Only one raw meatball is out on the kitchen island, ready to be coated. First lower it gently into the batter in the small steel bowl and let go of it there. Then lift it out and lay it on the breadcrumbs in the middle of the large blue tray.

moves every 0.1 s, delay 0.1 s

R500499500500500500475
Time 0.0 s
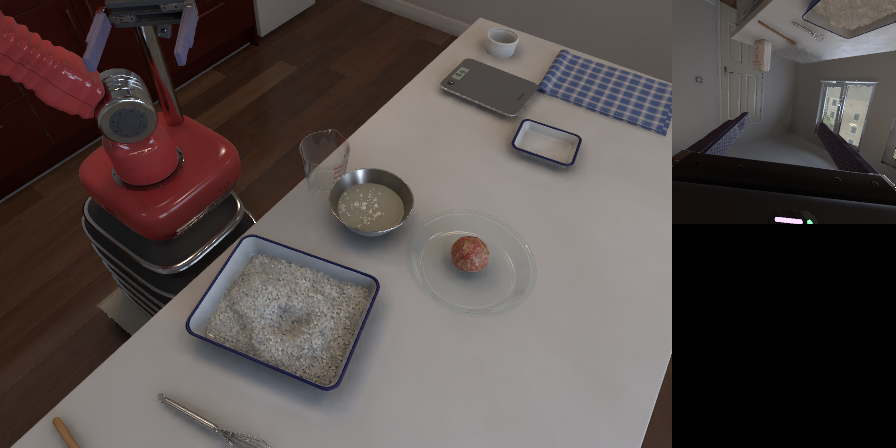C551 R424606411506508400600494506128

R504501499501500500500
R511504497502500499500
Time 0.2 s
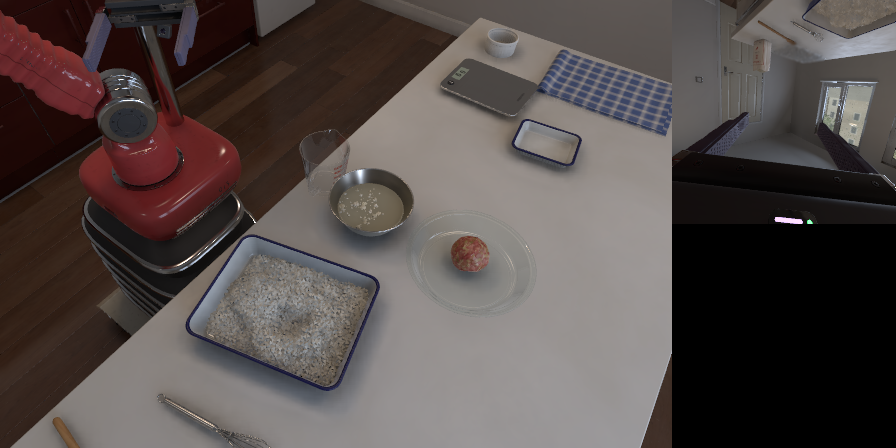C551 R424606411506508400600494506128

R520508495505500498500
R529512493508499497500
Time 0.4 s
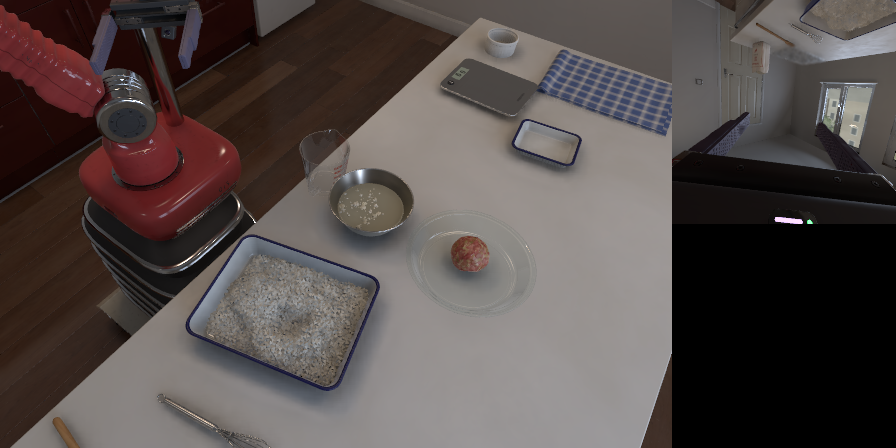C551 R428608410506511401600493505116

R539517491511499496500
R548522489515499494500
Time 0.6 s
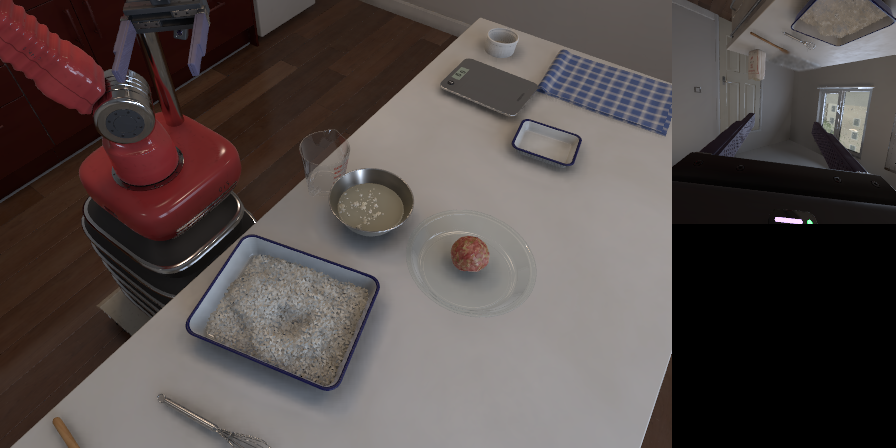C551 R436611408506518402599490505103

R554526488519501491500
R557528488522503488500
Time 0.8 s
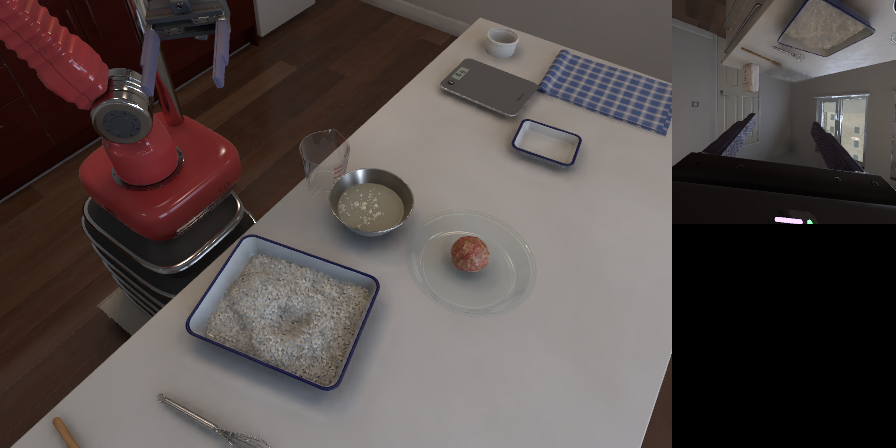C551 R444615407507527404599486503103

R558530488525505485500
R558531489527507482500
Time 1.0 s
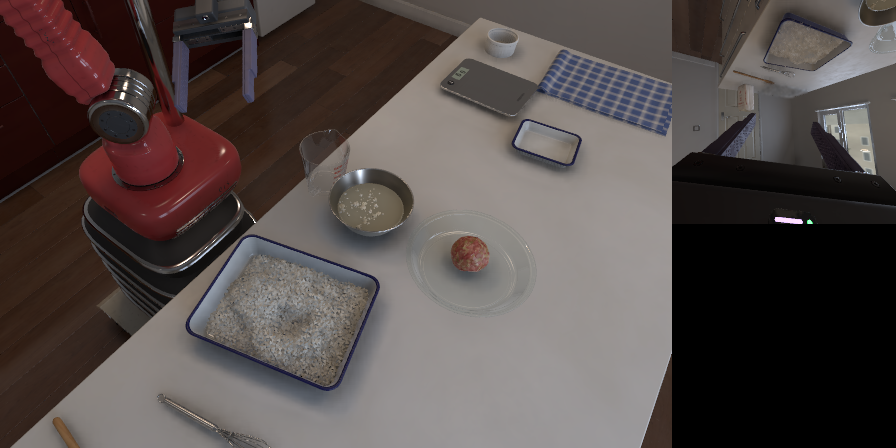C551 R456621404506542409597477496103

R557530490527509480500
R556529491526512479500
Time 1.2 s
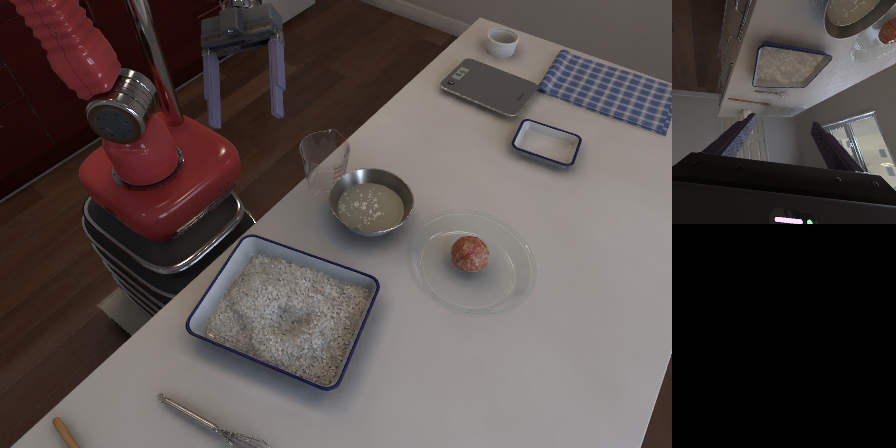C551 R468628402507558419593467485103

R553527492526514478500
R552526493525516477500
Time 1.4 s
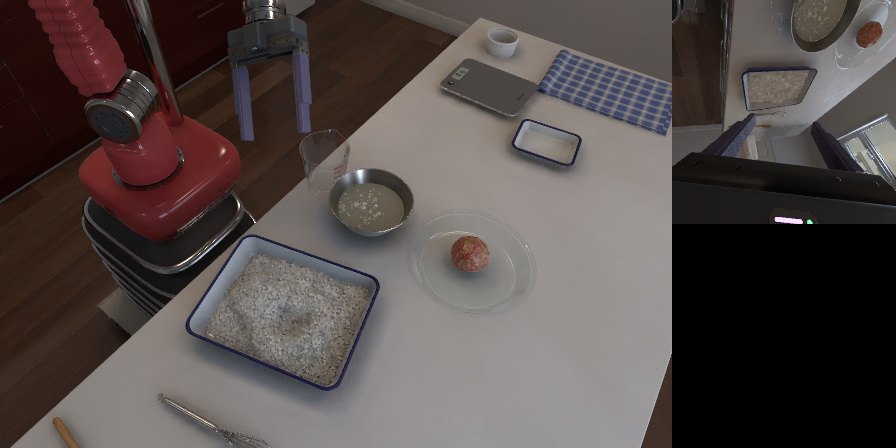C551 R479634401509571430586459469103

R550524494523518477500
R549524494522519477500
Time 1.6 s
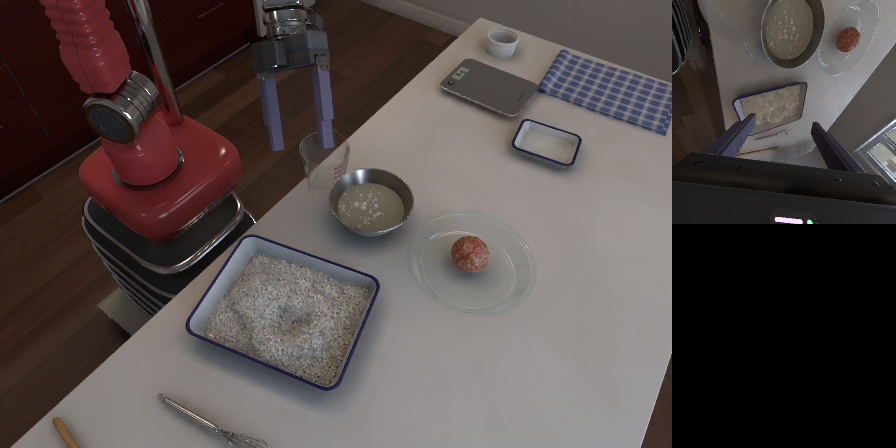C551 R490639400513581442574453451103

R547523493521520477500
R547522493521521477500
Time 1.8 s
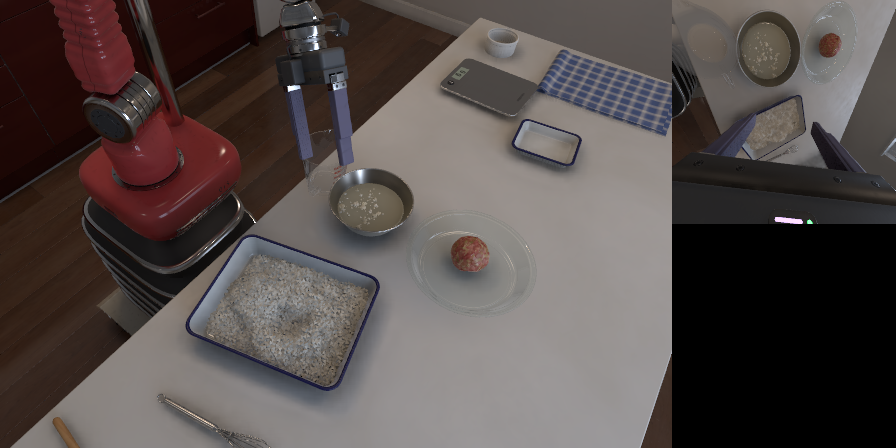C551 R502646398520588456553453430103

R548522493520522477500
R548522493519523477500
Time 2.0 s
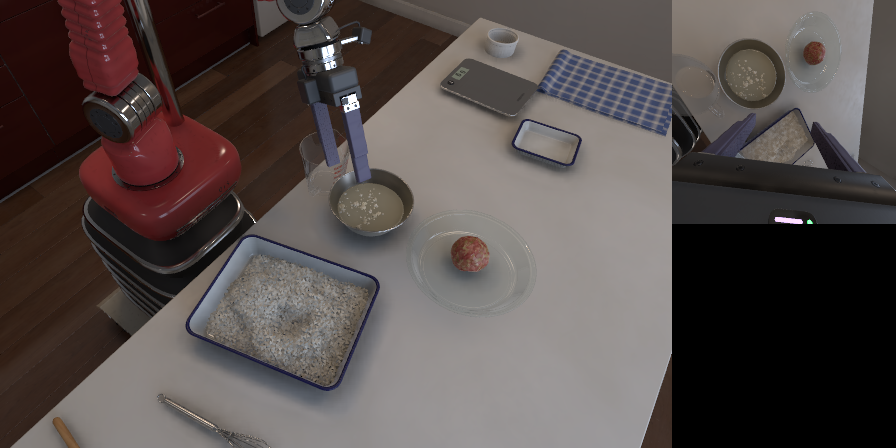C551 R509649397525590463539456419103

R548522492517524477500
R549523491517524477500
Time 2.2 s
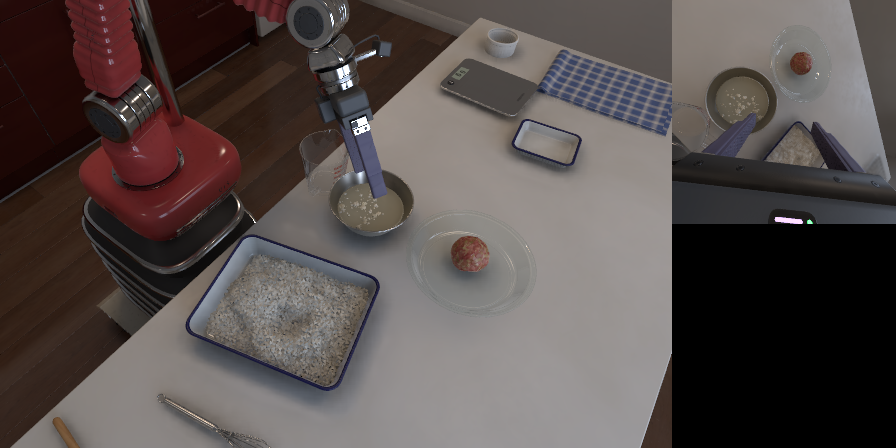C551 R520654395533590470518463409103

R550524490516524478500
R550524490515523479500
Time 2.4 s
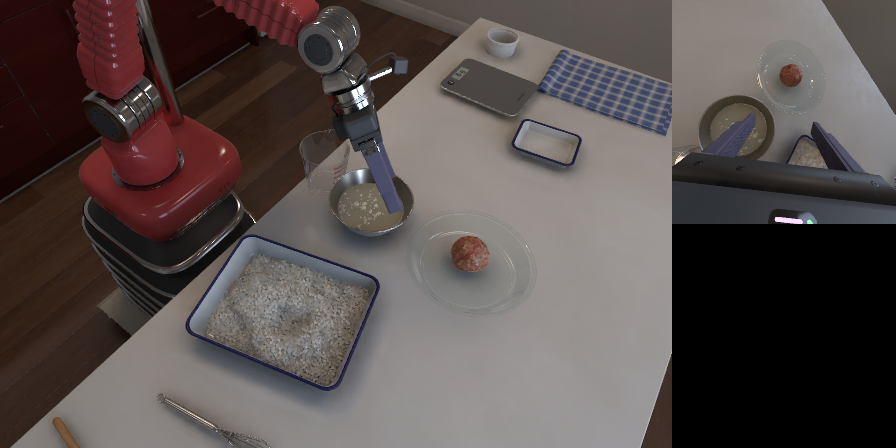C551 R530659393542587475496474404103

R546523490512521481500
R540522490510518484500
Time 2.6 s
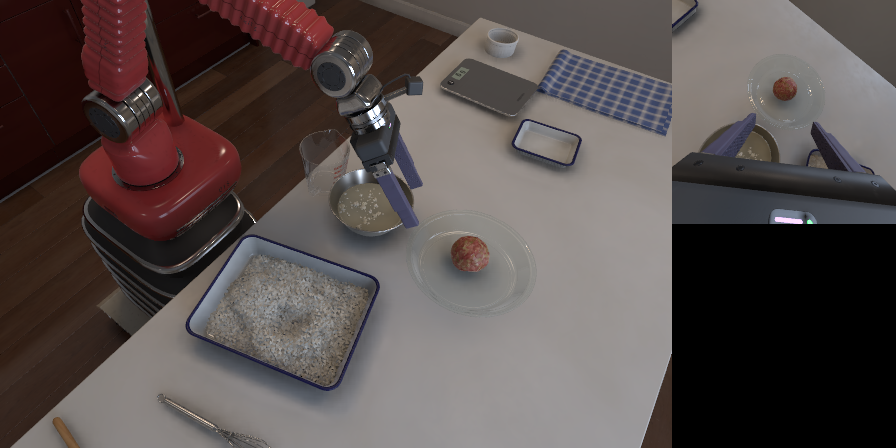C551 R540664391549584476477486404103

R533520492507513488500
R525517494504508492500
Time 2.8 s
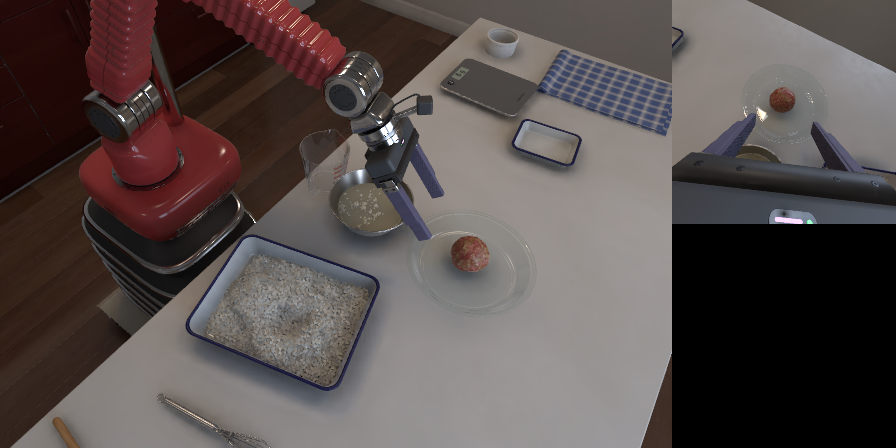C551 R549670389555580475463496407103

R518513496502504495500
R512509497
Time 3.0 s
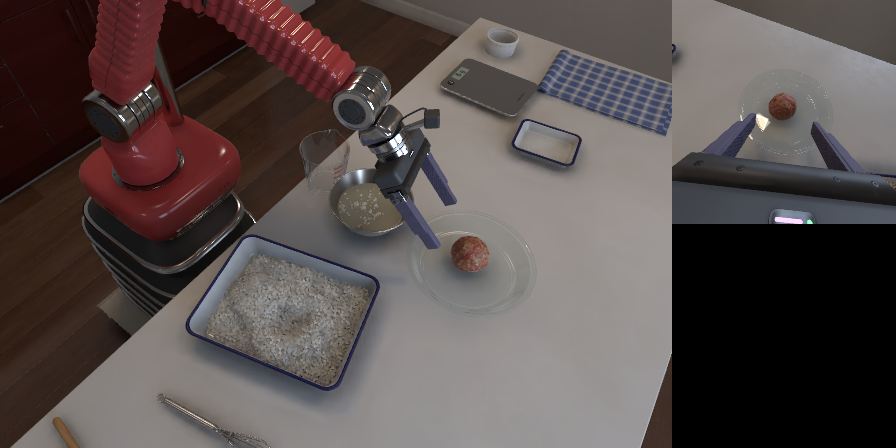C551 R553673388557578474460499408103

R506505498
R502501500500500500500
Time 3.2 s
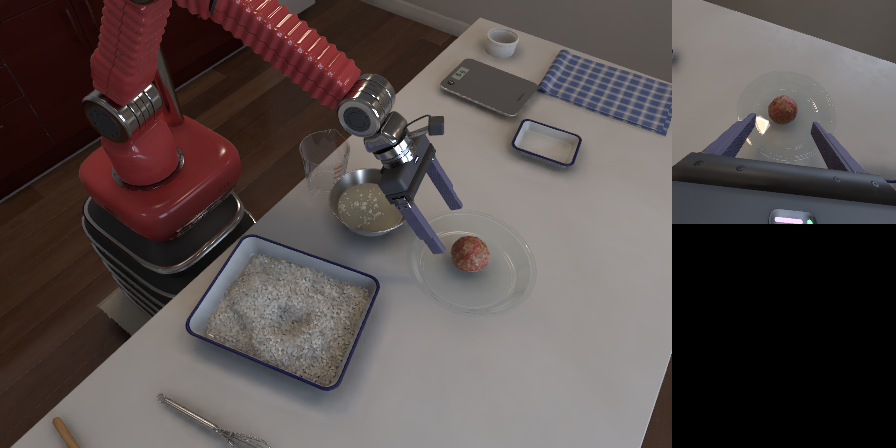C551 R555675387557578474459500409103

hold
hold
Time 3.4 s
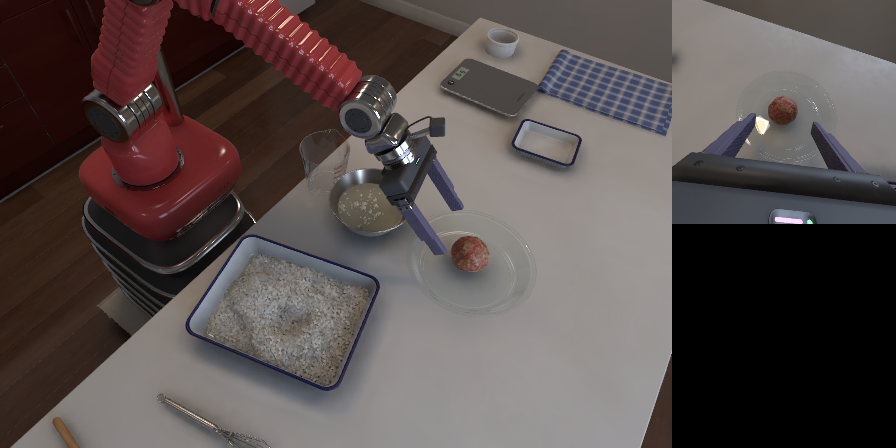C551 R555675387557578474459500409103

hold
hold
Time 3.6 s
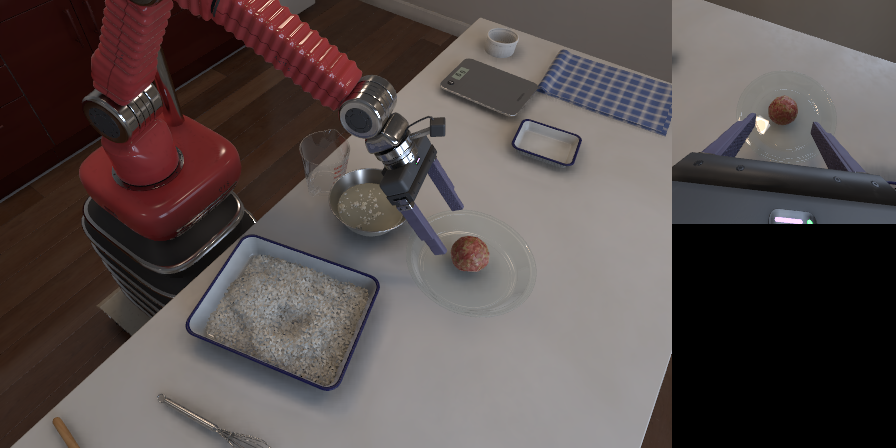C551 R555675387557578474459500409103

hold
R499498500
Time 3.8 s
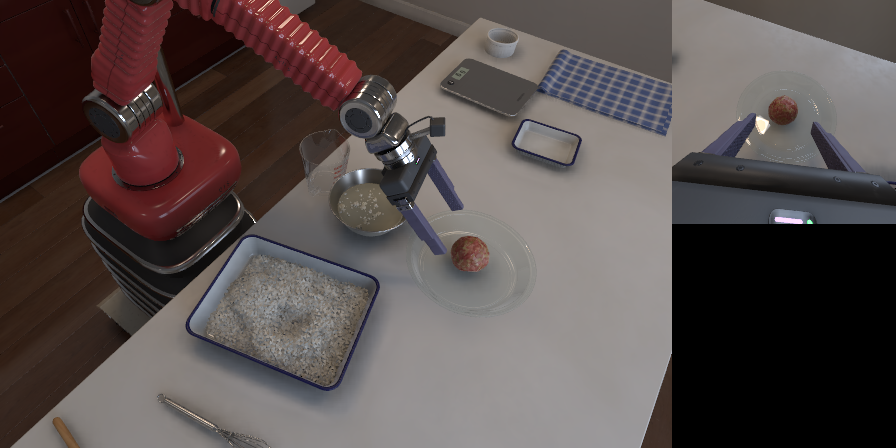C551 R555675387557578474459500409103

hold
hold
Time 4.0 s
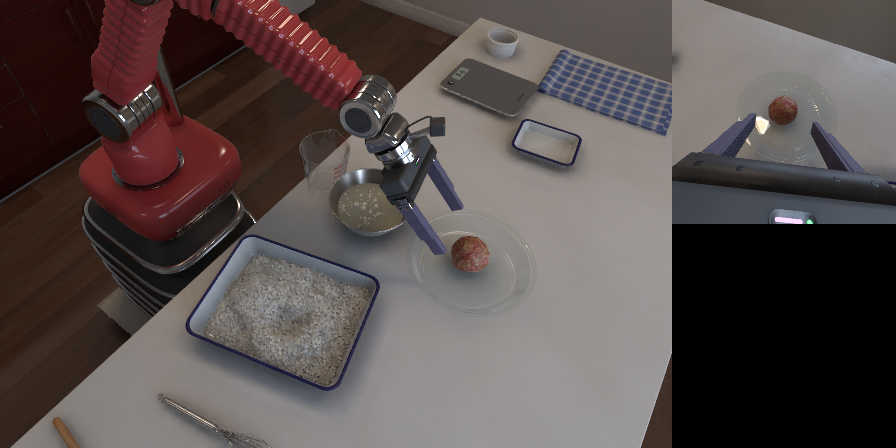C551 R555675387557578474459500409103

R500499500
R503503499
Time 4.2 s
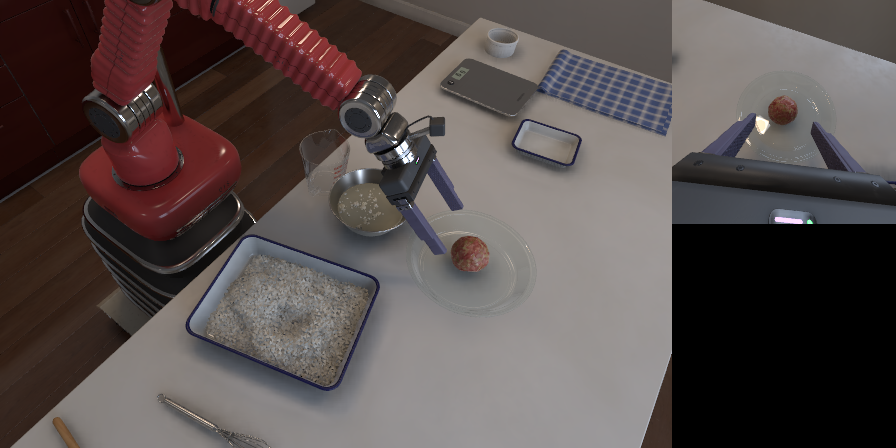C551 R555675387557578474459500409103

R508508498
R514514496
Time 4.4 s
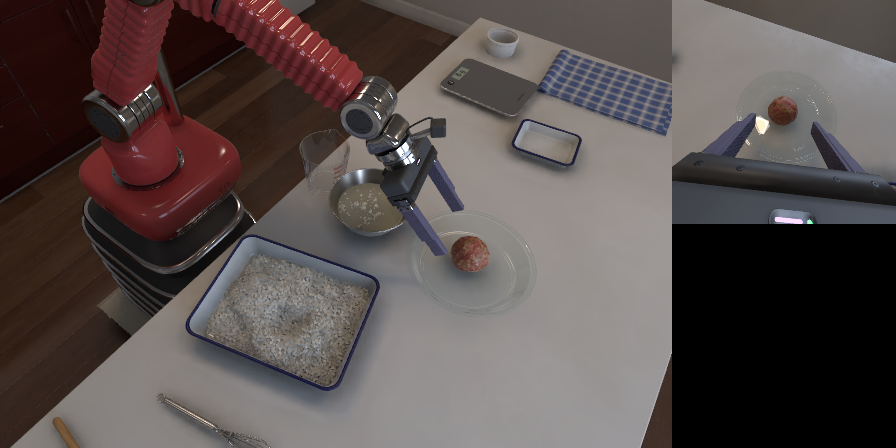C551 R556676387557578474459500409103

R518518494500500500484
R519522493
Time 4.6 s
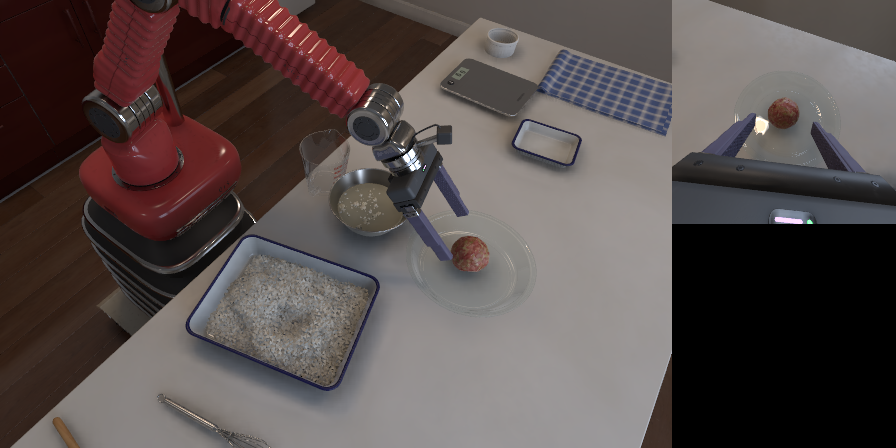C551 R560681386557578474459500409103

R518521492
R515518493
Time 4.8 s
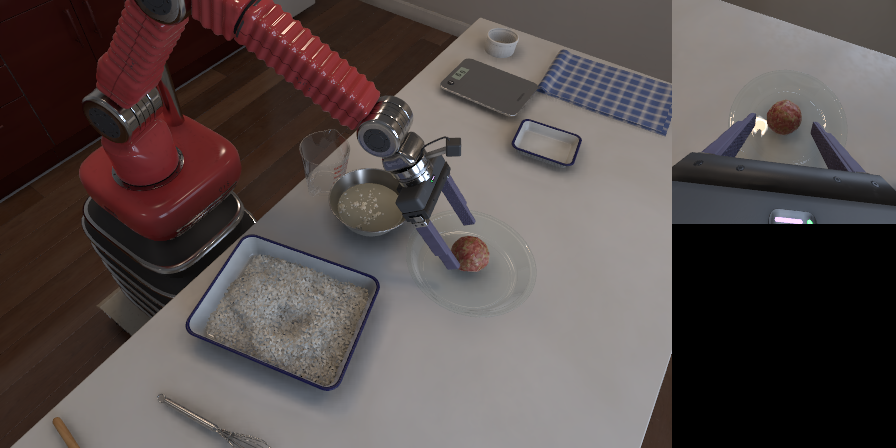C551 R563684384557578474459500409103

R512515495
R509510497
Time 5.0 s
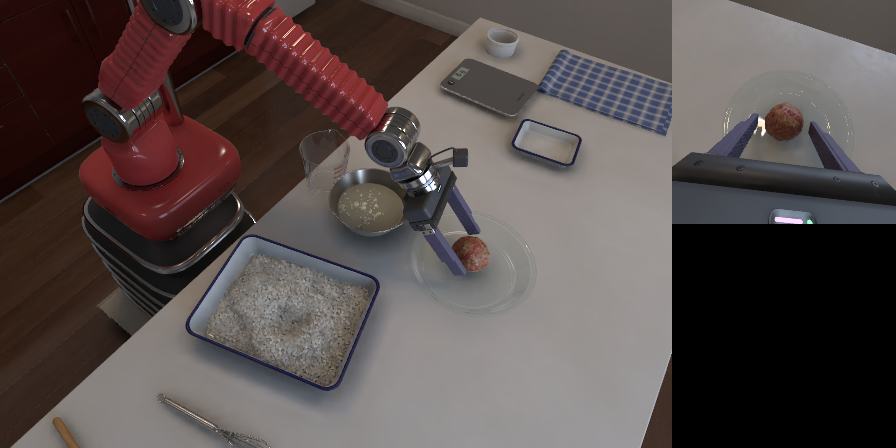C551 R566688383557578474459500409090

R506507498
hold
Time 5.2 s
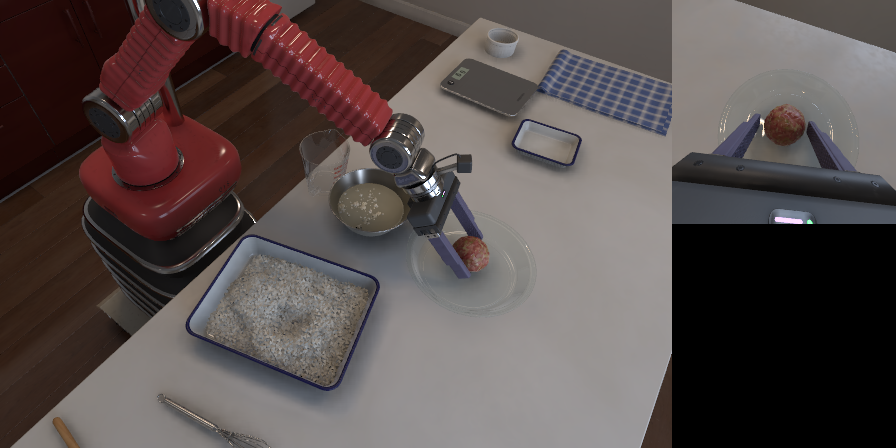C551 R568690382557578474459500409087

hold
R500498500
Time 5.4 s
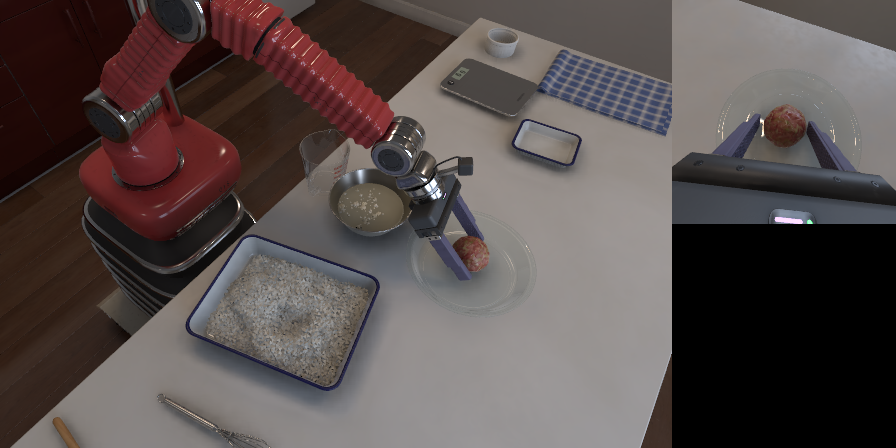C551 R569691382557578474459500409087

R500499500500500499473
hold
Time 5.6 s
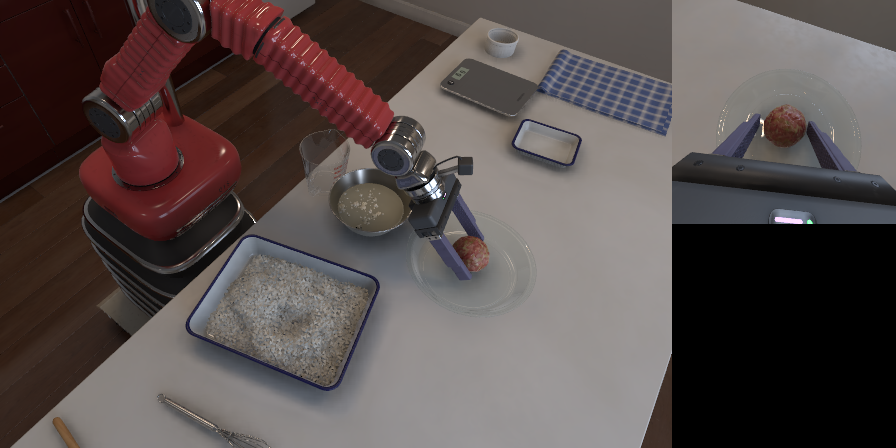C551 R569691382557578474459500409087

hold
hold
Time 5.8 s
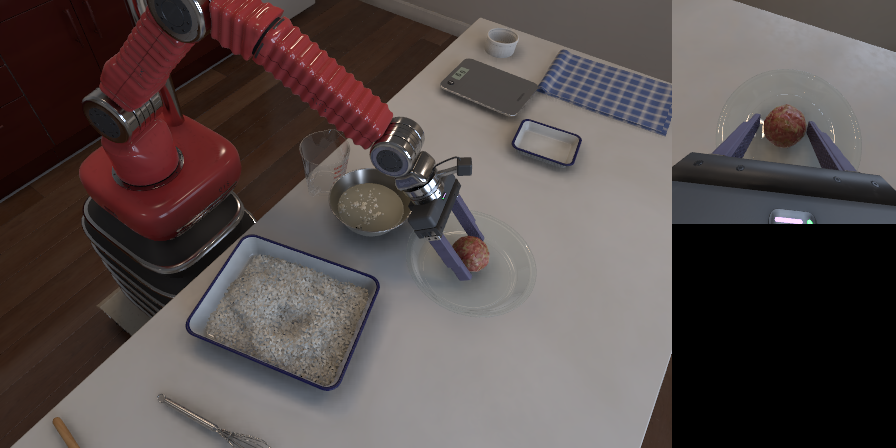C551 R569691382558578474459500409080

hold
hold
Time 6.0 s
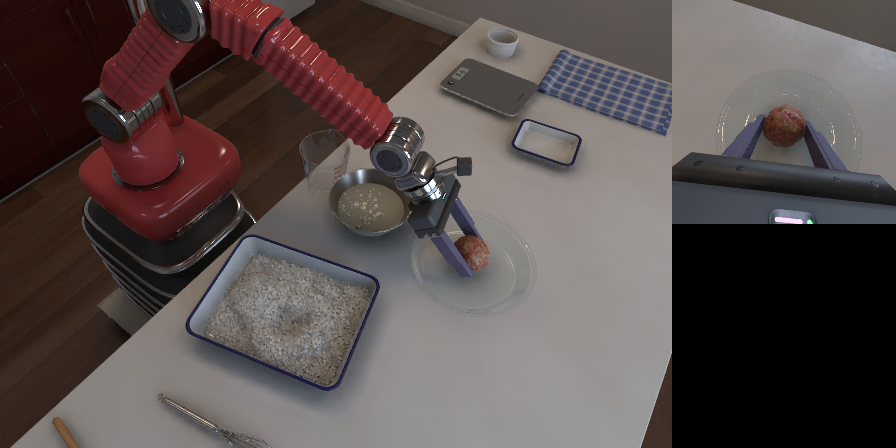C551 R569691382558578474459500409067

hold
hold
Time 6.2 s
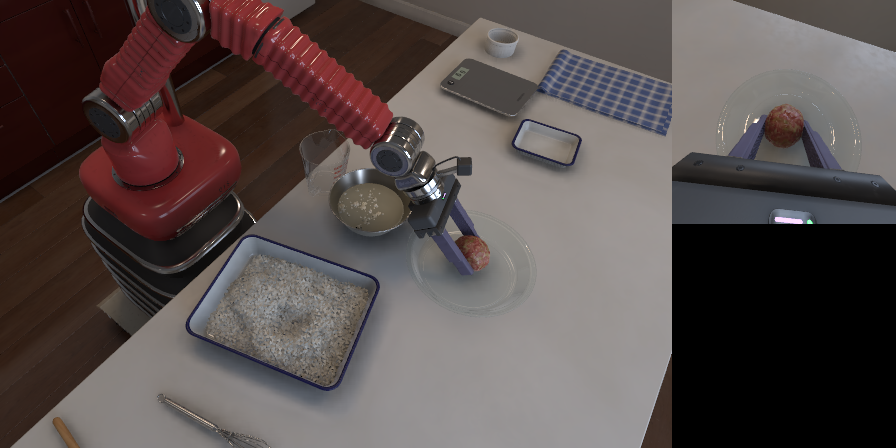C551 R569691382558578474459500409061

hold
hold
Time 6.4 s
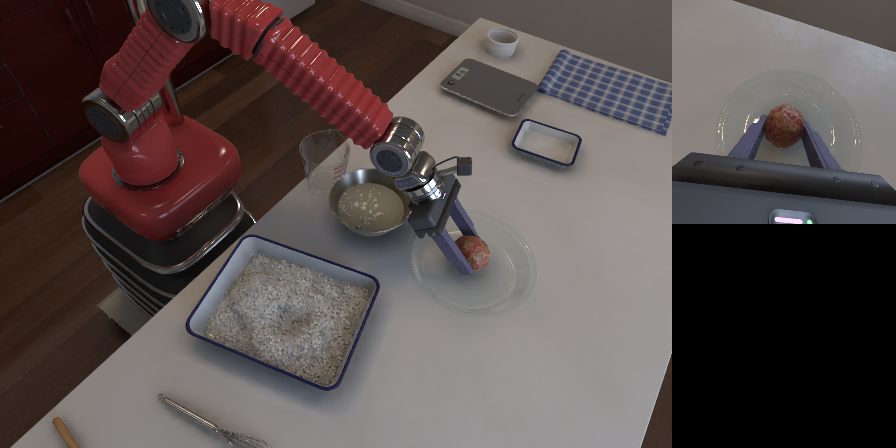C551 R569691382558578474459500409061

R499493500
R499487500
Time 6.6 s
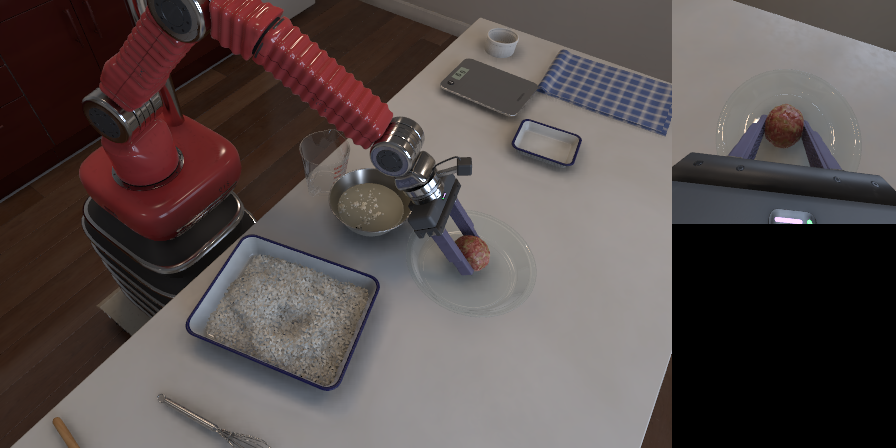C551 R569691382558578474459500409061

R498478501
R495473504
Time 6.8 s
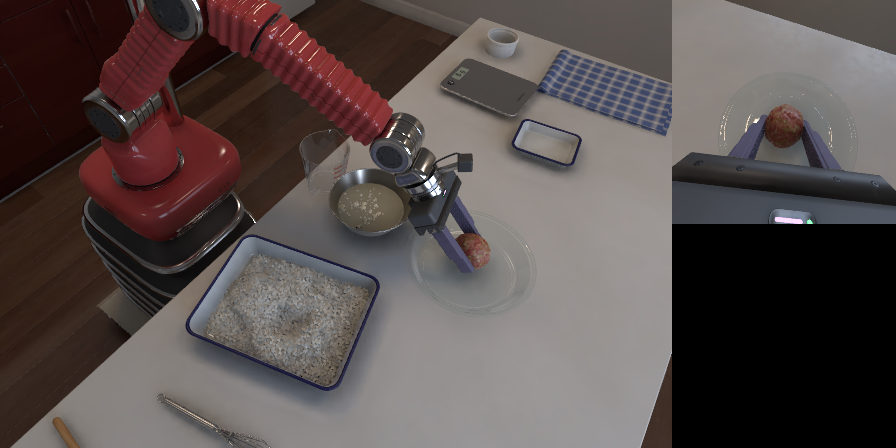C551 R569688382558578474459500409061

R488467508500499501500
R481465513501499502500
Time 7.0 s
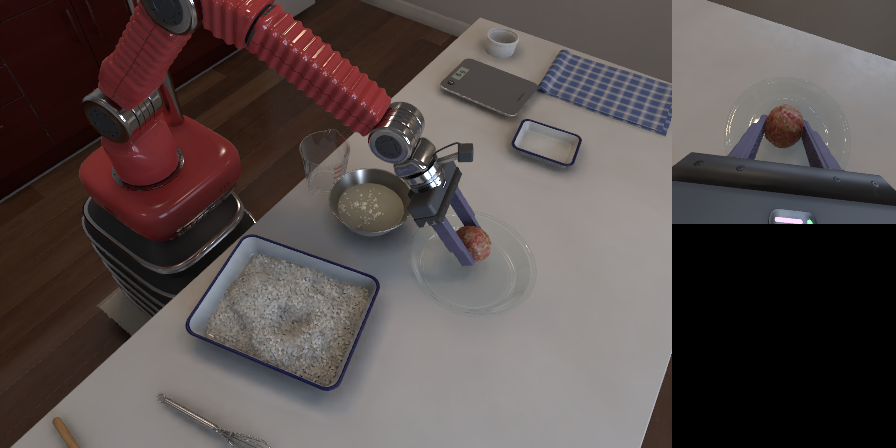C551 R567682383558578474459500409061

R471467519501499503500
R463471524502499504500
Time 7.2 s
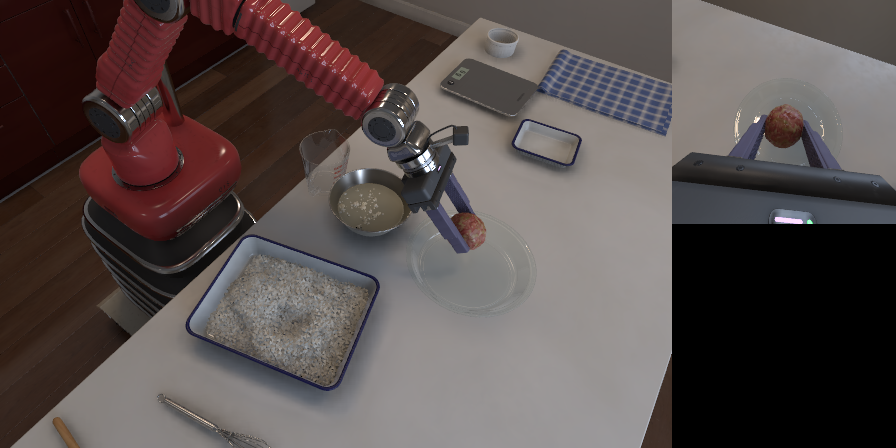C551 R561674387556579476460500408061

R458478527502499504500
R456484528502499504500
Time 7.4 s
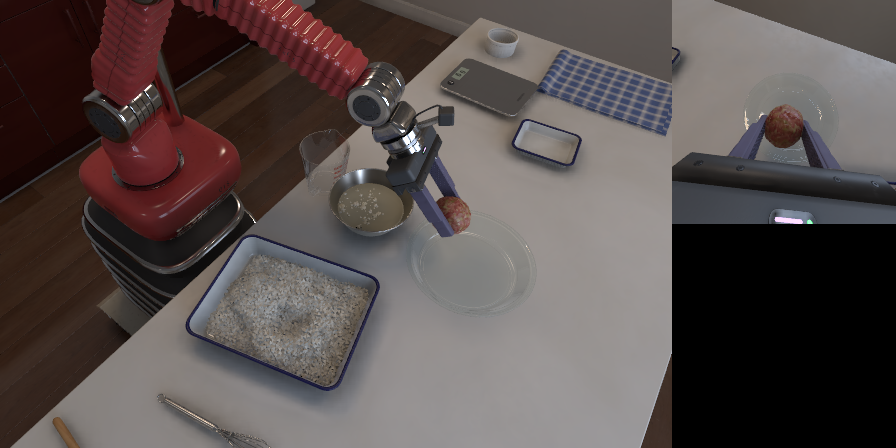C551 R554670391555580477461500408061

R454491530502498504500
R455495529502498504500
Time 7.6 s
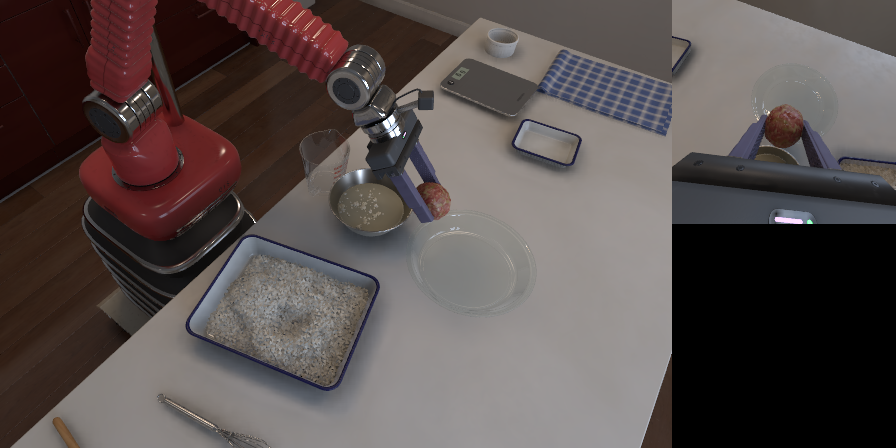C551 R545668397553582478462500408061

R459499527502499504500
R464502523501499504500
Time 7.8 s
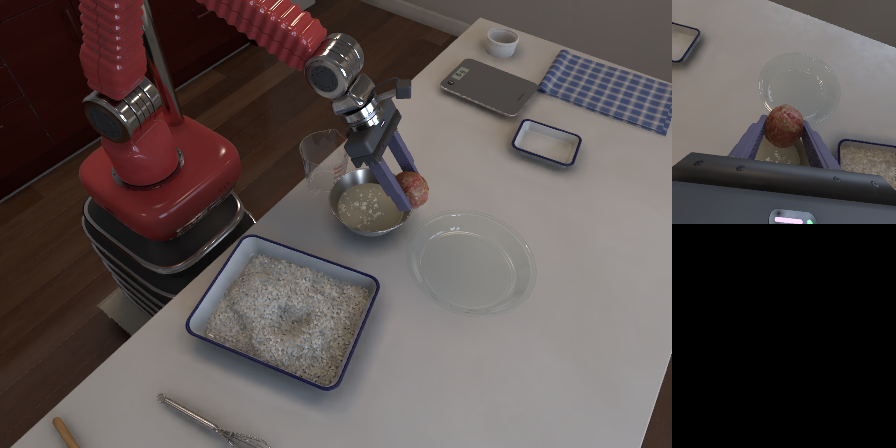C551 R536667403551583480463500407061

R470504519501499503500
R476505516501499502500
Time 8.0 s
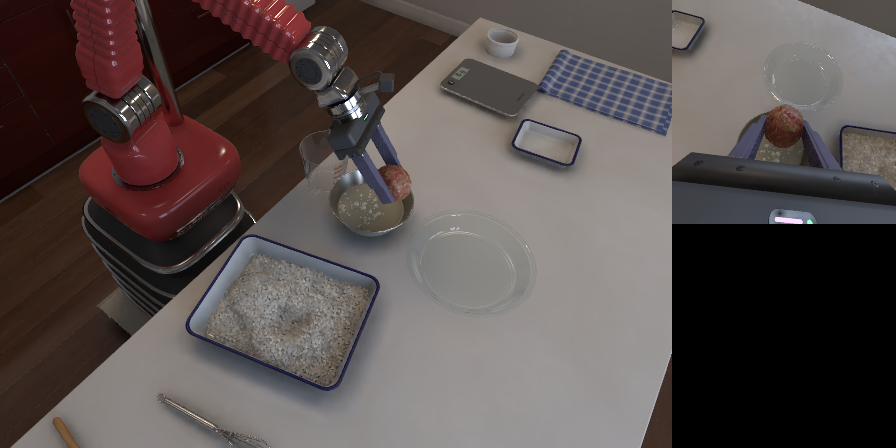C551 R527668408549585481464500407061

R483504511
R489503507501500501500
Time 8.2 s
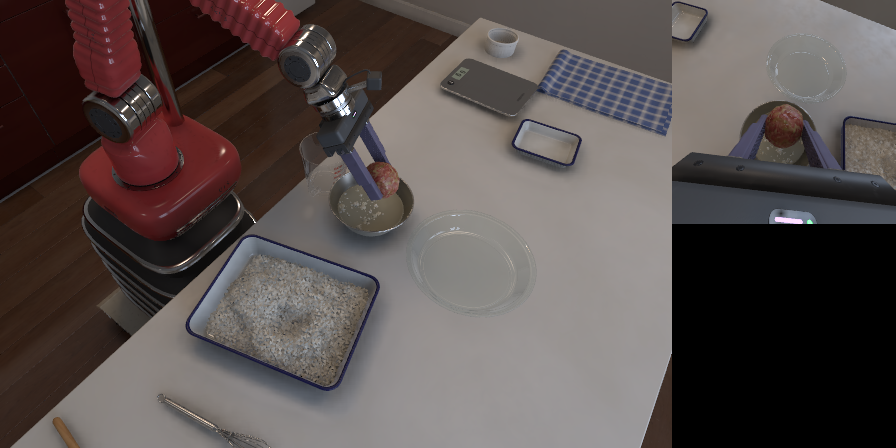C551 R524669410549585481464500407061

R494501503
hold
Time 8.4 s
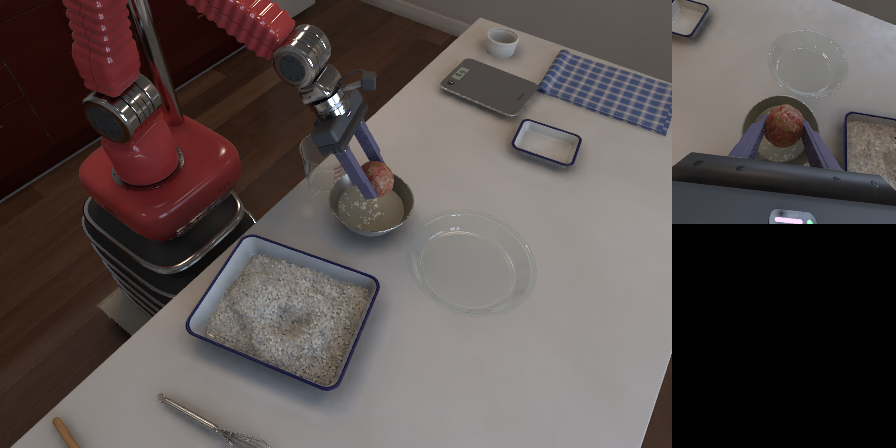C551 R522670411548586482464500407061

hold
hold
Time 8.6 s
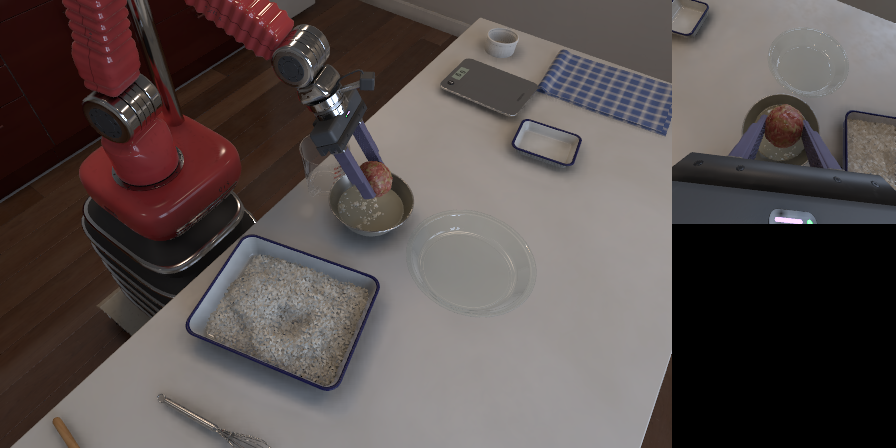C551 R521670411548586482464500407061

hold
R500504501
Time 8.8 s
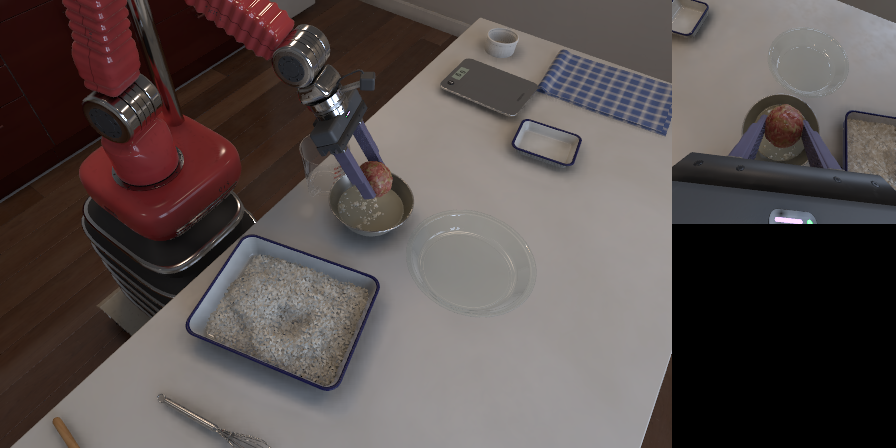C551 R522670411548586482464500407061

R500510501
R500517500
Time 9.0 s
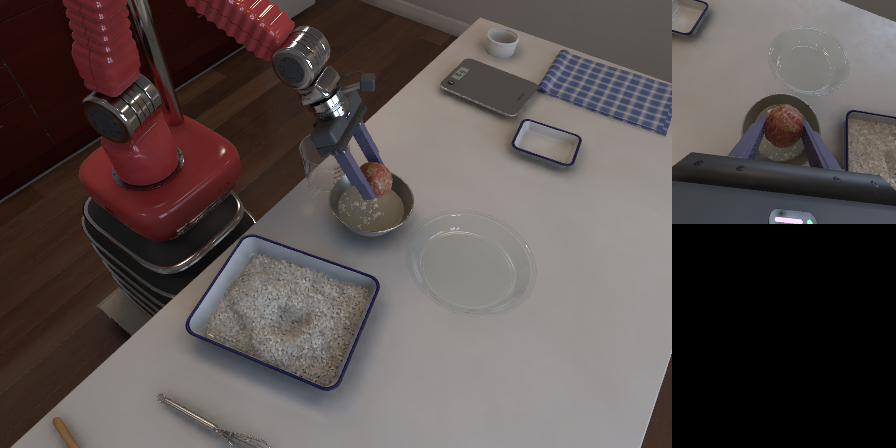C551 R522673411548586482464500407061

R500521500
R500523500
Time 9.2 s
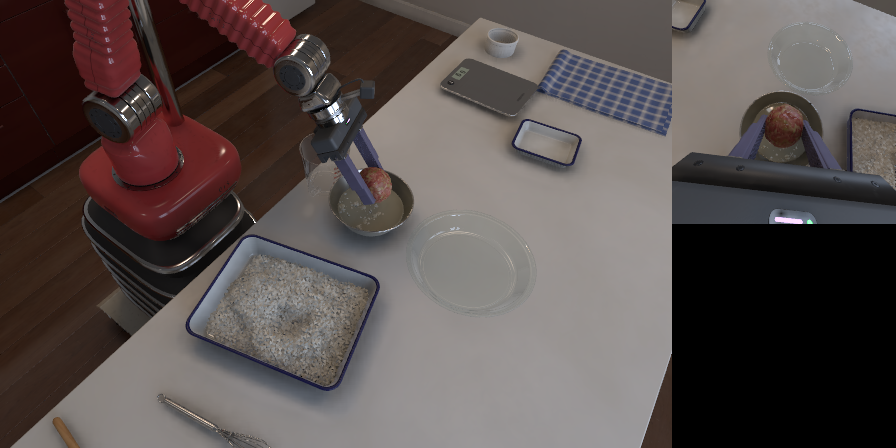C551 R522676411548586482464500407061

R500520501
R500516500
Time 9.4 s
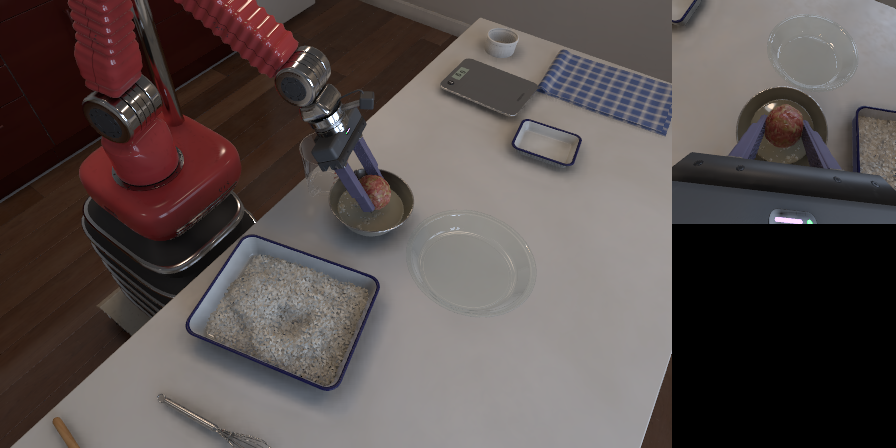C551 R522681411548586482464500407061

R499515500
R499514500
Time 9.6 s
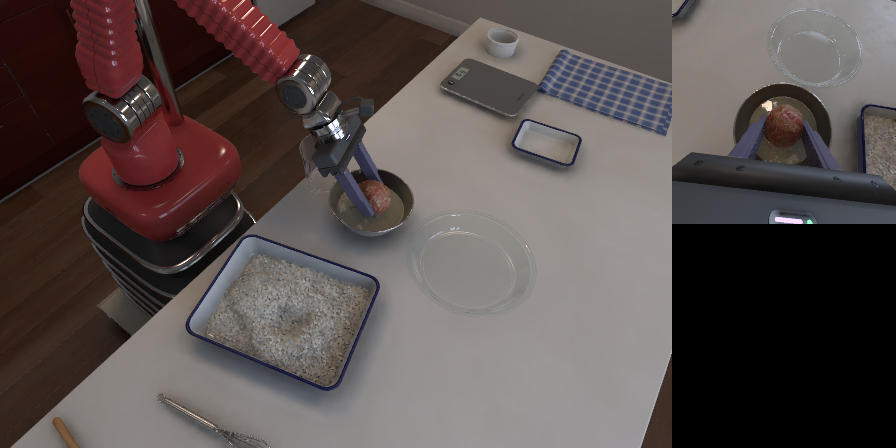C551 R522685411548586482464500407061

R500513501
R500511501
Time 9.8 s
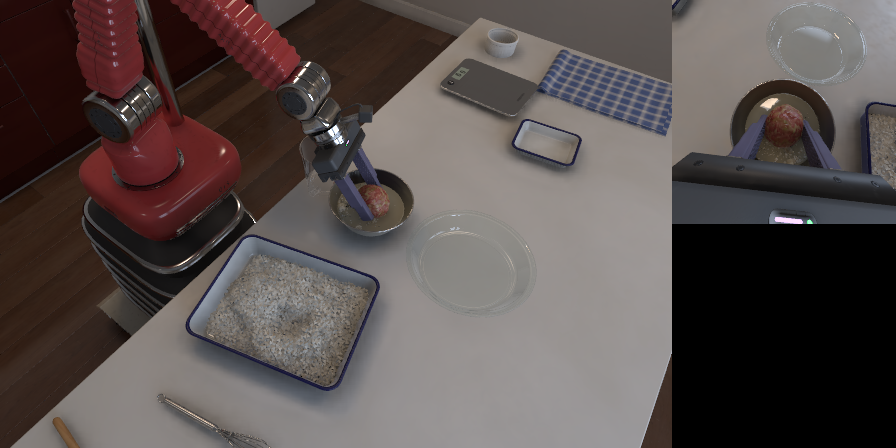C551 R522688411548586482464500407061

R499508500
R499503500
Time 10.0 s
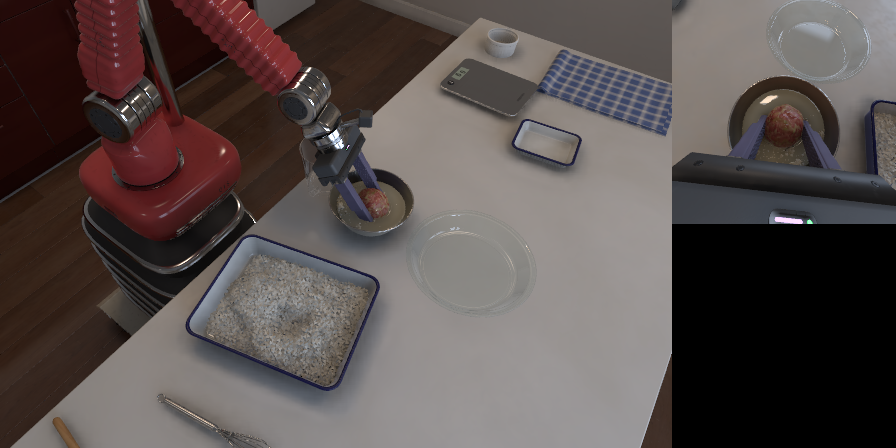C551 R522691411548586482464500407061

hold
hold
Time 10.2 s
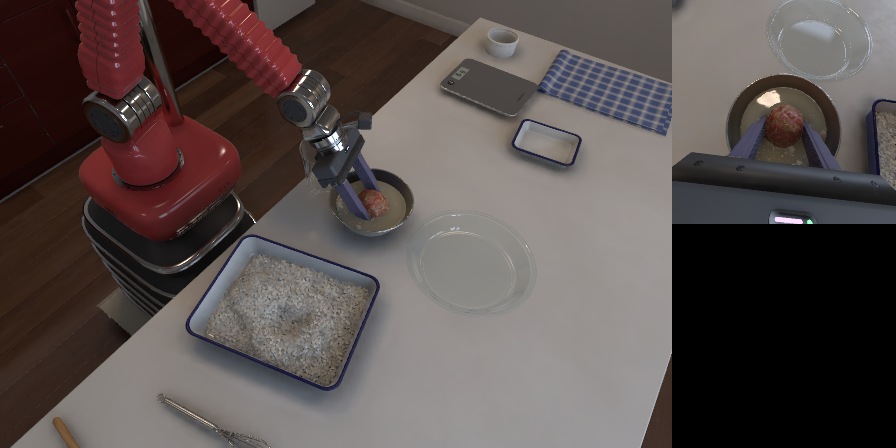C551 R522691411548586482464500407061

hold
R500499500500500500518
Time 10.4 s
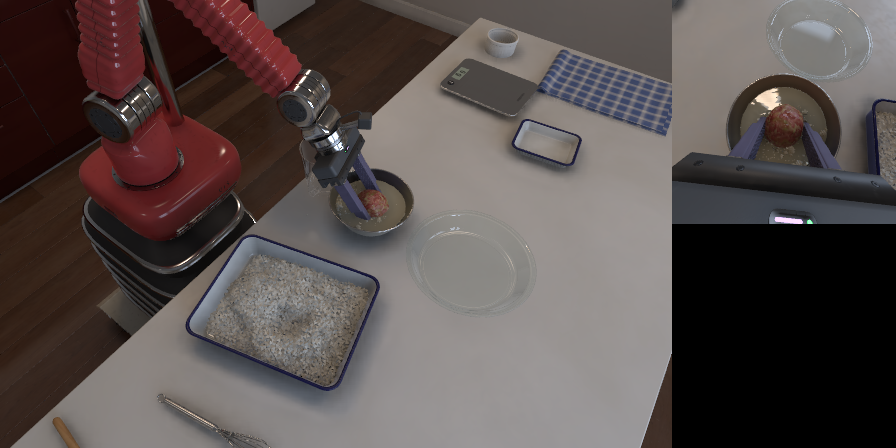C551 R522691411548586482464500407061

hold
hold
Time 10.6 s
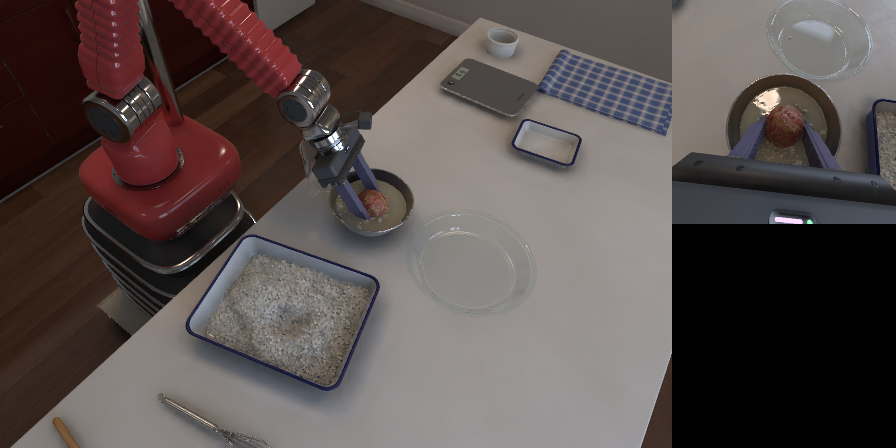C551 R522691411548586482464500407061

hold
hold
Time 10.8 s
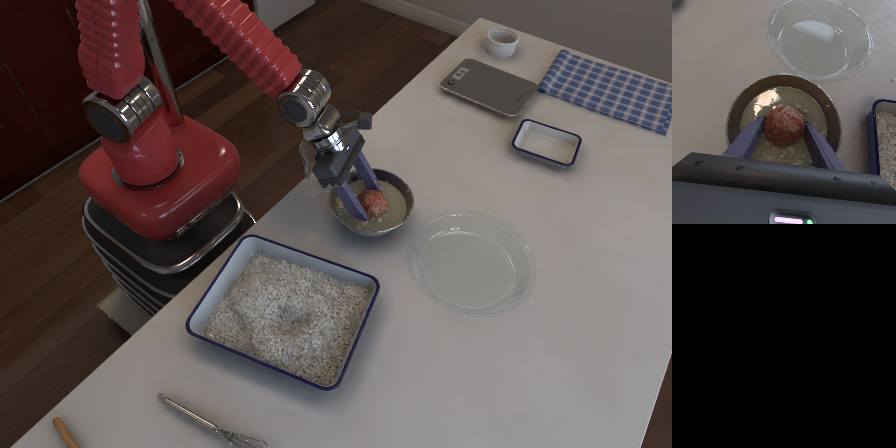C551 R522691411548586482464500407079

hold
R499497500
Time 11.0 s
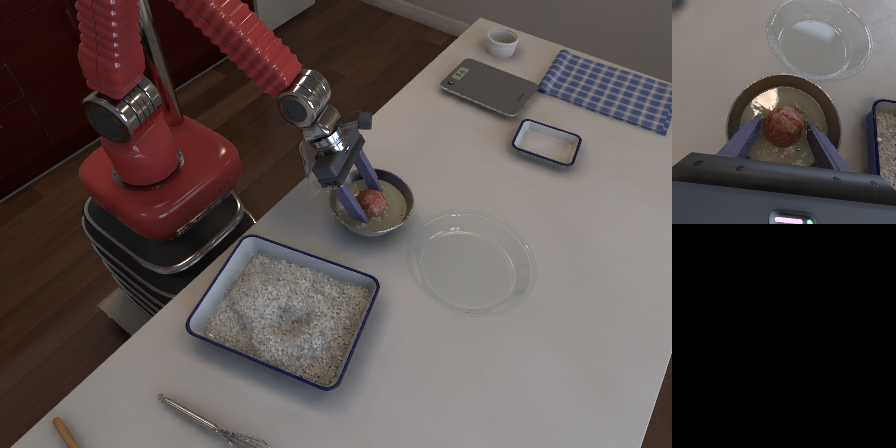C551 R522691411548586482464500407079

R498492501
R497487501500500500515
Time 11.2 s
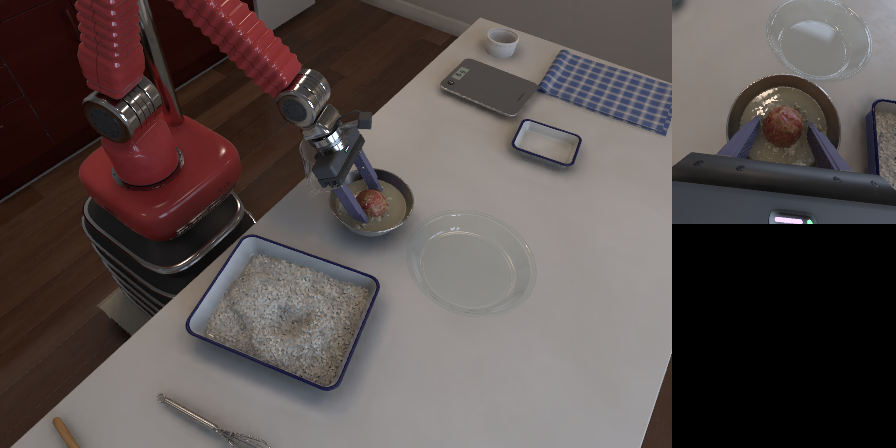C551 R521691411548586482464500407079

R496483502
R496484502
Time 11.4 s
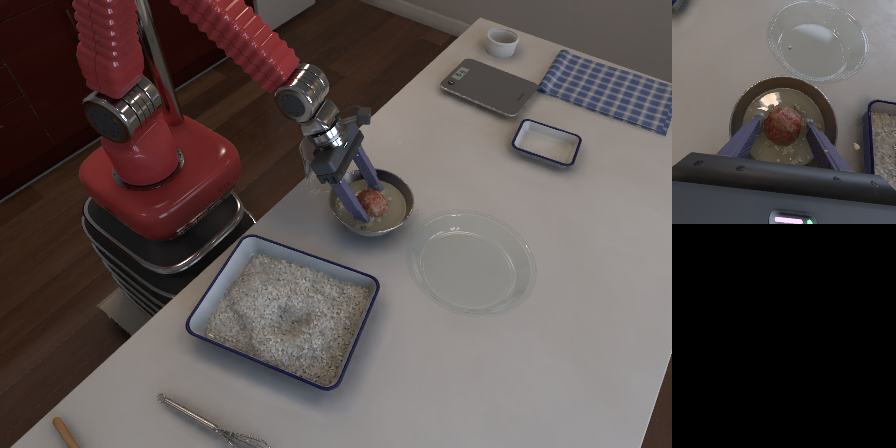C551 R521688411548586482464500407079

R497487502
R498492501
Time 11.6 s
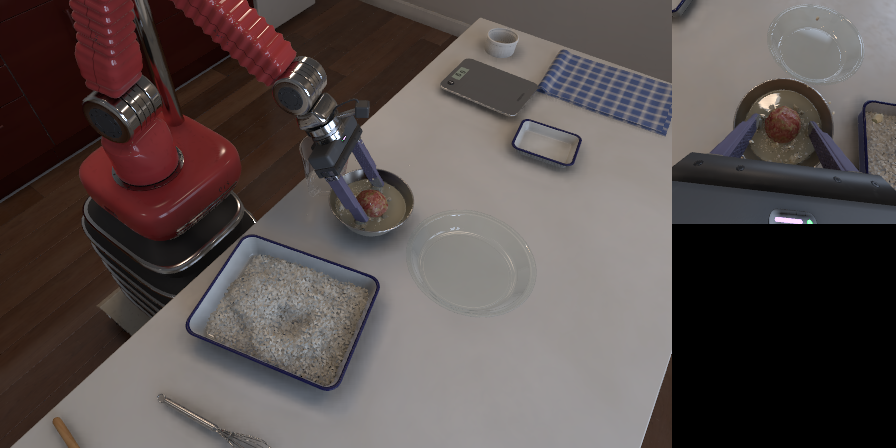C551 R520685412548586482464500407094

hold
R499498500
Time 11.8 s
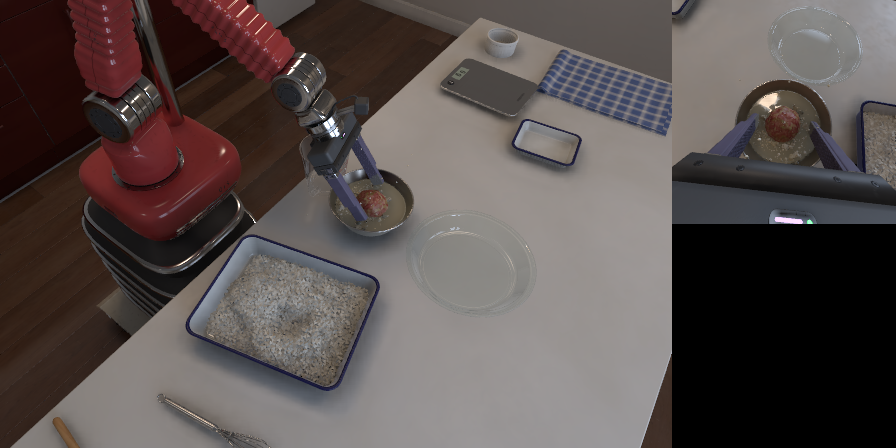C551 R520683412548586482464500407094

hold
hold
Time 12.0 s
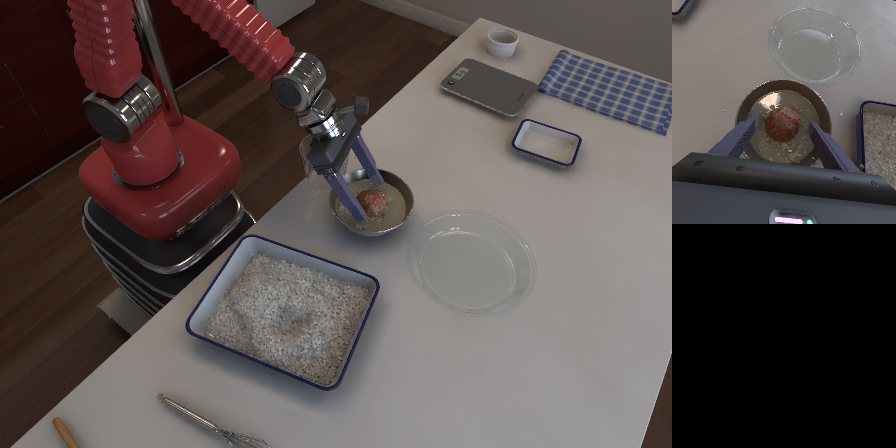C551 R520683412548586482464500407094

hold
hold
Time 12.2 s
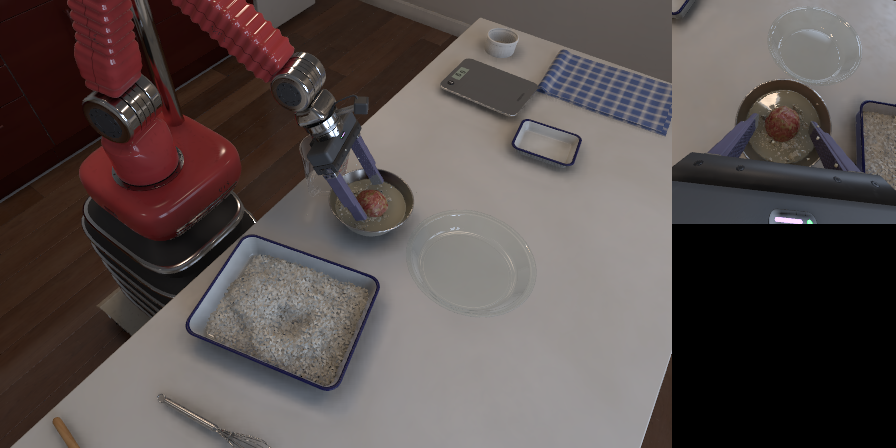C551 R520683412548586482464500407094

hold
hold
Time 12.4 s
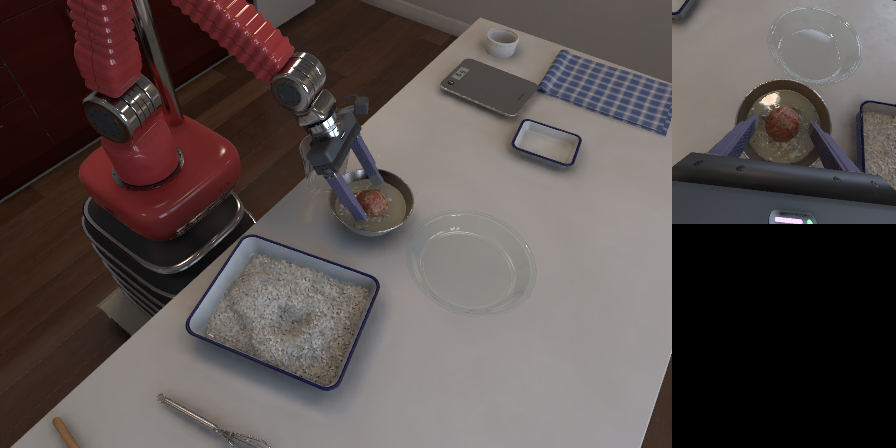C551 R520683412548586482464500407094

hold
R502502500500500500485
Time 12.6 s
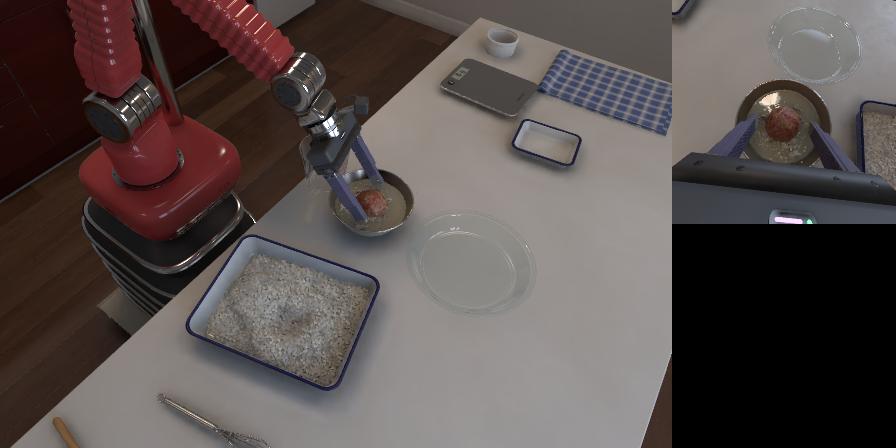C551 R520683412548586482464500407094

R503505500
R503510500
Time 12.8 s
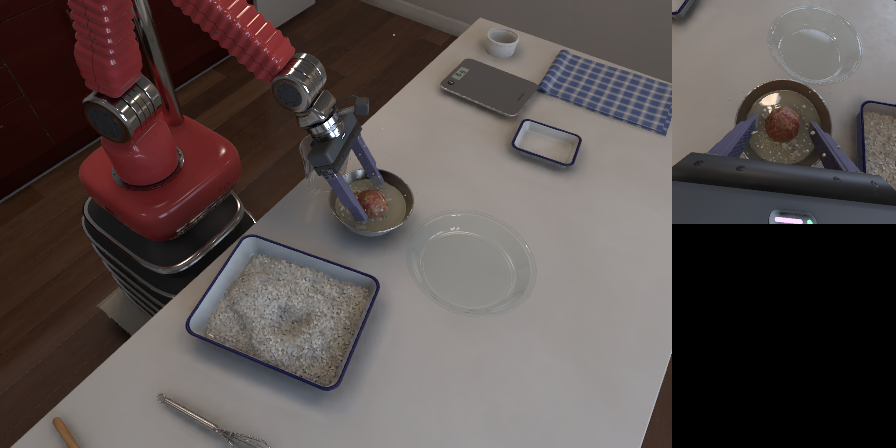C551 R520684412548586482464500407094

R503512500
R503513500
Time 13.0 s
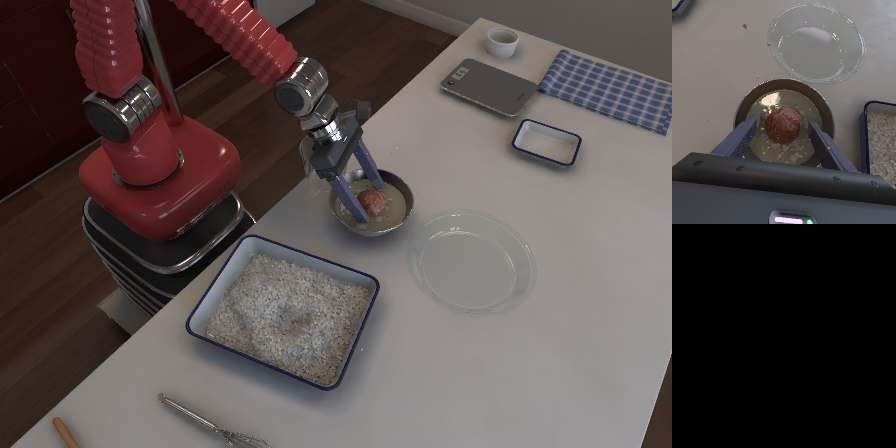C551 R521687412548586482464500407081

R502511500
R501508500
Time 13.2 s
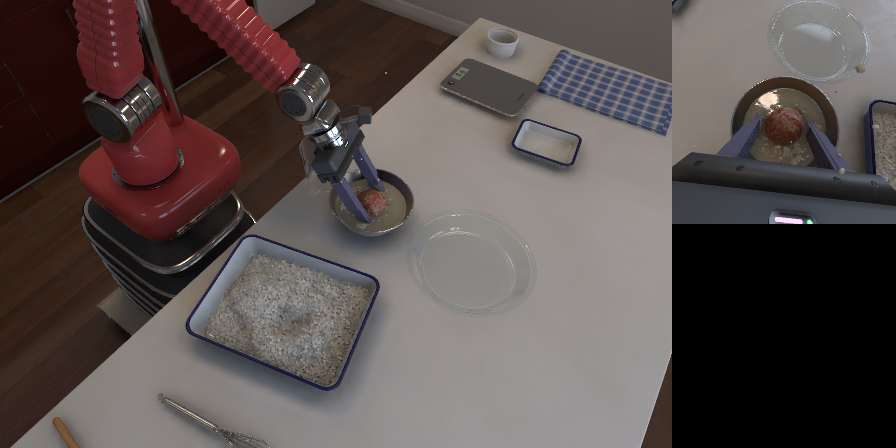C551 R521689412548586482464500407079

R501505500
hold
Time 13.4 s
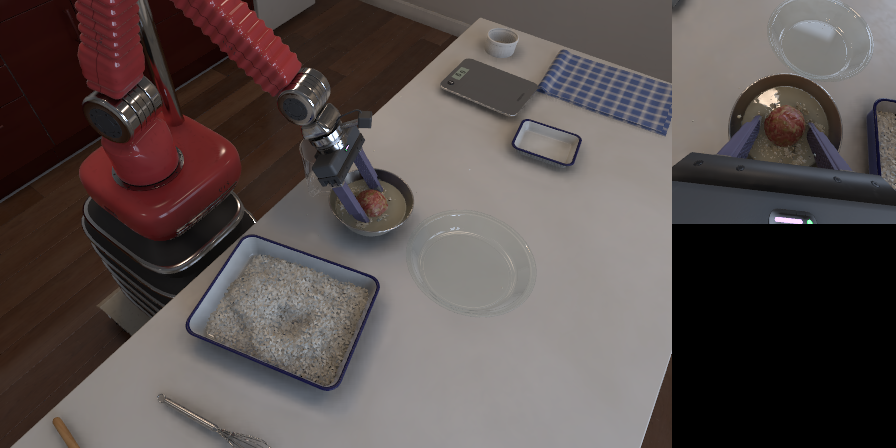C551 R522691412548586482464500407079

hold
hold
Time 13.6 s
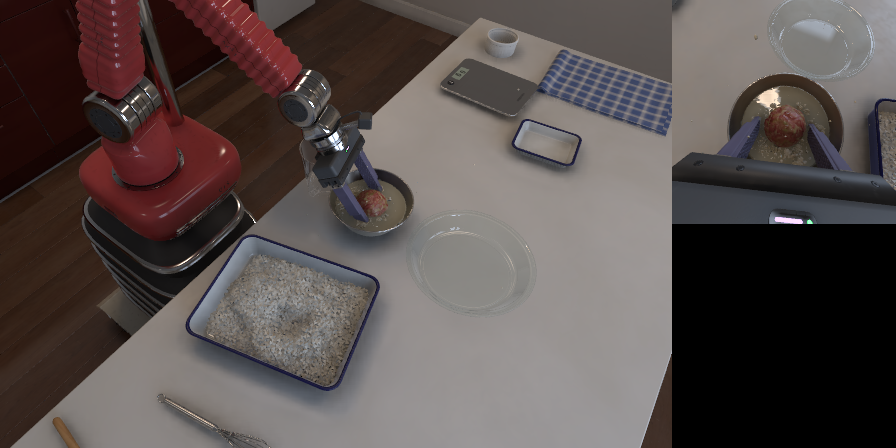C551 R522692412548586482464500407079

R500499500500500500481
hold
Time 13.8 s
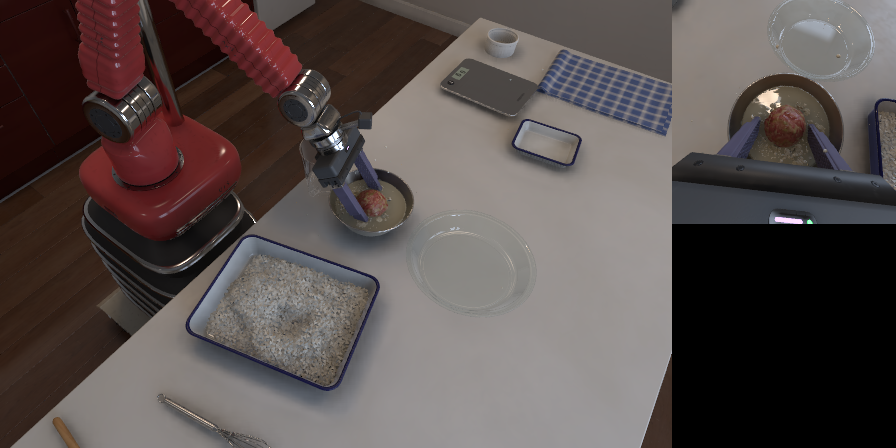C551 R522692412548586482464500407079

hold
hold
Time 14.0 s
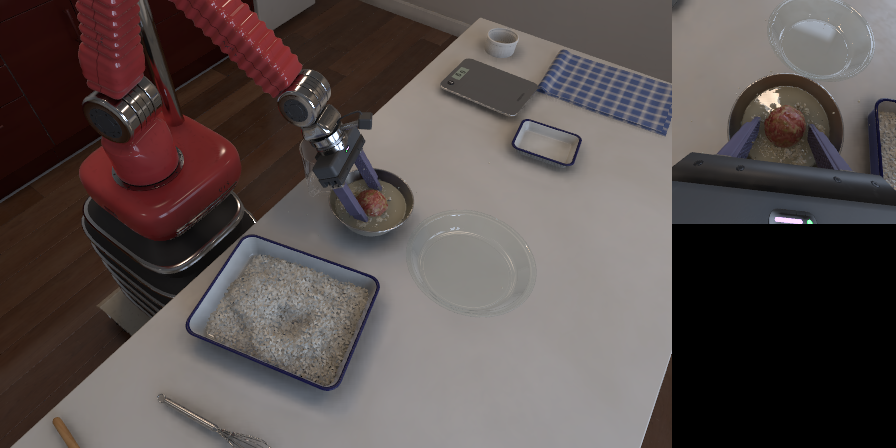C551 R522692412548586482464500407075

hold
hold
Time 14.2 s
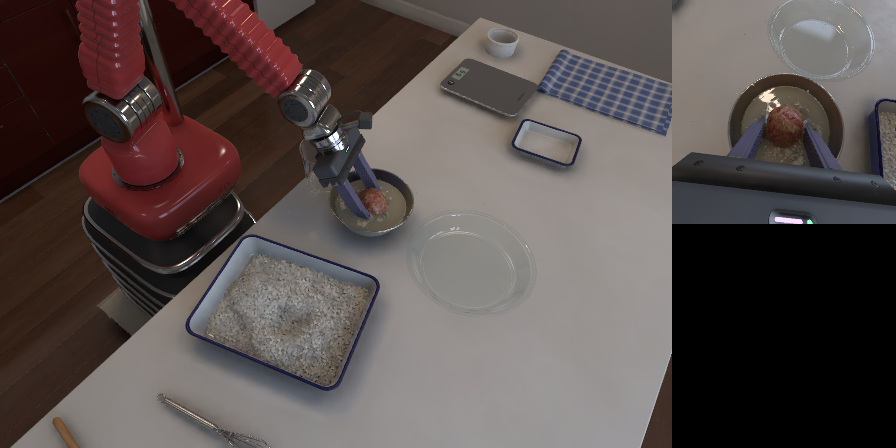C551 R522692412548586482464500407062

hold
hold
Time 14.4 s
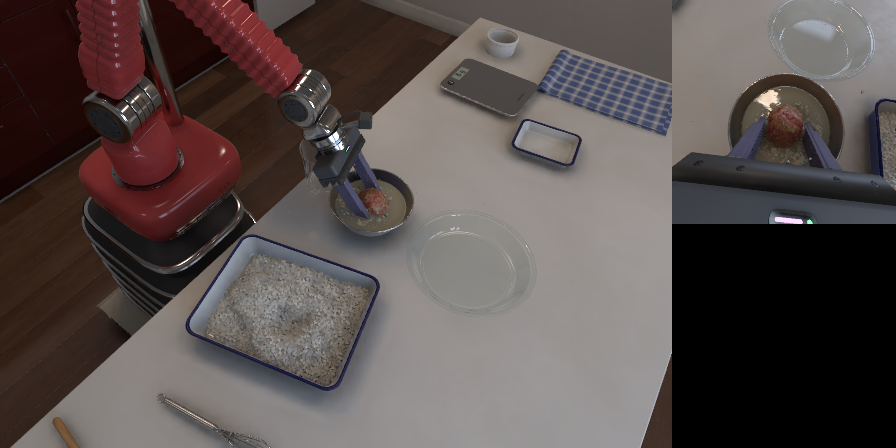C551 R522692412548586482464500407062

hold
R499495500
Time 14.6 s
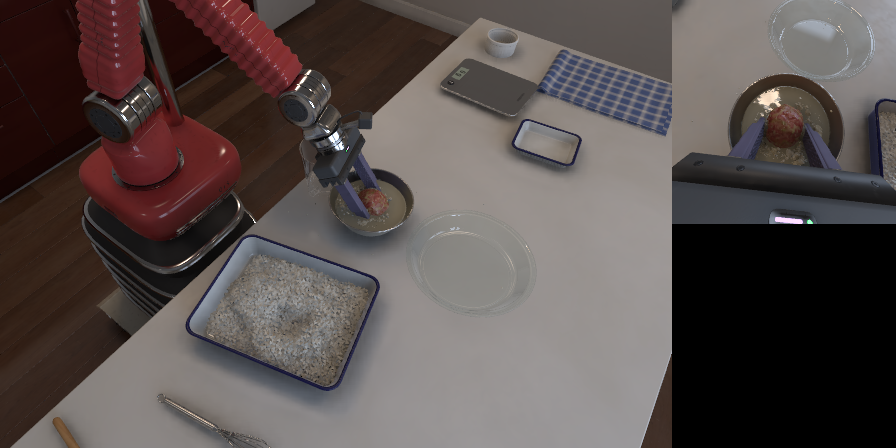C551 R522692412548586482464500407062

R499491499
R500486499
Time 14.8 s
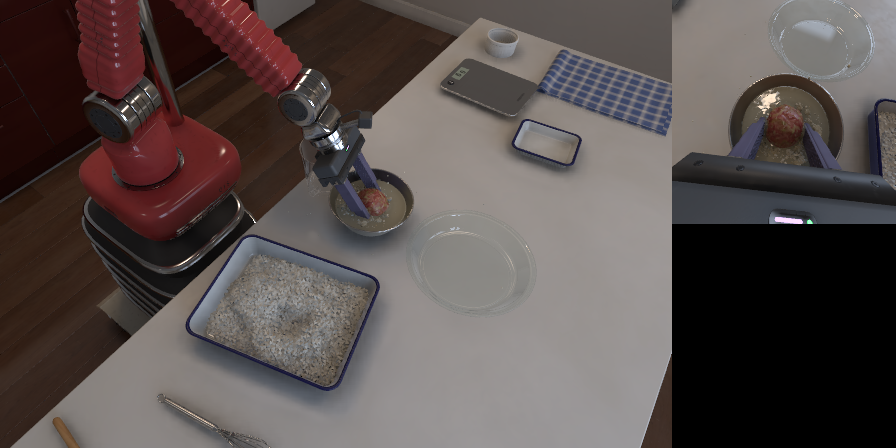C551 R522691412548586482464500407061

R500482499
R499478499
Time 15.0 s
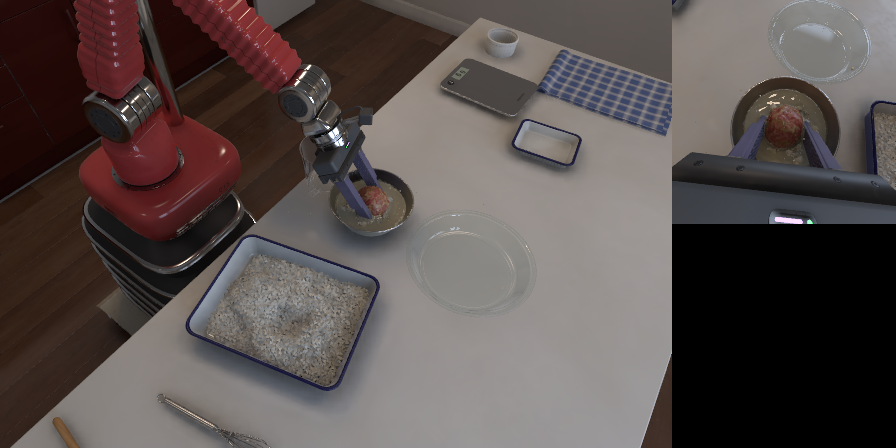C551 R522688412548586482464500407061

R499476498
R500477498
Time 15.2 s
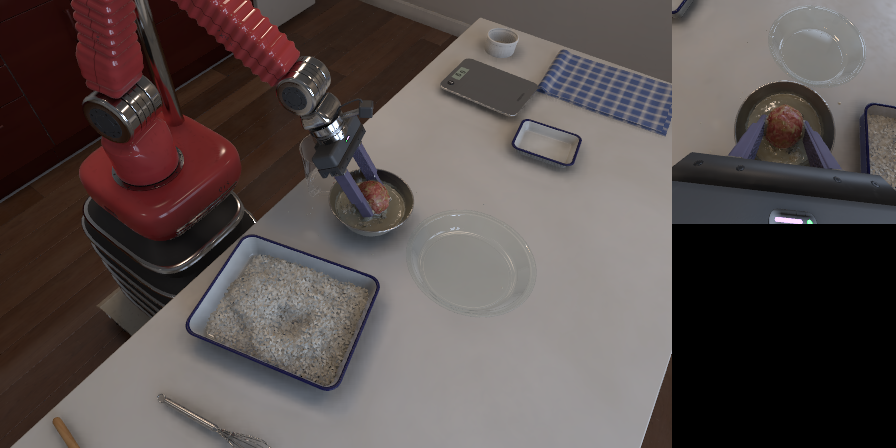C551 R522684412548586482464500407061

R500480498
R499486498
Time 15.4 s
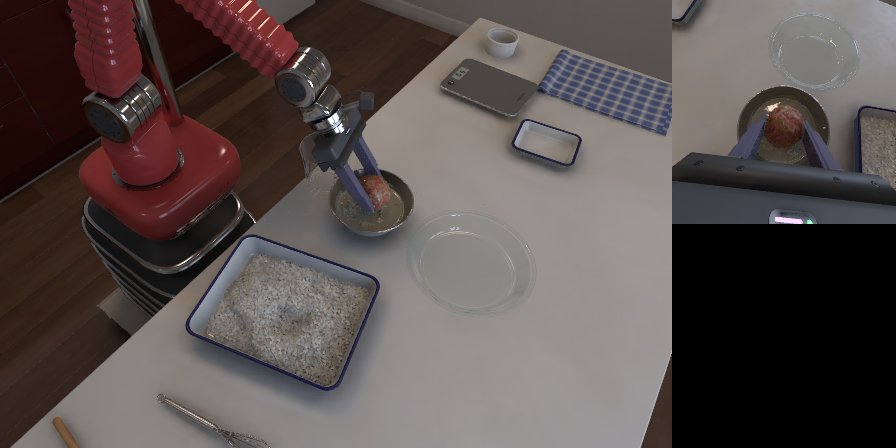C551 R522680412548586482464500407061

R499489498
hold
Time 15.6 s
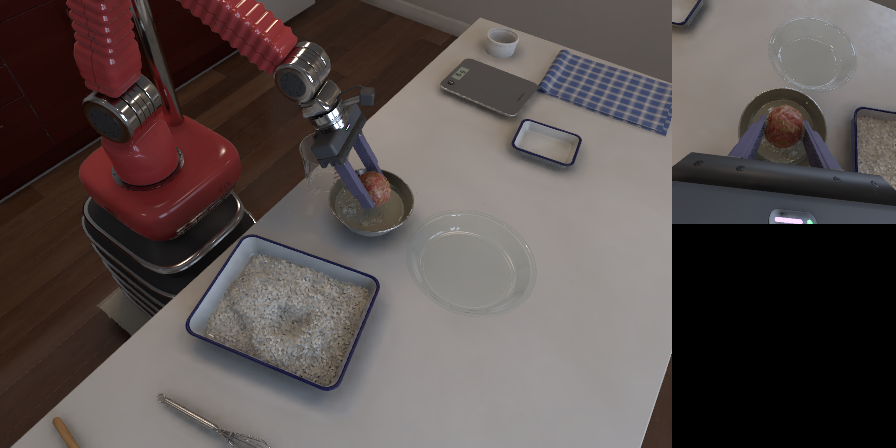C551 R522678411548586482464500407061

R500495499
hold
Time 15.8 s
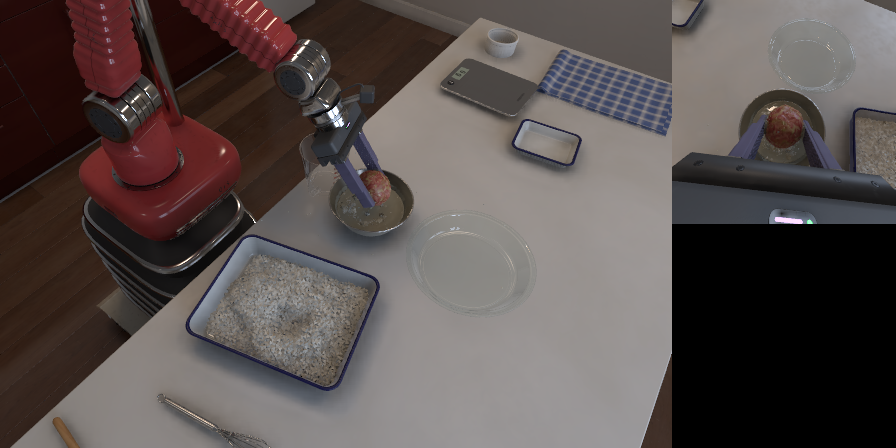C551 R522677411548586482464500407061

hold
hold
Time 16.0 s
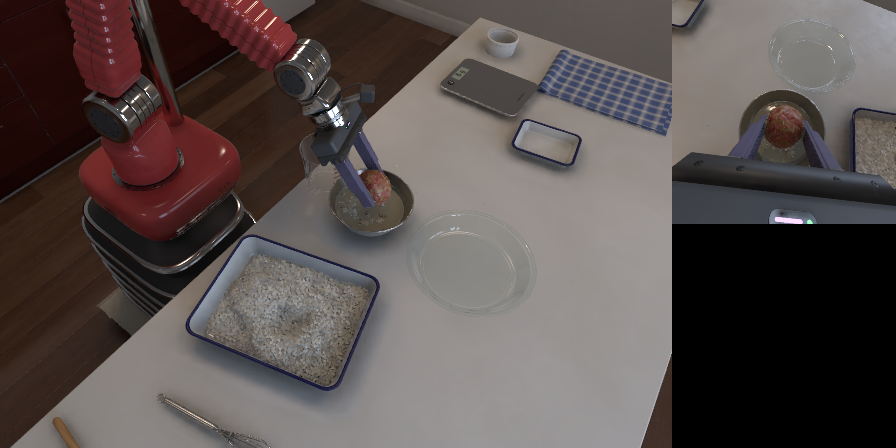C551 R522677411548586482464500407061

hold
hold
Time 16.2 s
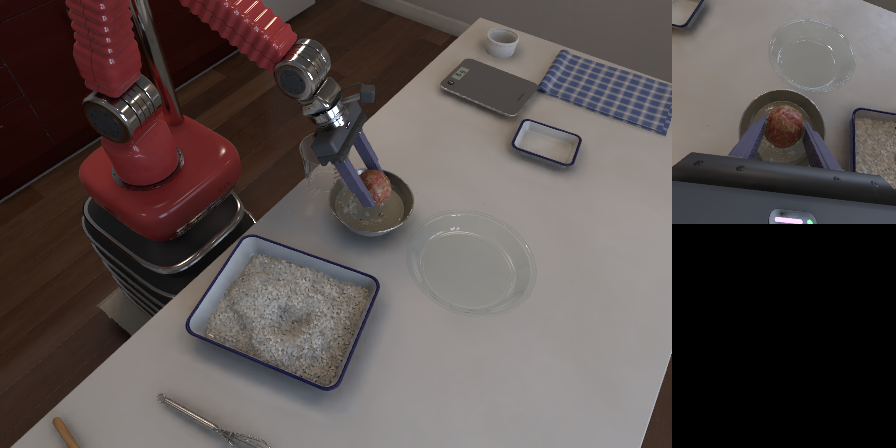C551 R522677411548586482464500407061

hold
hold
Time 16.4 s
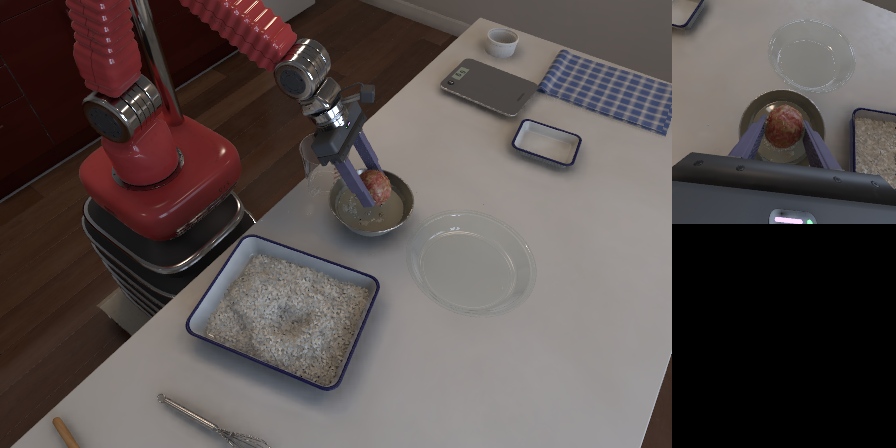C551 R522677411548586482464500407061

hold
hold
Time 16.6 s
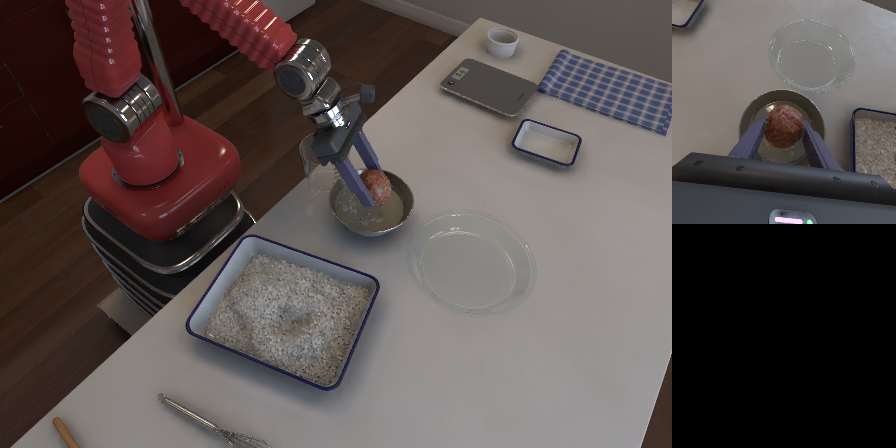C551 R522677411548586482464500407061

hold
R499494499
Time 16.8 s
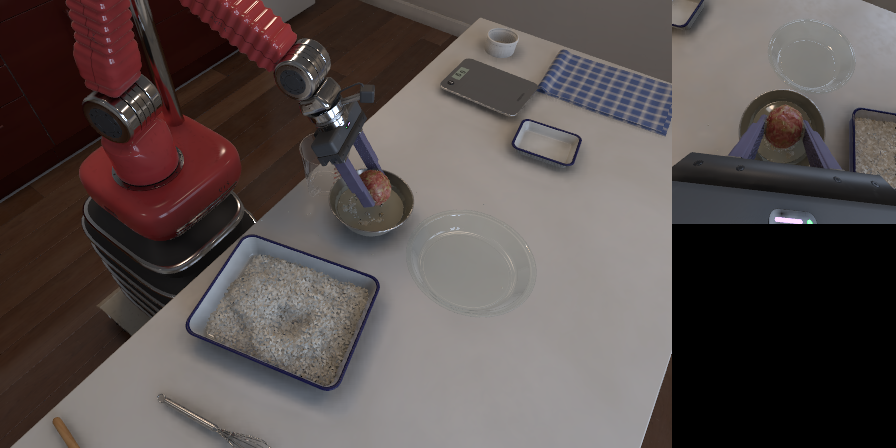C551 R522677411548586482464500407061

R498490497
R494487492
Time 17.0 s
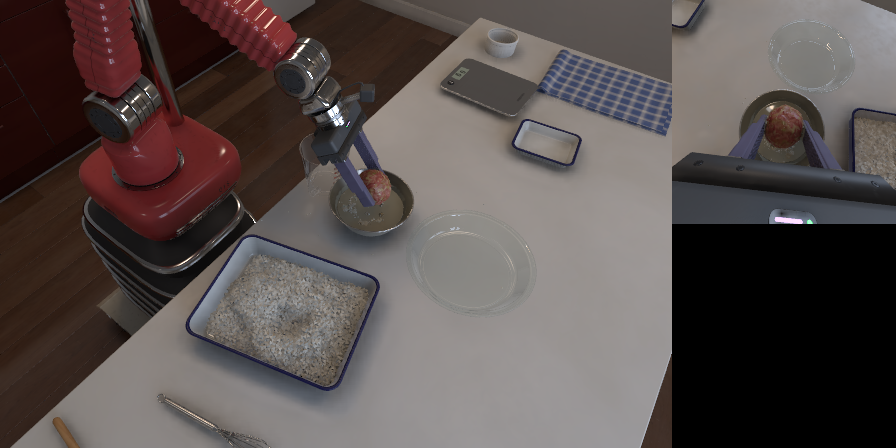C551 R522676411548586482464500407061

R491487487499502500500
R487488482499503500500
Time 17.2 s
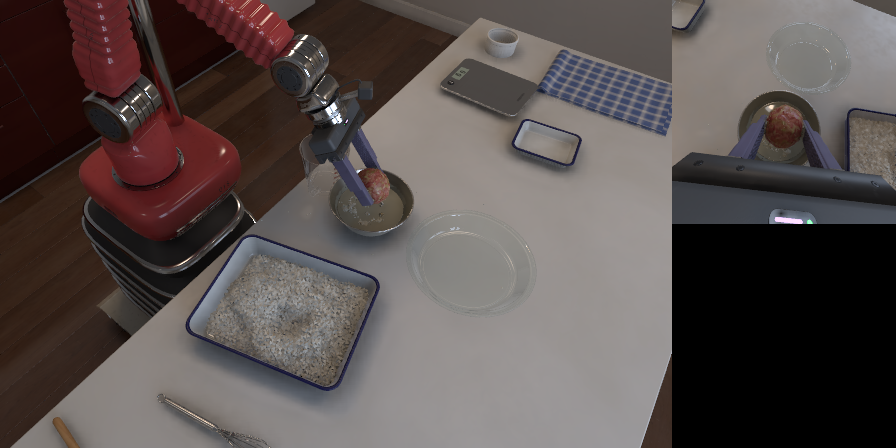C551 R520674409548586482464500407061

R484490477499504500500
R480493472499506499500
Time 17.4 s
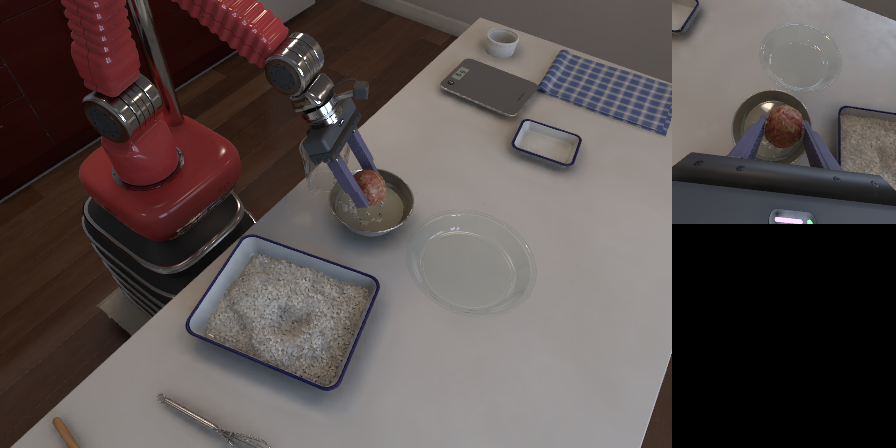C551 R518671405548586480462500408061

R477495468499508499500
R474496464499510499500
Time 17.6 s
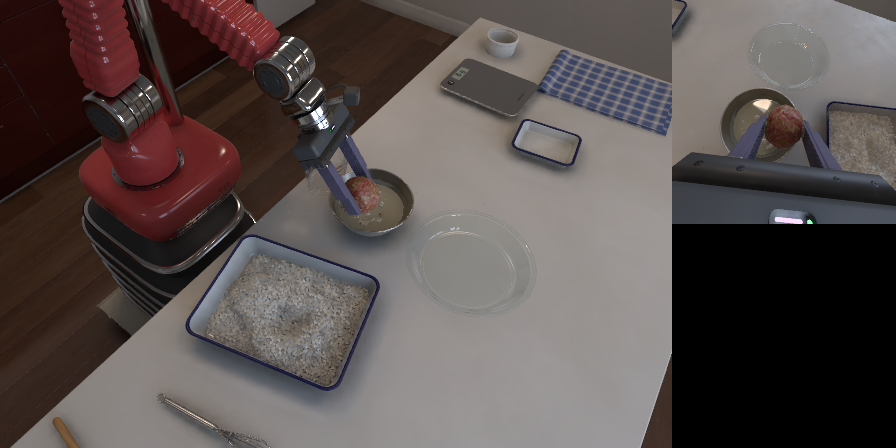C551 R514671399547585478458500409061

R472497461499511499500
R470499458499512499500
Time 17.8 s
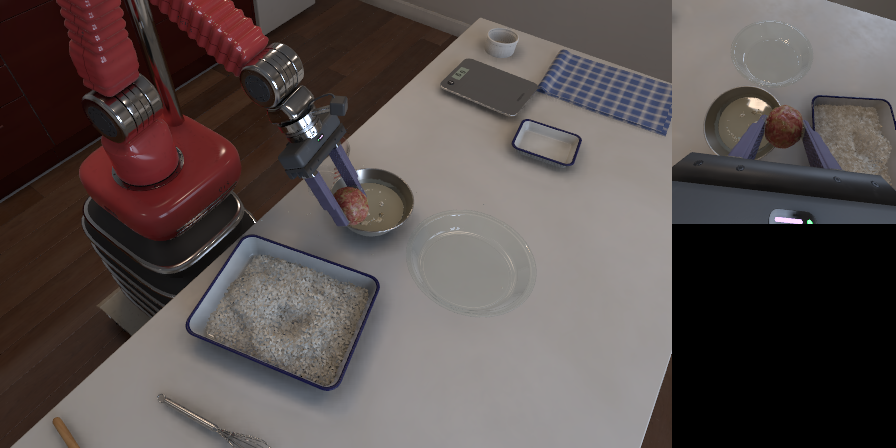C551 R509670392546585474451500413061

R468501456499513499500
R468503456499514500500
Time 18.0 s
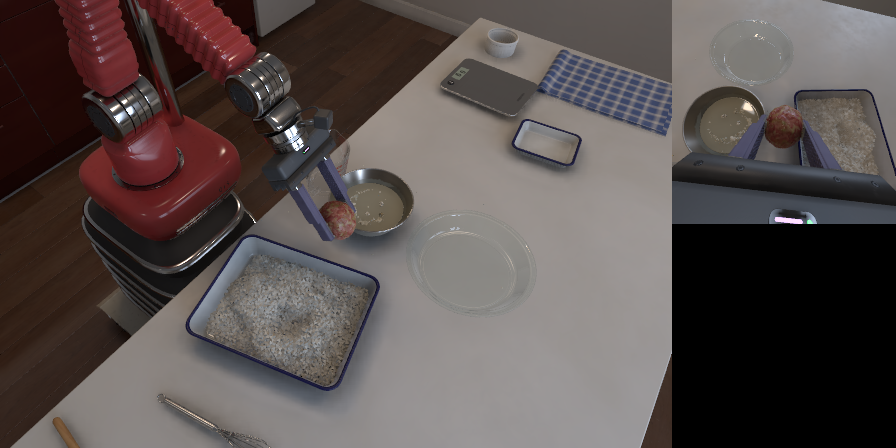C551 R503670383545584470444501417061

R468505457498513500500
R469508457498512499500
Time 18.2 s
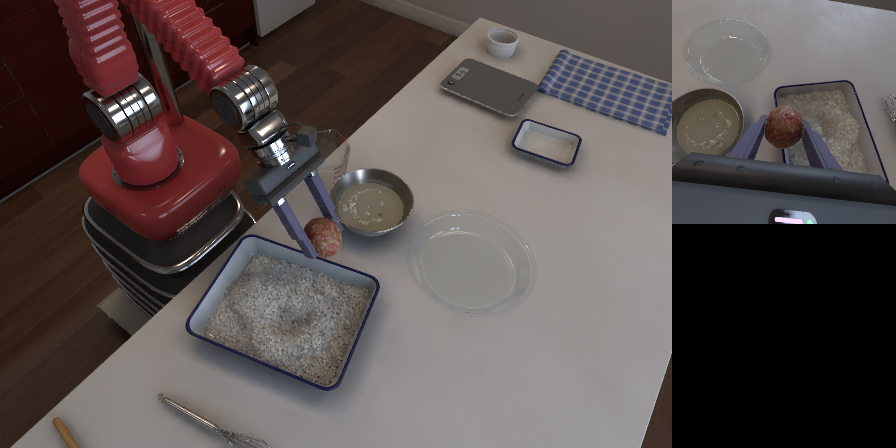C551 R496671373542584466436501423061

R470511459498511499500
R474516465499509500500
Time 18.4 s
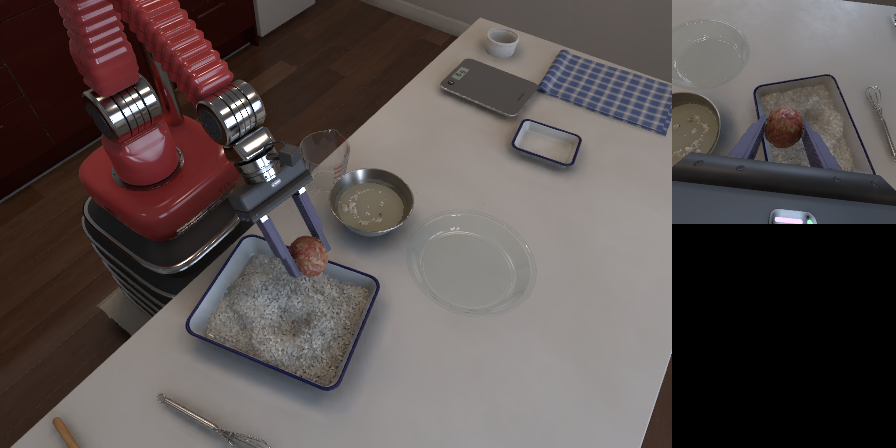C551 R489675362539583461429501429061

R478520472499507500500
R484522480
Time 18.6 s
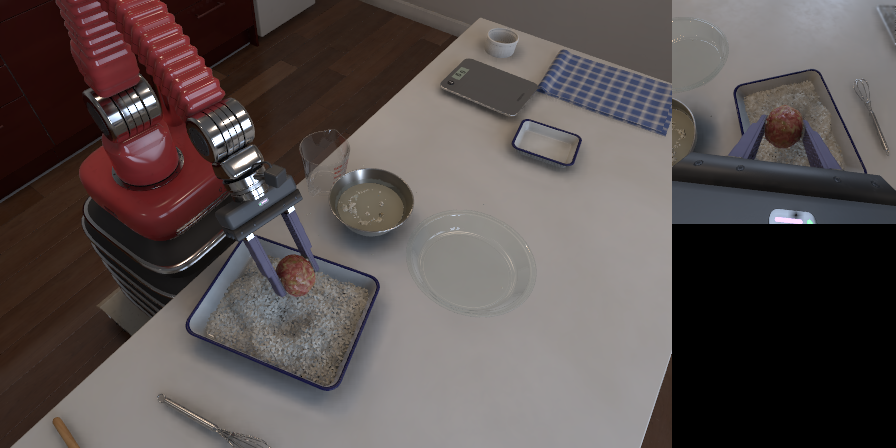C551 R486678357538583459426501432061

R489522487
R494520493
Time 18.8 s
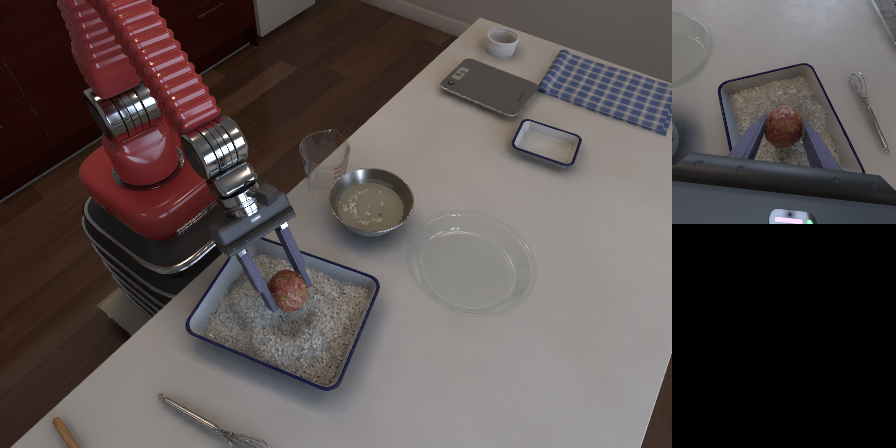C551 R483683354537583458425501434061

R497517497
R499513499
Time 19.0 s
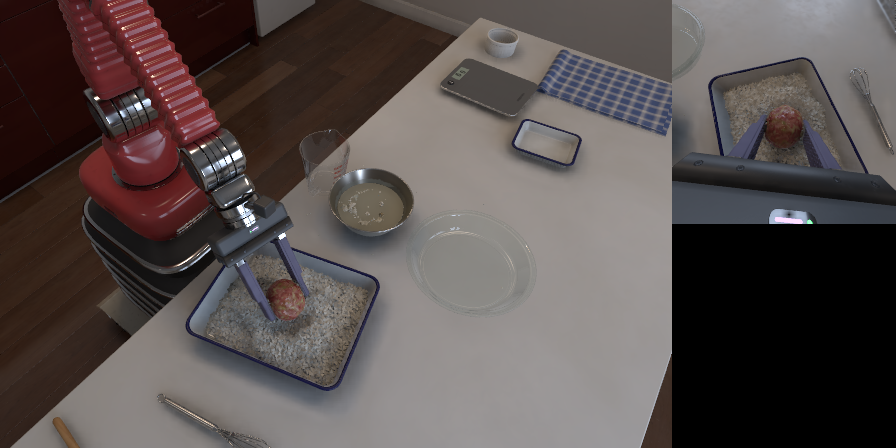C551 R482687352537583458425500434061

R499510500
hold
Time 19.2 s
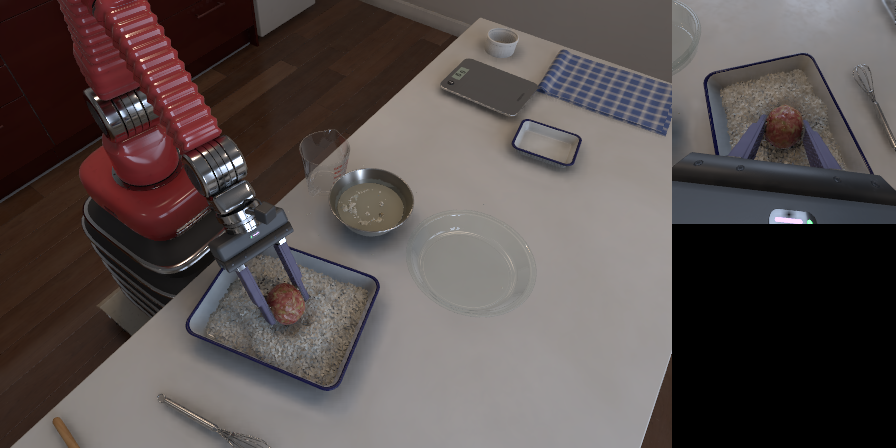C551 R482690352537583458425500434061

hold
hold
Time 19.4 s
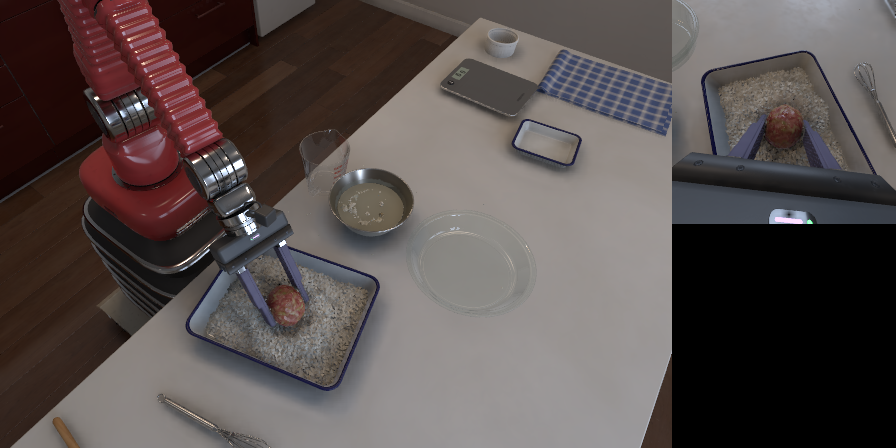C551 R482691352537583458425500434061

hold
hold
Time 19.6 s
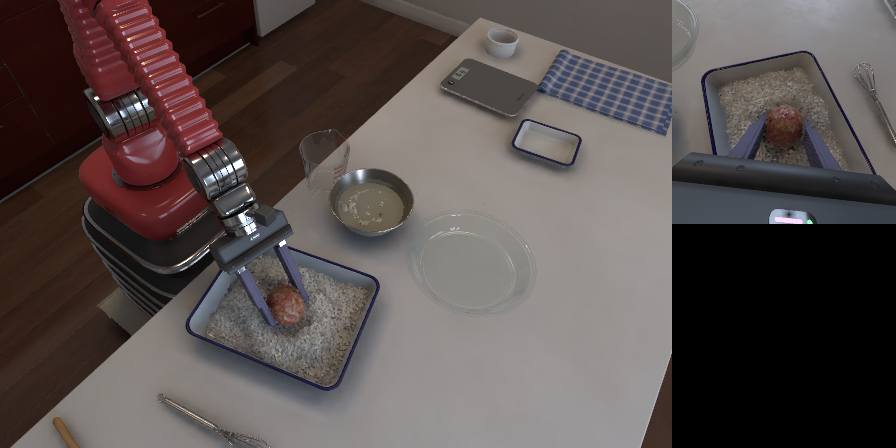C551 R482691352537583458425500434061

hold
hold
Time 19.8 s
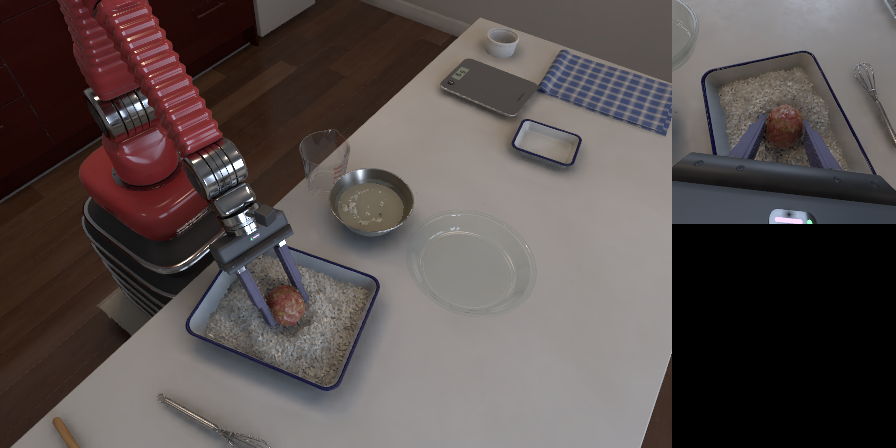C551 R482691352537583458425500434061

hold
R500499500500500500522
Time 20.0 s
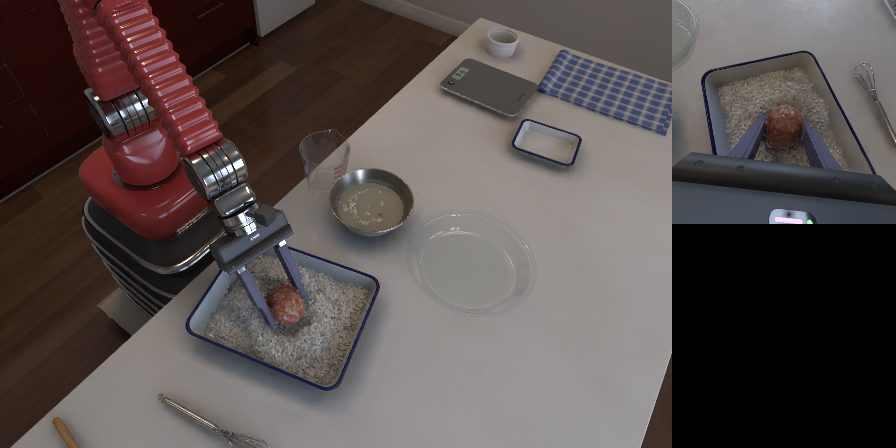C551 R482691352537583458425500434061

hold
hold
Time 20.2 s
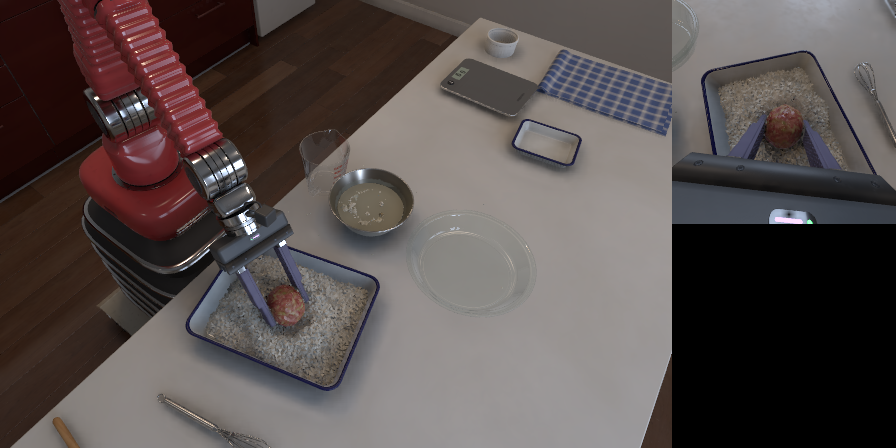C551 R482691352537583458425500434061

hold
hold
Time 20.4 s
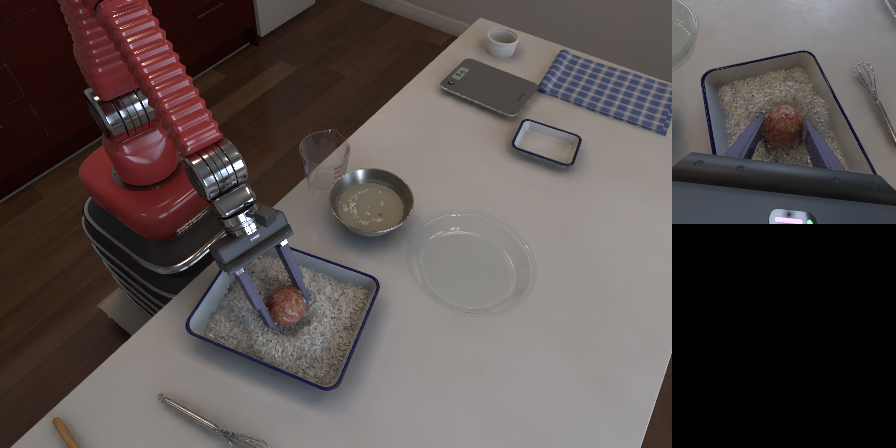C551 R482691352537583458425500434072

R500498501
hold
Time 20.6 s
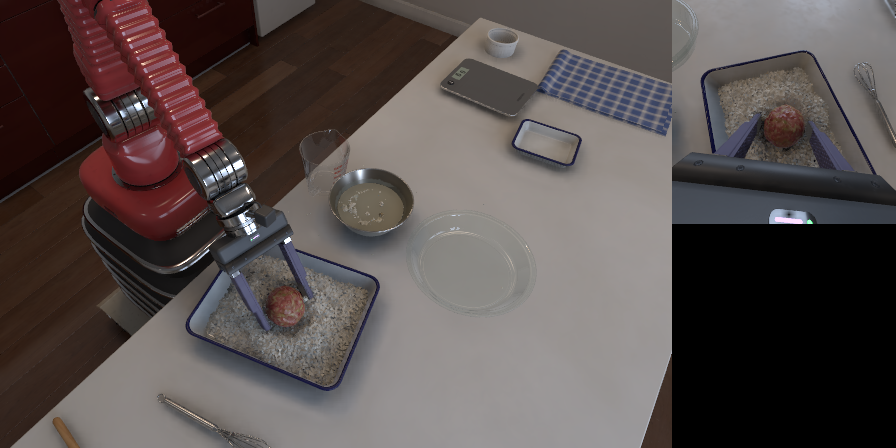C551 R482691352537583458425500434083

R499494502
R498487503500500500540
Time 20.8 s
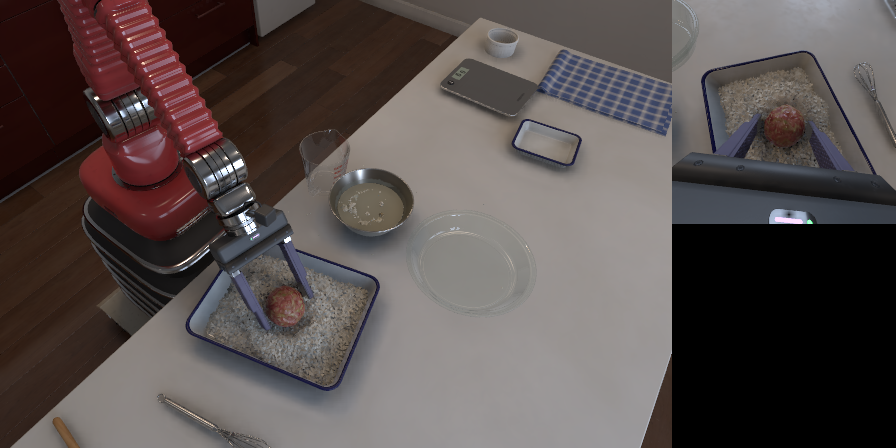C551 R482691352537583458425500434083

R496478505500500500540
R495470506500500500540
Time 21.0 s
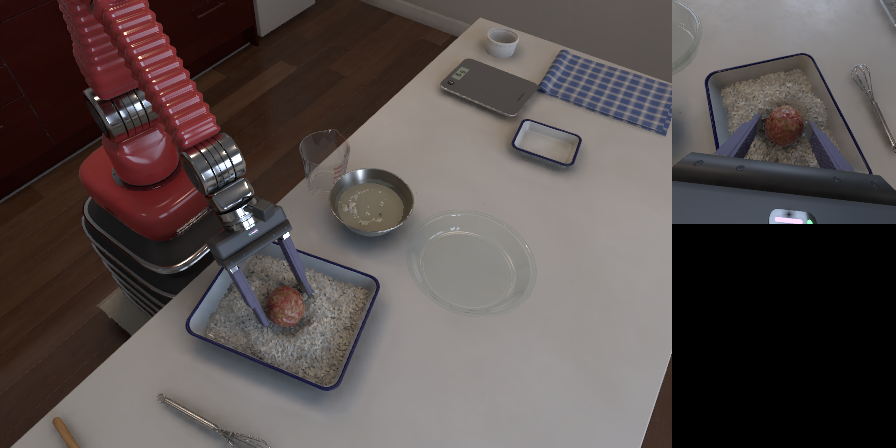C551 R481688353537583458425500434083

R493462507500500500540
R493458508500500500537
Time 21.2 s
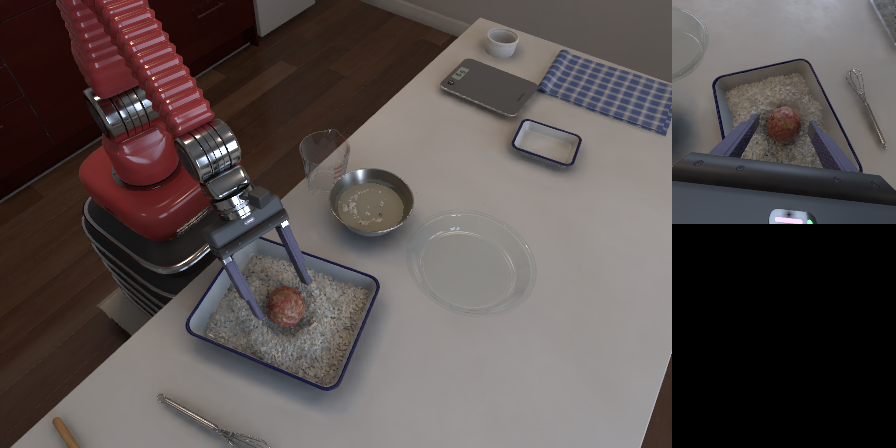C551 R480681354537583458425500434096

R493461508
R494467507
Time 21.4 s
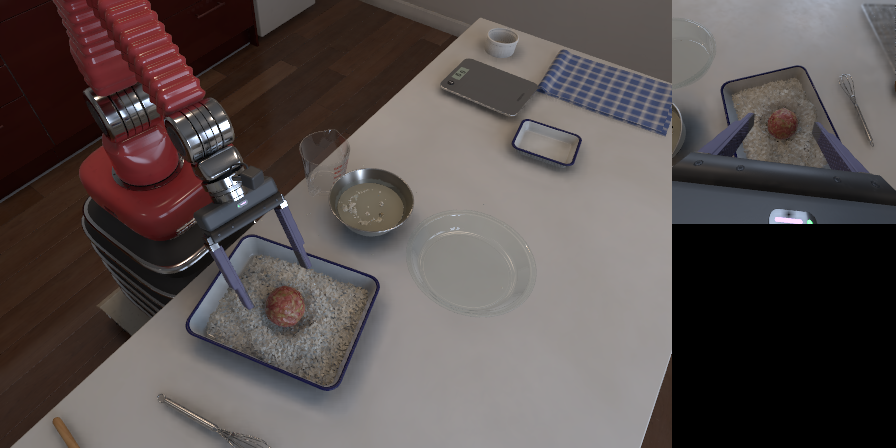C551 R478672356537583458425500434114

R496476505
R497483503
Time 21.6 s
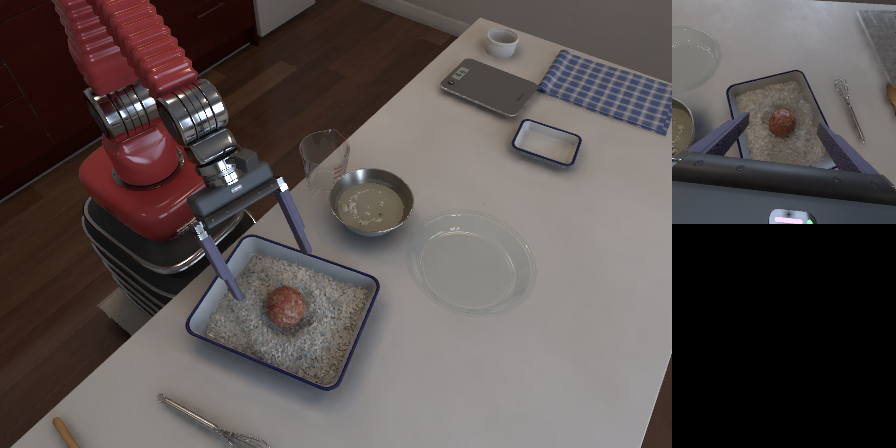C551 R477666357537583458425500434128

R499491502
hold
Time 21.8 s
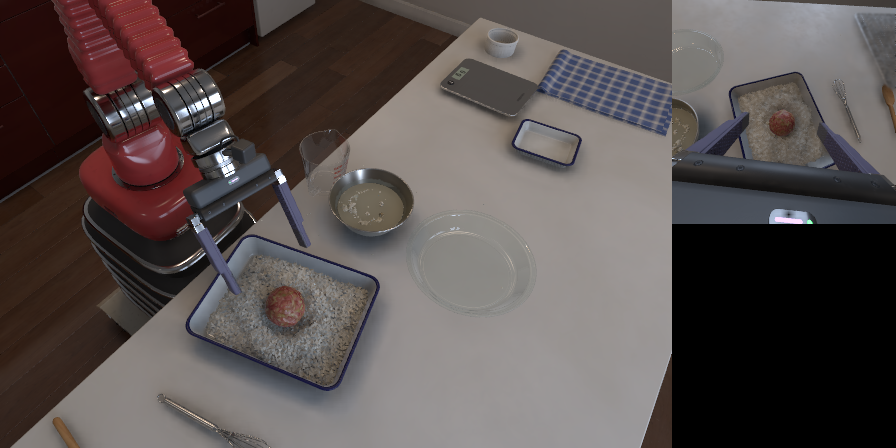C551 R477663358537583458425500434128

R500499500
hold
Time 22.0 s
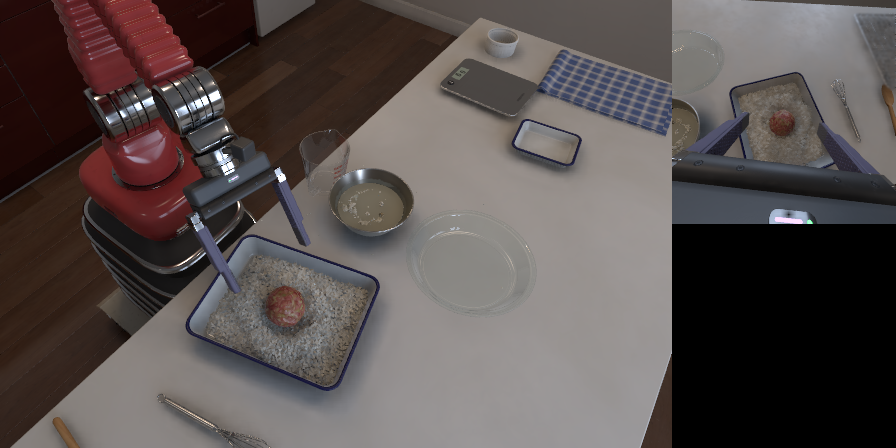C551 R477663358537583458425500434128

hold
hold
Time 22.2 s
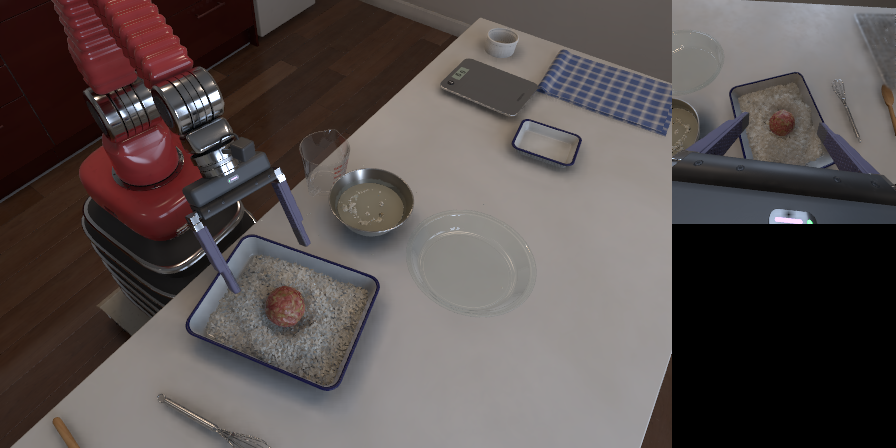C551 R477663358537583458425500434128

hold
hold
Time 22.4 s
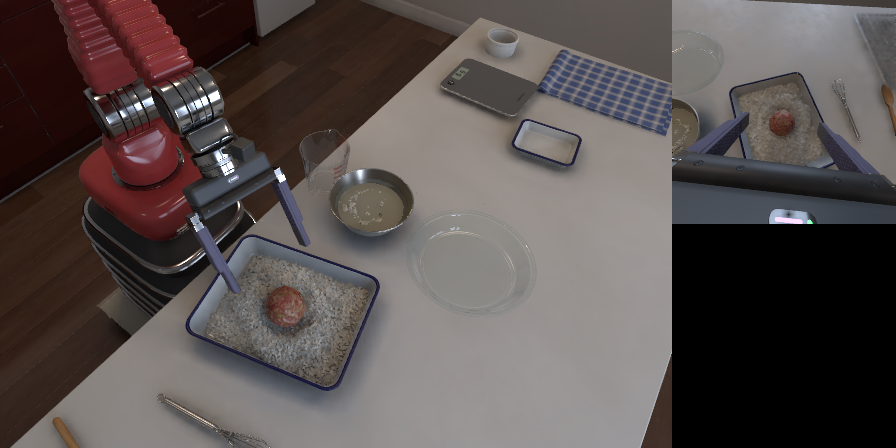C551 R477663358537583458425500434128

hold
hold
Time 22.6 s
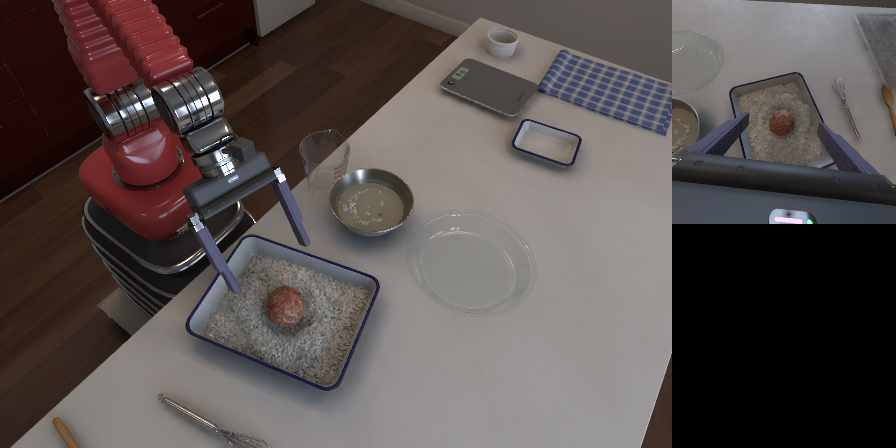C551 R477663358537583458425500434128

hold
hold
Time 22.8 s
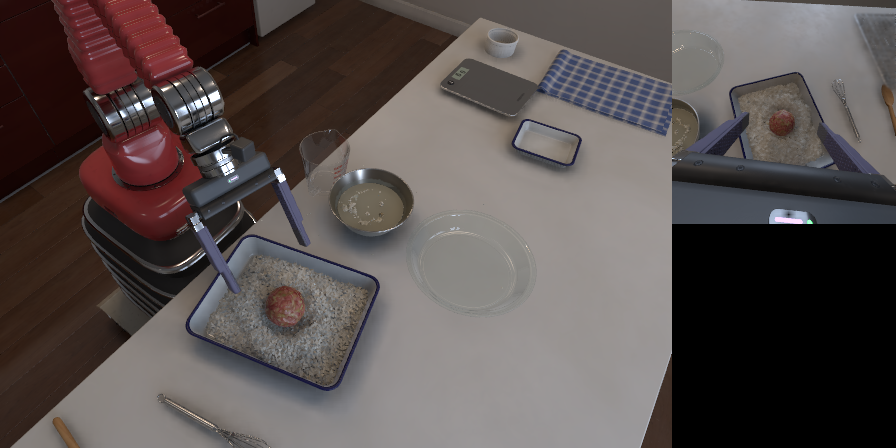C551 R477663358537583458425500434128

hold
hold
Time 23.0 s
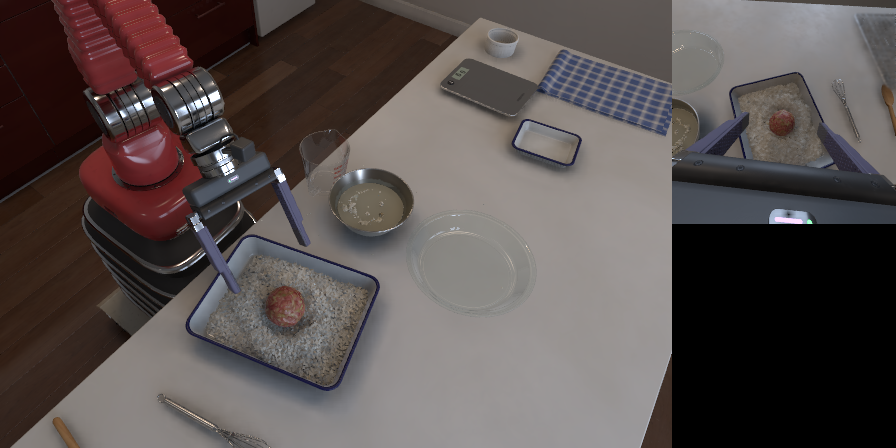C551 R477663358537583458425500434128

hold
hold
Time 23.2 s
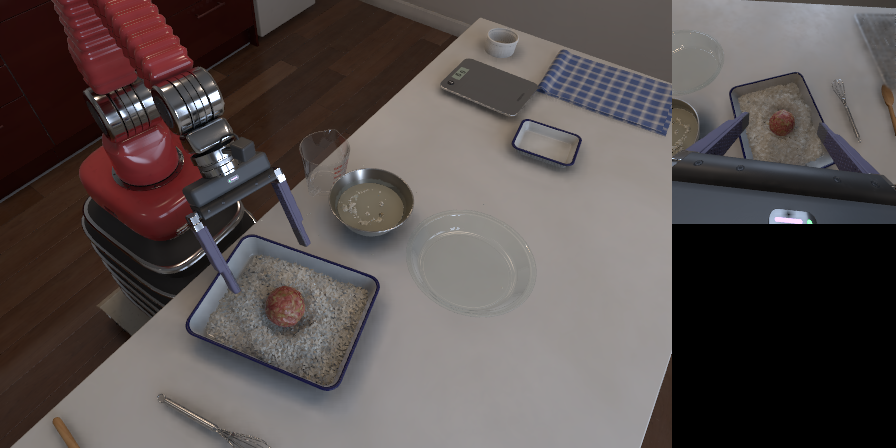C551 R477663358537583458425500434128

hold
hold
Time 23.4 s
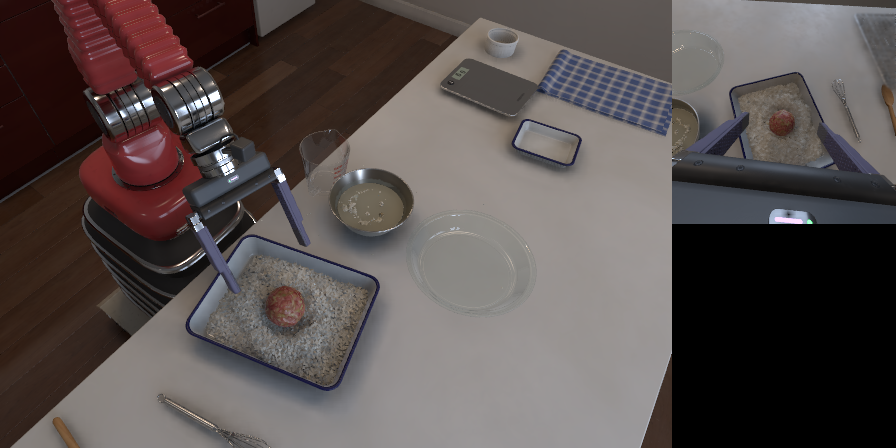C551 R477663358537583458425500434128

hold
hold
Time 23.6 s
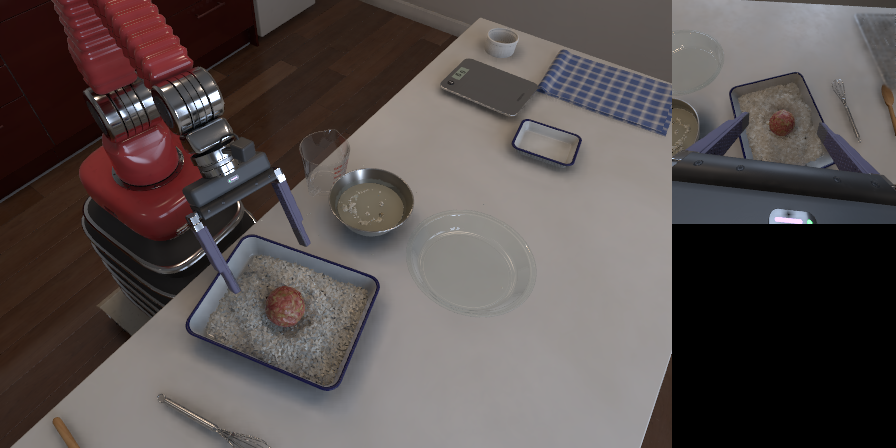C551 R477663358537583458425500434128

hold
hold
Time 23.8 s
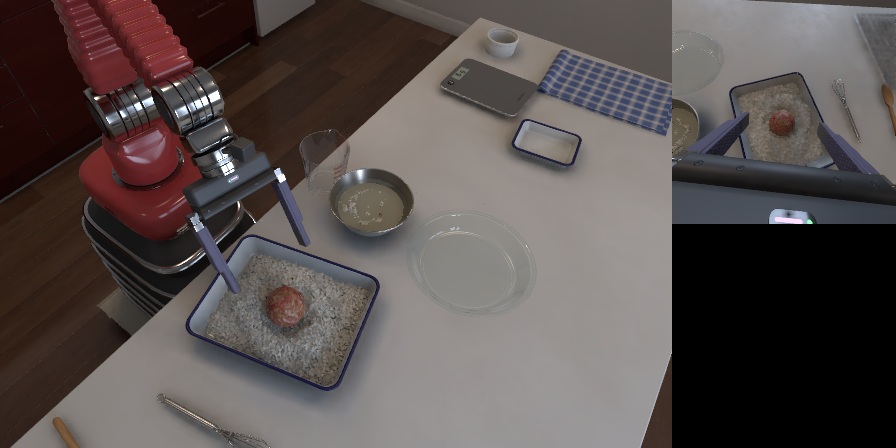C551 R477663358537583458425500434128

hold
hold
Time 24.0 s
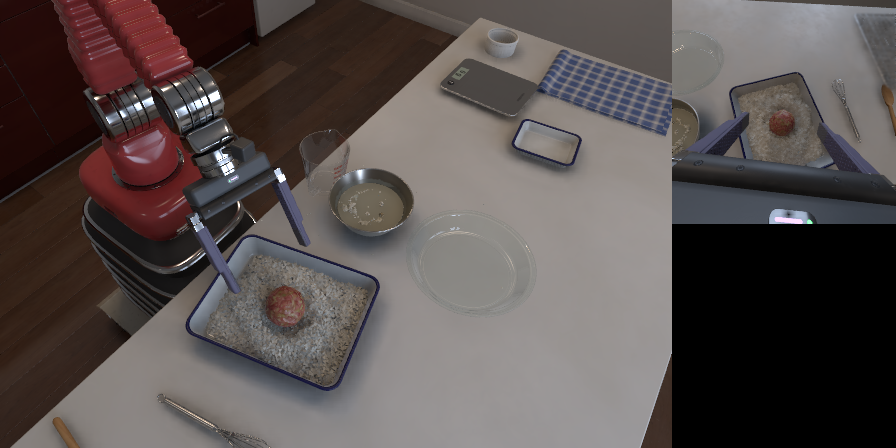C551 R477663358537583458425500434128

done
